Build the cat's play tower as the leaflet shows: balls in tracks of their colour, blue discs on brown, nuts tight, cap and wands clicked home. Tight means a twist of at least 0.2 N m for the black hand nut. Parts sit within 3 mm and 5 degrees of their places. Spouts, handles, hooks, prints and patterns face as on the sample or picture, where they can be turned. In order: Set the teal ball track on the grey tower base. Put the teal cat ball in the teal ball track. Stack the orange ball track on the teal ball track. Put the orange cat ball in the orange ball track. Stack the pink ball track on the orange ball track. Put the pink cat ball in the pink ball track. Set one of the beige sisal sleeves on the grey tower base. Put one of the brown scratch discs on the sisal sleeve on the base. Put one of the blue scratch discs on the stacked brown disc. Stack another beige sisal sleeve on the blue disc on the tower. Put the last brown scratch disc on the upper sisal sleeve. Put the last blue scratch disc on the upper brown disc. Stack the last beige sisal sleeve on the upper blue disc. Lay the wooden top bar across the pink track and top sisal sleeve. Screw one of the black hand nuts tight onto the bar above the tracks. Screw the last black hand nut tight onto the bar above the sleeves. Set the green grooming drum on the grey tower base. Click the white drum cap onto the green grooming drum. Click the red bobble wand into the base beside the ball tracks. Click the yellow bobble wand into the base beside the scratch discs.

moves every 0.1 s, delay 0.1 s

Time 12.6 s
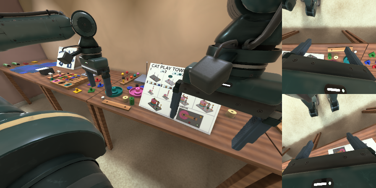C532 R533544284500600500423499564110e593502242 L459549335500600500423500563110e396507295 E539532

hold
R500498500 L500498500
R500492500e500492500 L500492500e500492500
R500483500e500483500 L500484500e500483500
R500476500e500477500 L500477500e500477500
R500473500e499476500 L500472500e501476500
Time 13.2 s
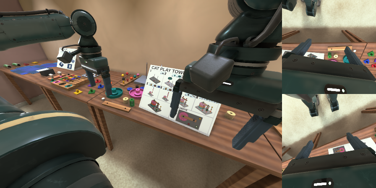C532 R533543284500600500423499564110e593503242 L459549335500600501423500563110e396508295 E539532

R500474500e499477500 L500473500e501477500
R500478500e500479500 L500478500e500479500
R500480500e500479500 L500481500e500479500
R500480500e500479500 L500480500e500479500
R500480500e500479500 L500479500e500479500
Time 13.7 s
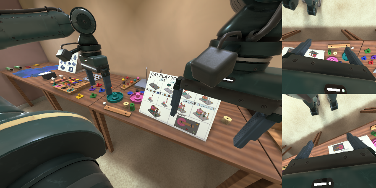C532 R533542284500600500423499564110e593503242 L459548335500600500423500563110e396508295 E539532

R500482500e501480500 L500481500e500480500
R500488500e502483501 L500488500e499483501
R500495500
hold
hold
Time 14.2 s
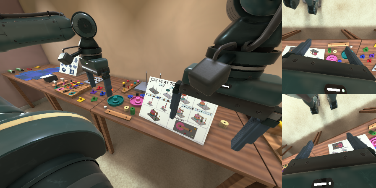C532 R533544284500600500423499564110e593502242 L459550335500600500423500563110e396507295 E539532

hold
L500499500
hold
B502502501
B505506502
B508510503
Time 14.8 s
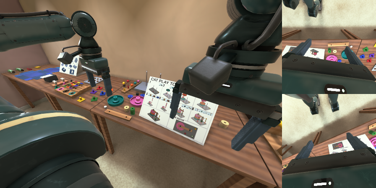C532 R533544284500600500423499564110e593502242 L459549335500600501423500563110e396507295 E539532

B511513505
B514516506
B517520508
B519523509
B521526510
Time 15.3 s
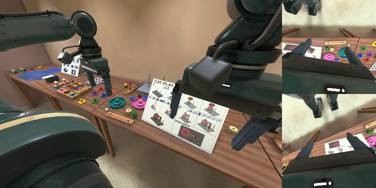C532 R533544284500600500423499564110e594502240 L459549335500600501423500563110e397507294 E539532

B524529510
B526531511
B528533512
B529535513
B530537514
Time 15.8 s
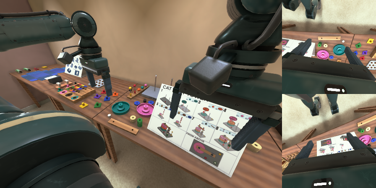C532 R533544284500600500423499564110e594502239 L459549335500600501423500563110e397507293 E539532

B531538514
B533539514
B533540515
B533541515
B533540515
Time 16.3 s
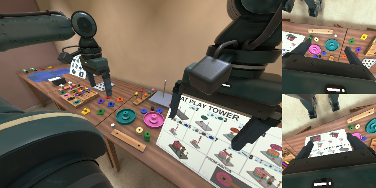C532 R533544284499600500423499564110e594502238 L459549335500600500423500563110e397507293 E539532

B533539514
B532539514
B531538514
B530537514
B529535513
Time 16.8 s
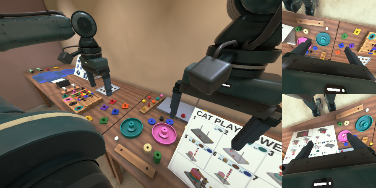C532 R533544284500600500423500564110e594502239 L459550335500600500423500563110e397507293 E539532

B527533512
B525530511
B523527510
B521525509
B519522508
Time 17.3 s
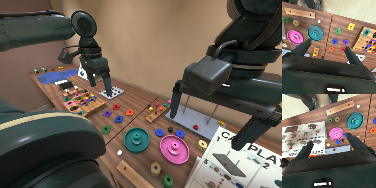C532 R533544284500600500423500564110e594502240 L459549335500600500423500563110e397507294 E539532

B516519507
B513516506
B510512505
B507508503
B504505502
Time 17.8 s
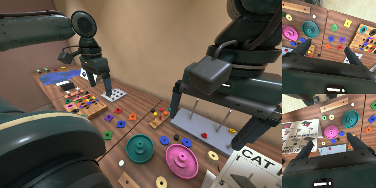C532 R533544284500600500423500564110e594502241 L459550335500600500423500563110e396507295 E539532

hold
hold
hold
hold
hold
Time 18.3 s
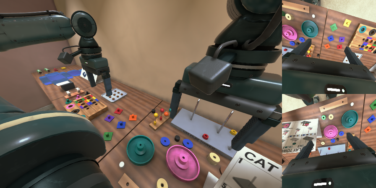C532 R533544284500600500423499564110e593502242 L459549335500600500423500563110e396507295 E539532

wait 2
L502502502501500499500
L504504505502499498500
L507507508502498496500
L510509510503497495500
L512510513505497494500
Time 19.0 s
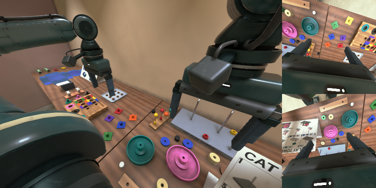C532 R533544284500600500423499564110e593502242 L461552337504600503421502562110e396508296 E539532

L515512515506497492500
L519513517506497490500
L523514518506496489500e497517512
L527515519507496487500e499519514
L531515519507496485500e498520513
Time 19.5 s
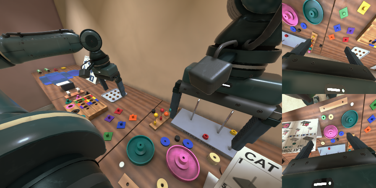C532 R533544284500600500423499564110e593502242 L471558346520597514418509557110e395514301 E539532

L534512518508497483500e501521514
L539510517508498482500
L543507516508499480500
L546503515509500478500e503523515
L548496512511502477500e504524515
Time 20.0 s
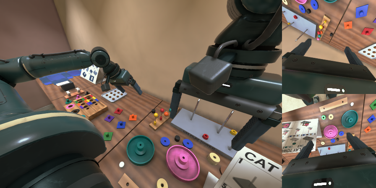C532 R533544284500600500423499564110e593502242 L491564355550582528422528556110e395525309 E539532

L549488510513505476500e505525515
L549480508517509475500e507522514
L547469506523512476500e508521514
L542459504531514478500e507518512
L534451501539515481500e508515511
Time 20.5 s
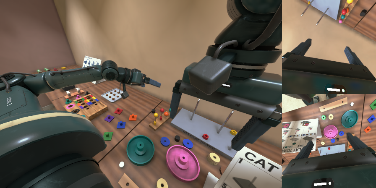C532 R533544284500600500423499564110e593502242 L517553359583542537448536577110e399538317 E539532

L526447497545515485500e507512509
L519446493550513488500e507510508
L513448489555512491500e506506508
Re501499499 L509452483559510494500e506503506
L507457476562509495500e506502507
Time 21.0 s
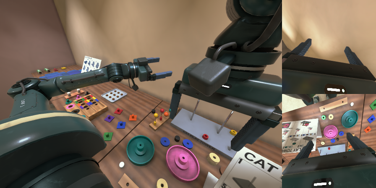C532 R533544284500600500423499564110e593502242 L528527355596490526472465589110e403545322 E539532

Re500499499 L506465469565508496500e507501507
Re500499498 L506475462568508497500e509500508
L506484457571509496500e511499510
Re500503501 L506495455569510495500e512497511
L505502458563511493500e513495512
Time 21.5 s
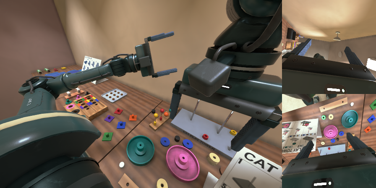C532 R533545284500600500423499564110e593502241 L531513336595474483474403500110e407546326 E539532

Re500501500 L503505461557512491500e514492511
L502506465551513490500e514489510
Re500499499 L500506468546513488500e513487509
L498507471543514487500e514486508
L496509474541515487500e511484506
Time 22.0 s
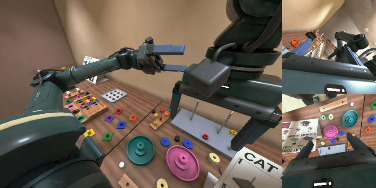C532 R533544284500600500423499564110e593502242 L531516317583492445450449430110e414541331 E539532

L494513475540517487500e513482506
L491518477539519488500e510481504
L488525480538521490500e510481503
L484532485538523492500e510481502
L480538490538525494500e510481501
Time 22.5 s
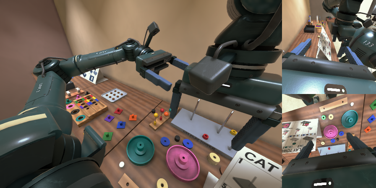C532 R533544284500600500423499564110e593502241 L527525305562524425422515440110e420531334 E539532

L476541496536527498500e510480500
L472542503533528502500e509480499
L469539510530527505500e508481498
L467534515527525507500e507482497
L468528518523523508500e506484497
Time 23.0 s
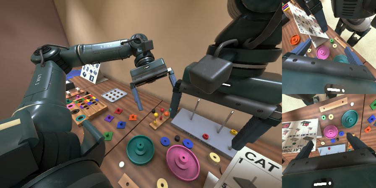C532 R533544284500600500423499564110e593502241 L512546306525569432406535501110e425521334 E539532

L469522519519521509500e506486497
L472517520516518510500e505487497
L474512519514515510500e505488497
L477507517511512509500e503490497
L481504514509510508500e503493498
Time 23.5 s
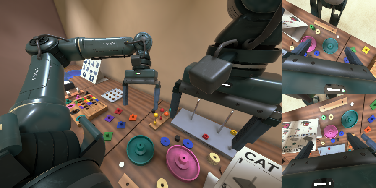C532 R533544284500600500423499564110e593502241 L497556316492589455410513541110e427514332 E539532

L485503511507508507500e503495499
L489502508505506505500e502496499
L493501505503504503500e501497499
L497500503
hold
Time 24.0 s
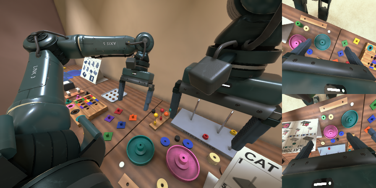C532 R533544284500600500423499564110e593502242 L491558321479592465414500552110e428511331 E539532

hold
L501501500500500500460
L504507501500500501460
L507516502499499501460
L508530499496496502460
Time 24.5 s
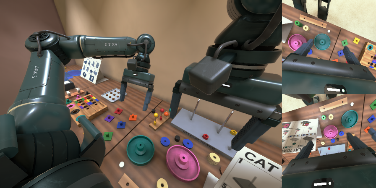C532 R533544284500600500423499564110e593502242 L492560322478591465414499552095e429511332 E539532

L508542496493493504464
L507549494491491505500
L507550494490490505500e510529515
L506550493489490504500e509533514
L506549493488489504500e508534512
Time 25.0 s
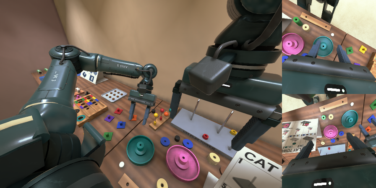C532 R533544284500600500423499564110e593502242 L496583319478583449408499539054e435520338 E539532

L505549493489489504500e509533510
L505548494490490503500
L504543495491492502500
L503536496493494501500
L502526497495495501500
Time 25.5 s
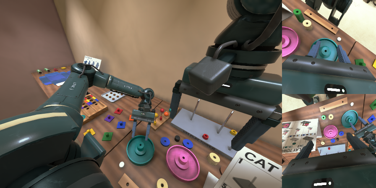C532 R533544284500600500423499564110e593502241 L499607316483570430403499523054e440536343 E539532

L501517499497497500500
L501509500
L501503500500500500500
hold
hold
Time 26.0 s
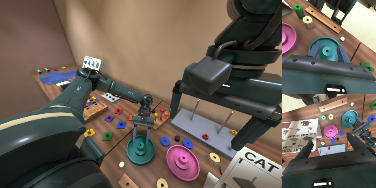C532 R533544284500600500423499564110e593502242 L500614316486567427402500519054e443541344 E539532

hold
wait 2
L499509501
L499519502
Re500500500 L499524502500499500500e503516501
L500523501
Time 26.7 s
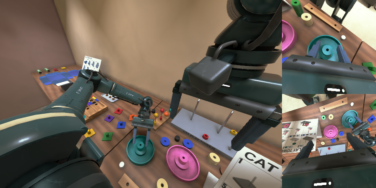C532 R533544284500600500423499564110e593502241 L499619316486567427402500519054e444543344 E539532

L500518500
L500512500500500499476
L500506501
L500503500500500500500
hold
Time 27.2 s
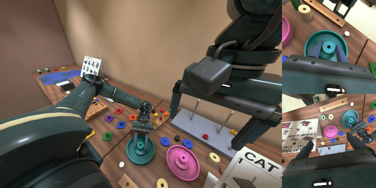C532 R533544284500600500423499564110e593502241 L499626316487567427402501518040e445548344 E539532

hold
hold
L500500500500500500492
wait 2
L501487500
L502473501500498500500
L507459503500492500500
Re500500500 L513451505500487500500e482480496
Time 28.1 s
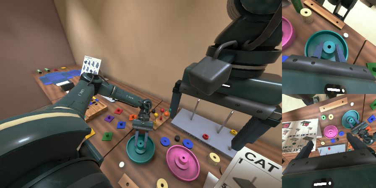C532 R533544284500600500423499564110e593502241 L500620316487567427401500517036e443546344 E539532

L520448509500484500500e487481496
L525450511499482500500e490482496
L530455514499481500500
L533459517500480500500
L535464518500480500500
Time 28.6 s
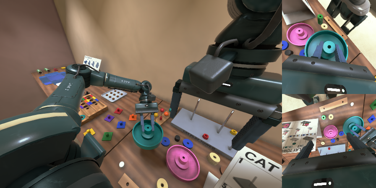C532 R533544284500600500423499564110e593501241 L511594321509567426401500488036e437536342 E539532

L537468519500481500500
L538472520500481500500
L540474520500480499500e515487502
L540477521500480499500
L540479522501481500500
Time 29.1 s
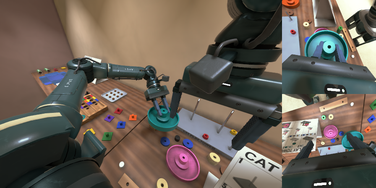C532 R533544284500600500423499564110e593502241 L530577331534566434411500454036e442531342 E539532

L541482523500481500500
L543483524500480499500
L543485525501480499500e524489500
L544487526501481500500e528489499
L545490527501481500500e531492499
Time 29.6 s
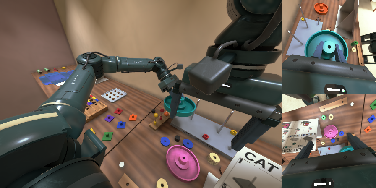C532 R533544284500600500423500564110e593502241 L553568344556566450433500426036e453526343 E539532

L547494527501480500500e534493498
L548497529501480500500e538495496
L549500529500481500500e542500494
L545505527500483499500e541504493
L539508523501486499500
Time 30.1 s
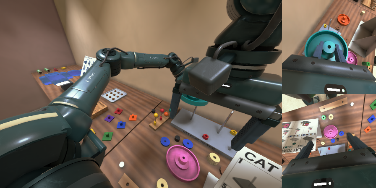C532 R533544284500600500423500564110e593502242 L578564358569567472463499407036e473523341 E539532

L528509517501490500500
L518508511501493500500
L508505506
hold
hold
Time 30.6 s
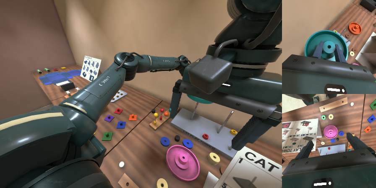C532 R533544284500600500423499564110e593502241 L592568366573566484479500402036e486526338 E539532

hold
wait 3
L500506499499500500500
L501511498
L501514499
L500513500
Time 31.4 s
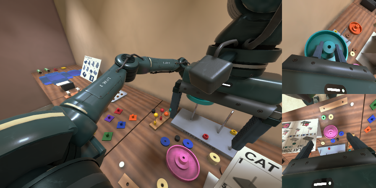C532 R533544284500600500423499564110e593502241 L592571366573566484479499402036e486527338 E539532

L500514500
L500515500
L500521499
L500527499
L500535500
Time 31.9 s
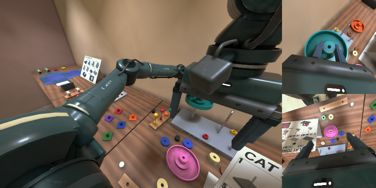C532 R533544284500600500423499564110e593502242 L592580365573566484479499402036e486532339 E539532

L500539501
L500543500
L499543500
L499542500
L500541500
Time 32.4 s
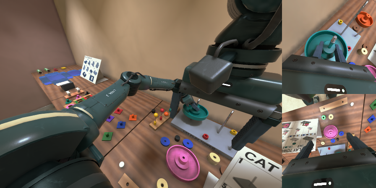C532 R533544284500600500423499564110e593502241 L592601366573566484479499402036e488544340 E539532

L500536500e508521494
L499528500e507515495
L499518500
L499512500500500501513
hold
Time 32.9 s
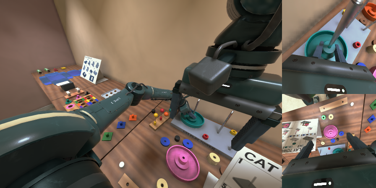C532 R533544284500600500423499564110e593502241 L592617366573566484479499402036e492555337 E539532

L500502500
hold
hold
L500499500
hold
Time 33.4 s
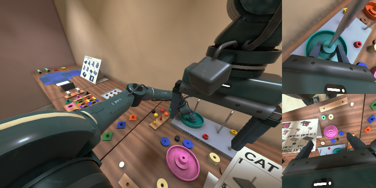C532 R533544284500600500423499564110e593502241 L592618366573567484479499402049e492556337 E539532

hold
hold
L492494502
L484487504500499501500
L475480509501495502500
L469477511501492504500
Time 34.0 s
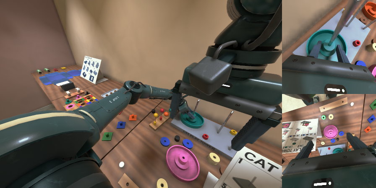C532 R533544284500600500423499564110e593502241 L589615367573567484480499402049e488553339 E539532

L464478517501490506500
L462483524500489508503
L466497531500488508500
L473512535500488508500
L481521534500489507500
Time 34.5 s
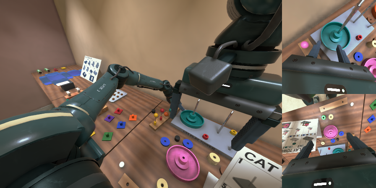C532 R533544284500600500423499564110e593502242 L571607377566575498498499400052e474538344 E539532

L486521528500491505500
L489515520500494504500
L491508512500496502500
L495503506500498501500
hold
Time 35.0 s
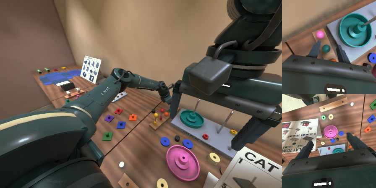C532 R533544284500600500423499564110e593502241 L563615390559580507513499401052e477542343 E539532

hold
hold
hold
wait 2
L501510500
L502519500
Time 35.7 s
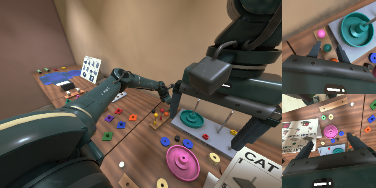C532 R533544284500600500423499564110e593502242 L563616391559580507513499401052e477542343 E539532

L501525499
L500523500
L500518500
L500512500500501500480
L500506500
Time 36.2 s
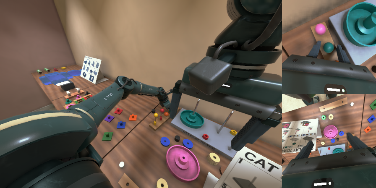C532 R533544284500600500423499564110e593502241 L563627391559580507513499401051e479550342 E539532

L500503500500500500500
hold
hold
hold
L500501500e498506501
Le494512501
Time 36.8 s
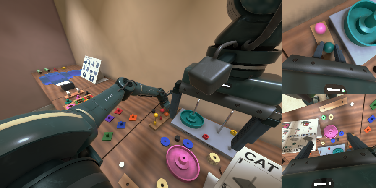C532 R533544284500600500423499564110e593502241 L563628391559580507513499401034e480552342 E539532

Le492513500
Le495511500
Le495513499
Le495514499
L500502499e496514499
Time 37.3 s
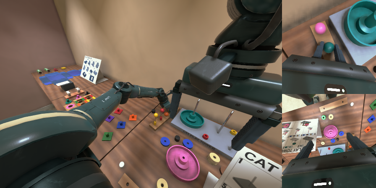C532 R533544284500600500423499564110e593502242 L563628391559580507513499401034e477558342 E539532

Le496514498
Le498515498
L500502499499500500500e499514497
Le499510497
hold
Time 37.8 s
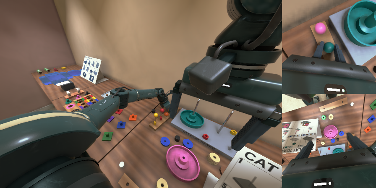C532 R533544284500600500423499564110e593502242 L563627391559580507513499401034e475564341 E539532

hold
L500500499
L500492499
L501480499
L501466499500496501500
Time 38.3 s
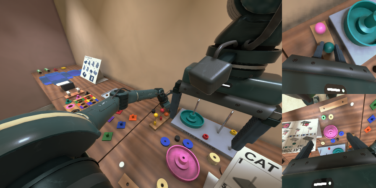C532 R533544284500600500423499564110e593502241 L563627391559580507513499401034e474565341 E539532

L502460497500492502500
L504459495500489502500
L506462491499488502500
L509468486499487502500
L511474482499487503500
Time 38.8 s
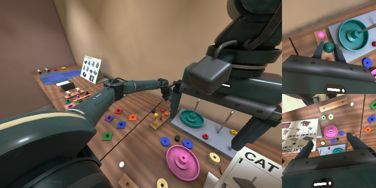C532 R533544284500600500423499564110e593502241 L565607388555582515527499404034e469553344 E539532

L514483477499487503500
L516491474499486503500
L518501471498486502500
L518509470498485502500
L518518468498484503500
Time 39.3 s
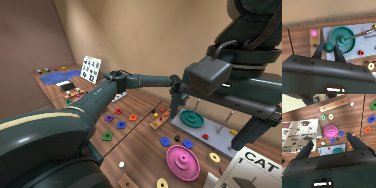C532 R533544284500600500423499564110e593502242 L572600376546585525550499413034e474545344 E539532

L519522467498484503500
L516525471498486502500
L513524477498488501500
L509519484499491501500
L506513489499495501500
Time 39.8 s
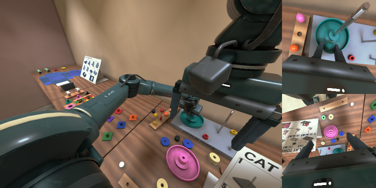C532 R533544284500600500423499564110e593502242 L581611361534588533571499429034e488548339 E539532

L503506495
hold
hold
hold
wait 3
L500508500
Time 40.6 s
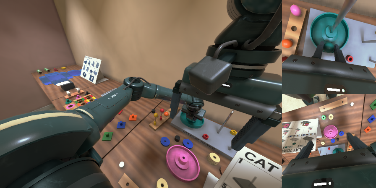C532 R533544284500600500423499564110e593502241 L582614358532589533574499432034e492549338 E539532

L500516500500499499500
L500519500
L500516500
L500512500
L500508500500500500508
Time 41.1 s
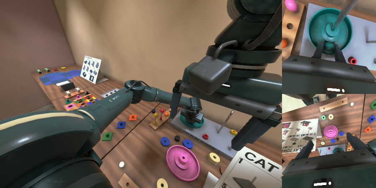C532 R533544284500600500423499564110e593502241 L582621358532588534574498433034e492553337 E539532

L500504500
hold
hold
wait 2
L497493497
L493484495
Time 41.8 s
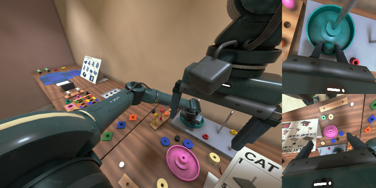C532 R533544284500600500423499564110e593502241 L582623358532588534574498433042e492554337 E539532

L486475494500502501500e484482509
L481469494500505501500e476478511
L473466497499507501500e468477513
L466464501499508501500
L460469507499509501500
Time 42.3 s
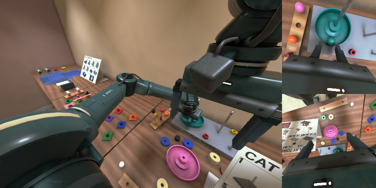C532 R533543284499600500423499564110e593501241 L574610355534589532570499429042e482545342 E539532

L457473511499511501500
L455478516498511501500
L455482518498511501500
L454486520499511502500
L454489522500511502500
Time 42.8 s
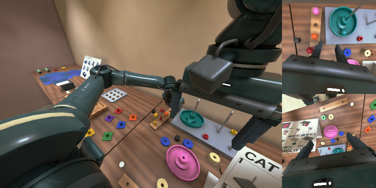C532 R533544284499600500423499564110e593502241 L551596361538589524555498417042e456539345 E539532

L454491523499510501500
L453493524499510501500e462499491
L453496524499510502500
L454498523500510501500
L458500520500509501500
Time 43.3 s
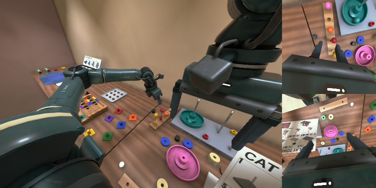C532 R533544284499600500423499564110e593502241 L526591374540591515539499408042e434539341 E539532

L464501516500507501500
L474501511500504501500
L482501507500502501500
L491501503
hold
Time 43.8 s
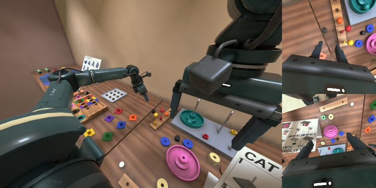C532 R533544284500600500423499564110e593502241 L510592381540591511528499404042e423541337 E539532

L501500500
hold
hold
hold
B499499497
L500500500500501500500 B497498487
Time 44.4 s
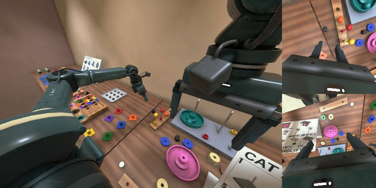C532 R533544284500600500423499564110e593502241 L509592382540591511528500404042e423541337 E539532

B493495473
B489493458
B486491446
B484490436
B482488430
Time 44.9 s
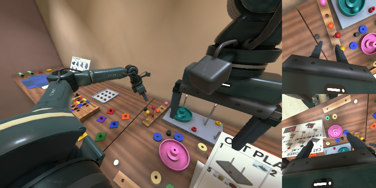C532 R533544284500600500423500564110e593502241 L509592382540591511527499404042e423541337 E539532

B481488426
B480488425
B481488427
B483489433
B485491441
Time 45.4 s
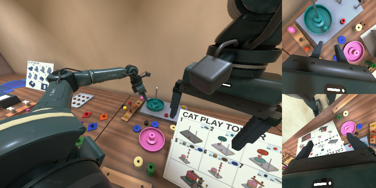C532 R533544284499600500423499564110e593502241 L509592382540591511527499404042e423541337 E539532

B488492451
B491494464
B495496479
B498499491
B501500490
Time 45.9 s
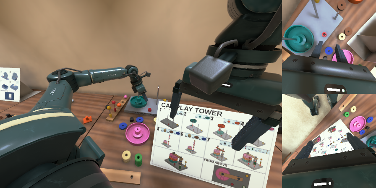C532 R533544284499600501423499564110e593502242 L509592382540591511527500404042e423541337 E539532

B502499478
B503497462
B504496449
B505495439
B505495431
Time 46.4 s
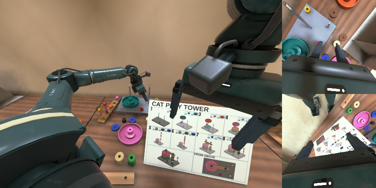C532 R533544284500600500423499564110e593502242 L509592382540591511527500404042e423541337 E539532

B505495426
B505494425
B506494427
B505495431
B505496438
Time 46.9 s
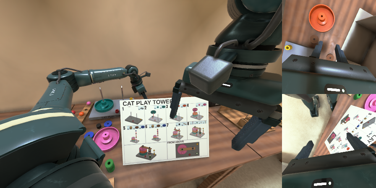C532 R533544284499600500423499564110e593502241 L509592382540591511527499404042e423541337 E539532

B504497449
B503497462
B502498475
hold
hold
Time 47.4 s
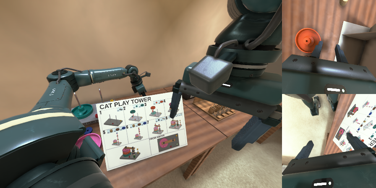C532 R533544284499600500423499564110e593502241 L509592382540591511527500404042e423541337 E539532

hold
hold
hold
L494500507
L488503516500498499500
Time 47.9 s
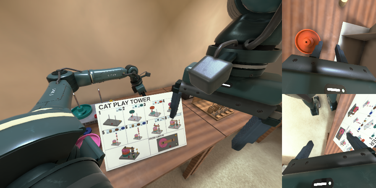C532 R533544284500600500423499564110e593502241 L509592382540591511527500404042e423541337 E539532

L485513527502493495500
L486525535503489492500
L487531537504486490500
L488531535505486490512
L489529532505487491500
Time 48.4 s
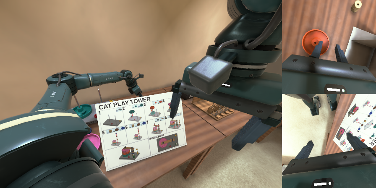C532 R533544284500600500423499564110e593502241 L503600396547586520541499409042e421545336 E539532

L491526528504489493500
L494520520504492495500
L496513513503495497500
L497506506
L499502502
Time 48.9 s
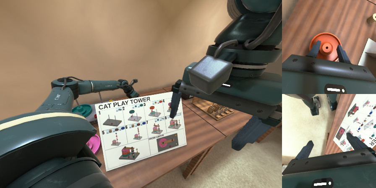C532 R533544284500600500423499564110e593502241 L498612409552578534556499417054e422549336 E539532

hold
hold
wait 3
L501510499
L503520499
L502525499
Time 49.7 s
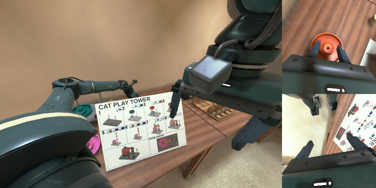C532 R533544284500600500423499564110e593502242 L498614409552578535556499417054e423550336 E539532

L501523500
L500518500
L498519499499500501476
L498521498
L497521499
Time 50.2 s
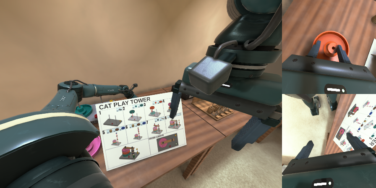C532 R533544284500600501423499564110e593502242 L500621410554576535557498418051e425553338 E539532

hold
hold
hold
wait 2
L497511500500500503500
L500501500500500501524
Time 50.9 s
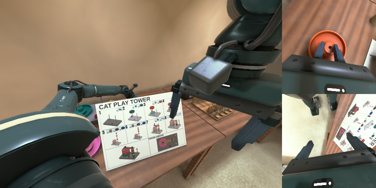C532 R533544284500600501423499564110e593502242 L501620410555576535556497418030e425554338 E539532

L501494499
L503489499500500503500e502490502
L504486499500500503500
L504490498500500503500
L501496499
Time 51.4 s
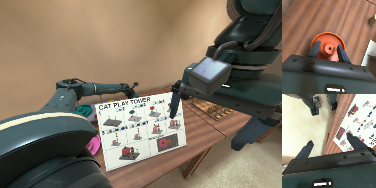C532 R533544284500600500423499564110e593502242 L502617409554577535557498418054e424551337 E539532

L501498500500500501500
L500500500
hold
hold
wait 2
L500508498
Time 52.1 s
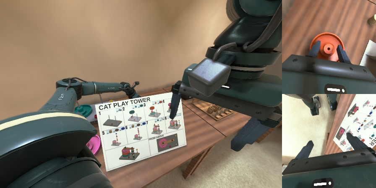C532 R533544284500600500423499564110e593502242 L502616408552578535557499418054e425550337 E539532

L501516496
L501520497
L501519499
L500515500
L500509500500500500476
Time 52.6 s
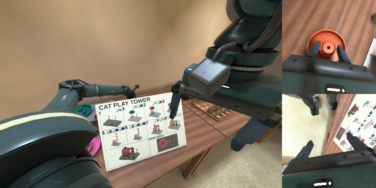C532 R533544284500600500423499564110e593502242 L502623407552578535557499418054e426553338 E539532

L500505500
hold
L500501500
hold
hold
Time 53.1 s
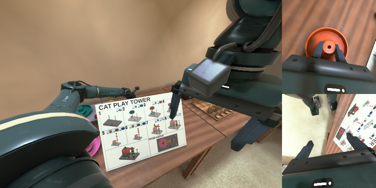C532 R533544284500600500423499564110e593502242 L502626407552578535557499418036e427554338 E539532

L500500500500500500492
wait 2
L500487500
L500473500500498500500
L501461501500494500500
L501457501500489500500
L502454501500485500500
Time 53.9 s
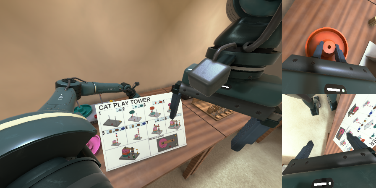C532 R533544284500600500423499564110e593502242 L503614407550578538561499421036e424550337 E539532

L503452501500483500500
L506452501500481500500
Re500500499 L507453501500480500500e507485504
L510454500500480500500e513484506
L513456499500481500500e517484507
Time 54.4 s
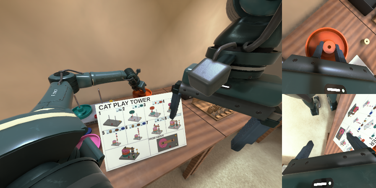C532 R533544284500600500423499564110e593502241 L505589408535578552584499445036e423543337 E539532

L516458499500480500500
L520460498500480499500
L525464496500480499500
L530468495500481500500
L537474494500481500500
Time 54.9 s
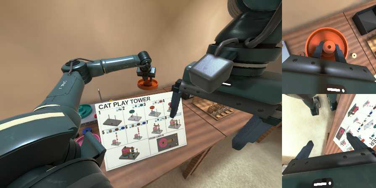C532 R533543284500600500423500564110e593501241 L515567406515579560598498478036e437533341 E539532

L541480493500481500500
L542489492500482500500
L540496493500485500500
L531501495500489500500
L520501497500493500500
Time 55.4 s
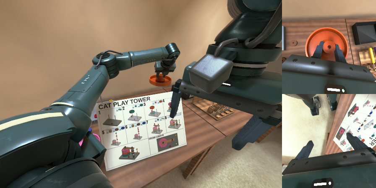C532 R533543284500600500423499564110e593501241 L536561402495579561600499510036e466527343 E539532

L509501498
hold
L500500500
hold
B500500501
B500500509
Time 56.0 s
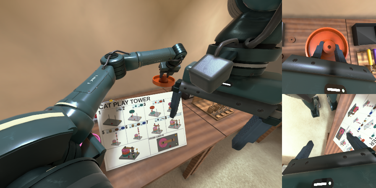C532 R533543284500600500423499564110e593501241 L540561402493579560599499514036e474527342 E539532

L500500500 B500500523
B501501539
B501501553
B501501563
B501501569
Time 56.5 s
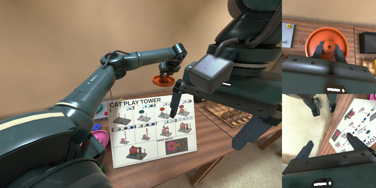C532 R533544284499600500423499564110e593501239 L540561402493579560599499514036e477527342 E539532

B501502570
B501502568
B501501561
B501500550
B501500535
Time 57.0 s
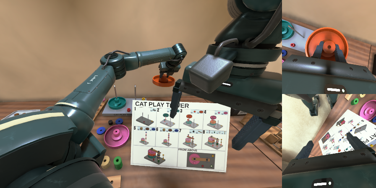C532 R533543284500600500423500564110e594501239 L540561402493579560599498514036e477527342 E539532

B500500519
B501501510
B502502515
B505503530
B508504546
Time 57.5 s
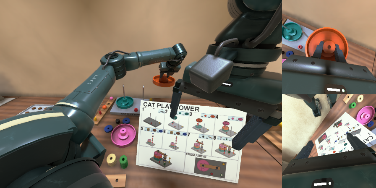C532 R533543284499600500423499564110e593501240 L540561401492579561599499514036e475527342 E539532

B510505559
B511506568
B511507571
B511507570
B511506565
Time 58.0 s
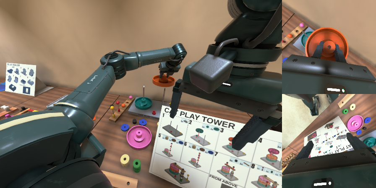C532 R533543284500600500423499564110e593501238 L540561402493579560599499514036e477527342 E539532

B510505556
B507504544
B504502528
B502501512
hold
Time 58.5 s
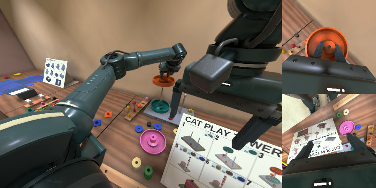C532 R533543284500600500423500564110e593501241 L540561402493579560599498514036e475527342 E539532

hold
hold
hold
hold
L501508500
L501516500
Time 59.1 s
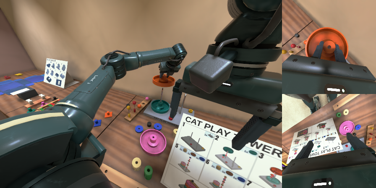C532 R533543284500600500423499564110e593501241 L540561402493579560599499514036e474527342 E539532

L501519500
L501514500
L501508499
hold
hold
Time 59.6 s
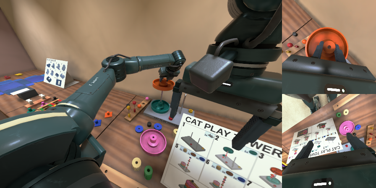C532 R533543284500600500423499564110e593501241 L540568401493579560599499514036e474530342 E539532

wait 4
L500506500
L500512500501500500500
L499515500
L499514500
L500516500
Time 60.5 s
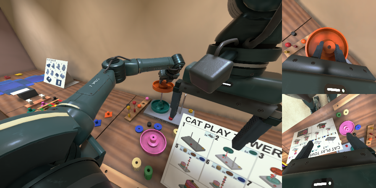C532 R533543284500600500423499564110e593501241 L540572401493579561599498514036e474532343 E539532

L500519500
L500526500
L500534500
L500541500
L500544500
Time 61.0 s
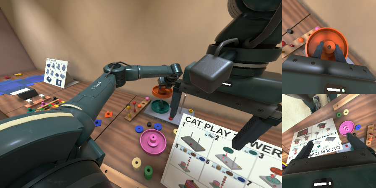C532 R533543284500600500423499564110e593501241 L540585402492579561599499514036e474537344 E539532

L500540500
L500532500
L500522500
L500514499500500500513
L500506500
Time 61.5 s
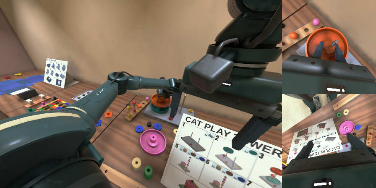C532 R533543284500600500423499564110e593501241 L540604402492579561599499514036e475546344 E539532

hold
hold
hold
hold
L500491493
L501481485500498500500
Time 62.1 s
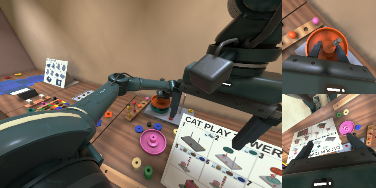C532 R533543284500600500423499564110e593501241 L540605401492579561599499514049e475547344 E539532

L500470476499492500500
L497464471498487500500e504480499
L489463469497483499500e499477499
L479469473496481499503e493482500
L468488487496481499500
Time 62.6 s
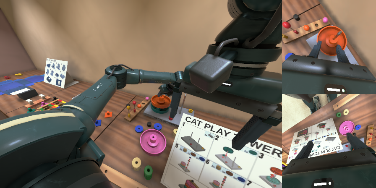C532 R533543284499600500423499564110e593501241 L537588388482581556594498534049e474538344 E539532

L461508503496481499500
L460522513496480498500
L464526517497480498500
L467528518497481498500
L468529518497481498500
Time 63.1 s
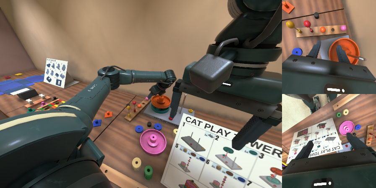C532 R533543284500600500423499564110e593501241 L518595391467585541577499564052e466540345 E539532

L468531519498481498500
L468532520498482498500
L469530519498484497500
L471526516499486497500
L477518511500490498500
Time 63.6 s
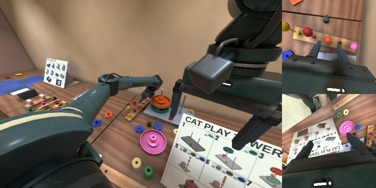C532 R533543284500600500423499564110e593501241 L502611401460588525552500586052e464549345 E539532

L485511506500494499500
L492505502500497500500
hold
L500500500
hold
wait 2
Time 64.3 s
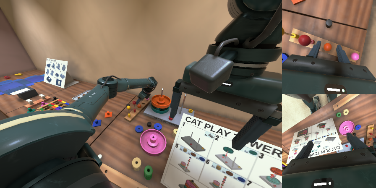C532 R533543284500600500423499564110e593501241 L496616404459589521544499590052e462552345 E539532

hold
L501510500
L502519500
L501525500
L500523500
L500518500
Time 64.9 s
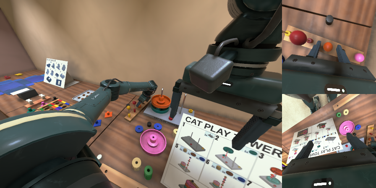C532 R533543284500600500423499564110e593501241 L496623404459589521544499590052e464555344 E539532

L500512500500500500481
L500507500
hold
hold
L500500500
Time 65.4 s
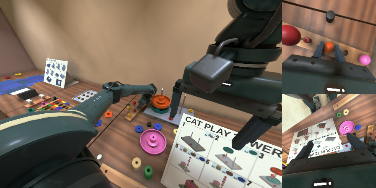C532 R533543284500600500423499564110e593501241 L496628404459589521544500590034e466558344 E539532

L500500500500500500497
hold
L500500500
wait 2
L500490500500501500500
L501478500500502499500
L501466501499506499500
L502460501499510498500
L502457501498514497500
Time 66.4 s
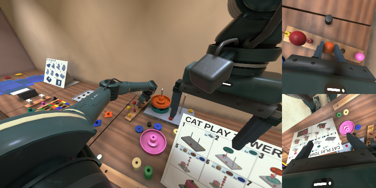C532 R533543284500600500423499564110e593501241 L497620404460589522548499588034e463554345 E539532

L503459500498517497500
L503461500497518497500
L504463500497518497500
L505464500497518498500
L506466499497518498500e489484498
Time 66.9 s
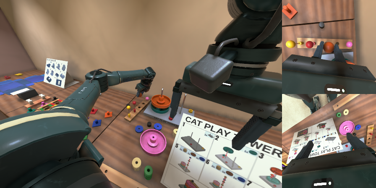C532 R533543284500600500423499564110e593501241 L498598404473592529572499569034e452544345 E539532

L507467498496518498500e492484498
L507467498496518498500
L510468497496518498500
L512469496496518498500
L517474494496518498500
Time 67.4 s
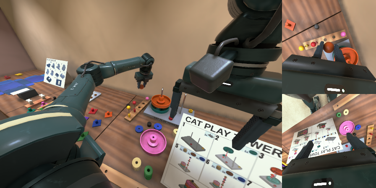C532 R533543284500600500423499564110e593501241 L502580403487594530591499541034e448536344 E539532

L522481491496518499500
L526496490496518500500
L527510490496518499500
L526521490496518499500
L523526490496518500500
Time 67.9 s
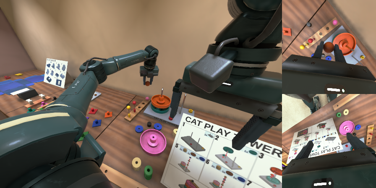C532 R533543284500600500423499564110e593501241 L514574398499597526600499509034e452534345 E539532

L522529491496518500500
L521530491496518500500
L521531491496518501500
L520531491497518501500
L520529491497517501500
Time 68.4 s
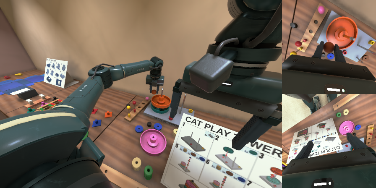C532 R533543284500600500423499564110e593501241 L526589393505598518597499475034e458540345 E539532

L519526492497514501500
L516518493498510501500
L512511495499506500500
L506504497499503500500
hold
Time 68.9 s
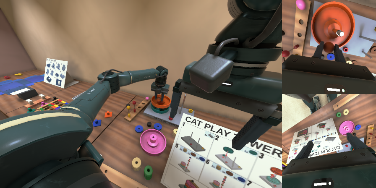C532 R533543284500600500423499564110e593501241 L535601389507599512589499454034e466546345 E539532

L500500500
hold
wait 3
L500508501
L500516501
L500520501
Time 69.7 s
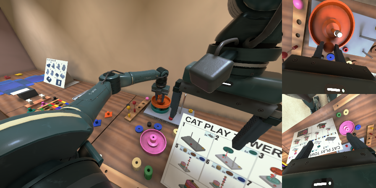C532 R533543284500600500423499564110e593501241 L535603389507599511588499453034e466546345 E539532

L500517501
L500513500
L500508500501500500508
hold
hold
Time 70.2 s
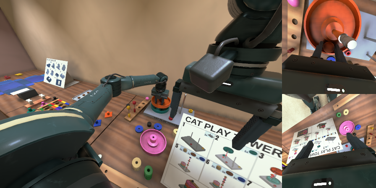C532 R533543284500600500423499564110e593501241 L535610390507599512588499453041e467550345 E539532

L500500500
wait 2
L500489500
L499477497500500499500
L497465489502499498500
Re500500500 L494462479505498498500e474480502
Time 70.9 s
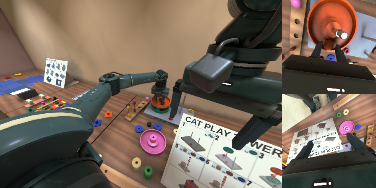C532 R533543284500600500423499564110e593501241 L535604388508599513589499454042e466548345 E539532

L491473466506498497500
L488490455506497497512
L487505450507497497500
L487514450507497496500
L487521450507497496500
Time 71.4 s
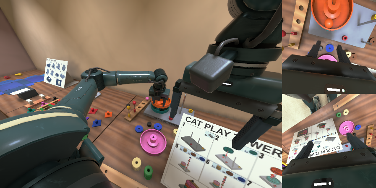C532 R533543284499600500423499564110e593501241 L529596368513596526591499458054e449543345 E539532

L486524451507497497500
L487525451507497497500
L487525452507497497500e498510499
L488522456506497498500
L490518461505498498500
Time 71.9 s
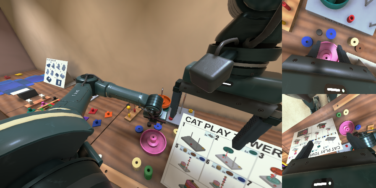C532 R533543284500600500423499564110e593501241 L522609342517590539593499463054e442548343 E539532

L492512471503498499500
L495507480502499499500
L498503490
L499501497
hold
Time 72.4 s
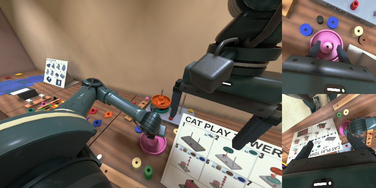C532 R533543284500600500423499564110e593501241 L518613331517588544594499465054e445553344 E539532

hold
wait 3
L500510500
L499520500
L499525499
L500524499e504509499
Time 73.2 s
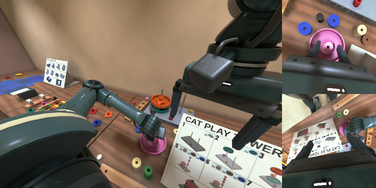C532 R533543284500600500423499564110e593501241 L518619331517588544594499465054e445555343 E539532

L500519499
L500512500500500500476
L500506500
L500503500
hold
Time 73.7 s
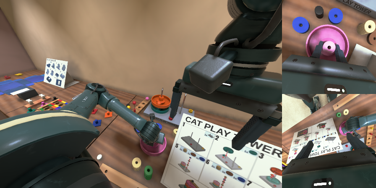C532 R533544284500600500423499564110e593501241 L518626331517588544594499465037e446559343 E539532

hold
L500489501
L501476502500500500493
L502463506
L503455511500499500504e495475502
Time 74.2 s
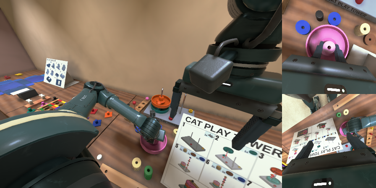C532 R533544284500600500423499564110e593501241 L519620331517588544594499465036e446557343 E539532

L505452517
L507453522500499500500
L508456526
L510459530500498500500
L511461533
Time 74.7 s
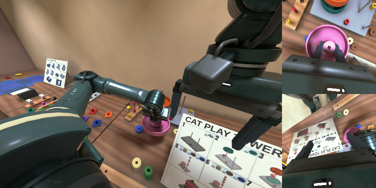C532 R533544284500600500423499564110e593501241 L522595342517588544594499466036e443545344 E539532

L511463536
L511466538501499500500
L512469540501498500500e508487501
L514471541e512486501
L514474543500499500500
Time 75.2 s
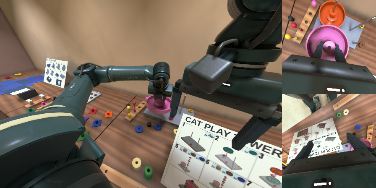C532 R533544284500600500423499564110e593501241 L528577362515588544595499469036e445538344 E539532

L514477545500499500500
L514480546501498500500
L515485547
L515490547501499499500
L513498543
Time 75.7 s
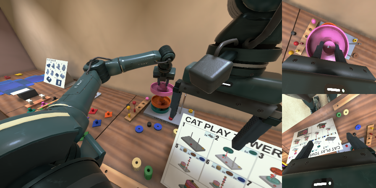C532 R533544284500600500423499564110e593501241 L536566386514589544596499471036e456533345 E539532

L511504537501499500500
L508506526
L506507516
L503505508
hold
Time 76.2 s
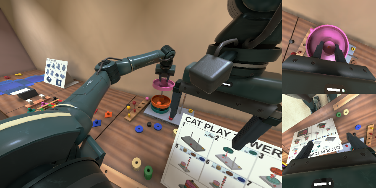C532 R533544284500600500423499564110e593501241 L541568401514588545596499472036e466534344 E539532

hold
hold
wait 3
L500506500
L500512500
L500514500
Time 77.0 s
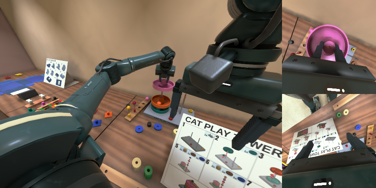C532 R533544284500600500423499564110e593501241 L541570401514588545596499472036e467534344 E539532

L500513500
L500514500
L500517500
L500523500
L499528500
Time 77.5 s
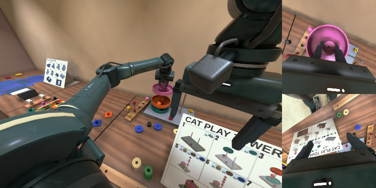C532 R533544284500600500423499564110e593501241 L541578401514588545596499472036e466538345 E539532

L500529500
L500527500
L500520500
L500512500500500500513
L500505500
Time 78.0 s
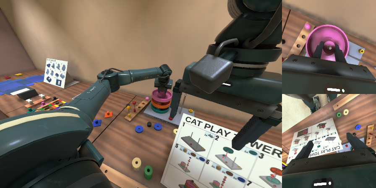C532 R533544284500600500423499564110e593501241 L541592401514588545596499473037e465544345 E539532

hold
hold
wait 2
L500490500
L499479501500501499500e498487500
L497469504501503499500
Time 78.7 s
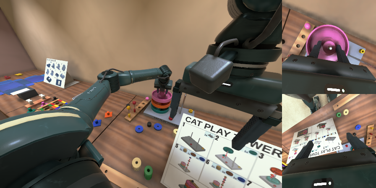C532 R533544284500600500423499564110e593501241 L541591401514588545596499473049e465544345 E539532

L493465509503505499500
L486466518504507499500
L478474527505509498503
L473493533505510498500
L472511534505510498500
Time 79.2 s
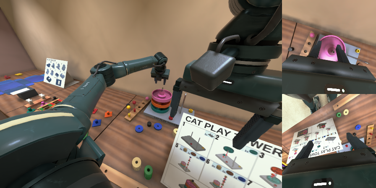C532 R533543284500600500423499564110e593501241 L535574409521585548593499462051e459537345 E539532

L474526531505511497500
L477534528506511497500
L481539524506511497500
L485542520505511496500
L487545517505510496500
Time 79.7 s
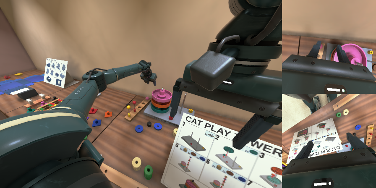C532 R533543284500600500423499564110e593501241 L523587424535579551583499445052e449546345 E539532

L489545514505510496500
L493541509504508497500
L496535506503506498500
L498526503502505499500
L499518502502503499500
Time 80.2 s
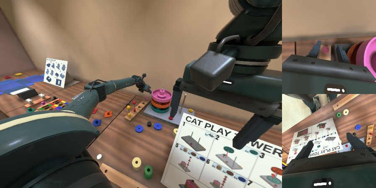C532 R533543284500600500423499564110e593501241 L518609431547573550574498432052e448558343 E539532

L500509500
hold
L500499500
hold
hold
hold
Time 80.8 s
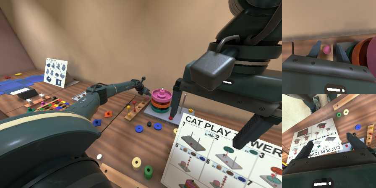C532 R533543284500600500423499564110e593501241 L517614432549571550572499430052e449561343 E539532

hold
L501510500
L501520500
L500525500
L499523500
L500518500
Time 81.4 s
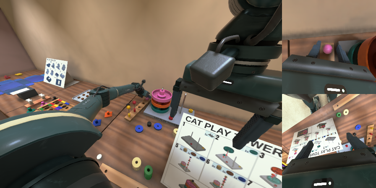C532 R533543284500600500423499564110e593501241 L518622432549571550572499430052e452564342 E539532

L500512500500501500481
L500507500
hold
L500500500
L500500500500500500497
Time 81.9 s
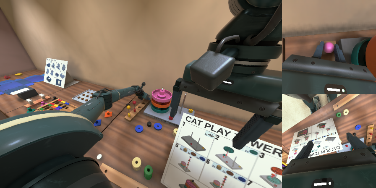C532 R533543284500600500423499564110e593501241 L518626432550571549571499430034e454567342 E539532

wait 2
L500489500
L501476499
L501462497497498502500
L502455493494497505500
L504450489493496507500
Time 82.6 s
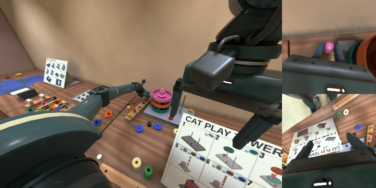C532 R533543284500600500423499564110e593501241 L518617431549573549572498430034e451562343 E539532

L505451484492495508500
L508453480490494508500e505467503
L510456476489494508500e511469503
L512458472489494508500
L514461468489493508500
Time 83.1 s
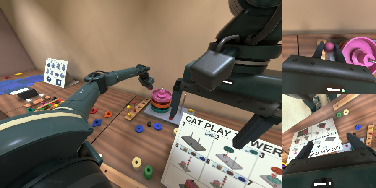C532 R533543284500600500423499564110e593501241 L521592422534585540578498437034e452546345 E539532

L516466463489493509500
L519472459488494508500
L521485455488495507500
L521500455489495507500
L517517464490495506500
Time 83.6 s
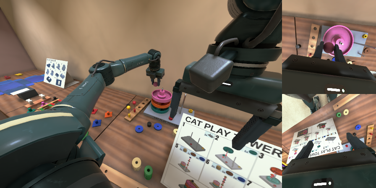C532 R533543284500600500423499564110e593501241 L530576402517596524585498447034e460536345 E539532

L511527476492496504500
L506527487494497503500
L503519494496498502500
L501510498
hold
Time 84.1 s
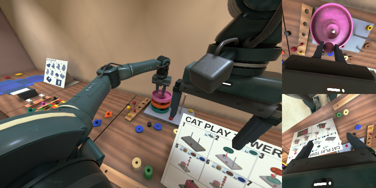C532 R533543284500600500423499564110e593501241 L535587390508599512588499453034e467539345 E539532

hold
hold
hold
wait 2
L500508500
L500517500
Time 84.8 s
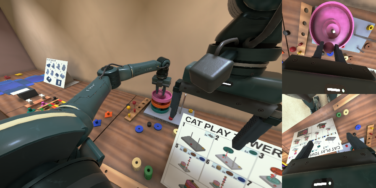C532 R533543284500600500423499564110e593501241 L535588390508599512588499453034e467540345 E539532

L500520500
L500517500
L500513499
L500508500500500500508
L500504500
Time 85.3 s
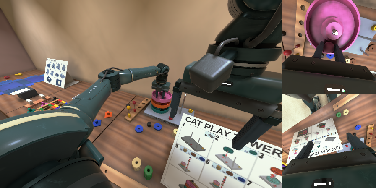C532 R533543284500600500423499564110e593501241 L535597389508599512588499453034e466543345 E539532

hold
hold
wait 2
L500488500501501500500
L500474500501503499500
L501460499503507498500
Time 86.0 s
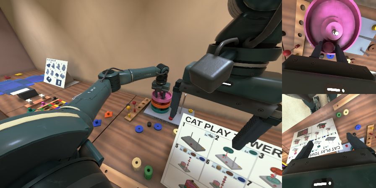C532 R533543284500600500423499564110e593501241 L535596389508599512588499453042e466543345 E539532

L502453498505512497500
L504450497506515496500
L505451495507516495517
L507454491506516494500
L508460485506516494500
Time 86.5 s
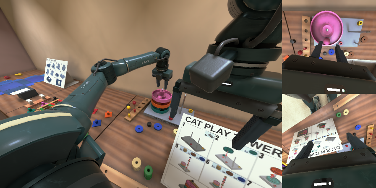C532 R533543284500600500423499564110e593501241 L536572388517597519576499435044e461534345 E539532

L512478476506517494500
L515499469505517493500
L515517470504516493500
L513528473504516493500e483516501
L512533476504516492500e482516500
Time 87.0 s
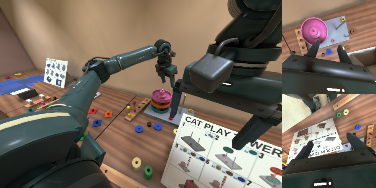C532 R533543284500600500423499564110e593501241 L543564376535591521553499415059e454534345 E539532

L511534477503517492500
L511535478502517492500
L511535479502516491500
L510535479502516491500
L509536479502516492500
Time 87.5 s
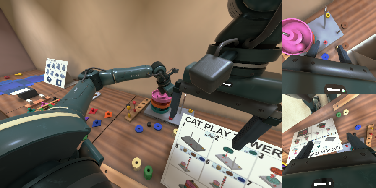C532 R533544284499600500423499564110e593501241 L549582363553584513525499403059e446544344 E539532

L510537478501516492500
L510538477500517491500
L510539476500517491500
L510540476499516491500
L510537475499514492500
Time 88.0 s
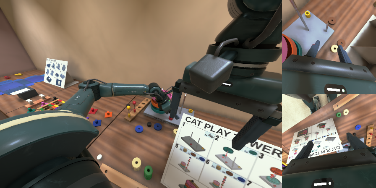C532 R533543284500600500423499564110e593501241 L554602351567574496495500400059e443556343 E539532

L509532477499512494500
L507523482499509496500
L505514487500506497500
L502506493
hold
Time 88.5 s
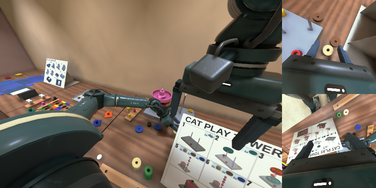C532 R533543284500600500423499564110e593501241 L558617341572566482476500403059e445566341 E539532

L500500500
hold
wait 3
L500510500
L500520500499500500500e504506499
L500525500
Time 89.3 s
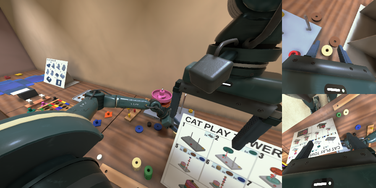C532 R533543284500600500423499564110e593501241 L558618341573566481475500403059e446567341 E539532

L500523501
L500518500
L500512500500500500476
L500506500
L500503500
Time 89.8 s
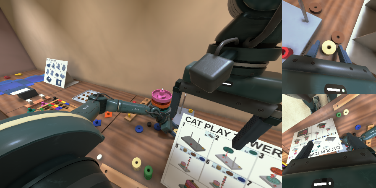C532 R533543284500600500423499564110e593501241 L559629341573566481475499403054e448571340 E539532

hold
hold
L500489500
L501476501500499500493
L502464505501495499500
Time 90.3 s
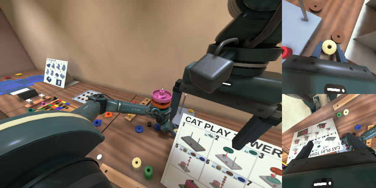C532 R533543284500600500423499564110e593501241 L558628340572566481475499403040e447571340 E539532

L503461507500491500500
L504461509500488500504
L505461511500486500500
L506460514500484500500
L507459517500483500500
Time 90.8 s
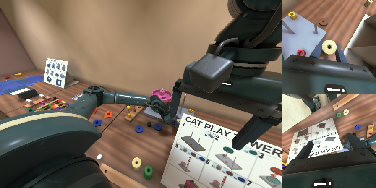C532 R533543284500600500423499564110e593501241 L560608344575566493492499400040e445561342 E539532

L508460518500482500500
L509461519499482500500e511485504
L509461521499482500500e513484504
L509462522500482500500e517483504
L510464523500481500500
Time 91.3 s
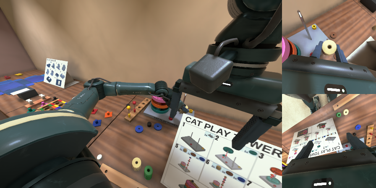C532 R533544284500600500423499564110e593501241 L564587354573566517524499403040e449553344 E539532

L511465525500481500500
L512466527500482500500
L513468530500482500500
L515472534500481500500
L516480537501482500500
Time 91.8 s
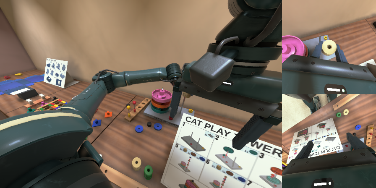C532 R533543284500600500423499564110e593501241 L570569368563567540555498416040e462545345 E539532

L514500533501484500500
L510518525500487500500
L506523515500491500500
L502518507501494500500
L500510501
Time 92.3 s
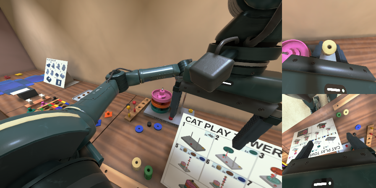C532 R533543284500600500423499564110e593501241 L577569382550567555575498434040e475544343 E539532

L500504500500499500500
hold
L500500500
hold
hold
hold
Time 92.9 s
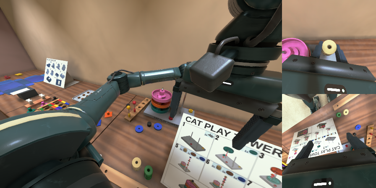C532 R533543284500600500423499564110e593501241 L577572383549567556577498436040e476545343 E539532

L500506500
L500512500
L499514500
L499512500
L500514500
L501516500e500503500
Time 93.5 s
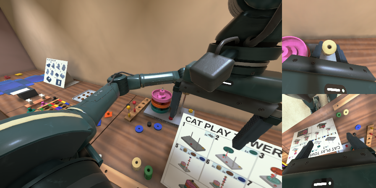C532 R533543284500600500423499564110e593501241 L576577383549567556577498436040e476548343 E539532

L500520500
L500525500
L500534500
L500541500
L500543500
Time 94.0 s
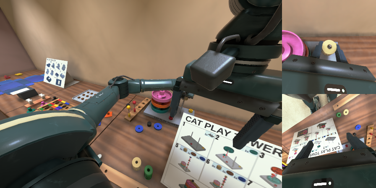C532 R533543284500600500423499564110e593501241 L577589383549567556577498436040e476552343 E539532

L500543500
L500543499
L500542499
L500535500
L499528500e503511495
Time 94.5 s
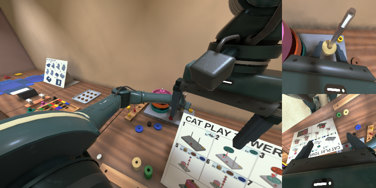C532 R533543284500600500423499564110e593501241 L577612383548567556577498436040e477564341 E539532

L500519500e503506496
L500512500501500500513e503503498
Le500503499
L500501500
hold
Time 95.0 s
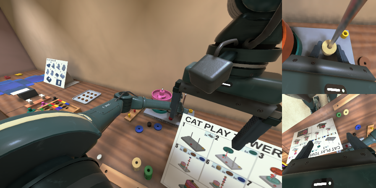C532 R533544284500600500423499564110e593501241 L577622383549566557577499436051e478568339 E539532

hold
hold
L500487499499503500500
L500473499499506500500
L501461499499510501500
L502458497498515502500
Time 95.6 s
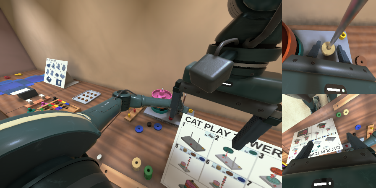C532 R533543284500600500423499564110e593501241 L577617383551567554574498433053e476565340 E539532

L502456495498518502500
L501458495498519503517
L502460495498519503500
L501462494498519503500
L500465493499519503500
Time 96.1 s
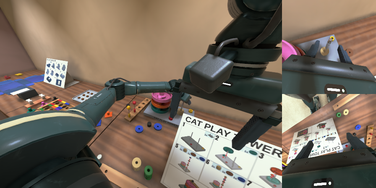C532 R533543284500600500423499564110e593501241 L578594381562570535550499413065e471553344 E539532

L500466492499519502500
L500468491499519503500
L500469490499519503500
L500469487499519503500
L498472484500519503500
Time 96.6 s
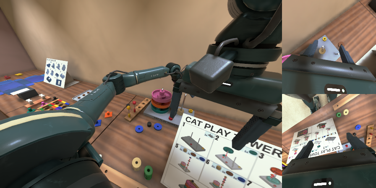C532 R533543284500600500423499564110e593501241 L577576376566574511517499402070e471546344 E539532

L497480477500519503500
L496493471500519503500
L496508470501520503500
L495520473501520504500
L496527476500519504500
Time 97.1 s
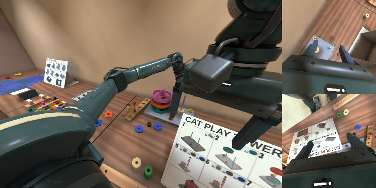C532 R533543284500600500423499564110e593501241 L576569364562577488482500402070e473544344 E539532

L496529478500519503500
L496530480501519503500
L496530481502519503500
L496531481502519503500e508510497
L495531482502520502500e509510497
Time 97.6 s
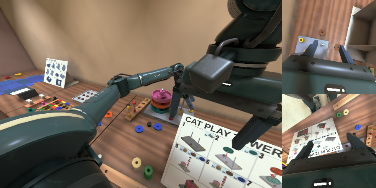C532 R533543284500600500423499564110e593501241 L573584352550581470449500414070e476551343 E539532

L495532482502520502500e510512496
L496533483502519503500e513511495
L496534482502519503500
L495534482502519502500
L494536481503519502500
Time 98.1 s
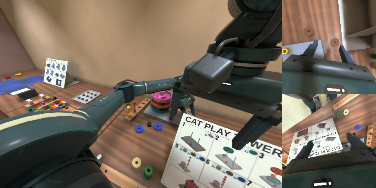C532 R533543284500600500423499564110e593501241 L571601343533585458422500438070e482556341 E539532

L495536480503519501500
L495534479503518501500
L496529481502515501500
L496520484502511501500
L497512487501507501500
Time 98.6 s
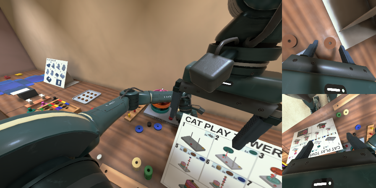C532 R533543284500600500423499564110e593501241 L568619332517587454406500467070e487564337 E539532

L499505493
L500501498500501500500
hold
hold
L500500500
hold
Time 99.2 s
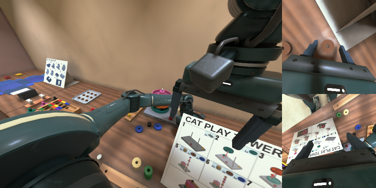C532 R533543284500600500423499564110e593501241 L568623329513588454404500473070e488565336 E539532

hold
L500508500
L500516500
L500520500
L500519500
L500514500
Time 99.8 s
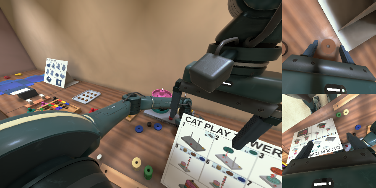C532 R533543284500600500423499564110e593501241 L568629329513588454404500473070e489568335 E539532

L500509500501500500477
L500505500
L500503500500500500500
L500501500
hold
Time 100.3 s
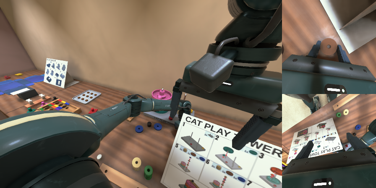C532 R533543284500600500423499564110e593501241 L568633329513588454404500473052e490570334 E539532

hold
L500489500500499500493
L500477500500497500504
L501467501500494500500
L501464500500491500500
L501461501500487500500
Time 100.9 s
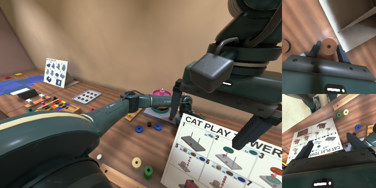C532 R533543284500600500423499564110e593501241 L568622329516588456406500467052e487566337 E539532

L502460502500484500500
L502460503499482500500
L503460503499482500500
L503460504500481500500
L502460505500481500500
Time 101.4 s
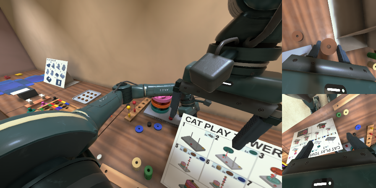C532 R533543284500600500423499564110e593501241 L569601330528588462420500440052e479557341 E539532

L502462505500481500500
L502463506500480500500
L502464507500480500500
L502464508500481500500
L503464509499481500500e496479501
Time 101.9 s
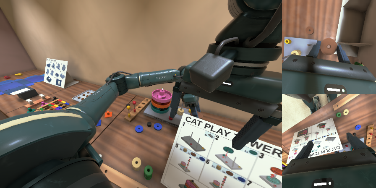C532 R533543284500600500423499564110e593501241 L570581333540588475447500415052e474547344 E539532

L503465510500481500500e495478500
L502466512500481500500e498477499
L502468514500480500500e499480498
L503467518500480500500
L503470521500481500500
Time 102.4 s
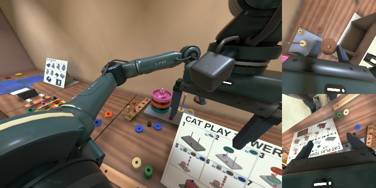C532 R533543284500600500423499564110e593501241 L571562339546588490480499402052e473535344 E539532

L503476527500481500500
L504483532500481500500
L504495536501480500500
L504506537501480500500
L504515537500481500500
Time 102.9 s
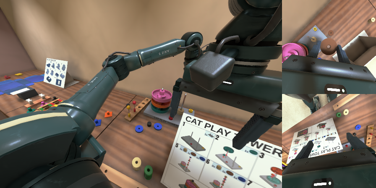C532 R533543284500600500423499564110e593501241 L573554355547588507516499401052e476528342 E539532

L504521535500481500500
L504526534501481500500
L503529532501481499500
L502529530500482499500
L502527527500485500500
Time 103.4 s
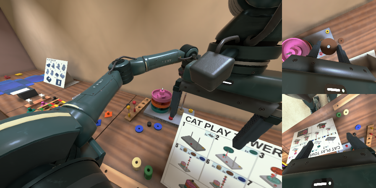C532 R533543284500600500423499564110e593501241 L575567374542588522549499413052e481532341 E539532

L502521520501489500500
L501514513501492500500
L501507506
L500502502
hold
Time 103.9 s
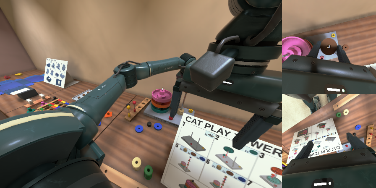C532 R533543284500600500423499564110e593501241 L576575381538588528561499421052e485536340 E539532

hold
hold
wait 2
L501506500
L501512500
L501514500
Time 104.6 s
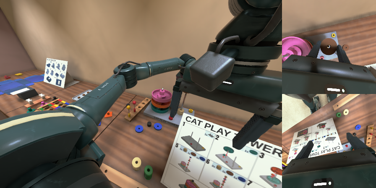C532 R533543284500600500423499564110e593501241 L576576382538588528561499421052e485536340 E539532

L500513500
L500513500
L500516500
L500521500
L500527500
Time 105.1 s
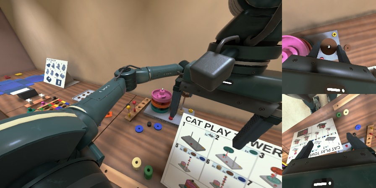C532 R533543284500600500423499564110e593501241 L576584382538588528561499421052e485540341 E539532

L500534500
L500540499
L500542499
L500541500
L500535500
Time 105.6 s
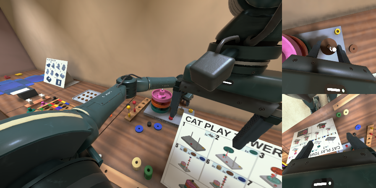C532 R533543284500600500423499564110e593501241 L576604382538588528562499421052e485549341 E539532

L500528500
L500519500
L500512500500500500514
hold
L500501500
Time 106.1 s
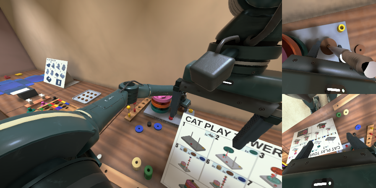C532 R533543284500600500423499564110e593501241 L576615382538588528562499421059e486555340 E539532

hold
hold
hold
L496490496
L491478492500502499500
L485466488502506497500
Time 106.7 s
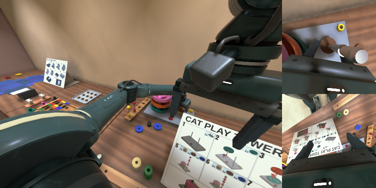C532 R533543284500600500423499564110e593501241 L575613380538588528561499421066e485555340 E539532

L480461485503510496500
L475460481503513495500e453480510
L470465478503515494505
L463479476503516493500
L459495476502516493500
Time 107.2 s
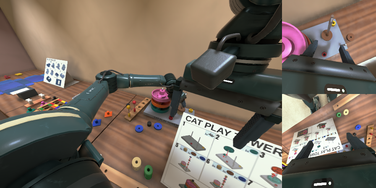C532 R533542284499600500423499564110e593501241 L562593371552582524543499410071e463545345 E539532

L461516479502517493500
L466531483502517493500
L470540486501516492500
L474541488501515493500
L477538490501513494500
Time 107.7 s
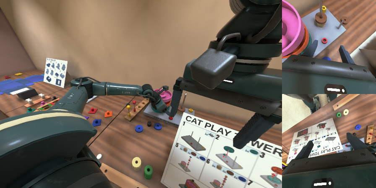C532 R533542284499600500423499564110e593501241 L544605362568573510515499401071e436551342 E539532

L479533490500511495500
L481526491500509496500
L483520493500507496500
L487513494500505497500
L490508495500503499500
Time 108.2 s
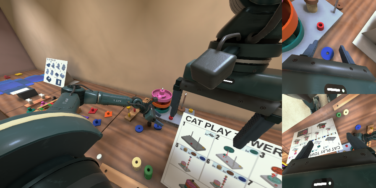C532 R533542284500600500423499564110e593501241 L534620357575567498499499400071e426558337 E539532

L495503496500502500500
hold
hold
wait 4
L499508500
L499516500
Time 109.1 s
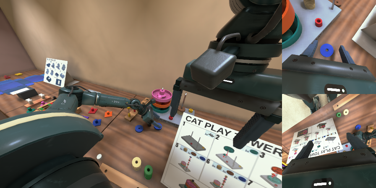C532 R533542284500600500423499564110e593501241 L532621356575566497496499400071e424558336 E539532

L500520500
L500519500
L500515500
L500510501500500500476
L500505500
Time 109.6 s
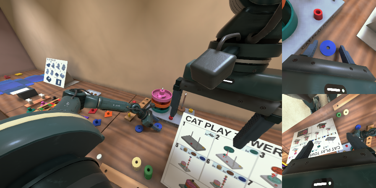C532 R533542284500600500423499564110e593501241 L531630356575566497496499400071e426562336 E539532

hold
L500501500
hold
hold
L500488500500500500493
L501475500500499500504
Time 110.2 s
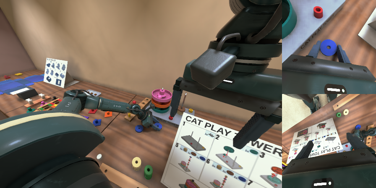C532 R533542284500600500423499564110e593501241 L532631356575566496496499400052e426563336 E539532

L502464502500496500500
L503461503500492500500
L505461505500490500500
L508462505500489500500
L510461507500488500500
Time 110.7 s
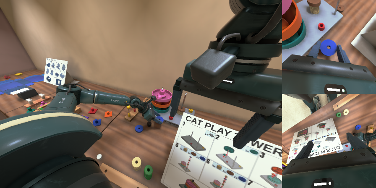C532 R533542284500600500423499564110e593501241 L533614357575566504506499400052e423555336 E539532

L512460509500486500500
L517458511500485500500e511490507
L521456513500483499500e519489510
L526455516500481499500
L530457518500481500500
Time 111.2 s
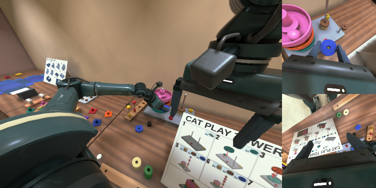C532 R533542284500600500423499564110e593501241 L540592362571566523531500405052e427550338 E539532

L535461520499481500500
L538466522500481500500
L541474524500481500500e557488510
L543482524500482500500e559489505
L542493522500485500500e557494500
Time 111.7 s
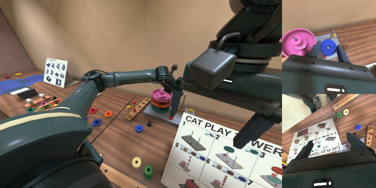C532 R533542284500600500423500564110e593501241 L559572373559567545562499421052e452545345 E539532

L537502519501488499500e548500497
L526509514501491500500e534503496
L515510509500495500500e521504497
L507507505500498500500e509503499
Le502501499
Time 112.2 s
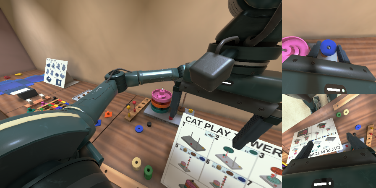C532 R533543284500600500423499564110e593501241 L575573382549567556576499435052e474544344 E539532

hold
hold
hold
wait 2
L500506500
L500512500
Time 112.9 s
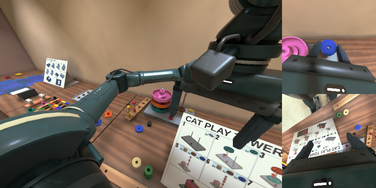C532 R533543284500600500423499564110e593501241 L576574382549567556576499436052e475544344 E539532

L500515500
L500513500499500501500
L500513500
L500514500500500500500
L500518500
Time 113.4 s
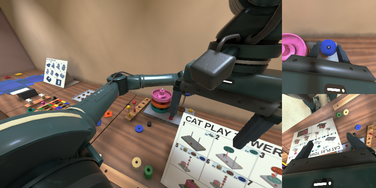C532 R533543284500600500423499564110e593501241 L576581382548568556577499436052e475547344 E539532

L500523500
L500531500
L500538500
L500540500
L500539500e502515497
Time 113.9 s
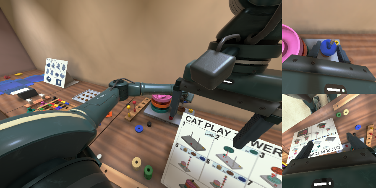C532 R533543284500600500423499564110e593501241 L576597383548567556577499436052e475554343 E539532

L499533500
L499526500
L500518500
L500512500500500500514
hold
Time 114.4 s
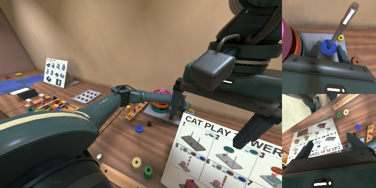C532 R533543284500600500423499564110e593501241 L576611383548567556577498436052e476561341 E539532

hold
hold
hold
hold
E492501
E468503
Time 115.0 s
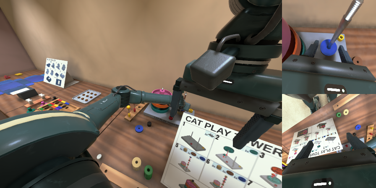C532 R533543284500600500423499564110e593501241 L576612383548567556577498436066e476562341 E539532

E434506
E403508
E385510
E386510
E406508
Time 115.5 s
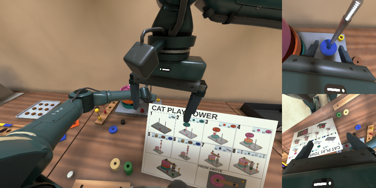C534 R507542293499600500404499528110e580500277 L508611400522567571596498472066e433561323 E516534

E440505
hold
hold
hold
hold
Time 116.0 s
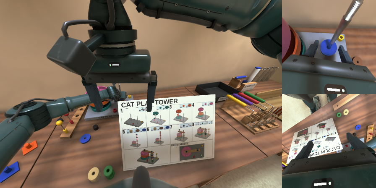C535 R490541292499600500400499501110e564500297 L462610397502567574600498498066e410560302 E500536

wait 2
R502495510500501500460 L500488500
R505491522499502500460 L500474500
R510493535498507500460 L500459500
R514498544496512500460 L500451501
R518502548495515501468 L500445501e496472502
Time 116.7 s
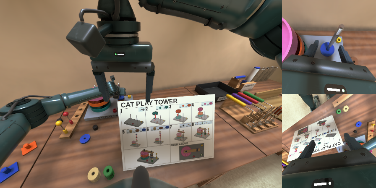C535 R492539301499600499400499506091e565501298 L462601396502567574600498498066e409556302 E500536

R521505548496517501500 L500444500e498472502
R524507546496517501500 L500444500e500473502
R526509544495517501500e508507503 L500445500e502473502
R528511541495518502500e514513502 L501445500
R529511538496518502500 L501444500
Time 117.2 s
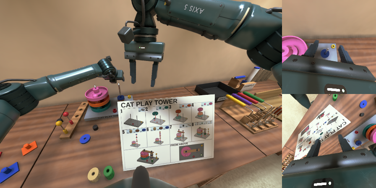C535 R504542326496599489406500535059e571507300 L462571396502567574600498498066e408542303 E500536

R531512535496518502500 L501449500
R531513532496518503500 L500457500
R532514529496518503500 L500471500
R534516527496518503500 L500483500
R535516525497517503500 L500493501
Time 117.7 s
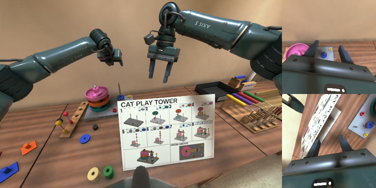C535 R521548344486598484423500564059e579514302 L462547396503567574600498498066e411530303 E500536

R535516522497517504500
R535517519497518504500 L500500500
R536518517497518504500
R537518515497518504500
R537519513498518505500e524511491
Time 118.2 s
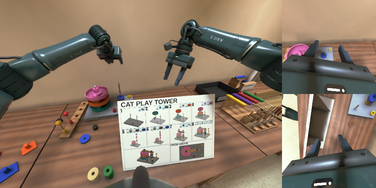C535 R540557355474595484448500585059e590522300 L462545396503567574600498498066e411530303 E500536

R537520511498518505500e524511489
R537520509498517505500e524512487
R538521508499517505500
R538522507499518505500
R538523505499518505500 L500500500
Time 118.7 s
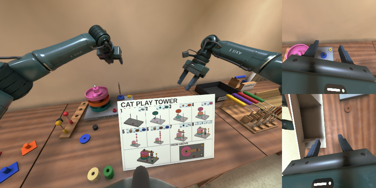C535 R560568360461592491478500598059e603529294 L462545396503567574600498498066e411530303 E500536

R538524503500518505500
R538525502500517505500
R537525501500517505500
R536527500501517505500
R536529499501517505500
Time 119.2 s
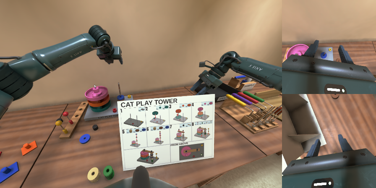C535 R580581362452587505511501599059e614537285 L462545396503567574600498498066e411530303 E500536

R537532498502517505500
R537535497502517505500
R535538497502517505500
R532540498502517504500
R526540499502515504500
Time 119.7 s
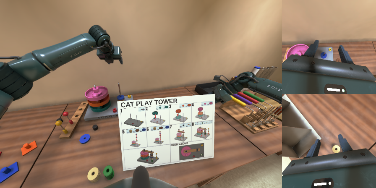C535 R600599361448582524541500591059e623546273 L462545396503567574600498498066e411530303 E500536

R519536500502512503500e503509494
R512527501501508502500e500508498
R506518502501505501500e499505499
R502510501501503500500e501505500
Re501500499
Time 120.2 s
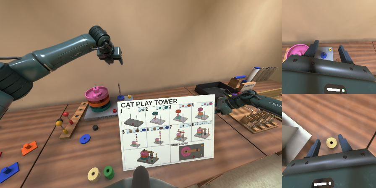C535 R609616361450579536558500581059e625552270 L462545396503567574600498498066e411530303 E500536

R500500500
hold
hold
hold
hold
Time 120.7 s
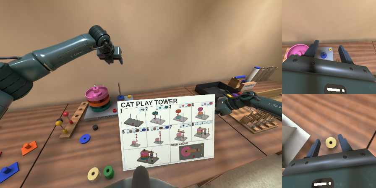C535 R609616361451579537559500581059e625551270 L462545396503567574600499498066e411530303 E500536

R501509500
R501519500
R501525500
R500523501
R500518501
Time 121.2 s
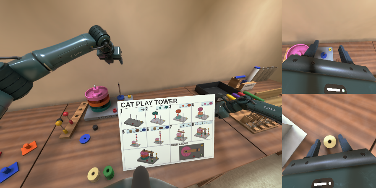C535 R609624361451579537559500581059e624554271 L462545396503567574600499498066e411530303 E500536

R500512500500500500476
R500506500
R500503500
hold
hold
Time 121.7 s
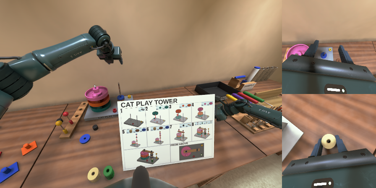C535 R609629361450579537559500581041e622557273 L462545396503567574600498498066e411530303 E500536

hold
R500488500500500500493
R500473501500502500504
R499458503500507500500
R498451503500513500500
R497450505500516501500
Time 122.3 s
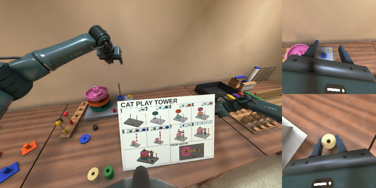C535 R609619362452579539563500578040e625553270 L462545396503567574600499498066e411530303 E500536

R496453507500517501500
R494456509500518500500
R493458509500518500500
R490461511500518501500
R488464513500517501500
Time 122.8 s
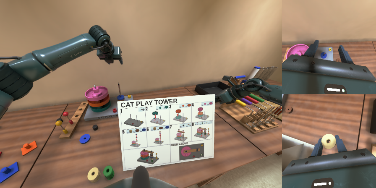C535 R607594365466579552584500555040e629543262 L462545396503567574600498498066e411530303 E500536

R484466516500517500500e494483512
R481467519500517500500
R477473521500516500500
R476481521500514500500
R480490517500510500500
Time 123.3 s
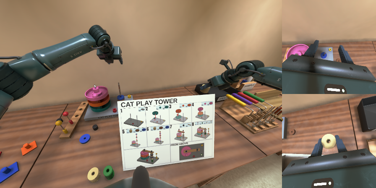C535 R598576374483578560596500527040e625535269 L462545396503567574600499498066e411530303 E500536

R486497512500507501500
R493500507
hold
hold
hold
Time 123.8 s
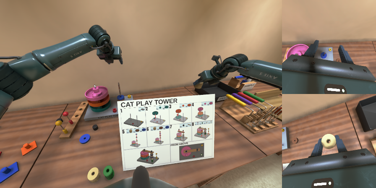C535 R591574380490578561599501516040e621532276 L462545396503567574600499498066e411530303 E500536

B500500502
B499498510
B498496523
B497494535
B496493546
B495491556
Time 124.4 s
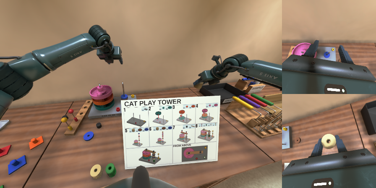C535 R591574380489578561599501516040e621532275 L462545396503567574600499498066e411530303 E500536

B495489564
B495488570
B495488575
B494488578
B494487579
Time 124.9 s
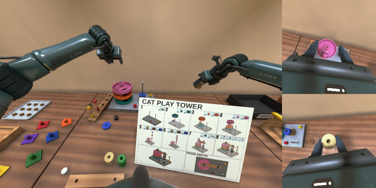C535 R591574380489578561599501516040e621532275 L462545396503567574600499498066e411530303 E500536

B494487578
B494487575
B494488571
B495490564
B496491556
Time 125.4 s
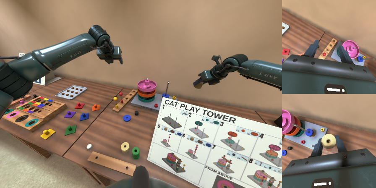C535 R591574380490578561599501516040e621532276 L462545396503567574600498498066e411530303 E500536

B497493546
B497494535
B498496523
B499498512
hold
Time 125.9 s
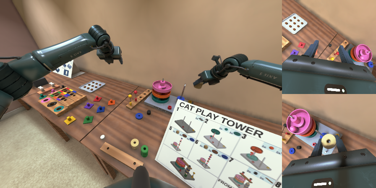C535 R591574380490578561599501516040e621532276 L462545396503567574600498498066e411530303 E500536

hold
hold
hold
hold
R500488500500501500500
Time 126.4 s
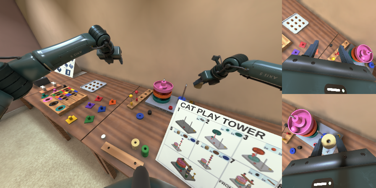C535 R591574380489578561599501516040e621532275 L462545396503567574600498498066e411530303 E500536

R500476501500503500500
R499468502500509500500
R498468503500515499500
R495470507500519499500
R492477510500520500500
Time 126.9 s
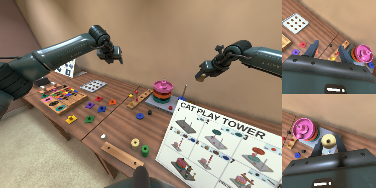C535 R591560381500578562600500500040e619528277 L462545396503567574600499498066e411530303 E500536

R488493512500519500500
R486509513500519500500
R487519513500519500500
R488522511500519500500e476498521
R489523509500517500500
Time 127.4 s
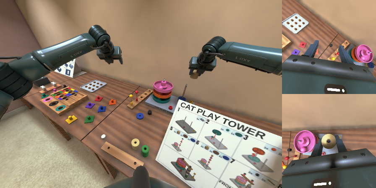C535 R585562387521579558594500465040e608523288 L462545396503567574600499498066e411530303 E500536

R491521508500515500500
R494517506500511500500
R495512504500507500500
R497506502
R499502501
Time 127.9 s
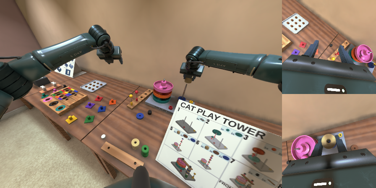C535 R581571391533579552584500446040e598524296 L462545396503567574600499498066e411529303 E500536

hold
hold
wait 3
R500506500
R499512500500501500500
R499515500
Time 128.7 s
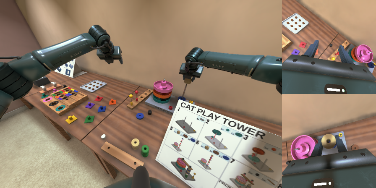C535 R581572391533579552584500446040e598525297 L462545396503567574600498498066e411530303 E500536

R499514500
R500514500
R501517500
R500525500
R500532500
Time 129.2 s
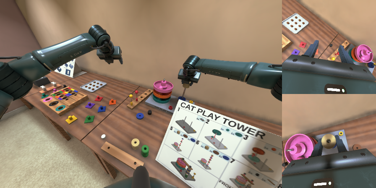C535 R580581391533579552584500446040e598529297 L462545396503567574600498498066e411530303 E500536

R500539500
R500542500
R500538500
R500530500e497510502
R499520499
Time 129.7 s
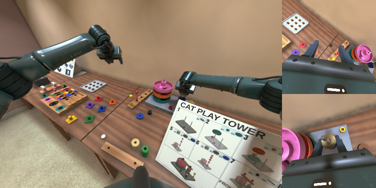C535 R581601391534579552584500446040e597538299 L462545396503567574600499498066e411529303 E500536

R499513499500500500514
R500506500
hold
hold
hold
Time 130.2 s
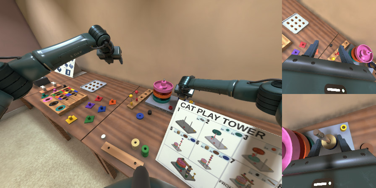C535 R580606391534579552584500446054e596540300 L462545396503567574600499498066e411530303 E500536

hold
R500500500e499496500
Re496488501
R500500500e493485503
Re492483502
Re490481502
Re489481502
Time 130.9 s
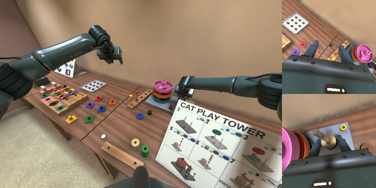C535 R580606391534579552584500446054e594534301 L462545396503567574600499498066e411530303 E500536

R500500500e490485502
Re494492501
hold
hold
hold
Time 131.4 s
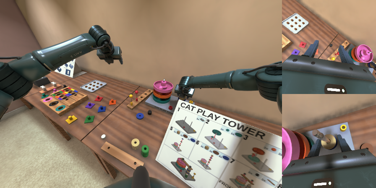C535 R580606391533579552584500446054e590528302 L462545396503567574600499498066e411530303 E500536

R496490492499501500500e508497495
R494480483499503501500e516495491
R495474471499508502500e523496487
R501476463497514502500e523495485
R514492461496518502500e520499487
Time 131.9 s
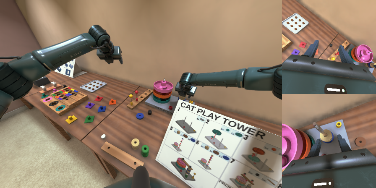C535 R578597382536580548579501439054e596527298 L462545396503567574600498498066e411530303 E500536

R525510465496519503517e518502488
R531524471496519504500
R531529477497519504500
R530533480497519503500e512522495
R531534481497519503500e512524494
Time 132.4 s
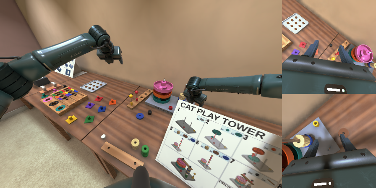C535 R592606366544585529554501416071e605529293 L462545396503567574600498498066e411530303 E500536

R530532482498517504500
R526528483499515503500
R519521486499511502500
R512514489499506502500
R507506494500503501500
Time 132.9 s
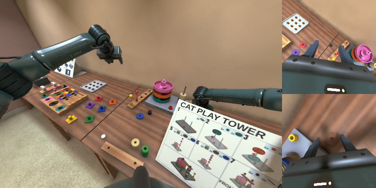C535 R605620357545588514530500405071e610538290 L462545396503567574600498498066e411529303 E500536

R502502498500501500500
hold
hold
hold
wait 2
R500508500e498500502
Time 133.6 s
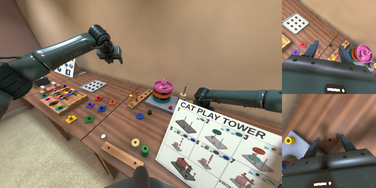C535 R606621356545588513528500404071e611539289 L462545396503567574600499498066e411529303 E500536

R501516501
R501520500
R500519500
R499514500
R500509500500500500476
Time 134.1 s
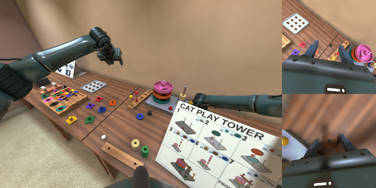C535 R606631356545588513529500404071e609544290 L462546396503567574600499498066e411530303 E500536

R500505500
hold
R500501500
hold
hold
R500489500500500500493
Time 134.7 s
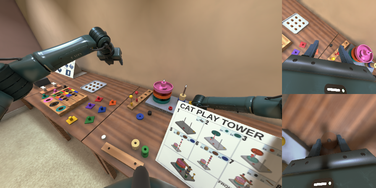C535 R606632356545588513529500404052e608545291 L462546396503567574600498498066e411530303 E500536

R500475501500500500504
R499461503500498500500
R497453504500496500500
R495449506500495500500e505475493
R493449509500495500500e501474495
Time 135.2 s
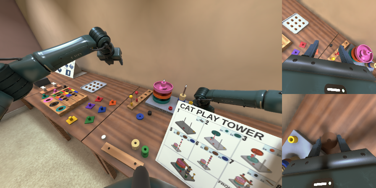C535 R606618357545588515531500405052e611538288 L462546396503567574600498498066e411530303 E500536

R491450512500495500500
R489451515500494500500
R486452518500494500500
R483454521500494500500
R481458525500494500500
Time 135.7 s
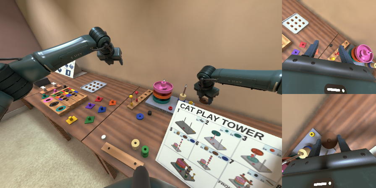C535 R600591364542589520541501409052e610527288 L462546396503567574600499498066e411530303 E500536

R478462529500494500500
R474469533500494500500
R472476535500494499500
R473489534500495499500
R476501530501496500500
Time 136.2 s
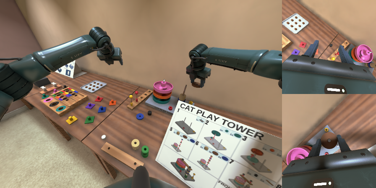C535 R588572380540589523551500414052e594522298 L462546396503567574600499498066e411530303 E500536

R484508521501497500500
R491509513
R496506506
hold
hold
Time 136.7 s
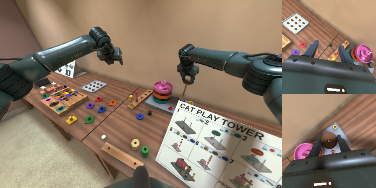C535 R580575390539589525555500416052e582526305 L462546396503567574600499498066e411530303 E500536

hold
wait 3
R500506499500499500500
R500512499
R501515499
R500514500
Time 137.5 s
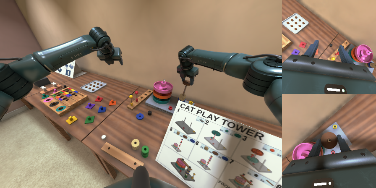C535 R580577390539588526555500417052e583527304 L462546396503567574600498498066e411530303 E500536

R500515500
R500518500
R500525500
R500531500
R500533500
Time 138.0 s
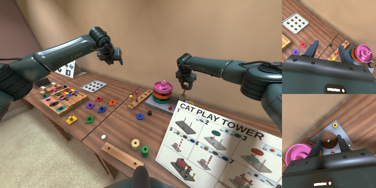C535 R580587390539588526555500417052e583531305 L462546396503567574600498498066e411530303 E500536

R500529500
R500521500
R500513500500500500514
R500506500
hold
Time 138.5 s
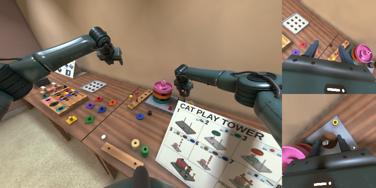C535 R580600390539588526555500417058e583537306 L462546396503567574600498498066e411530303 E500536

hold
hold
hold
Re498494500
Re495489501
Re493487501
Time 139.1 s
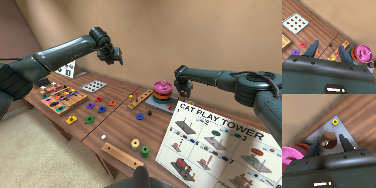C535 R580601390539588526555500417066e583537306 L462546396503567574600498498066e411530303 E500536

Re493489501
R500500500e492488501
Re492489501
hold
hold
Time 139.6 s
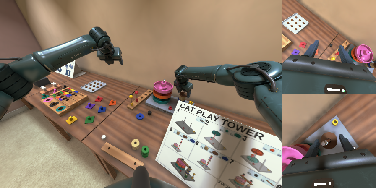C535 R580600390539588526555500417066e579530306 L462546396503567574600498498066e411530303 E500536

hold
R495490496
R487480492e507489496
R475473488501498500500e509487495
R466475485502496499500e505484495
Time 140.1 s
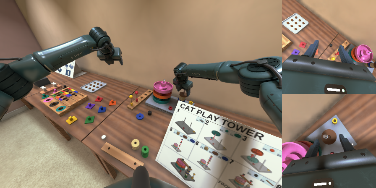C535 R576595388539588526556500417066e580528306 L462546396503567574600498498066e411530303 E500536

R457484484502495498500
R452495484501495497505
R451507485501495497500
R452514486502494498500
R453520487502494498500
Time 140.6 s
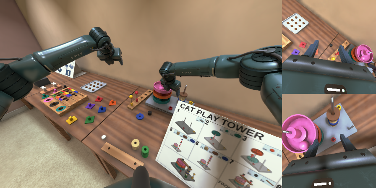C535 R553591380540586533563501422071e576521305 L462546396503567574600498498066e411530303 E500536

R453524488502494498500
R454527488502494498500
R456527489502493498500
R457528489502494498500
R457529490502494498500
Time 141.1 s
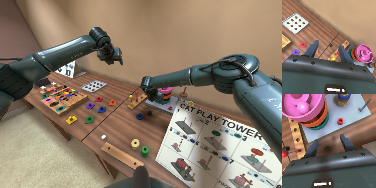C535 R528604374539582541572501430071e562527309 L462546396503567574600499498066e411530303 E500536

R457529490502494498500
R457528490502494498500
R461524490502495499500e471527499
R466520491502496499500e479527498
R476514494e485523497
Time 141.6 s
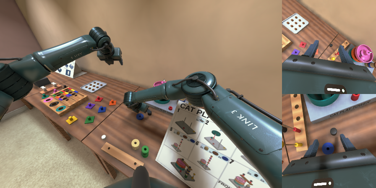C535 R506619368538580547578500437071e544539309 L462546396503567574600498498066e411530303 E500536

R483508496501498500500e489515498
R492503498e496505499
hold
hold
R500500500
hold
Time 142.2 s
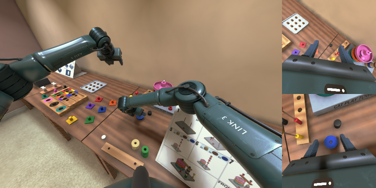C535 R500622367537579549579501439071e539546308 L462546396503567574600498498066e411530303 E500536

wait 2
R500508500
R500517500e497515499
R500521499e500520498
R500519499e499518498
R500514500e498513498
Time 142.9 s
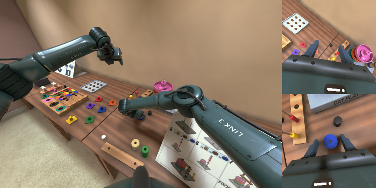C535 R500628367537579549579500439071e539550308 L462546396503567574600498498066e411530303 E500536

R500510500500500500476
R500505500
R500503500
hold
hold
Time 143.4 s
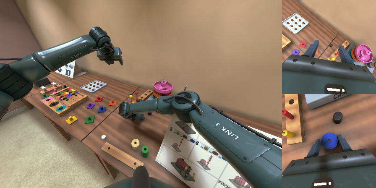C535 R500632367537579549579500439054e538554307 L462546396503567574600499498066e411530303 E500536

hold
R500500500500500500493
R500500500500500500504
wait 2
R500488500
R501474501
R503460502
R505452502
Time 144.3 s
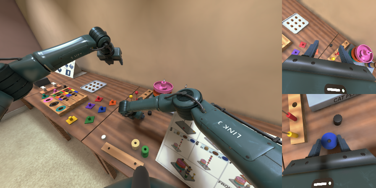C535 R500627367537579549579501439052e539551308 L462546396503567574600498498066e411530303 E500536

R510447503
R514447504500499500500
R518449505
R522451507500499500500
R528454509500499499500
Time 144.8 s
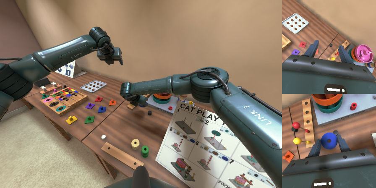C535 R506600369536579550580501440052e550534310 L462546396503567574600498498066e411530303 E500536

R532458510
R537462511500499500500
R541466513
R544472514500499500500e533483491
R547477515500499499500
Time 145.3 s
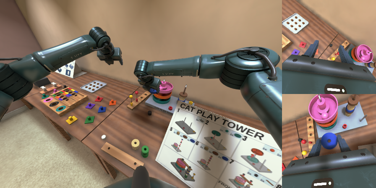C535 R524578374535579550581501442052e567521307 L462546396503567574600498498066e411530303 E500536

R549482515500498499500
R550487515
R551492516500499500500
R552495516
R552501516500499500500
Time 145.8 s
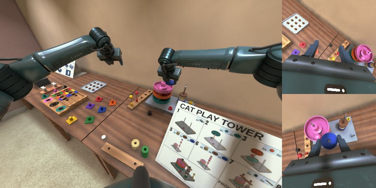C535 R550570382534579551583501444052e584518301 L462546396503567574600498498066e411530303 E500536

R551505516
R546509514501499500500
R539512511
R528511508
R517508506e504503498
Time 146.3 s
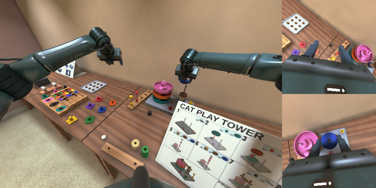C535 R575573389533579552584501445052e596523297 L462546396503567574600498498066e411530303 E500536

R508504503e500499500
hold
hold
hold
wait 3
R499506500499499500500
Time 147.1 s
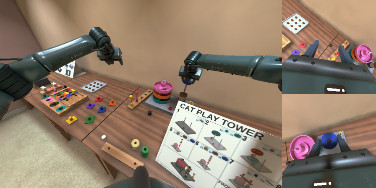C535 R580575390533579552584501445052e598524296 L462546396503567574600498498066e411530303 E500536

R498512500
R499515500
R499514500
R500514500
R500516500
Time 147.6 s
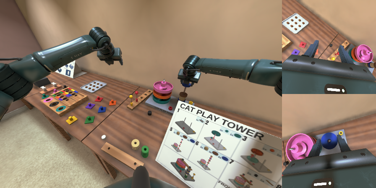C535 R580580390533579552584500446052e597526297 L462546396503567574600498498066e411530303 E500536

R500521500
R499526500
R500528500
R500526500
R500520500
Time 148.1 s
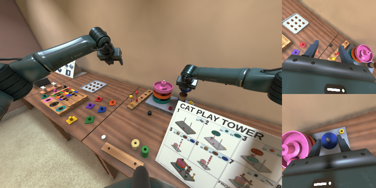C535 R580592390533579552584500446052e597531298 L462546396503567574600499498066e411530303 E500536

R500512500500500500514
R500505500
hold
hold
hold
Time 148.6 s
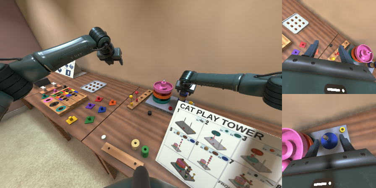C535 R580598390533579552584500446066e597534299 L462546396503567574600498498066e411530303 E500536

hold
Re497493501
Re494486501
Re491482502
R500500499e490482502
Re489482502
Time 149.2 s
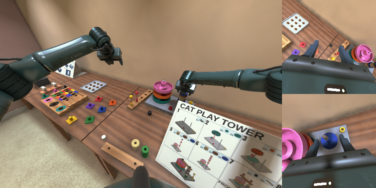C535 R580598390533579552584500446066e595529300 L462546396503567574600499498066e411530303 E500536

R500500500499500500500e487483502
R500500500e488486502
Re493492501
hold
hold
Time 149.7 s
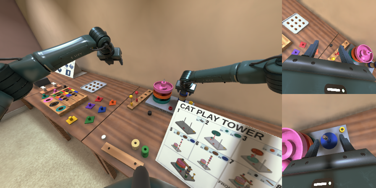C535 R580598390533579551584500446066e589522300 L462546396503567574600498498066e411530303 E500536

hold
R500488500e506498496
R499475499500499501500e512496493
R497460498500496501500e518495489
R495452497499494500500e519496487
R492448494499493500500e515490487
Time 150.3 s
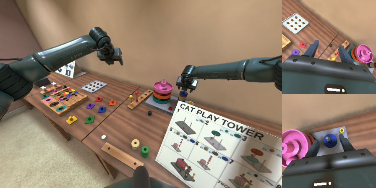C535 R579588390531580552585501448066e594520298 L462546396503567574600498498066e411530303 E500536

R488449490499492501493e510482487
R482451486499491501500
R477456481498491501500
R471465475498491500500
R466473470498491500500
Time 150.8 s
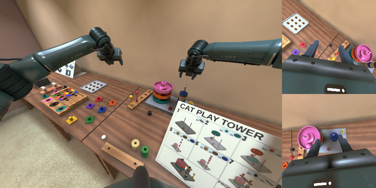C535 R571562384522581554592501462059e599512291 L462546396503567574600498498066e411530303 E500536

R462484467498491501500
R459494465498490501500
R459504465498490500500e499491494
R459509465498490500500e497492497
R460515465498490501500e496496500
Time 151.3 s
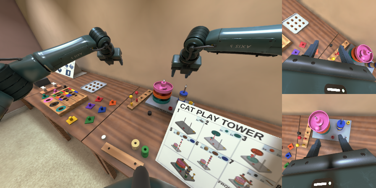C535 R551555366512583555598500479059e600506286 L462546396503567574600499498066e411530303 E500536

R461519466498490501500e494498503
R462524467498489500500
R463526468498489500500
R464529468498490501500
R465531469498490500500
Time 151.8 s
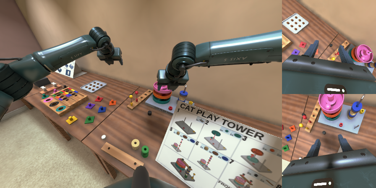C535 R530565349501584554600500498059e596505288 L462546396503567574600498498066e411530303 E500536

R466532470498490500500e480504514
R467533471498490500500e478505515
R469535472498490500500e476509517
R470538473498490500500e474512518
R471539474498490500500
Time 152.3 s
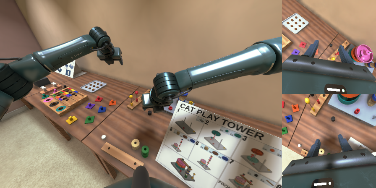C535 R512582333492586551599500516059e585508296 L462546396503567574600499498066e411530303 E500536

R472540475498491500500
R473541477498491500500
R476543478499492500500
R481541482499493500500e474527513
R485536486499494500500e478523509
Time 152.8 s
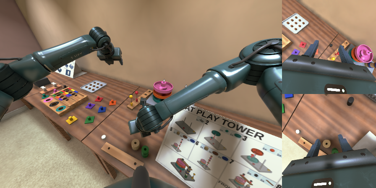C535 R497604320484587546595500532059e570520306 L462546396503567574600499498066e411530303 E500536

R490527492499496500500
R495518495499497500500
R498509498
hold
hold
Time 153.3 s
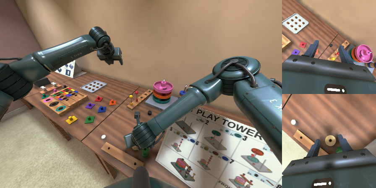C535 R492617316481588544592501539059e563528309 L462546396503567574600499498066e411530303 E500536

hold
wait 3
R501510500
R501520500
R501525500e494516503
R500523500
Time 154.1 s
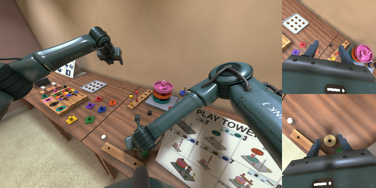C535 R492623316481588543592501539059e563532310 L462546396503567574600499498066e411530303 E500536

R500518499
R500512500501500499476
R500507501
R500503500500500500500
hold
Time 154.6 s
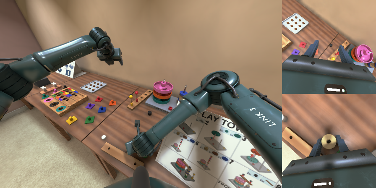C535 R493631316482588544592499539043e560538310 L462547396503567574600498498066e411530303 E500536

hold
R500500500
R500500500500500500493
R500500500500500500504
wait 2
R500487501
R501473501e504478497
R503459503e511466495
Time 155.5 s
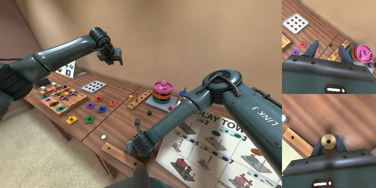C535 R493627316482588544592500539040e561537310 L462546396503567574600498498066e411530303 E500536

R506451505e518461492
R510447509e523458488
R514448512500499500500e528461484
R518451517e533465481
R522454520500499500500e536472479
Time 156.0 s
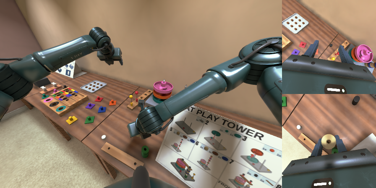C535 R498601320481588544592500540040e571517305 L462546396503567574600498498066e411530303 E500536

R526458523e538480478
R530461527500499500500e538485477
R532465530
R535469531500499500500
R537474533
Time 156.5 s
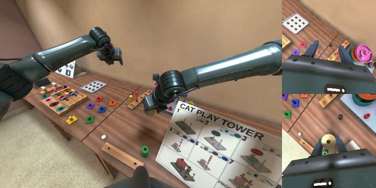C535 R513580334480588543591501541040e591507293 L462546396503567574600498498066e411530303 E500536

R538478535500499499500
R539482536
R540485535501499500500
R541488536501499500500
R541491537e510508495
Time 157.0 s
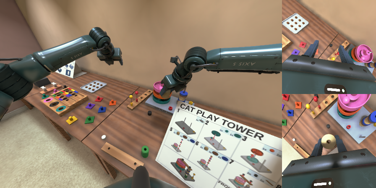C535 R534569352479588543590501543040e605511285 L462546396503567574600498498066e411530303 E500536

R541494537500499499500
R541496537
R542499537500499500500
R542502537500499500500
R541504537501499500500
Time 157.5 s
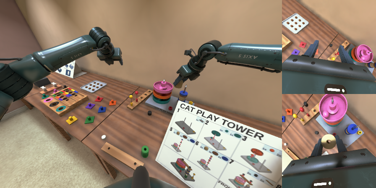C535 R557567371478588542590501544040e609517285 L462546396503567574600498498066e411530303 E500536

R540507536501499499500
R536509533
R531510528
R523508521
R515507513
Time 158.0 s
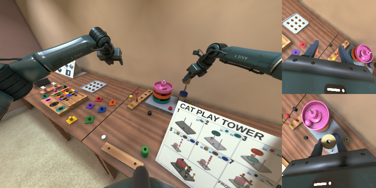C535 R576571388478588542589500545040e605524291 L462546396503567574600499498066e411530303 E500536

R507504506500499500500
hold
hold
hold
hold
hold
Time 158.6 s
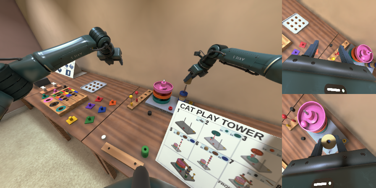C535 R579573390478588542589500546040e603527293 L462546396503567574600498498066e411530303 E500536

hold
R500505501
R500511501
R499514501
R500512500
R500512500
R500514500
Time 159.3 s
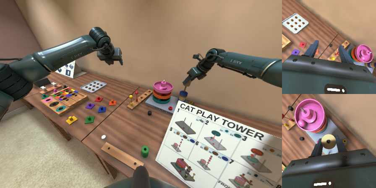C535 R579577391478588542589500546040e603529294 L462546396503567574600498498066e411530303 E500536

R500518500
R500521500
R500523500e499506503
R500522500
R500517500
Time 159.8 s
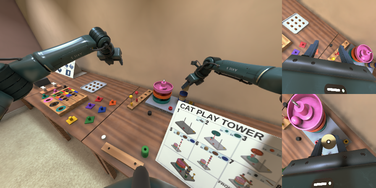C535 R579587391478588542589500546040e603532294 L462546396503567574600499498066e411530303 E500536

R500511500500500499514
R500504500
R500501500
hold
hold
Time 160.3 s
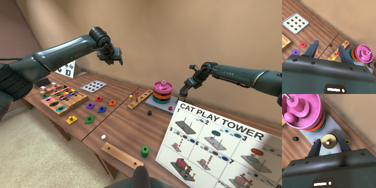C535 R579593391479588542589499546054e603534295 L462546396503567574600498498066e411530303 E500536

hold
R499490500
R499478499
R496467496500499500500
R491463492499497500500
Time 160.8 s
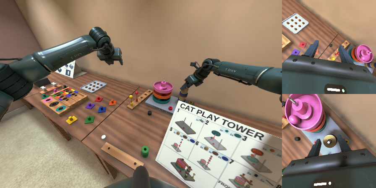C535 R578587390479588542589499546054e603532294 L462546396503567574600498498066e411530303 E500536

R483461486498495500500
R476463479498495499504
R469471472498495499500
R463480468498494499500
R460490466498494499500
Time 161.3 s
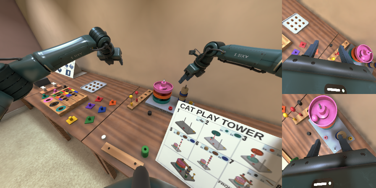C535 R566569380476590537584500554058e605522290 L462546396503567574600498498066e411530303 E500536

R459497464498494499500e502487493
R459504464498493499500
R459507464498493499500
R459511465497493499500
R459513465497493499500
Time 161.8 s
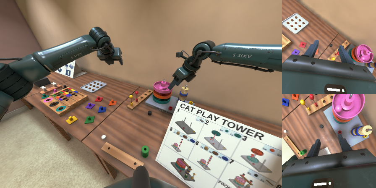C535 R544569361475591532578500563058e606517287 L462546396503567574600498498066e411530303 E500536

R460516465498493498500
R461517465498493498500e487493507
R462519466498493499500
R462520467498493499500
R463522467498493498500
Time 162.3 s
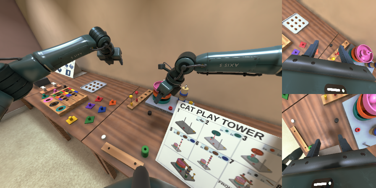C535 R523578343474593525569500573058e601514290 L462546396503567574600498498066e411530303 E500536

R464522468498493498500
R464523468498493498500
R464525468499494499500
R464526468499494499500e466500515
R464527469498493499500
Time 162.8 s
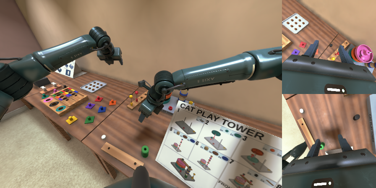C535 R503590327474595520560499580058e588514298 L462546396503567574600499498066e411530303 E500536

R465528469498493498500
R466529470499494498500
R466531471499495499500
R468531472499495499500
R472530475499495499500
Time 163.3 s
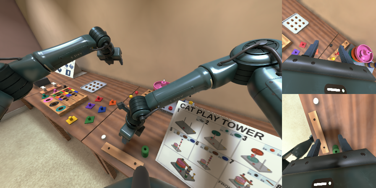C535 R484606311476596514550500586058e566518306 L462546396503567574600499498066e411530303 E500536

R477527480500496499500e466514504
R485522486500497499500
R491515492
R496507497
hold
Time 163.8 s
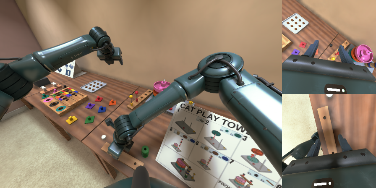C535 R475618303477596513545499589058e551526308 L462546396503567574600499498066e411530303 E500536

hold
R500500500
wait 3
R500511499
R501523499500499500500
R501530499
R500529500
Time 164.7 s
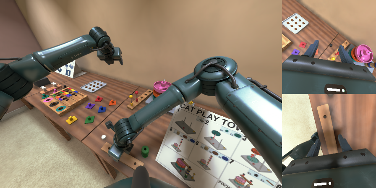C535 R475623302477596512545499589058e549529309 L462546396503567574600498498066e411530303 E500536

R500522500
R500514500500500500476
R500507500e497503500
R500503500e499500500
R500501501e500499500
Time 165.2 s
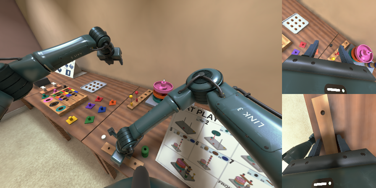C535 R475633302477596512545499589048e547537310 L462546396503567574600498498066e411530303 E500536

hold
hold
R500501500500500500492
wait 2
R500489500
R500476500
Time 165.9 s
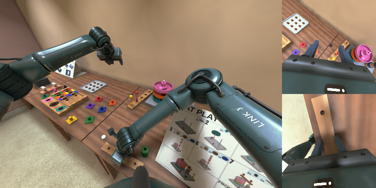C535 R475633302477596512545499589040e547536310 L462546396503567574600498498066e411530303 E500536

R501461501
R503451501e513466495
R505445503e518463493
R507444503e522466492
R511444505e526469490
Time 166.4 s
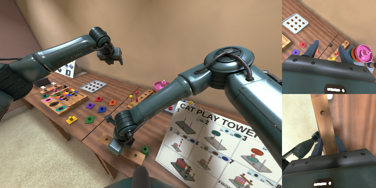C535 R476609303477596513545499589040e553522308 L462546396503567574600498498066e411530303 E500536

R514445506e529472489
R517446507e531477488
R520448509e533480487
R524451511e535483485
R527453512
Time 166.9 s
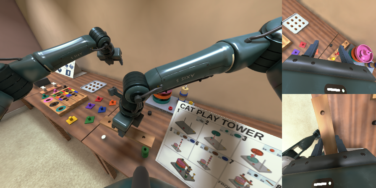C535 R485580306476596512544500590040e569508302 L462546396503567574600498498066e411530303 E500536

R532455514
R536458516
R539463518
R542468519
R545473520
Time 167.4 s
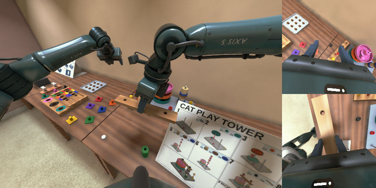C535 R504558314476596512544500590040e589504293 L462546396503567574600498498066e411530303 E500536

R548478522e533506481
R550484522e531508481
R551489523e528512483
R551494523e526514484
R552499523e523515485
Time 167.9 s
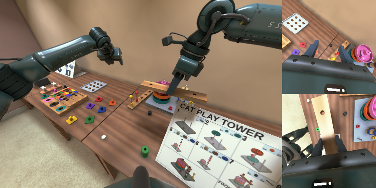C535 R531548326476596512544500590040e606509283 L462546396503567574600498498066e411530303 E500536

R552504523e521516486
R551509523e519516487
R550514522e517517488
R549519521e514516490
R548523521
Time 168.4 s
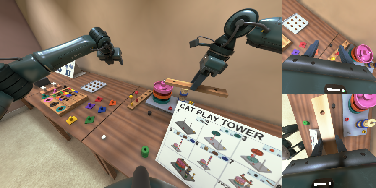C535 R558553337476596512544500590040e617518275 L462546396503567574600498498066e411530303 E500536

R546526520
R543532519
R539536518
R535541516
R531544513
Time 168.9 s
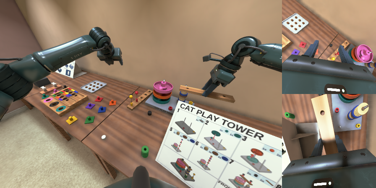C535 R581570347476596512544500590040e622527272 L462546396503567574600498498066e411530303 E500536

R524544510
R517540507e501510501
R510530505
R505519503
R502509501
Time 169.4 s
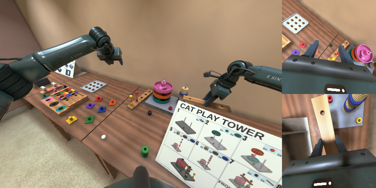C535 R592590351476596512545500590040e623533272 L462546396503567574600499498066e411530303 E500536

hold
hold
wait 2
B500501501
B502504510
B504510526
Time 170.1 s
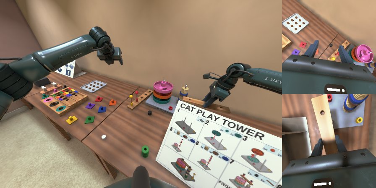C535 R592591351477596512545500589040e623534272 L462546396503567574600499498066e411530303 E500536

B506518544
B508524557
B509527563
B508526563
B507523557
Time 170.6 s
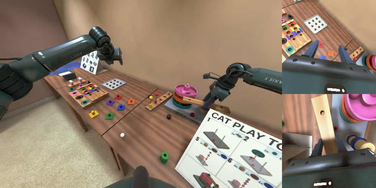C535 R592591351477597512545500590040e626534269 L462546396503567574600498498066e414530304 E500536

B506518544
B504511526
hold
hold
hold
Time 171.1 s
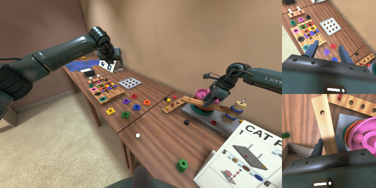C535 R592591351477597512545500589040e623534273 L462546396503567574600498498066e411530303 E500536

R499500500
hold
hold
hold
R502489501
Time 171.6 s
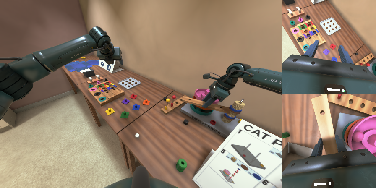C535 R592591351477596512545500589040e623534272 L462546396503567574600499498066e411530303 E500536

R506477502500501500500
R515467506500506500500
R525464510500510500500
R534466514500513500500
R540472516500514500500
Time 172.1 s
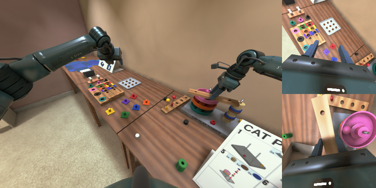C535 R600577354477596514553500585040e623531273 L462546396503567574600498498066e411530303 E500536

R544482517500515500500
R546490518500514499500
R542501516500512499500
R534509514500510499500
R523512510500507499500
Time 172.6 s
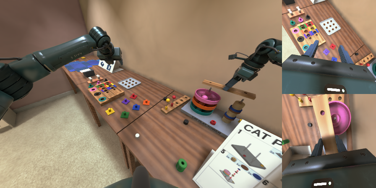C535 R622572363481596519572501569040e618529279 L462546396503567574600499498066e411530303 E500536

R514511506501504499500
R506506502501502500500
R502502500
R500500500
hold
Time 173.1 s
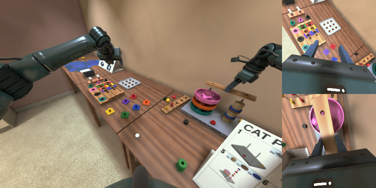C535 R627575365483596520576500565040e616531282 L462546396503567574600499498066e411530303 E500536

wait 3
R500505500
R501510500
R501512499
R500511500
R500510500
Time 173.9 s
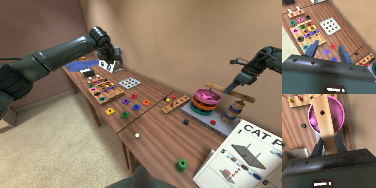C535 R628579365483596520576500565040e616532282 L462546396503567574600499498066e411530303 E500536

R500510500
R500509500
R500507500
R500504500
hold
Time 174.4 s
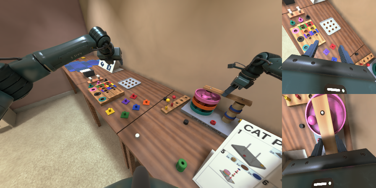C535 R628584365483596520576500565040e617534281 L462546396503567574600499498066e411530303 E500536

hold
hold
R500502500
R500504500
R500505500
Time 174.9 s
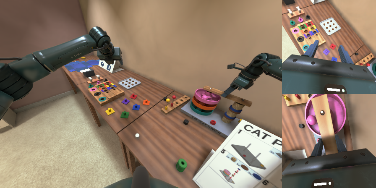C535 R628585365483596520576500565040e617535281 L462546396503567574600498498066e411530303 E500536

R500504500
hold
R500501500
hold
hold
R500501500499500500513
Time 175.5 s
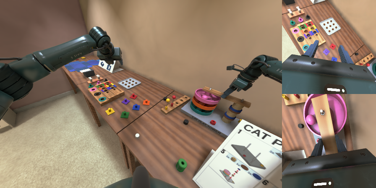C535 R628586365483596520576500565040e617535281 L462546396503567574600498498066e411530303 E500536

hold
R500501500500500500500
hold
hold
hold
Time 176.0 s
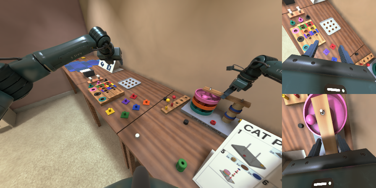C535 R628587365483596520576500565053e617535282 L462546396503567574600499498066e411530303 E500536

R502489498e500491498
R504477495500498499500
R506464492499493498500
R507457489497489497500
R506457489496487497500
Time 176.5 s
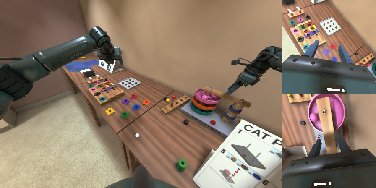C535 R630575362483597518572500570053e617531281 L462546396503567574600499498066e411530303 E500536

R506463489497488497500
R505476490498491498500
R505488490498495498500
R503496494499498499500
hold
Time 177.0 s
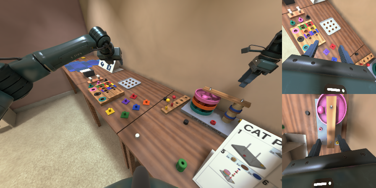C535 R632562357485598511560500580053e614524283 L462546396503567574600499498066e411530303 E500536

hold
hold
B503502504
B510509517
B520518533
B526525544
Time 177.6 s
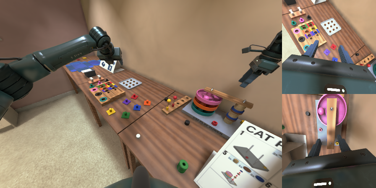C535 R632562357485598512560500580053e613524283 L462545396502567574600499498066e410530304 E500536

B527525545
B522520536
B512510520
B507506513
B514509522
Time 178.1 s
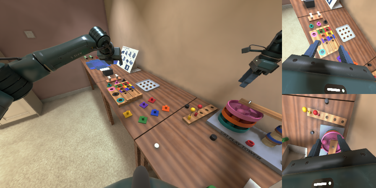C536 R633561356485598511559500580053e614524282 L462546396503567574600498498066e412530303 E500536

B526517538
R495500504 B533522548
B530521544
B519513529
hold
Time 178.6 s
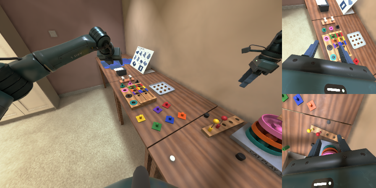C536 R632562356485598511559500580053e615524281 L462547396503568574600498498066e412530302 E500536

hold
hold
hold
hold
hold
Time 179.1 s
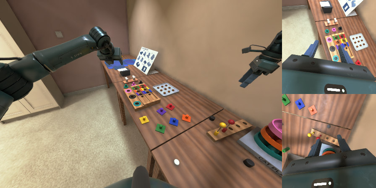C535 R632562356485598511560500580053e614524282 L462546396503567574600498498066e411530303 E500536

hold
R498508500500499500500
R496518501500497500500
R495528501499491499500
R495534501498484498500
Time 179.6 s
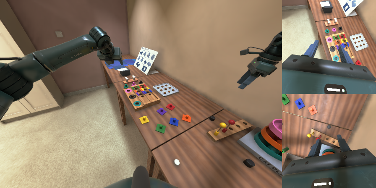C535 R632565357485598511558500581053e615525281 L462546396503567574600498498066e411530303 E500536

R495535502499481497500
R495533501499481497494
R496531501499481497500
R496531501499481497500
R496530501500481497500
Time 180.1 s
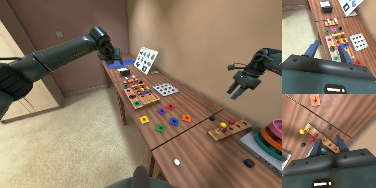C535 R629583357487599504529500596047e615532283 L462546396503567574600499498066e411530303 E500536

R497530501500481497500
R498529501500481497500
R498529501500481497500
R498530501500481497500
R498531501500481497500
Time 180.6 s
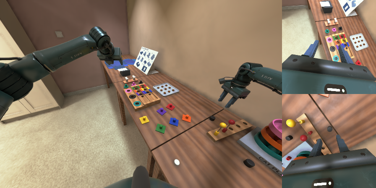C535 R628598358493600500494500600047e614539285 L462546396503567574600498498066e411530303 E500536

R498532501501481497500
R498532501501481497500
R499531501501482497500
R499528501501485498500
R500522501501489499500
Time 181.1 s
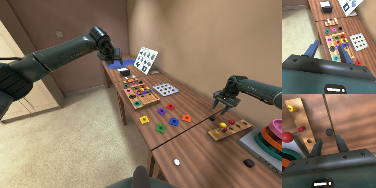C535 R627615358499600499460500592047e613546287 L462546396503567574600498498066e411530303 E500536

R500515500501493499500
R500507500
R500502500500499500500
hold
hold
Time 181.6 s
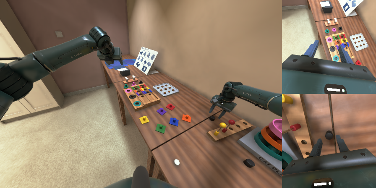C535 R627622359500600500449500586047e612549287 L462546396503567574600498498066e411530303 E500536

hold
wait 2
R501508500
R501516500
R501521500
R500519500
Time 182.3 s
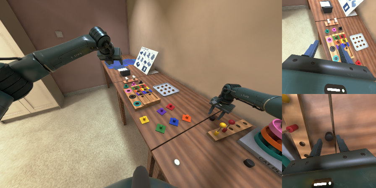C535 R627627359500600500449500586047e611551288 L462546396503567574600499498066e411530303 E500536

R500515500
R500510500500500500476
R500505500
R500503500
hold
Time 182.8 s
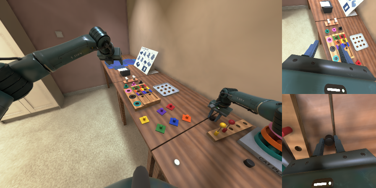C535 R627633359500600500449500586029e609555290 L462546396503567574600498498066e411530303 E500536

hold
hold
R500489500500500500493
R501475499
R505460495e515473488
R508452490500499500500
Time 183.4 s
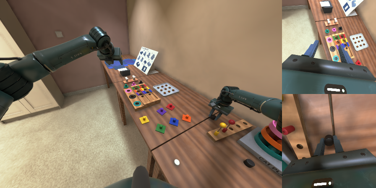C535 R627628358500600500449500586029e611552288 L462546396503567574600499498066e411530303 E500536

R513449486500499500504
R516451482
R519453478499499500500
R522455475499498500500
R525458473
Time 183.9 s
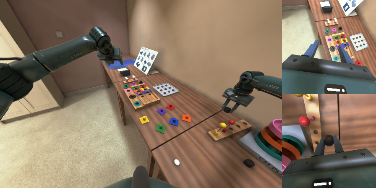C535 R634602350500600501448500585029e621539277 L462546396503567574600498498066e411530303 E500536

R527462471500499500500
R529465469500498500500
R530467467
R532471465499499500500
R534475463499498500500
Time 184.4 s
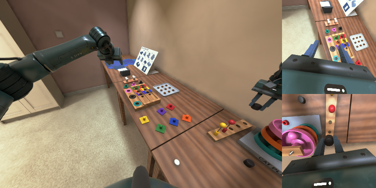C535 R648582334500600501445499584029e629534262 L462546396503567574600498498066e411530303 E500536

R535480462
R535486462500499500500
R533494464
R529501469500499500500
R521505478
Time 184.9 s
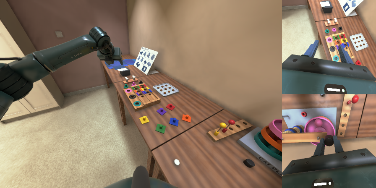C535 R666573314499600501444499583029e633536249 L462546396503567574600498498066e411530303 E500536

R513507486499498499500
R506505493499493499500
R501502498500487500500
R500500500500484500500
R500500501500485500500
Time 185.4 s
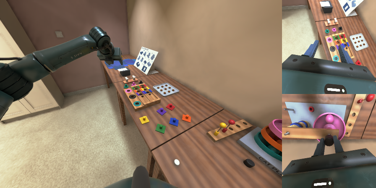C535 R673575307499600500435499576029e633537245 L462546396503567574600498498066e411530303 E500536

R500500501500491500500
hold
R500499500500499500500
hold
hold
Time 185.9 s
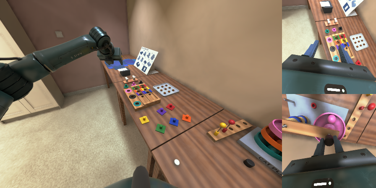C535 R673575307499600500425500566029e633537246 L462546396503567574600498498066e411530303 E500536

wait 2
R499506500
R499512500
R500514499
R501512499
R501510500
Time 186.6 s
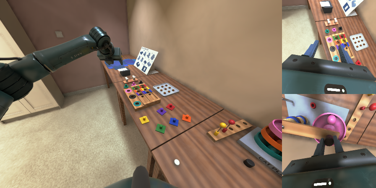C535 R672579307499600500424500566029e634538245 L462546396503567574600499498066e411530303 E500536

R500508500500502500500
R500504500500512500500
R500502500500524500500
R500502500500537500500
R500502500500547500500
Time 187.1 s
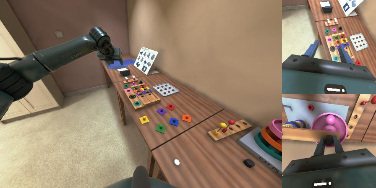C535 R673582307499600500437499577029e634539244 L462546396503567574600498498066e411530303 E500536

R500502500500552500500
R500502500500554500500
R500502500500554500500
R501502500500554500500
R501502500500553500500
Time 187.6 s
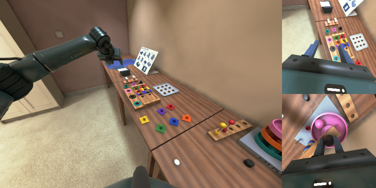C535 R673582307499600500523500597029e634539244 L462546396503567574600498498066e411530303 E500536

R501502500500553500500e499497500
R501502500500554500500
R501502500500554500500
R501502500500553500500
R501502499500553500500
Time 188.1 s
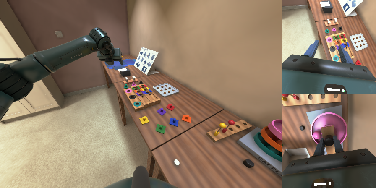C535 R673583307500600500593500536029e634539245 L462547396503567574600498498066e411530303 E500536

R501502499500554500500
R500502499500554500500
R500502499500553500500
R500501499500553500500
R500501499500553500500
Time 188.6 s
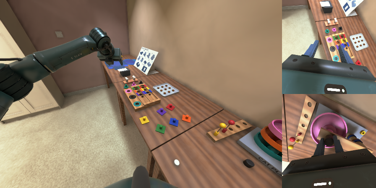C535 R673583307500600500583500444029e634540244 L462547396503567574600498498066e411530303 E500536

R500501499500553500500
R500501499500553500500
R500501499500553500500
R500501499500553500500
R499501499501553500500
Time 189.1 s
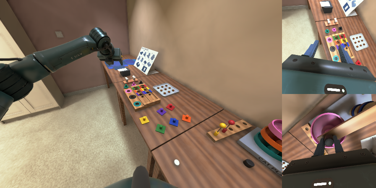C535 R673583307500600500500500400029e634540244 L462547396503567574600498498066e411530303 E500536

R499501499501553500500
R499501499501553500500e500497498 Le500500499
R499501500501553500500
R499501500501553500500
R499501500500553500500
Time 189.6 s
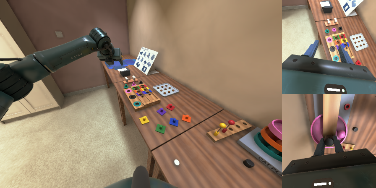C535 R673583307500600500418500443029e634539244 L462547396503567574600498498066e411530303 E500536

R499501500500551500500
R499501500501543500500
R499501500500532500500
R500501500500518500500
hold
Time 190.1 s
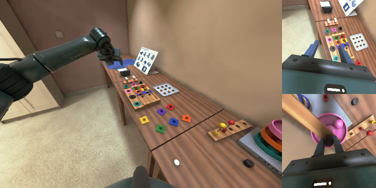C535 R673583307500600500402500522029e634540244 L462547396503567574600499498066e411530303 E500536

hold
R500501500500488500510
R500500500500475500509
R500500500500461500500
R500499500500452500500
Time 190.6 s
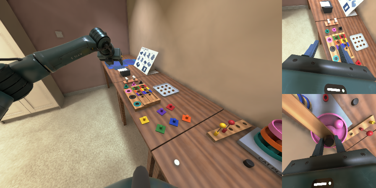C535 R673583307499600500401499511038e634540244 L462547396503567574600498498066e411530303 E500536

R500500500500448500500
R500500501500447500500
R500500501500447500500
R500500500500447500500
R500500500500447500500
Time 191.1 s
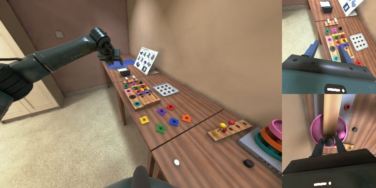C535 R673583307499600500432500427038e634540244 L462547396503567574600498498066e411530303 E500536

R500500500500447500500
R500500500500447500500
R500500500500447500500
R500500500501447500500
R500500500501447500500
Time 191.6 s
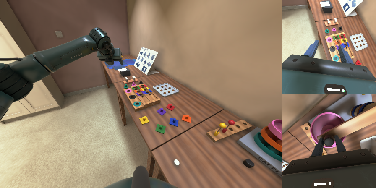C535 R673583307499600500522500402038e634540245 L462547396503567574600498498066e411530303 E500536

R500500500500447500500
R500500500500447499500
R500500500500447500500
R500500500500448500500
R500500500500448500500e499497500
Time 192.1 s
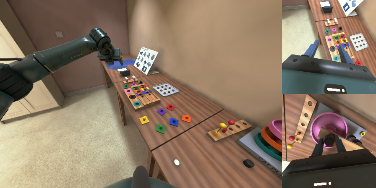C535 R673583307500600500593500463038e634541244 L462547396503567574600498498066e411530303 E500536

R500500500500447500500
R500500500500447500500
R500501500500447500500
R500500500500447500500
R500500500500447500500
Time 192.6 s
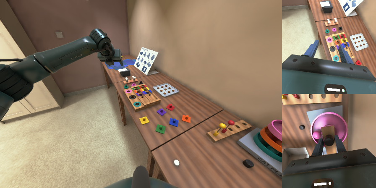C535 R673584307500600500583500555038e634541244 L462548396503567574600499498066e411531303 E500536

R500500500500447500500
R500500500500447500500
R500500500500447500500
R500500500500447500500
R500500500500447500500
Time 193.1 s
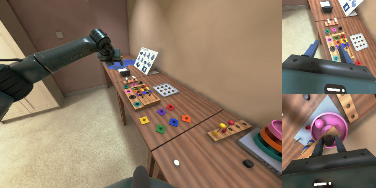C535 R673584307500600500501500600038e634541244 L462547396503567574600498498066e411531303 E500536

R500500500500449500500
R500500500500457500500
R500500500500470500489
R500500500500494500500
R500500500500518500500
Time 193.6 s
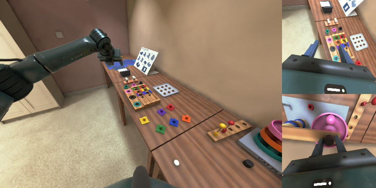C535 R673584307499600500428499570035e634541244 L462547396503567574600498498066e411531303 E500536

R500500500500538500500
R500500500500550500500
R500500500500556500496
R500500500500557500500
R500500500500557500500
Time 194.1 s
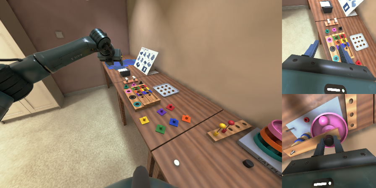C535 R673584307500600500488500599029e634541244 L462547396503567574600498498066e411531303 E500536

R500500500500557500500
R500500500500557500500
R500500500500557500500
R500500500500557500500
R500500500500557500500
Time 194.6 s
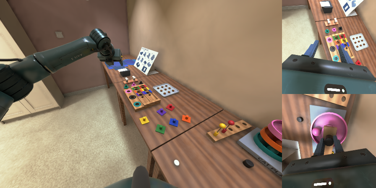C535 R673584307500600500579500561029e634542244 L462547396503567574600499498066e411531303 E500536

R500500499500557500500
R500500499500557500500
R500500499500557500500
R500500500500557500500
R500500500500557500500
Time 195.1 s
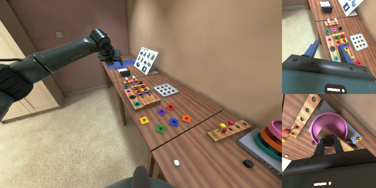C535 R673584307500600500593500462029e634542244 L462547396503567574600498498066e411531303 E500536

R500500500500557500500
R500500499500557500500
R500500500500557500500
R500500500500557500500
R500500500500557500500
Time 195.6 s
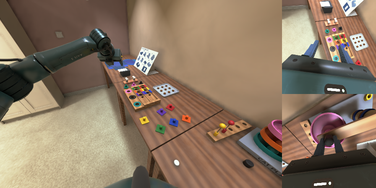C535 R673584307500600500514500401029e634542245 L462547396503567574600499498066e411531303 E500536

R500500500500557500500
R500500500500557500500
R500500500500557500500
R500500500500557500500
R500500500500557500500
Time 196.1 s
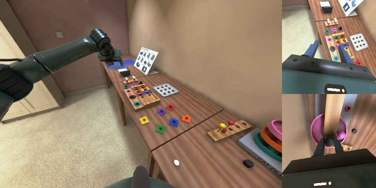C535 R673584307500600500422500438029e634543245 L462547396503567574600498498066e411531303 E500536

R500500500500555500500
R500500500500545500500
R500500500500533500500
R500500500500518500500
R500500500500507500500
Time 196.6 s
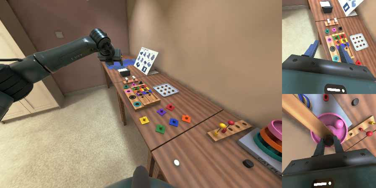C535 R673584307500600500402500520029e634543245 L462547396503567574600498498066e411531303 E500536

hold
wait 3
R500501500
Re501499498
hold
hold
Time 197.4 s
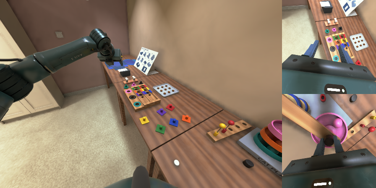C535 R673584307500600500403500526029e634543245 L462547396503567574600498498066e411531303 E500536

Re500499498
hold
R500501500500493500510
R500501500500482500509
R500500500500468500500
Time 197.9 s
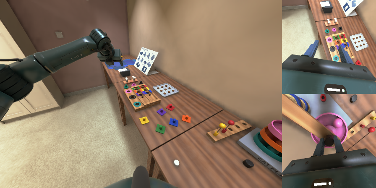C535 R673584307500600500403500522035e634542244 L462547396503567574600498498066e411531303 E500536

R500499500500455500500
R500500500500447500500
R500500500500444500500
R500500500500443499500
R500500500500443499500
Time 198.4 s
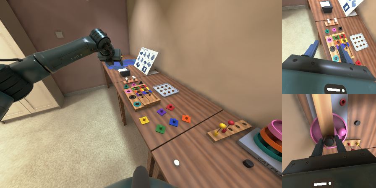C535 R673584307499600500417500445038e634543244 L462547396503567574600498498066e411531303 E500536

R500500500500443500500
R500500500500443500500
R500500500500443500500
R500500500500443500500
R500500500500443500500
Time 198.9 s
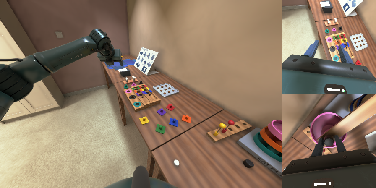C535 R673584307500600500506500400038e634543244 L462547396503567574600498498066e411531303 E500536

R500500500500443500500
R500500500500443500500
R500500500500443500500
R500500500500443499500
R500500500500443499500
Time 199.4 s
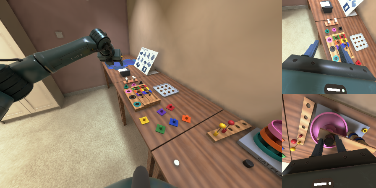C535 R673584307499600500589501455038e634543245 L462547396503567574600498498066e411531303 E500536

R501500500500443500500
R501500500500443500500
R500500500500443500500
R500500500500443500500
R500500500500443500500
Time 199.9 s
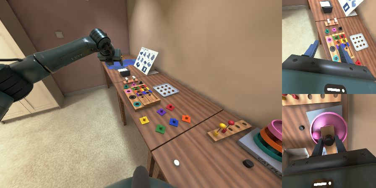C535 R673584307500600501584500554038e634543244 L462547396503567574600498498066e411531303 E500536

R500500500500443500500
R500500500500443500500
R500500500500444500500e500496500 Le500500499
R500500500500444500500
R500499500500443500500
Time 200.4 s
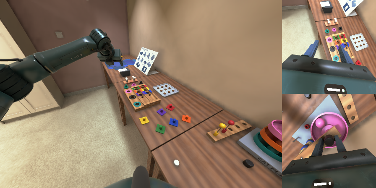C535 R673584307500600501496499600038e634543244 L462547396503567574600499498066e411531303 E500536

R500500499499449499500
R500500500500460499500
R500500500500481500488
R500500500500506500500
R500500500500529500500
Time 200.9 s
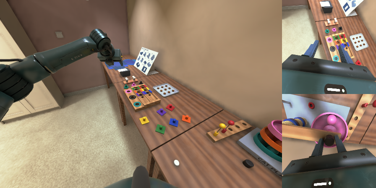C535 R673584307500600501428500569035e634543244 L462548396503567574600498498066e411531303 E500536

R500500500500546500500
R500500500500554500500
R500500500500556500496
R500500499500557500500
R500500499500557500500
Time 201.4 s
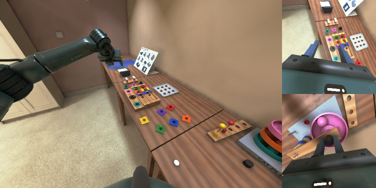C535 R673584307500600500497500600029e634543244 L462548396503567574600498498066e411531303 E500536

R500500499500557500500
R500500499500557500500
R500500499500557500500
R500500499501557500500
R500500499501557500500
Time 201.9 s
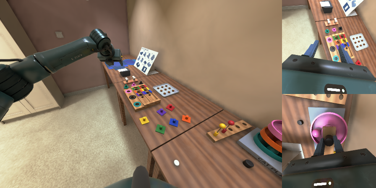C535 R673584307500600500585500553029e634543244 L462548396503567574600499498066e411531303 E500536

R500500499501557500500
R500500499500557500500
R500500499500557500500
R500500499500557500500
R500500499500557500500
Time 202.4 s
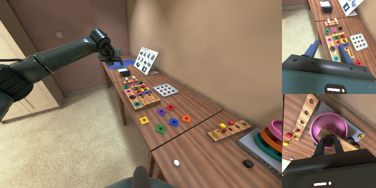C535 R673584307500600500588500453029e634543245 L462548396503567574600499498066e411531303 E500536

R500500499500557500500
R500500499500557500500
R500500499500557500500
R499500499501557500500
R499501499501557500500e500496497 Le500500499
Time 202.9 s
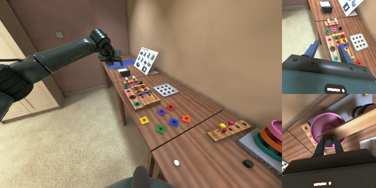C535 R673584307500600500504500400029e634544245 L462548396503567574600498498066e411531303 E500536

R500501499500557500500
R500501500500557500500
R500501500500557500500
R500501500500557500500
R500501500500557500500
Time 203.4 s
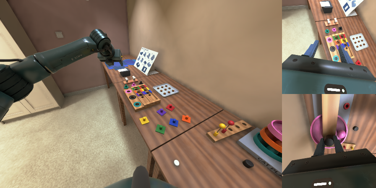C535 R673584307500600500416500446029e634543245 L462548396503567574600498498066e411531303 E500536

R500501500500551500500
R500501500500540500500
R500500500500526500500
hold
R500500500500503500500
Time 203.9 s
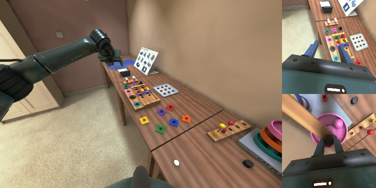C535 R673584307500600500403500523029e634543245 L462548396503567574600498498066e411531303 E500536

hold
hold
R500500500500488500510
R500500500500475500509
R500500500500460500500
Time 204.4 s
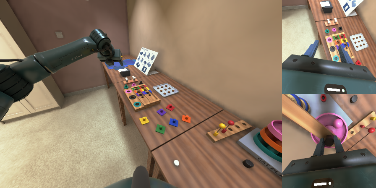C535 R673584307500600500402500520035e634543245 L462548396503567574600498498066e411531303 E500536

R500500500500449500500
R500500500500444500500
R500500500500443500500
R500500500500443500500
R500500500500443500500
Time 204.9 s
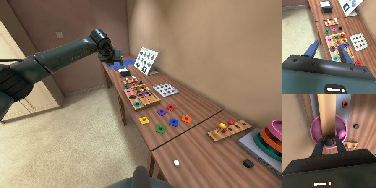C535 R673584307500600500423500436038e634543245 L462548396503567574600498498066e411531303 E500536

R500500500500444500500
R500500500501444500500
R500500500501443500500
R500500500500443500500
R500500500500443499500
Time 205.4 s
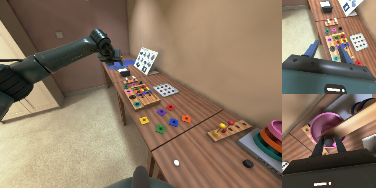C535 R673584307500600501516501401038e634543244 L462548396503567574600498498066e411531303 E500536

R500500500500443499500
R500500500500443500500
R500500500500443500500
R500500500500443500500
R500500500500443500500
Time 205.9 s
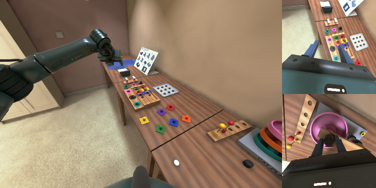C535 R673584307500600500593500464038e634544244 L462548396503567574600498498066e411531303 E500536

R500500500500443500500
R500500500500443500500
R500500500500444500500
R500500500500444500500
R500500500500443500500
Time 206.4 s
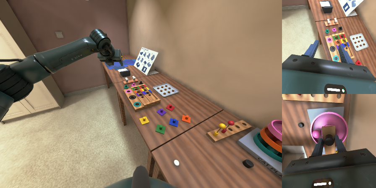C535 R673584307500600501578500562038e634544244 L462548396503567574600498498066e411531303 E500536

R500500500500443500500
R500500500500443499500
R500500500500443499500
R500500500500443500500
R500500500500445500500
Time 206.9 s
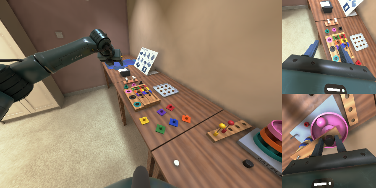C535 R673584307500600501486500599038e634544244 L462548396503567574600498498066e411531303 E500536

R500500500500455500500e500497500
R500500500499469500487
R500500500500494500500
R500501500500518500500
R501500500500538500500
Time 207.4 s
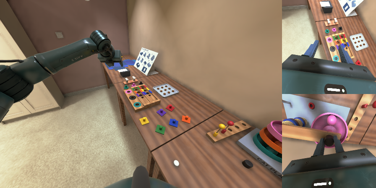C535 R673585307500600500429500571029e634544244 L462549396503567574600499498066e411531303 E500536

R501501500500550500500
R501501500500556500495
R501501500500558500500
R501501500500557500500
R501501499500557500500
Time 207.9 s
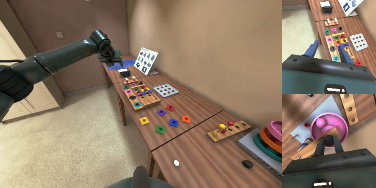C535 R673585307500600500508500600029e634544244 L462549396503567574600498498066e411531303 E500536

R501501499500557500500
R501501499500557500500
R501501499500557500500
R501501499500557500500
R500501499500557500500
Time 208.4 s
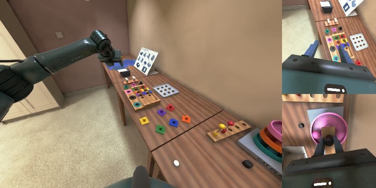C535 R673585307500600500590500543029e634545245 L462549396503567574600498498066e411531303 E500536

R500501499500557500500
R500501499500557500500
R500501498501557500500
R500501498501557500500
R500501499500557500500
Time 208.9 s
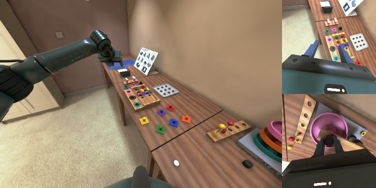C535 R673585307500600500583500444029e634545245 L462549396503567574600498498066e410531303 E500536

R499501499500557500500
R499501499500557500500e500496498 Le500500499
R499501499500557500500
R499501499500557500500
R499501499500557500500
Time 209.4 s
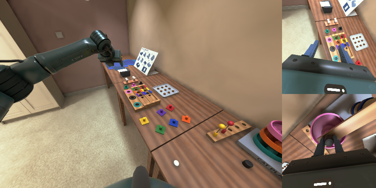C535 R673585307500600500493500400029e634544245 L462549396503567574600499498066e410531303 E500536

R499501499501557500500
R499501500501557500500
R499501500501557500500
R499501500501557500500
R500501500501555500500
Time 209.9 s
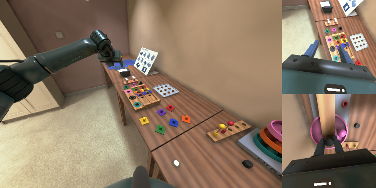C535 R673585307500600500410500456029e634544245 L462549396503567574600499498066e410531303 E500536

R500501500501545500500
R500501500501533500500
R500501500501518500500
hold
R500501500501501500500
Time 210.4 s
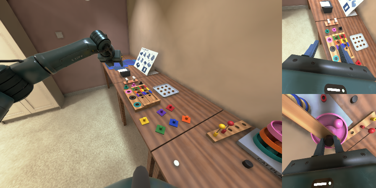C535 R673585307500600500403500525029e634544245 L462549396503567574600498498066e410531303 E500536

hold
hold
R500501500500488500510
R500501500500474500509
R500500500501459500500
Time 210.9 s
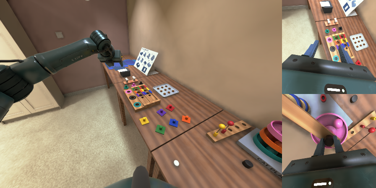C535 R673585307500600500402500521029e634545245 L462549396503567574600498498066e410531303 E500536

R500499500501449500500
R500500500500444500500
R500501501500443500500
R500500501500443500500
R500500500500443500500
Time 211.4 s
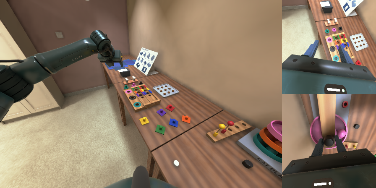C535 R673586307500600500423500436038e634545244 L462549396503567574600498498066e410531303 E500536

R500500500500443499500
R500500500500444499500
R500499500500444500500
R500500500500443500500
R500500500500443500500
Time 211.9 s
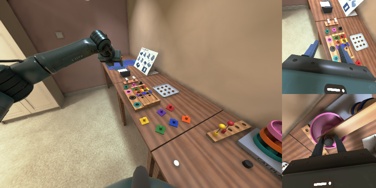C535 R673585307500600500516500401038e634545244 L462549396503567574600498498066e410531303 E500536

R500500500500443500500
R500500500500443500500
R500500500500443500500
R500500500500443500500
R500500500500443500500
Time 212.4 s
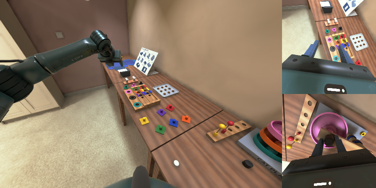C535 R673585307500600500593500464038e634545244 L462549396503567574600498498066e410531303 E500536

R500500500500443500500
R500500500500443500500
R500500500500443500500
R500500500500443500500
R500500500500443500500
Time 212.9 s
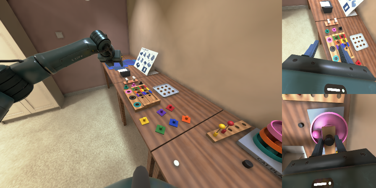C535 R673585307500600500578500563038e634545244 L462549396503567574600498498066e410531303 E500536

R500500500500443500500
R500500500500443500500
R500500500500443499500
R500500500500443499500
R501500500500445500500
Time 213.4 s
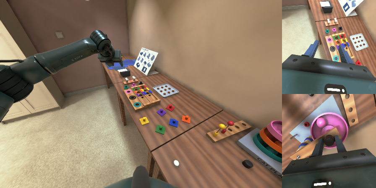C535 R673585307500600500485500599038e634545244 L462549396503567574600498498066e410531303 E500536

R500500500500455500500
R500500500500469500487
R500500500500494500500
R500500500500517500500
R500500500500532500500
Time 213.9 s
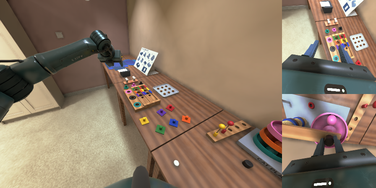C535 R673585307500600501429499570029e634545244 L462549396503567574600498498066e410531303 E500536

R500500500500538500500
R501500500500541500495
R501500500500541500500
R501500500500541500500
R501500500500540500500e501498500
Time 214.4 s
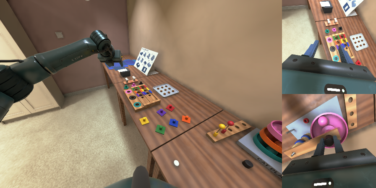C535 R673585307500600501488500599029e634545244 L462549396503567574600498498066e411531303 E500536

R501500499500536500500
R501500499500530500500
R501500499500518501500
hold
R501500499500501500500
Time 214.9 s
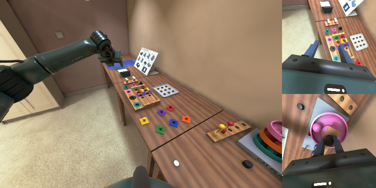C535 R673586307500600500543500590029e634545244 L462549396503567574600498498066e410531303 E500536

hold
hold
R501500499500511500500
R501500499500524500500
R501500499500536500500
R501500499500544500500
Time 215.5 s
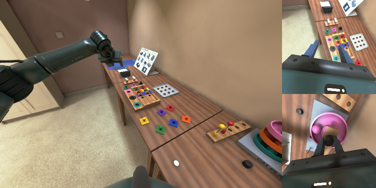C535 R673586307500600500559500581029e634545244 L462549396503567574600498498066e410531303 E500536

R500501499500548500500
R500501499500548500500
R500501499501548500500
R500501499501548500500
R500501499500549500500
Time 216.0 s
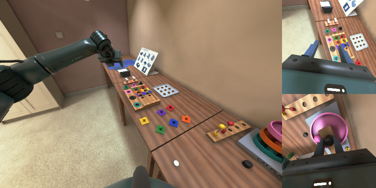C535 R673586307500600500599500510029e634545245 L462549396503567574600498498066e410531303 E500536

R500501499500548500500
R500501499500541500500
R500501499500532500500
R500501499500519500500
hold
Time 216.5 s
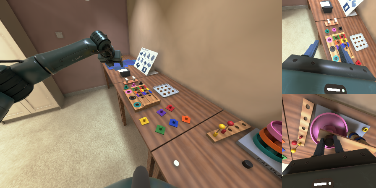C535 R673586307500600500580500440029e634545245 L462549396503567574600498498066e410531303 E500536

hold
R500501500500503500513
hold
R500500500
hold
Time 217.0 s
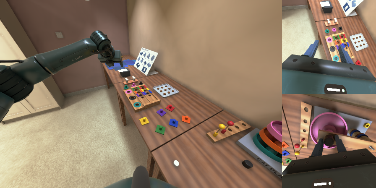C535 R673586307500600500575500434042e634545245 L462549396503567574600498498066e410531303 E500536

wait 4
R500499500
hold
hold
hold
R500489498500499500500e500506502 Le501505500
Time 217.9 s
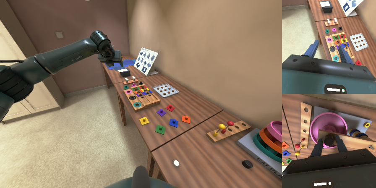C535 R673586307500600500575500434042e634545245 L462549396503567574600498498066e410531303 E500536

R499476495501498499500
R495465488502494498500
R491459479503489498500
R486461470504485498500
R481466464504483497500
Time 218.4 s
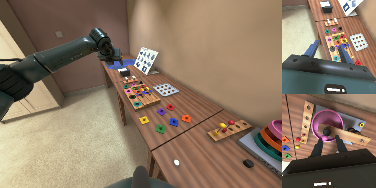C535 R671571302502600503581500441042e634542239 L462547396503567574600498498066e411531303 E500536

R475473460504482497500e494479441
R469479460505482498500e488476440
R464486464505481499500
R459491469505481500500
R454497478506481500500
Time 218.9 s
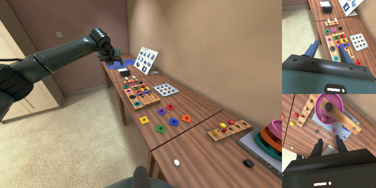C535 R657556283506599513595498470042e630530210 L462547396503567574600498498066e411531303 E500536

R451502488506481500500
R450506501505481501500
R450508511505481501500e499510494
R452511521506481501500e505511507
R454512528506481502500e509509515
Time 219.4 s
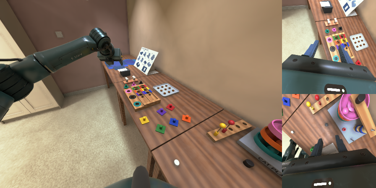C535 R631557278500597524600499504042e624531196 L462547396503567574600498498066e411531303 E500536

R456512533506481502500e512507523
R458512536506481502500e513506530
R459512538506482502500e513505536
R459513539505482503500e513507541
R462512536504484503500
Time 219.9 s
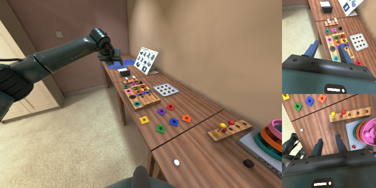C535 R609564296488594532593499537042e631535209 L462547396503567574600499498066e411531303 E500536

R466510530504487502500
R474508519503491502500
R481505509502495502500
R491502503501498501500
R497501501
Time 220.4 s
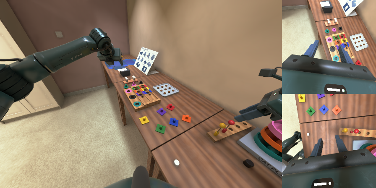C535 R593569310478591534583500556042e634538225 L462547396503567574600499498066e411531303 E500536

hold
hold
B499500500
B495498503
B486495508
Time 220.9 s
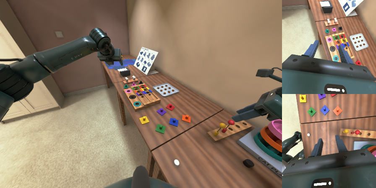C535 R592569310477591534583500556042e634538225 L462547396503567574600498498066e411531303 E500536

B476491514
B466487520
B458483525
B450480529
B444478532
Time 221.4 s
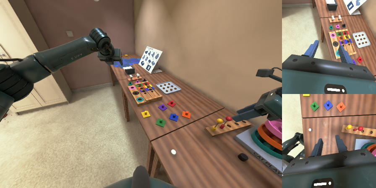C535 R592569310477591534583500556042e633538226 L462547396503567574600498498066e411531307 E500536

B440477535
B438475537
B436474538
B436474537
B439476536
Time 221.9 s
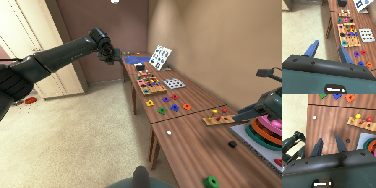C535 R592569310477591534583500556042e633538227 L462547396503567574600498498066e411531308 E500536

B443477534
B447479532
B453482528
B461485523
B470488517
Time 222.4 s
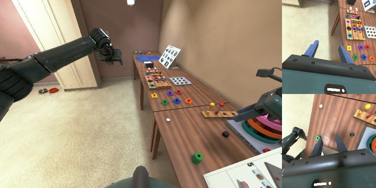C535 R592569310477591534583500556042e633538227 L462547396503567574600498498066e411531307 E500536

B480492512
B490496506
hold
hold
hold
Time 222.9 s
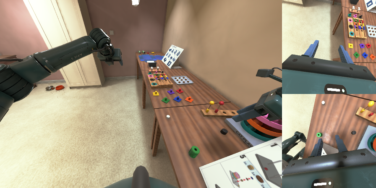C535 R592569310477591534583500556042e634538225 L462547396503567574600498498066e411531303 E500536

hold
hold
hold
Re501504502
Re501507504
hold
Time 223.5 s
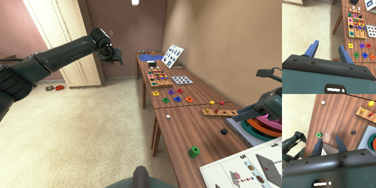C535 R592569310477591534583500556042e634539226 L462547396503567574600498498066e411531303 E500536

Re500508503 Le500499500
hold
Re500507503 Le500499500
hold
Re500507503 Le499500500
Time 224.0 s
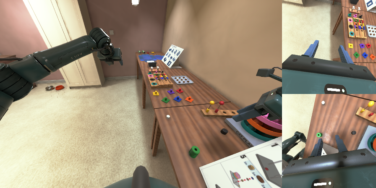C535 R592569310477591534583500556042e634542227 L462547396503567574600499498066e411530303 E500536

R501500500
Re499506502
hold
Re500507504 Le500500500
R500499500
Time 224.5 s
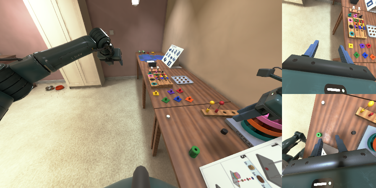C535 R592569310477591534583500556042e635545228 L462547396503567574600499498066e411530303 E500536

Re499506503
hold
hold
R500500500500500499500
hold
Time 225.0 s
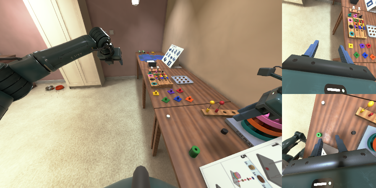C535 R592568310477591534583500556042e634547229 L462546396503567574600499498066e411530303 E500536

hold
R501499501
R507498505500500501500
R514499510
R523511517
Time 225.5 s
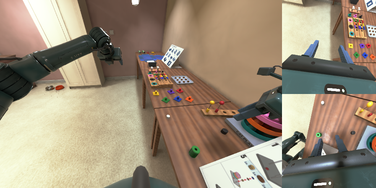C535 R593568311477591534583500556042e635547230 L462546396503567574600498498066e411530303 E500536

R529525522
R532535524
R531538523499500500505
R530541521496502497500
R529543519493503494500
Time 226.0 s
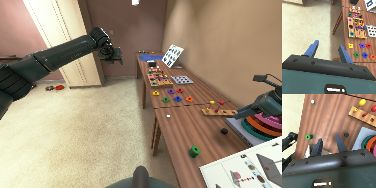C535 R608581321477592533582501557047e635545231 L462546396503567574600499498066e411530303 E500536

R528544517490503493500e498485530
R528545516488504492500e495484537
R526546515487504491500e493487541
R523547513487504491500e490493544
R519543511489503493500e489499540
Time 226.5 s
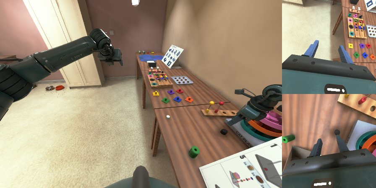C535 R623606330490598515586501551047e633539248 L462547396503567574600499498066e411531303 E500536

R515537508491503494500
R509528505494502496500
R505519502497501497500
R502509501499501499500
hold
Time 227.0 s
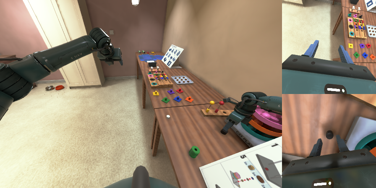C535 R630623334499600501588500548047e628540264 L462547396503567574600498498066e411530303 E500536

R499499500500500500500
hold
R500500500
hold
hold
hold
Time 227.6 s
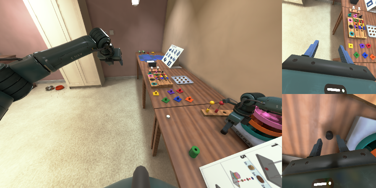C535 R630623334499600500588500547047e628540264 L462547396503567574600498498066e411530303 E500536

hold
hold
R500500501
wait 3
R500508500
R501516499
R501521499
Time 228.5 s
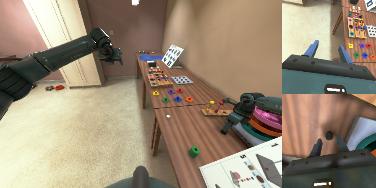C535 R630624334499600501588500547047e628541265 L462547396503567574600498498066e411530303 E500536

R500519500
R500515500
R500510500500500500476
R500505500
R500502500
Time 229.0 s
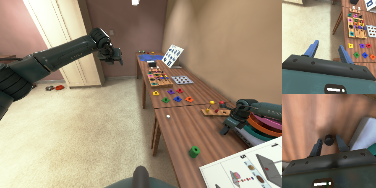C535 R630633334500600500588500547046e626544268 L462547396503567574600498498066e411530303 E500536

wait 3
R500500500500500500492
hold
hold
R500491500
R500479501
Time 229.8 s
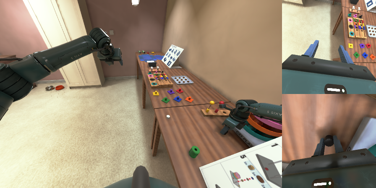C535 R630633334499600500588500547029e626544268 L462547396503567574600498498066e411530303 E500536

R499466501
R500457501500499500500
R500452501500498500500
R500450502500497500500e503486491
R500449503500497500500e501485495
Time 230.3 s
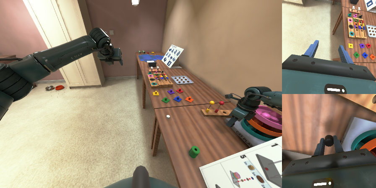C535 R630613335499600501587500549029e629539262 L462547396503567574600498498066e411530303 E500536

R500449504500497500500
R500450506499497500500
R500451508499497500500
R499457510
R499465511500498500500
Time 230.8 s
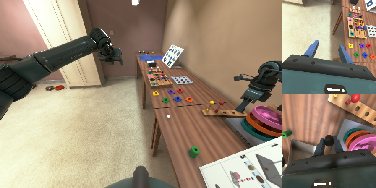C535 R630586338499600501584501554029e628532262 L462547396503567574600498498066e411530303 E500536

R500477511
R500488511
R499496507
hold
R500500500
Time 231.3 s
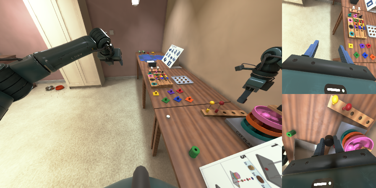C535 R629578342499600500583501555029e625528267 L462547396503567574600498498066e411530303 E500536

hold
B501500499
B503502493
B507504482
B512507469
B517509456
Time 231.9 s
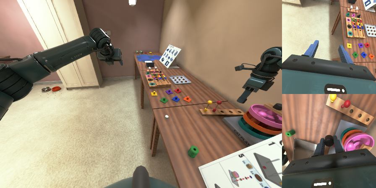C535 R629577342499600501584501555029e625528269 L462547396503567574600498498066e410530302 E500536

B521512445
B525513436
B527514429
B529515425
B530516423
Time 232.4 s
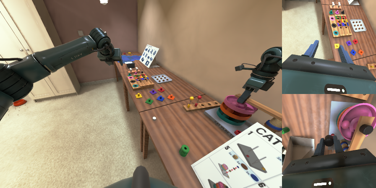C535 R629578342499600501584501555029e625528269 L462547396503567574600498498066e409530299 E500536

B530515423
B528515426
B526514431
B523512438
B520510448
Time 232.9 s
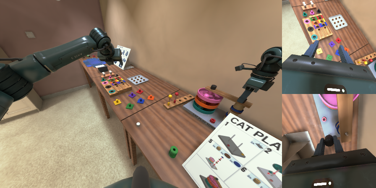C535 R629578342499600501584501555029e625528269 L462547396503567574600499498066e410530300 E500536

B516509459
B511506471
R500499500500499499500 B506503484
hold
R500500499500500500500
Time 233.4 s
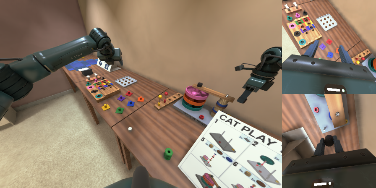C535 R629578342499600501583500556029e625528267 L462547396502567574600499498066e411530303 E500536

hold
hold
hold
R500493507
R499486515500499500500
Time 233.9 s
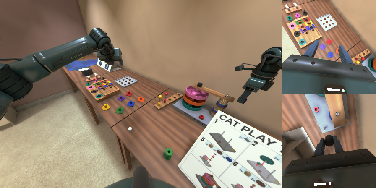C535 R629577342499600500583501555029e625528267 L462547396503567574600499498066e411530303 E500536

R498486526500493500500
R499492534500488499500
R499500533500488499500
R499506526500489499500
R500509518500492500500
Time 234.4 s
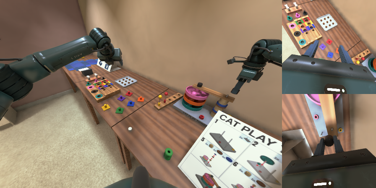C535 R629573357499600500574501567029e615526282 L462547396503567574600499498066e411530303 E500536

R500509511500493500500
R500506506500486500500
R500502502501476500500
R500500500501464500500
R501499500500454500500
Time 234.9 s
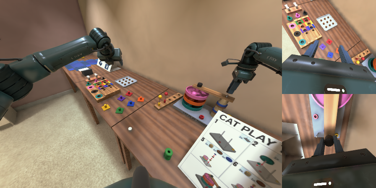C535 R629576361499600500550500586029e609528289 L462547396503567574600498498066e411530303 E500536

R500500500500450500500
R500500500500449500500
R500500499500449500500
R500500500500450500500
R500500500500450500500
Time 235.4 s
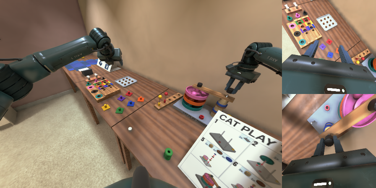C535 R629576361499600500462500593029e609529289 L462547396503567574600498498066e411530303 E500536

R500500500500451500500
R500500500500458500500
R500500500500468500500
R500500500500482500500
hold
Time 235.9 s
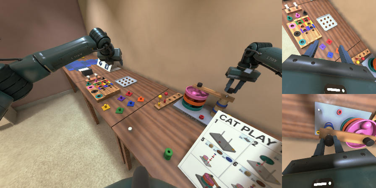C535 R629576361499600500410499543029e609530289 L462547396503567574600498498066e411530303 E500536

hold
hold
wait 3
R500505499
R500511499e504501496
R501513499e503501496
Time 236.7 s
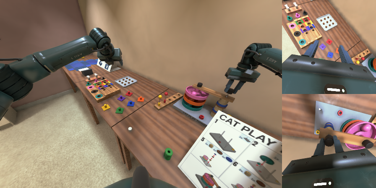C535 R629578361499600500409499542029e609530289 L462547396503567574600498498066e411530303 E500536

R501511500
R500509500
R500507500500502500500
R500504500500511499500
R500501500500524500500
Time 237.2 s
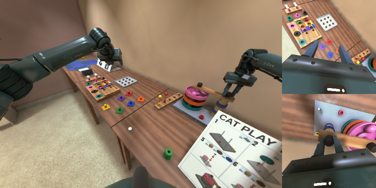C535 R629583361500600500410500544029e610531288 L462547396503567574600498498066e411530303 E500536

R500501500500539500500
R500501500500550500500
R500501500500555500500
R500501500500557500500
R500501500500557500500
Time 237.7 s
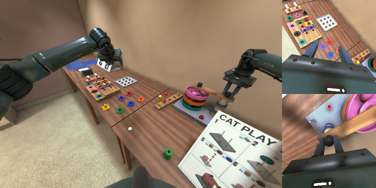C535 R629583361499600500470500596029e610531288 L462547396503567574600498498066e411530303 E500536

R500501500500557500500
R500501501500557500500
R500501500500557500500
R501501500500557500500
R501501500500557500500
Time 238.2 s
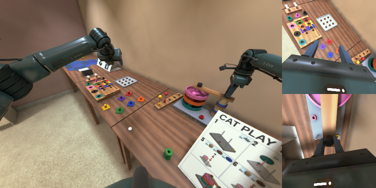C535 R629583361499600500568500574029e610531288 L462547396503567574600498498066e411530303 E500536

R501501500500557500500e499497501
R501501500500557500500
R501501500500557500500
R501501500500557500500
R501501500500557500500
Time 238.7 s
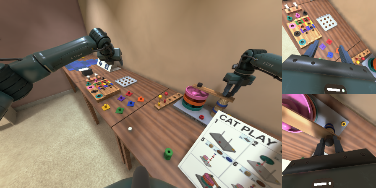C535 R629583361500600501598501479029e610530289 L462547396503567574600498498066e411530303 E500536

R501501499500557500500
R501501499500557500500
R501501499500557500500
R501501499500557500500e499496502
R500501499500557500500
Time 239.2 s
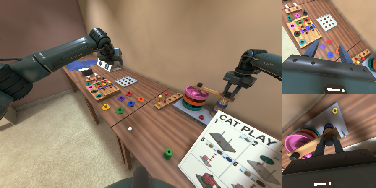C535 R630583361500600500531500405029e610530289 L462547396503567574600498498066e411530303 E500536

R500501499500557500500
R500501499500557501500
R500501499500557500500
R500501499500557500500
R500500499500557500500
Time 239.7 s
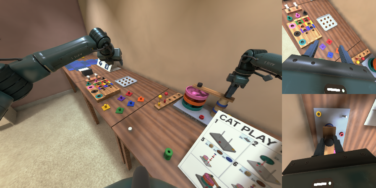C535 R630583361500600500434500425029e609528288 L462547396503567574600498498066e411530303 E500536

R500500499500555500500
R500500499500546500500
R500500499500533500500
R500500500500518500500
hold
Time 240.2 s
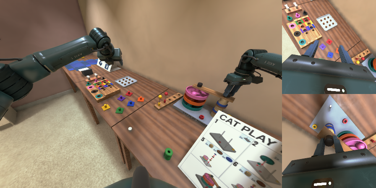C535 R629583361500600500400500496029e609528288 L462547396503567574600498498066e411530303 E500536

hold
R500500500500488500510
R500499500500475500509
R500499501500460500500
R500499501500450500500
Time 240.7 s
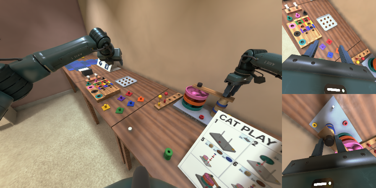C535 R629583361500600500403500474038e609528288 L462547396503567574600499498066e411530303 E500536

R499500501500444500500e499498500
R500500500500443500500
R500500500500443500500
R500500500500443500500
R500500500500443500500
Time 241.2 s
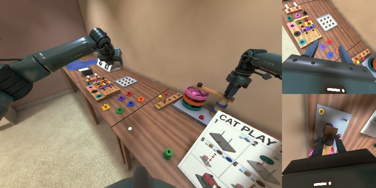C535 R629583361500600500472500404038e609528289 L462547396503567574600498498066e411530303 E500536

R500500500500443500500
R500500500500443500500
R500500500500443500500
R500500500500443500500
R500500500500443500500
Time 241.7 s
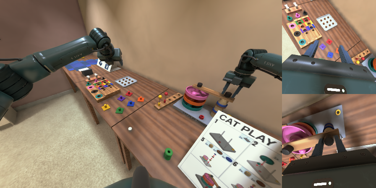C535 R629583361500600500569500427038e610530288 L462547396503567574600498498066e411530303 E500536

R500500500500443500500
R500500500500444500500
R500500500500444500500
R500500500500443500500e499498501
R500500501500443500500
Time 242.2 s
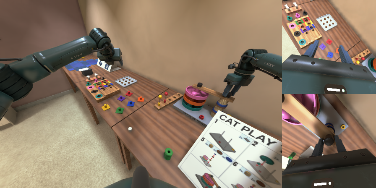C535 R629583361500600500598500522038e610531288 L462547396503567574600498498066e411530303 E500536

R500500501500443500500
R500500500500443500500
R500500500500443500500
R500500500500443500500
R500500500500443500500
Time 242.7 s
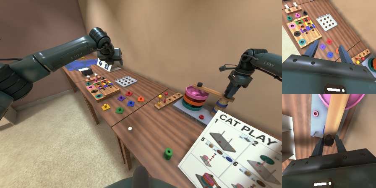C535 R629582361500600500530500595038e610530288 L462547396503567574600498498066e411530303 E500536

R501500500500443500500
R500500499500443500500
R499500500500443500500
R500500500500445500500
R500500500500455500500
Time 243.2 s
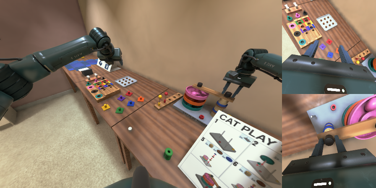C535 R629582361499600501433499574038e610532288 L462547396503567574600498498066e411530303 E500536

R500500500500469500488
R500500500500493500500
R500500500500518500500e499495502
R500500500500539500500
R500500500500551500500
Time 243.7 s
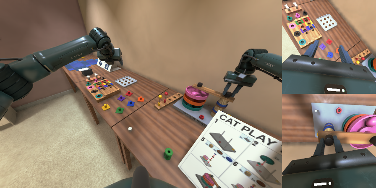C535 R629583361499600500422499562029e610531288 L462547396503567574600498498066e411530303 E500536

R500500500500556500500
R500500500500557500500
R500500500500557500500
R500500500500557500500
R500500500500557500500
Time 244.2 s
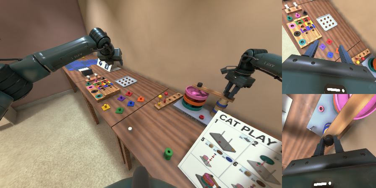C535 R629583361500600501512499599029e610531288 L462547396503567574600498498066e411530303 E500536

R500500500500557500500
R500501500500557500500
R500501500500556500500
R500501500500556500500
R500501500500557501500
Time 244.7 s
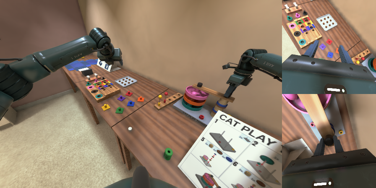C535 R629583361500600500591500541029e610531288 L462547396503567574600498498066e411530303 E500536

R500501500500557501500e499497499
R500501500500557500500
R500501500500557500500
R500501500500557500500
R500501500500557500500
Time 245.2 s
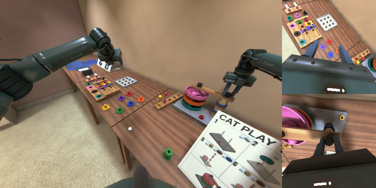C535 R629583361500600500581500441029e609530289 L462547396503567574600498498066e411530303 E500536

R500501500500557500500
R500501500500557500500
R500501500500557500500
R500501500500557500500
R500501500500557500500e499496499
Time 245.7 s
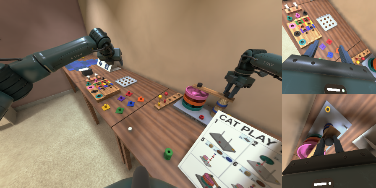C535 R629583361500600500490500400029e609530289 L462547396503567574600498498066e411530303 E500536

R500501500500557500500
R500501500500557500500
R500501500500557500500
R500501500500555500500
R500501500500546500500
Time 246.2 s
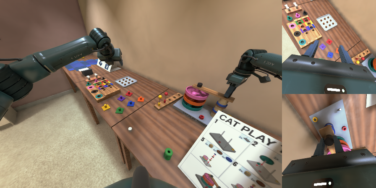C535 R629583361499600500409499458029e609528289 L462547396503567574600498498066e411530303 E500536

R500501500500533500500
R500501500500518500500
hold
R500501500500501500500
hold
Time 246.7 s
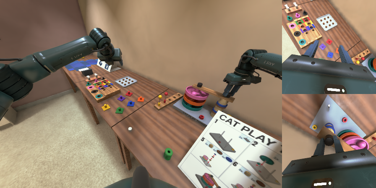C535 R629583361499600500400499498029e609528289 L462547396503567574600498498066e411530303 E500536

R500501500500498500510
R500501500500488500509
R500500500500475500500
R500499500500460500500
R501500500500450500500
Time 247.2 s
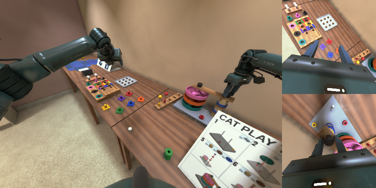C535 R629583361499600500404499474038e609528289 L462547396503567574600498498066e411530303 E500536

R500500500500445500500
R500500500500443500500
R500500500500443500500
R501500500500443500500e499499500
R500500500500443500500
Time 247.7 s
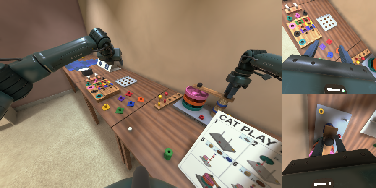C535 R629583361499600500472500404038e609530289 L462547396503567574600498498066e411530303 E500536

R500499500501443500500
R500500500500443500500
R500500500500443500500
R499500501500443500500
R500500500500443500500
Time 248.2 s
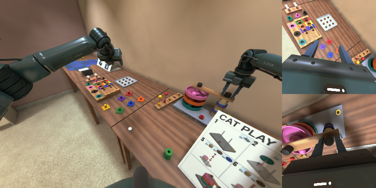C535 R629583361499600500569500427038e610530289 L462547396503567574600498498066e411530303 E500536

R501500500500443500500
R501501500500444500500
R500501500500444500500
R500500500500443500500
R500499500500443500500
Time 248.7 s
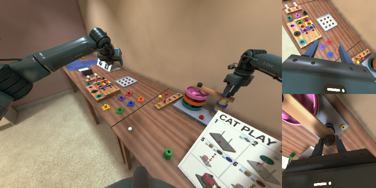C535 R629583361500600500598500522038e610531289 L462547396503567574600498498066e411530303 E500536

R500500500500443500500e500498499
R500500500500443500500
R499500500500443500500
R500500500500443500500
R500500500500443500500
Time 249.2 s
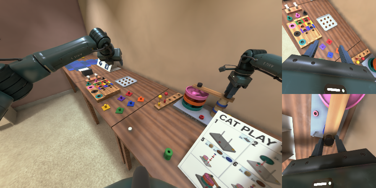C535 R629583361500600500530500595038e610531288 L462547396503567574600498498066e411530303 E500536

R500500500500443500500
R500500500500443500500
R500500500500443500500
R500500500499445500500
R500500500499455500500
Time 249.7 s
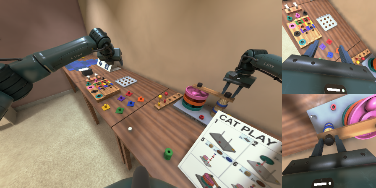C535 R629583361500600501433499574038e611532288 L462547396503567574600498498066e411530303 E500536

R499500500500469500488
R500500500500494500500
R500500500500518500500
R500500501500538500500e498496500
R500500500500551500500
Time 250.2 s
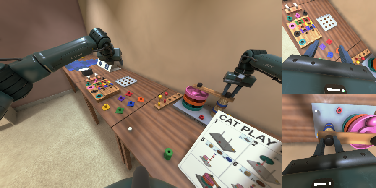C535 R629583361500600500422500562029e610532289 L462547396503567574600498498066e411530303 E500536

R501500500500556500496
R501500500500557500500
R501500500500557500500
R501500500500557500500
R501500500500557500500
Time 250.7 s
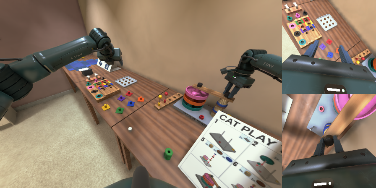C535 R629583361499600500512500599029e610531289 L462547396503567574600498498066e411530303 E500536

R501500500500557500500
R501500500500557500500
R501500500500557500500
R500500500500557500500
R500500499500557500500e500494499
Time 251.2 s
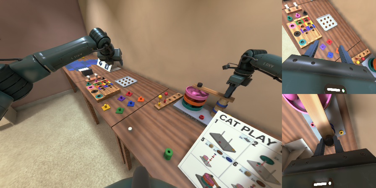C535 R629583361499600500592500540029e610531289 L462547396503567574600498498066e411530303 E500536

R500500499500557500500
R500500499500557500500
R500500499500557500500
R500500499500557500500
R500500499500557500500
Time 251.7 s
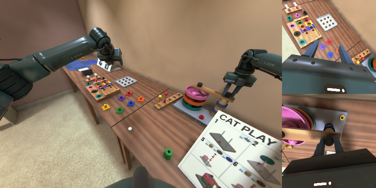C535 R629583361500600501581501441029e610529288 L462547396503567574600498498066e411530303 E500536

R500500499500557500500
R500500499500557500500
R500500500500557500500
R500500500500557500500
R500500500500557500500
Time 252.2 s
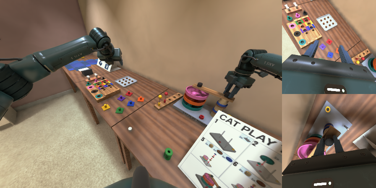C535 R629583361500600500490500401029e610529288 L462547396503567574600498498066e411530303 E500536

R500500500500557500500
R500500500500557500500
R500500500500557500500
R500500500500555500500e498496501
R500500500500545500500
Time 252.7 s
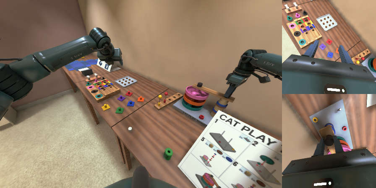C535 R629583361500600500409500459029e609529289 L462547396503567574600498498066e411530303 E500536

R500500500500533500500
R500500500500518500500
hold
hold
R500500500500488500510
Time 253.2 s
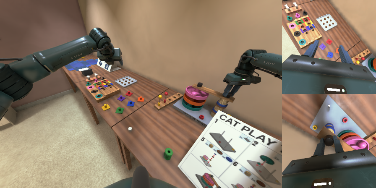C535 R629583361500600500400500498029e609528289 L462547396503567574600498498066e411530303 E500536

R500500500500475500509
R500500500500460500500
R500501500500450500500
R500500500500445500500
R500500500500443500500
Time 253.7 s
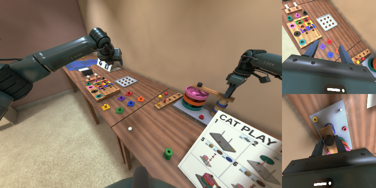C535 R629583361500600500421500439038e609528288 L462547396503567574600498498066e411530303 E500536

R500500500500443500500
R500501500500443500500
R500500500500443500500
R500500500500443500500
R500500500500443500500e499497501
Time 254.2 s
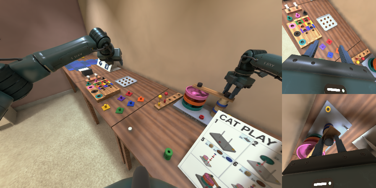C535 R629583361500600500513500401038e610530288 L462547396503567574600498498066e411530303 E500536

R500500500500443500500
R500499501500443500500
R500500500500443500500
R500500500500443500500
R500500500500443500500
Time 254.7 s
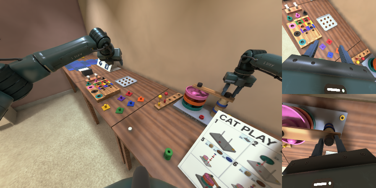C535 R629583361500600500592500461038e610530288 L462547396503567574600498498066e411530303 E500536

R500500500500443500500
R500500500500444500500
R500500500500444500500
R500500500500443500500
R500500500500443500500
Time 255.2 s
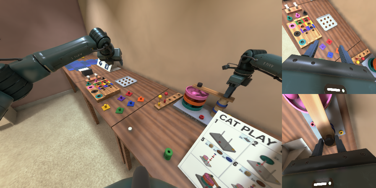C535 R629583361500600500580500559038e610531288 L462547396503567574600498498066e411530303 E500536

R500500500500443500500
R500500500500443500500
R500500500500443500500
R500500500500443500500
R500501500500443500500
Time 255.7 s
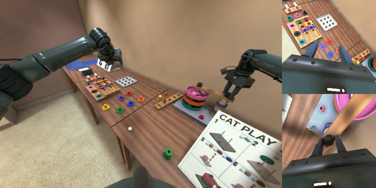C535 R629583361500600500489500599038e610532288 L462547396503567574600498498066e411530303 E500536

R500500500500443500500e499497502
R500500500500445500500
R500499500500455500500
R500500500500469500487
R500500500500493500500
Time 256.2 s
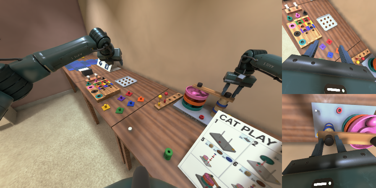C535 R629583361499600500414499551038e610531288 L462547396503567574600498498066e411530303 E500536

R500500500500517500500
R500500500500539500500
R500500500500551500500
R500500500500556500495
R500500500500557500500
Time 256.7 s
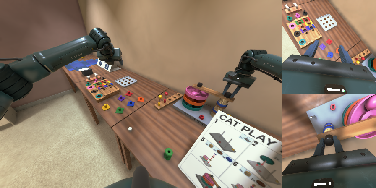C535 R629583361500600501451499587029e610531288 L462547396503567574600498498066e411530303 E500536

R500501500500557500500
R500501500500557500500
R500501500500557500500
R500501500500557500500
R500501500500557500500e499496500
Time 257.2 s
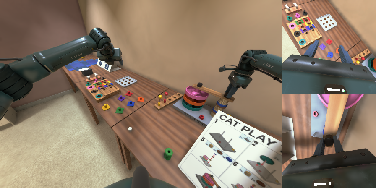C535 R629583361500600500551500586029e610531288 L462547396503567574600498498066e411530303 E500536

R500501500500557500500
R500501500500557500500
R500501500500557500500
R500501500500557500500
R500501500500557500500
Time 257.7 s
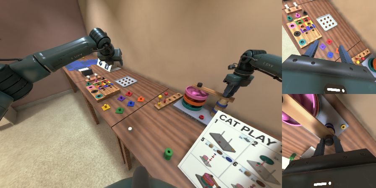C535 R629583361500600500600500499029e610530289 L462547396503567574600498498066e411530303 E500536

R500501500500557500500
R500501500500557500500
R500501500500557500500
R500501500500557500500
R500501500500557500500e499496498
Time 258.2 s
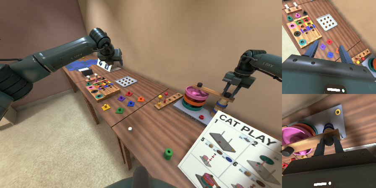C535 R629583361500600500550500413029e610530289 L462547396503567574600498498066e411530303 E500536

R500501500500557500500
R500501500500557500500
R500501500500557500500
R500501500500557500500
R500501500500557500500
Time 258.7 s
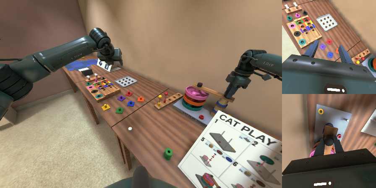C535 R629583361499600500450500413029e609529289 L462547396503567574600498498066e411530303 E500536

R500501500500557500500
R500501500500555500500
R500501500500545500500
R500501500500533500500
R500501500500518500500
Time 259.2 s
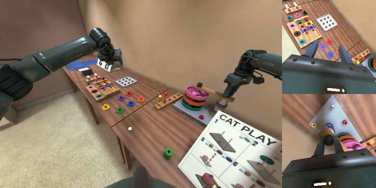C535 R629583361499600500401499488029e609529289 L462547396503567574600498498066e411530303 E500536

hold
hold
R500501500500488500510
R500501500500475500509
R500501500500461500500
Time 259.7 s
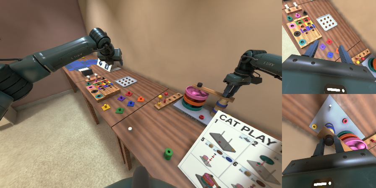C535 R629584361499600500401499487035e609529289 L462547396503567574600498498066e411530303 E500536

R500500500500451500500
R501499500500447500500e499499500
R501499500500446500500
R500499500501445500500
R500501500500445500500
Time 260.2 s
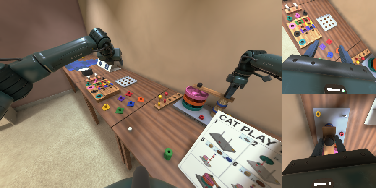C535 R629584361499600500449500414038e609529289 L462547396503567574600498498066e411530303 E500536

R500500500500446500500
R499500501500446500500
R500500500500445500500
R500500500500445500500
R500500500501446500500
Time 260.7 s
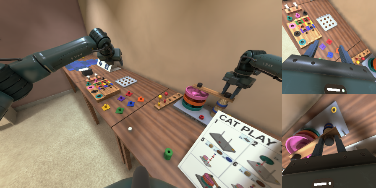C535 R629584361499600500545500411038e609530289 L462547396503567574600498498066e411530303 E500536

R500500500501446500500
R501500500500446500500
R500500500500445500500e499499501
R500500500500445500500
R500500500500446500500
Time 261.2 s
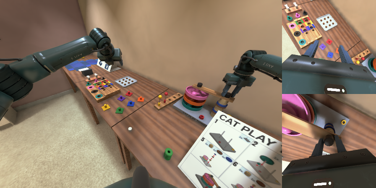C535 R629584361499600500599501489038e610531288 L462547396503567574600498498066e411530303 E500536

R500500500500446500500
R500500500500445500500
R500500500500445500500
R500500500500446500500
R500500500500446500500
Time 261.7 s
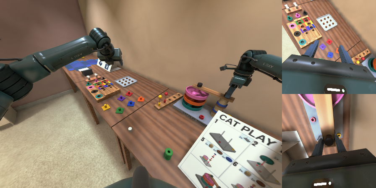C535 R629584361499600500563500578038e610531289 L462547396503567574600498498066e411530303 E500536

R500500500500445500500
R500500500500445500500
R500500500500446500500
R500500500500446500500e500499499
R500500500500447500500
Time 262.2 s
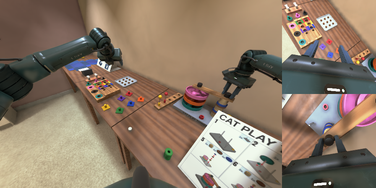C535 R629584361500600500469500595038e610532288 L462547396503567574600498498066e411530303 E500536

R500500500500456500500
R500501500500469500487
R500500500500494500500
R500500500500517500500
R500500500500536500500
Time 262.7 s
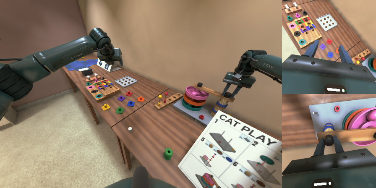C535 R629584361500600500428499570029e610532288 L462547396503567574600498498066e411530303 E500536

R500500500500546500500
R500500500500549500495
R500500500500550500500
R500500500500550500500e499496500
R500500500500550500500
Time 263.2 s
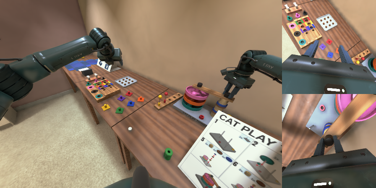C535 R629584361500600500504500600029e611532288 L462547396503567574600498498066e411530303 E500536

R500500500500550500500
R500500500500550500500
R500500500500550500500
R500500500500550500500
R500500500500551500500
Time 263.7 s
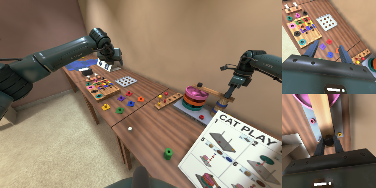C535 R629584361500600500582500558029e610531288 L462547396503567574600498498066e411530303 E500536

R500500500500551500500
R500500500500550500500
R500500500500548500500
R500500500500542500500
R500500500500532500500e499496500
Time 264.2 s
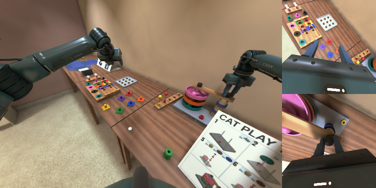C535 R629584361500600500596500473029e610531288 L462547396503567574600498498066e411530303 E500536

R500500500500518500500
R500500500500507500500
hold
hold
R500500500500511500500
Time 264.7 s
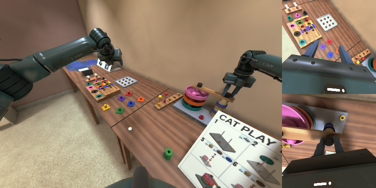C535 R629584361500600500588500452029e610530289 L462547396503567574600499498066e411530303 E500536

R500500500500520500500
R500500500500524500500
R500500500500523500500
R500500500500515500500
R500500500500507500500
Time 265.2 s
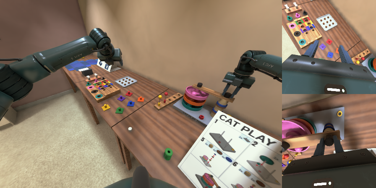C535 R629584361500600500568500427029e610530288 L462547396503567574600499498066e411530303 E500536

hold
hold
R500500500500502500513
hold
hold
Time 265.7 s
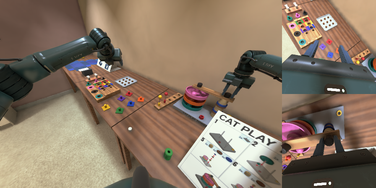C535 R629584361500600500566500425036e610530288 L462547396503567574600498498066e411530303 E500536

hold
hold
hold
R500490500
R499479500500498500500
R496468499500494500500
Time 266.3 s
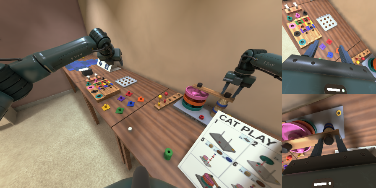C535 R629581361499600500566500425042e609530289 L462547396503567574600499498066e411530303 E500536

R492463497500491500500
R485459495500487500500
R478458493500484500500
R470464491500482500500
R463473488500482500500
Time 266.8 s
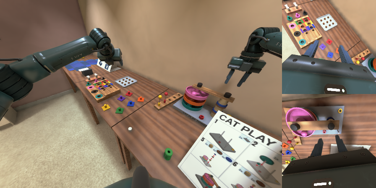C535 R621561359499600500581501441042e609521286 L462547396503567574600498498066e411530303 E500536

R458483486500483500500e507486487
R456490486500484500500
R459496487500486501500
R465500489499488501500
R474503492499492501500
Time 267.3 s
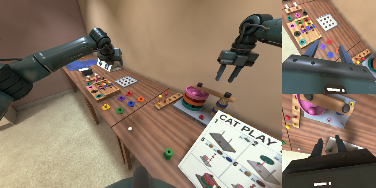C535 R600554352500600501594501467042e612515280 L462547396503567574600498498066e411530303 E500536

R482502495500495500500
R491501497
hold
hold
hold
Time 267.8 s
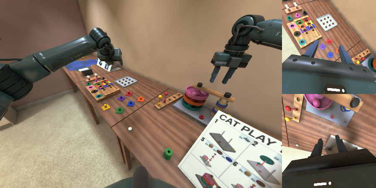C535 R593555350500600501596500473042e613515279 L462547396503567574600498498066e411530303 E500536

B501500497
B503501487
B506503473
B510504459
B514505447
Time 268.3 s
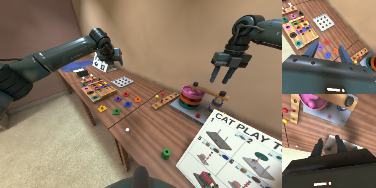C535 R593555350500600501596500473042e612515280 L462547396503567574600498498066e410530301 E500536

B516506437
B517507430
B518507426
B519507425
B518507427
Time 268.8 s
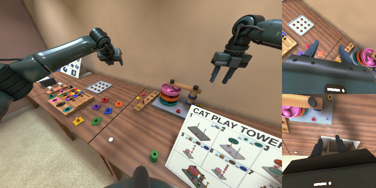C535 R593555350500600501596501473042e612515281 L462547396503567574600498498066e409530300 E500536

B517506432
B515505440
B512505451
B509504464
B506502478
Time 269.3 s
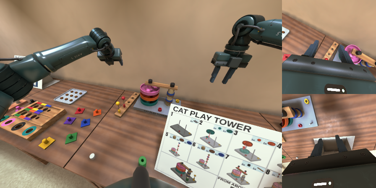C535 R593555350499600500596501473042e612515280 L462547396502567574600499498066e410530301 E500536

B502501491
hold
hold
hold
hold
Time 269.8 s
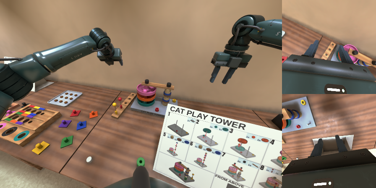C535 R593555350500600501596500473042e613515279 L462547396503567574600498498066e411530303 E500536

L504501489500501500500
L508503477500503500500
L513509466501509500500
L517516460501515500500
L519520458501518500500
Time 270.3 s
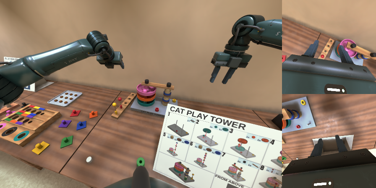C535 R593555350500600500596500473042e613515279 L466550385509566574599499489066e405532301 E500536

L519520459501519500484
L518520461501519499500
L517520462500519499500
L516520463500519499500
L516520464501519500500e483509485
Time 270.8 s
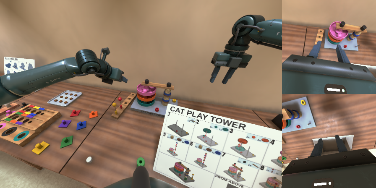C535 R593555350500600500596500473042e613515279 L475560364534565568590499456050e393539293 E500536

L516520465501519499500e485508486
L515520465501519499500
L514520466501519499500
L514520466500519499500
L514520466500519499500
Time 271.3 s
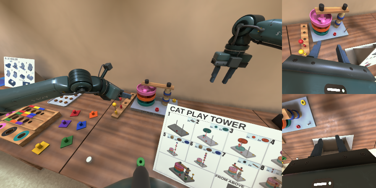C535 R593555350500600500596500473042e613515279 L483570345556562554570500428050e385545285 E500536

L514520466500519499500
L514521466500519499500
L513521466501519499500
L513521466501519499500e497507495
L513522466500519499500e498507497
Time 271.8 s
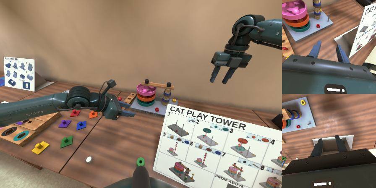C535 R593555350500600500596500473042e613515279 L490581327572561532541500409050e381550281 E500536

L513523465500519499500e499509498
L512524465500519498500
L512525464500520498500
L512527464500520499500
L512528464500519499500
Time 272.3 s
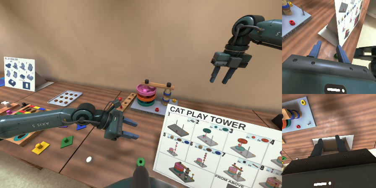C535 R593555350500600500596500473042e613515279 L497594309581559505507499400050e382556280 E500536

L511530464500518499500
L510531467500517499500
L508529472500515499500
L506523480500511499500
L503516488500507500500
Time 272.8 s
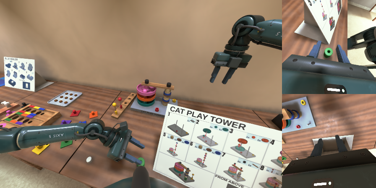C535 R593555350500600500596500473042e613515279 L502610292580557481477500403050e386567281 E500536

L501508495
L500503499500501500500
hold
hold
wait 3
L500510501
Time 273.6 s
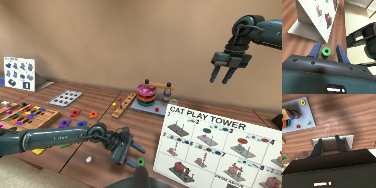C535 R593555350500600500596500473042e613515279 L502613290579557477472500404050e388570282 E500536

L501520501
L501525500e505509500
L500525500
L499520501
L500513500500500500477
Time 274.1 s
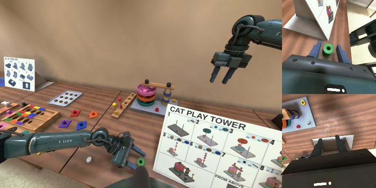C535 R593555350500600500596500473042e613515279 L503622290579557477472500404050e390573281 E500536

L500506500
L500503500
hold
hold
L500489500
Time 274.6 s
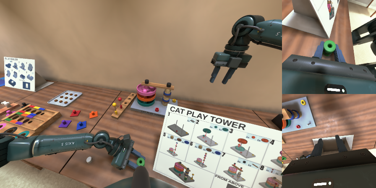C535 R593555350500600500596500473042e613515279 L503626290579557477472500404032e390575281 E500536

L501476501500499500493
L501463502500498500504
L501455502500497500500
L502449503500496500500
L503447504500495500500e495473507
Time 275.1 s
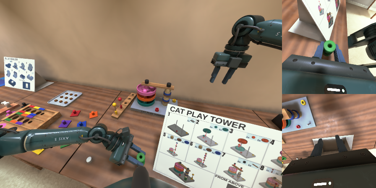C535 R593555350500600500596500473042e613515279 L503612291579557479475500403032e388569282 E500536

L504446505500494500500e497472508
L505446506500494499500e498473507
L507447508500494499500
L508447511500494500500
L510448514500494500500
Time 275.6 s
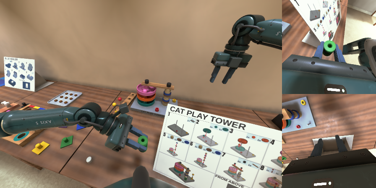C535 R593555350500600501596500473042e613515279 L505583294581557488485500401032e387554286 E500536

L511449517500493499500
L514452520500493499500
L517455523500493500500e518472516
L522460529500493500500e524472518
L525467534500493500500
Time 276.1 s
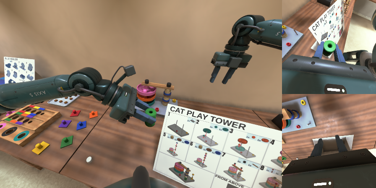C535 R593555350500600500596500473042e613515279 L511557303582557498497500400032e394540294 E500536

L528477539500493500500
L531488543500492499500
L532500544500492499500
L531509544501492500500
L530517543501493500500
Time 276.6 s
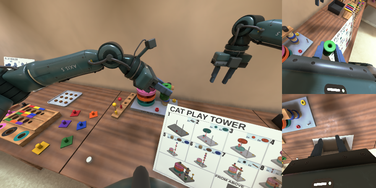C535 R593555350500600500596500473042e613515279 L527547323582557508510499401032e411533303 E500536

L529524541501493500500
L527529539500492500500
L526532537500492500500
L524535536501493500500
L523538534501493500500
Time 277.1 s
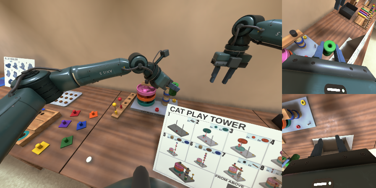C535 R593555350500600500596500473042e613515279 L542559344580557518523498403032e429538310 E500536

L522540532501493500500e531517503
L521542530501494500500e531518501
L519544528501494500500
L517545526500494500500
L514542522500495500500
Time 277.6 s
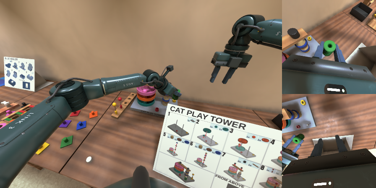C535 R593555350500600500596500473042e613515279 L554579361577557528534499406032e446547311 E500536

L511539517501496500500
L507530511501497500500
L503520506500497500500
L501510503
hold
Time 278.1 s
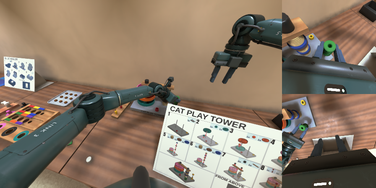C535 R593555350500600500596500473042e613515279 L560596369575557533541499409032e457557308 E500536

hold
hold
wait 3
L500506500
L500512500
L500514499
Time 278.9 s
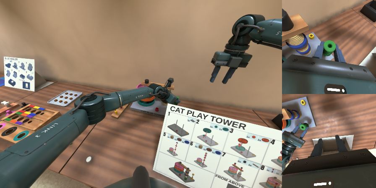C535 R593555350500600500596500473042e613515279 L560598370575557533542499409032e458558308 E500536

L500512499
L500513500
L500515500
L500518500
L500521500
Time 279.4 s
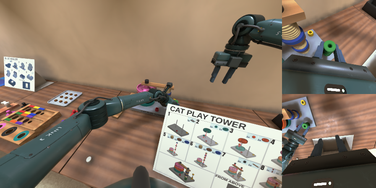C535 R593555350500600500596500473042e613515279 L560605369575557533542498409032e459562307 E500536

L500523500
L499523500
L499518500
L500511500500500500514
L500505500
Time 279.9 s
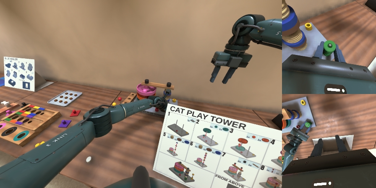C535 R593555350500600500596500473042e613515279 L560616369575557533542498409032e463569303 E500536

hold
hold
hold
hold
L494495497
L487490494500501500500
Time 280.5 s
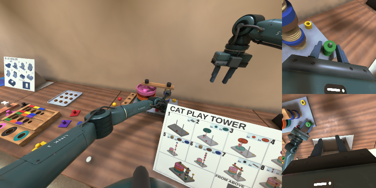C535 R593555350500600500596500473042e613515279 L560618369575557533542498409046e463570303 E500536

L480486491500502500500
L477483488500502500500
L469478484500504500500
L463473481500506500495
L458472479500507500500
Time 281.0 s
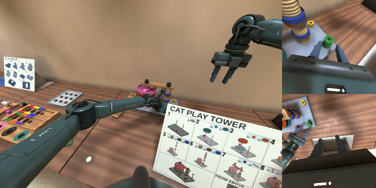C535 R593555350500600500596501473042e613515279 L549610364576557531538499408046e445564308 E500536

L456472477500507500500
L455473476500508500500
L455474475499508500500
L454477475499509500500
L453479474500509500500
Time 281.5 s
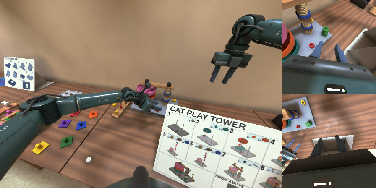C535 R593555350500600500596501473042e613515279 L526595352579557522527500404041e416557305 E500536

L452482473500509500500
L451485472499509500500
L451491471499510500500
L451496471500510500500
L451502470500509499500e465501463
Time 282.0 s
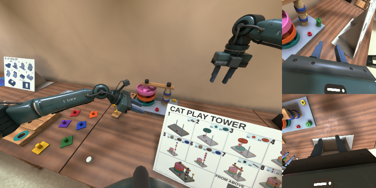C535 R593555350500600500596501473042e613515279 L500587338582557509511500401041e392556291 E500536

L451509469500509499500e469501462
L453517470500510500500e473501463
L456524470500510500500
L459529471499509500500
L461533472499509500500
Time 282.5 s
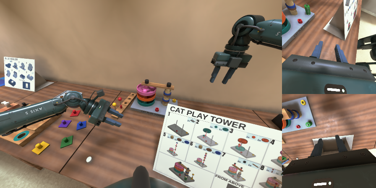C535 R593555350500600500596500473042e613515279 L475593322582557496495501400041e376557271 E500536

L463537473500508500500
L465538474500508500500
L464537473500508500500
L463535473500507500500
L463528475500506500500
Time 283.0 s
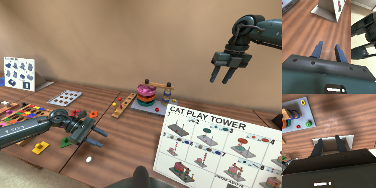C535 R593555350500600500596500473042e613515279 L455612307581557484481501402041e370558257 E500536

L466519478500506501500
L474511483500504501500
L482505489500502500500
L491502494
hold
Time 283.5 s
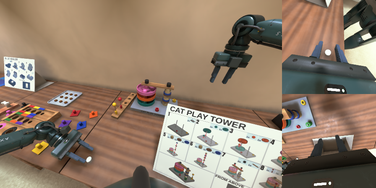C535 R593555350500600500596500473042e613515279 L439621297579557478473501404041e368556249 E500536

hold
hold
hold
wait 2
L500508500
L500516500
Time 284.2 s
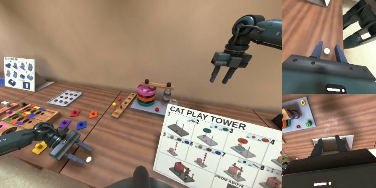C535 R593555350500600500596500473042e613515279 L439622297579557478473501404041e367555249 E500536

L500520500
L500519500
L500515501500501501500
L500509500500501501474
L500505500500500500500
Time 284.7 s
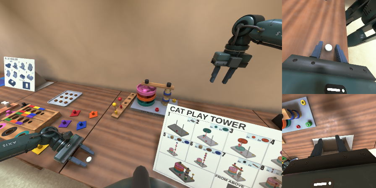C535 R593555350500600500596500473042e613515279 L439631297579557477472500404040e369560251 E500536

hold
hold
hold
hold
L502489502
L506477504500500500490
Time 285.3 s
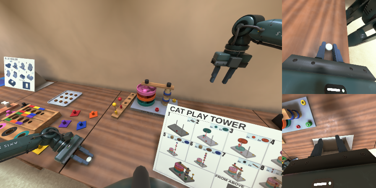C535 R593555350500600500596500473042e613515279 L439631297579557477472500404023e369560252 E500536

L518470511500498500500
L531468518500495500500
L540470523500494500500e505501517
L543474526500493499500e507503522
L545479527500492499500
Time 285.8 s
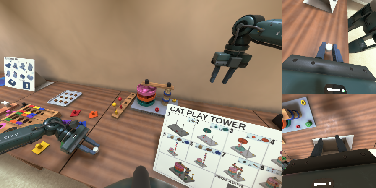C535 R593555350500600500596500473042e613515279 L450617304580557482477500403022e370558255 E500536

L546482528500492500500
L547484528500492500500
L547485529500491500500
L547487529500491500500
L547488529501491500500
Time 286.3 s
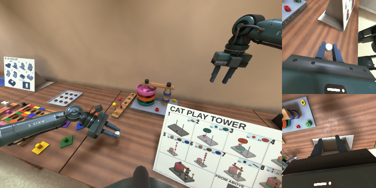C535 R593555350500600500596500473042e613515279 L475607318582557493492500400022e377562271 E500536

L548489529500490500500e527498536
L548490529500490500500e530495536
L547492530500491500500e533495535
L547494530500491500500
L548494530501490500500
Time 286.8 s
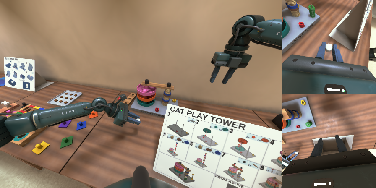C535 R593555350500600500596500473042e613515279 L501602334582557506508499400022e393562290 E500536

L548495530501490500500
L547497530500491500500
L547498530500491500500
L547500530500491500500
L547501531500491500500
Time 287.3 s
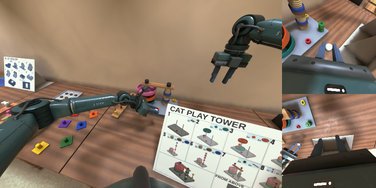C535 R593555350500600500596500473042e613515279 L527599349580557519524499403022e416559305 E500536

L547504531500492501500
L546506530501492501500
L541508526501493500500
L535509523500494500500
L524508517500495500500
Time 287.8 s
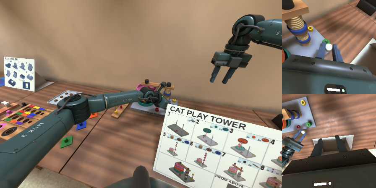C535 R593555350500600500596500473042e613515279 L552601364577557530537499407022e446559309 E500536

L514507511
L505505506
hold
hold
hold
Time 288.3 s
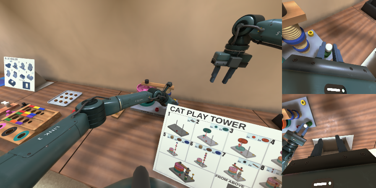C535 R593555350500600500596500473042e613515279 L559603369575557533541499409022e458561307 E500536

hold
hold
L500500500
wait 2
L501505500
L501510500
L501512500
L500511501
L499509500
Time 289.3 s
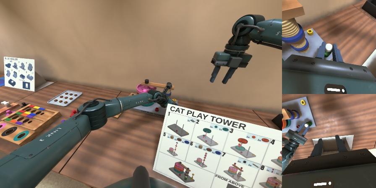C535 R593555350500600500596500473042e613515279 L559606369575557533541499409022e459564306 E500536

L500507500
L500507501
L500509500
L500513500
L500517501
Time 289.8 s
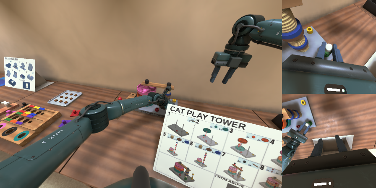C535 R593555350500600501596500473042e613515279 L560610370576556533541499409022e460566306 E500536

L500521501
L500524502499499502500
L500525502
hold
hold
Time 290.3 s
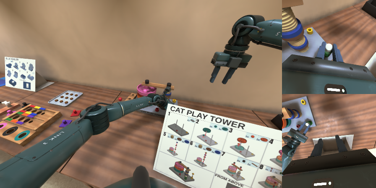C535 R594554350500600501596500473042e614515280 L560610370577554534541499409022e461567306 E500536

L500517501
L500509500
L500504500
L500500499
L500499499
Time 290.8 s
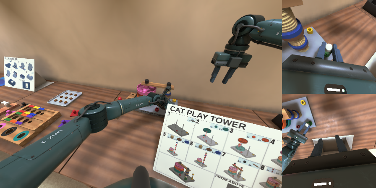C535 R593555350500600500596500473042e613515279 L559609369576555534541499409022e459566306 E500536

hold
hold
L500498499499500501514
hold
hold
L499500500500500500500
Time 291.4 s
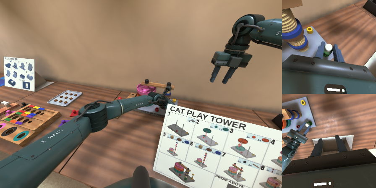C535 R593555350500600500596500473042e613515279 L560609369575557534542499409032e459565306 E500536

hold
hold
hold
L492494497
L481487493
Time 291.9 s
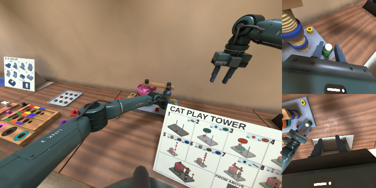C535 R593555350500600500596500473042e613515279 L559609369575557534542498409036e459565306 E500536

L467480491e455479510
L458477490500501500507e447478507
L451477493500502499500e444482502
L448480497500502499500e446490496
L446484502
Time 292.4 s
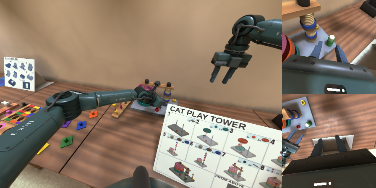C535 R593555350500600500596500473042e613515279 L539598365576556533541499409043e436556310 E500536

L446488505500502499500
L446492510500502499500
L446494513500502499500
L447498516500502499500
L447500518500502499500
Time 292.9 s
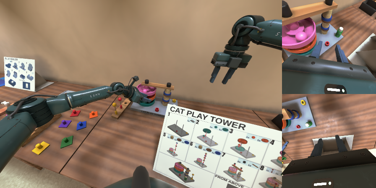C535 R593555350500600500596500473042e613515279 L510593369578554531538499407043e413557303 E500536

L448502519
L448504520501502499500
L448505520
L449506519
L453505517500501500500
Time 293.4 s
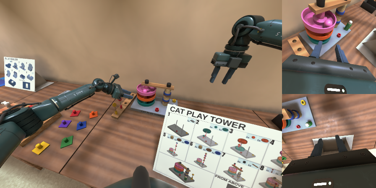C535 R593555350500600500596500473042e613515279 L482594380580553530535499406043e404563297 E500536

L459505513
L470503509500501500500
L480502505
L490500503
hold
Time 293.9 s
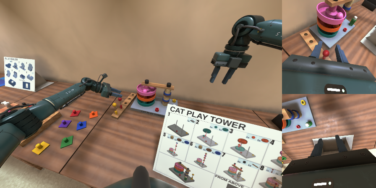C535 R593555350500600500596500473042e613515279 L465596385580552528534499406043e403564297 E500536

hold
hold
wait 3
L500510500
L500520500501500499500
L500526500
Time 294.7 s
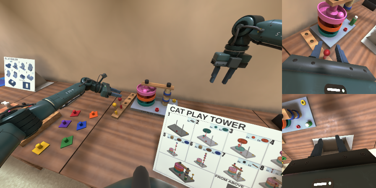C535 R593555350500600500596500473042e613515279 L465597385580553529534500406043e403564297 E500536

L500524499500500500500
L500518500
L501512500500500500474
L500506500
L500503500
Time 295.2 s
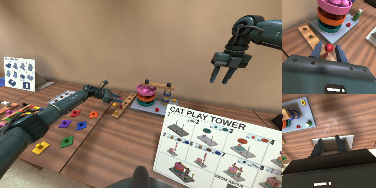C535 R593555350500600500596500473042e613515279 L465608385581552529534500406040e406569297 E500536

hold
hold
hold
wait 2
L500491500
L502481500
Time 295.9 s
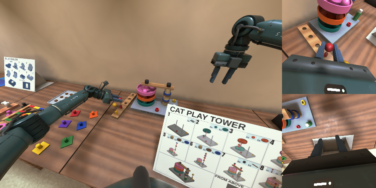C535 R593555350500600500596500473042e613515279 L465608385580552529534500406026e406570297 E500536

L509471499
L518469497
L531471496500499500500
L542476495
L548482494500499500500
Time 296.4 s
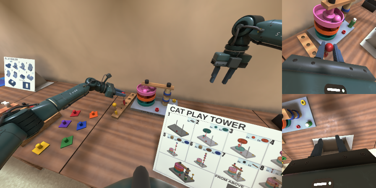C535 R593555350500600500596500473042e613515279 L475594384580552529535500406026e404564297 E500536

L550486494500498500500e512489510
L551489494e515488511
L552493493500498500500e519490512
L552497493500498500500
L552498494500498500500
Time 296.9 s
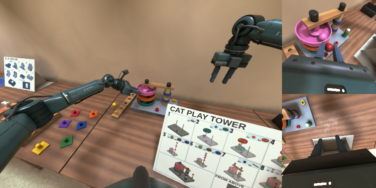C535 R593555350500600500596500473042e613515279 L502588380579552532538499407026e411559303 E500536

L551502494500498500500
L549506494500498500500
L543509494
L536510496501499500500
L526510497
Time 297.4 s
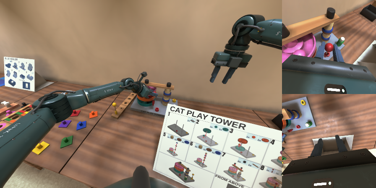C535 R593555350500600500596500473042e613515279 L527590377578552534540499408026e427557308 E500536

L516509498500499500500
L507505499
hold
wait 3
L500500500
hold
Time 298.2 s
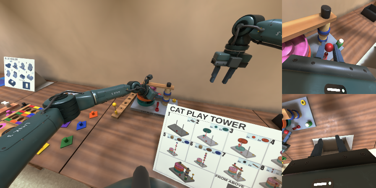C535 R593555350500600500596500473042e613515279 L533593376578552535541499409026e433557309 E500536

hold
L500507500
L500513499501500500500
L500515499
L499514500
L499512501
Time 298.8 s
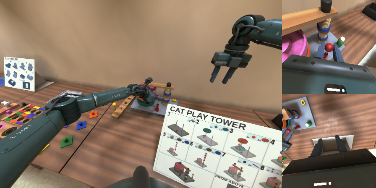C535 R593555350500600500596500473042e613515279 L533598376578552535541500409026e434560309 E500536

L500510501
L500511500
L500511501
L500517501
L500523502
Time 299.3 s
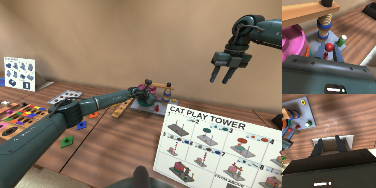C535 R593555350500600501596500473042e613515280 L534602377579551535541500409026e435563308 E500536

L499527502
L499532502
L499533502498500504490
hold
hold
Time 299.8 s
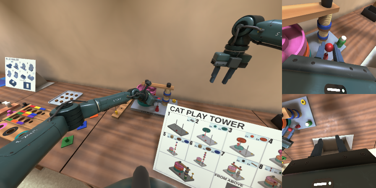C535 R593554350500600501596500473042e613515280 L534602378580548536541500409025e436566309 E500536

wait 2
L499522501
L499512501
L500505500
L500499500
L500498500
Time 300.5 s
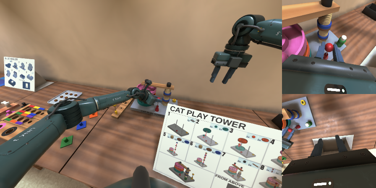C535 R593555350500600501596500473042e613515279 L533601376579551536541500409025e434564308 E500536

hold
hold
L500497500500500500513
hold
hold
hold
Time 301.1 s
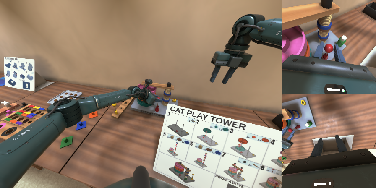C535 R593555350500600501596500473042e613515279 L533601376578551536541500409037e434562308 E500536

hold
hold
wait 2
R489499502 L490494495499500500500
R477499503501499500500 L479486490
R462503505503497499500 L467477486499500500500
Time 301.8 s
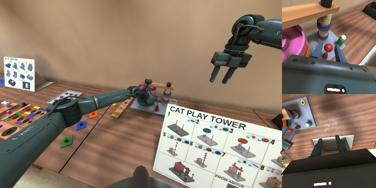C535 R592555350499600500596501473042e612514279 L532600375578552535541500409038e432562308 E500536

R453509507506495499500 L460473482499500501500
R449513508507493499500 L457470481499500502500
R449514508508493499500 L456469481498500502500e456475485
R448515508508493499500 L456468481498501503500
R448516508508492499500 L456468481499501503500
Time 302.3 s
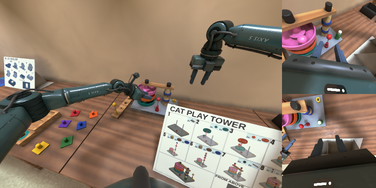C535 R568559354501599511598501482042e607514285 L511586367576554535542499409038e409550303 E500536

R448516509509491499500e479497515 L456468482499500503500
R449516509509491500500 L456467483498500502500
R449516508509492500500 L456466483498501502500
R449517508509492500500 L457466484499501503500
R448517508510491501500 L457465485499500503500
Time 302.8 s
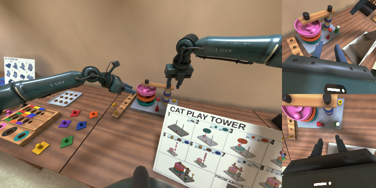C535 R541568359501596526600500497042e595513294 L488569357574559533541499409038e390542291 E500536

R448517508510491501500 L457464487498500503500
R449518508510491501500e470504514 L458462489
R449518509510491502500e468504513 L459461492499501502500
R449517508509491502500 L460460498499501503500
R449517508509491502500 L461461503498500503500
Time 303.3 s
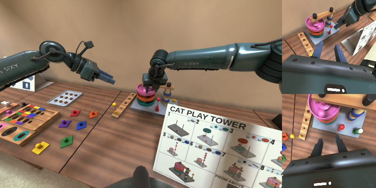C535 R513577364494590543599500514042e579515302 L465549350571563532541500409038e380536278 E500536

R448518508509492502500 L461471507498500502500e499488496
R448518508509492503500 L463483509
R448518508509492503500 L470494505500500501500
R449518508509492503500 L480499500
R449518507508492503500 L490501499500500501500
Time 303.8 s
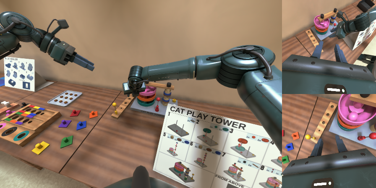C535 R485586368483582555596500528042e560522308 L446537353569566530541499409038e378532275 E500536

R450518507508493503500 L496501499
R455517507507494503500e463517498
R462514506506495502500e468515496
R472510505504496502500
R482507504502498501500
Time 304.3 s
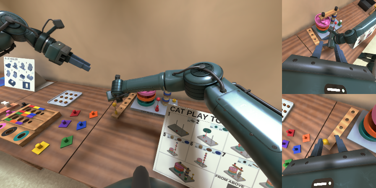C535 R460595372473573562592500540042e540532308 L443537352568566530541500409038e377532274 E500536

R492503502
hold
hold
hold
hold
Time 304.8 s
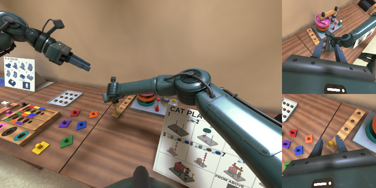C535 R456597373471572563591500542042e536535307 L443537352568566530541500409038e377532274 E500536

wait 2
R500510500
R500520500
R499525499 L500500501
R500523500501499500500
R500518500
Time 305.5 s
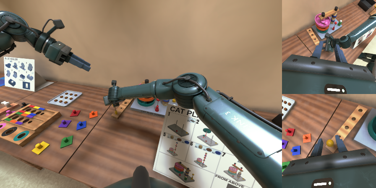C535 R455604373471572563591500542042e535539307 L443537353568566530541500409038e377532274 E500536

R500512500500500500476
R500506500
R500503500
hold
hold
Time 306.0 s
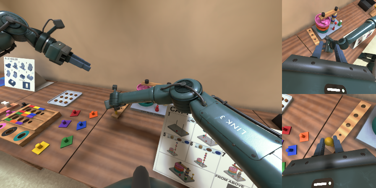C535 R455610373471572563591500542027e534543307 L443537353568566530541500409038e377532274 E500536

hold
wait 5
R500501499
hold
hold
hold
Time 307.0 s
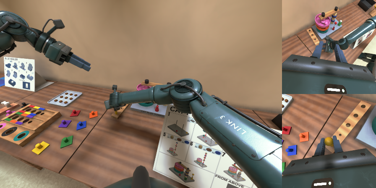C535 R455610373471571564591500542026e534543307 L443537353568566530541500409038e377532274 E500536

R500491500
R501480500
R508468502
R516462504
R525458507500501501500e528470503
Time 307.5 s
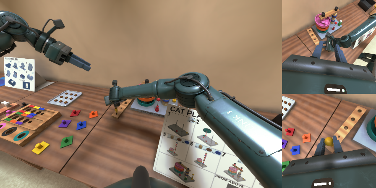C535 R458600373471572563591500542026e537538308 L443537353568566530541500409038e377532274 E500536

R531457509e531468501
R535458510500501500500
R537459510
R538460511500501500500
R540462512
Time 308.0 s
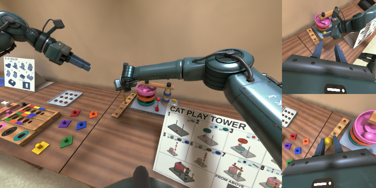C535 R475578377471571564591500541026e554523308 L443537353568566530541500409038e377532274 E500536

R540463512500502500500
R542465512
R543466512
R544468512500501500500
R545469513500502500500
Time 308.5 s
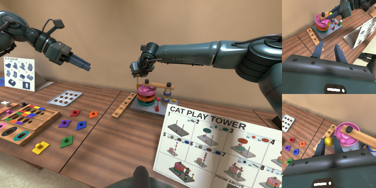C535 R497558383472571564592501539026e571516304 L443537353568566530541500409038e377532274 E500536

R547472513
R548475514500502500500e524495490
R550478514e522495490
R551482515500502499500e522501491
R553489515e521506493
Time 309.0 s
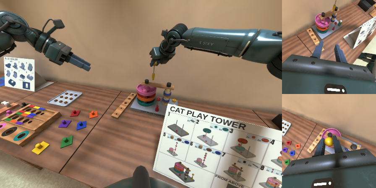C535 R523545390474571565593501536026e585513299 L443537353568566530541500409038e377532274 E500536

R554498515e521509493
R553505515500502500500
R550516514
R546527513500502500500
R539536512
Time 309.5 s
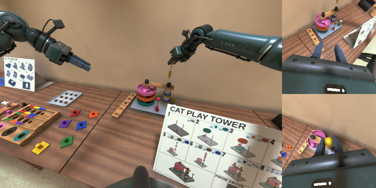C535 R551548397476572566594500534026e596518295 L443537353568566530541500409038e377532274 E500536

R532542509500501500500
R526546507500501500500
R521549506500502500500
R516552505
R513553504
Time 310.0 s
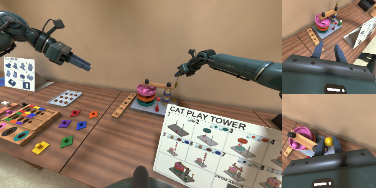C535 R566572402478572566595500531026e603530295 L443537353568566530541500409038e377532274 E500536

R510550502500501500500
R507543501e499514502
R503531501e498509501
R501520501e498508501
R501511500
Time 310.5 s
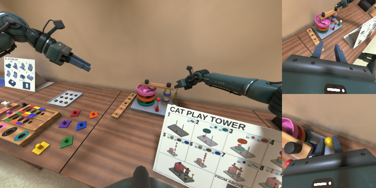C535 R570594403479572566595500531026e603541295 L443537353568566530541500409038e377532274 E500536

hold
hold
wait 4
R500506501
R500512502
R499515501
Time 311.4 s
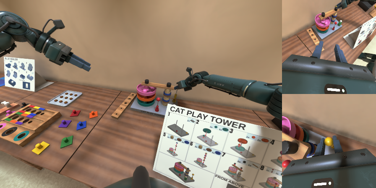C535 R571596403479572566595500530026e603542296 L443537353568566530541500409038e377532274 E500536

R500513501501501500500
R500512500
R500511500
R500510501
R500511501
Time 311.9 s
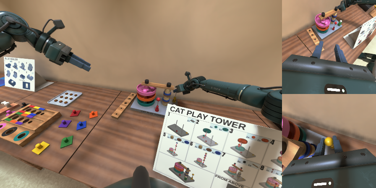C535 R570603403479571567595500530026e601545297 L443537353568566530541500409038e377532274 E500536

R500517501
R501523501
R501528500
R501531500
R502532500
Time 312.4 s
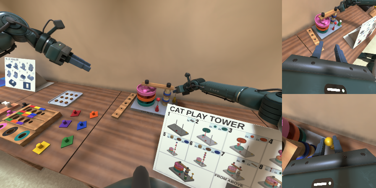C535 R571604405479569569596500530026e601548298 L443537353569566531541500409038e378532275 E500536

hold
hold
R501522500
R501512499
R500504499
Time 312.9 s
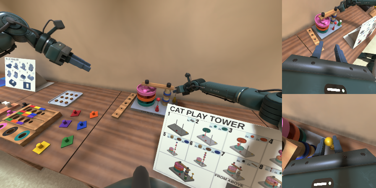C535 R571603405478568570596500530026e602547297 L443537353568566531541500409038e378532275 E500536

R500499499
R500497500
hold
hold
hold
R500497500500499499513
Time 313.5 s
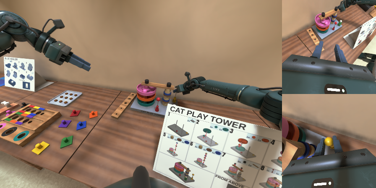C535 R570603404479571567595500530026e601546297 L443537353568566530541500409038e377532274 E500536

hold
hold
R500502498499500500500
R500502499
hold
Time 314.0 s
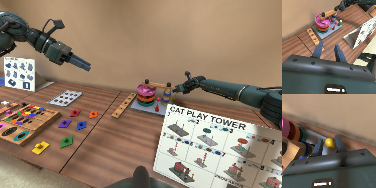C535 R570602404479571567595500530039e601546297 L443537353568566530541500409038e377532274 E500536

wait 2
R502493493
R505483485
R508470477
R509463473
R509457473
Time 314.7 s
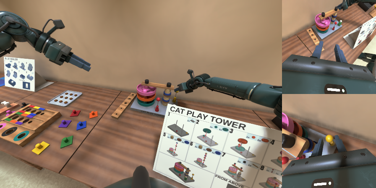C535 R572596398479571567595500530039e607541292 L443537353568566530541500409038e377532274 E500536

R508453476500500501531e519477478
R505454484e512481484
R502459492e505485491
R501471496
R501482497
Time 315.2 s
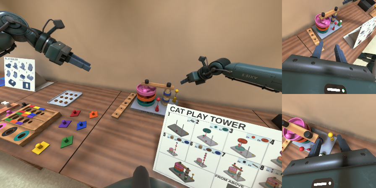C535 R575573388479571567595500530058e616531282 L443537353568566530541500409038e377532274 E500536

R501492498
hold
hold
hold
hold
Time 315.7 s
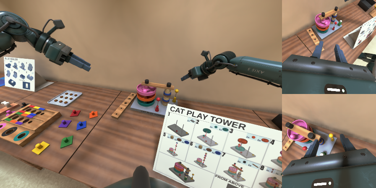C535 R575568387478571567595500530070e616529281 L443537353568566530541500409038e377532274 E500536

hold
hold
hold
hold
hold
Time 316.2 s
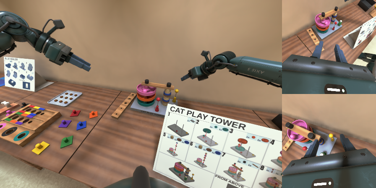C535 R575568387478571567595501530070e616529281 L443537353568566530541500409038e377532274 E500536

done
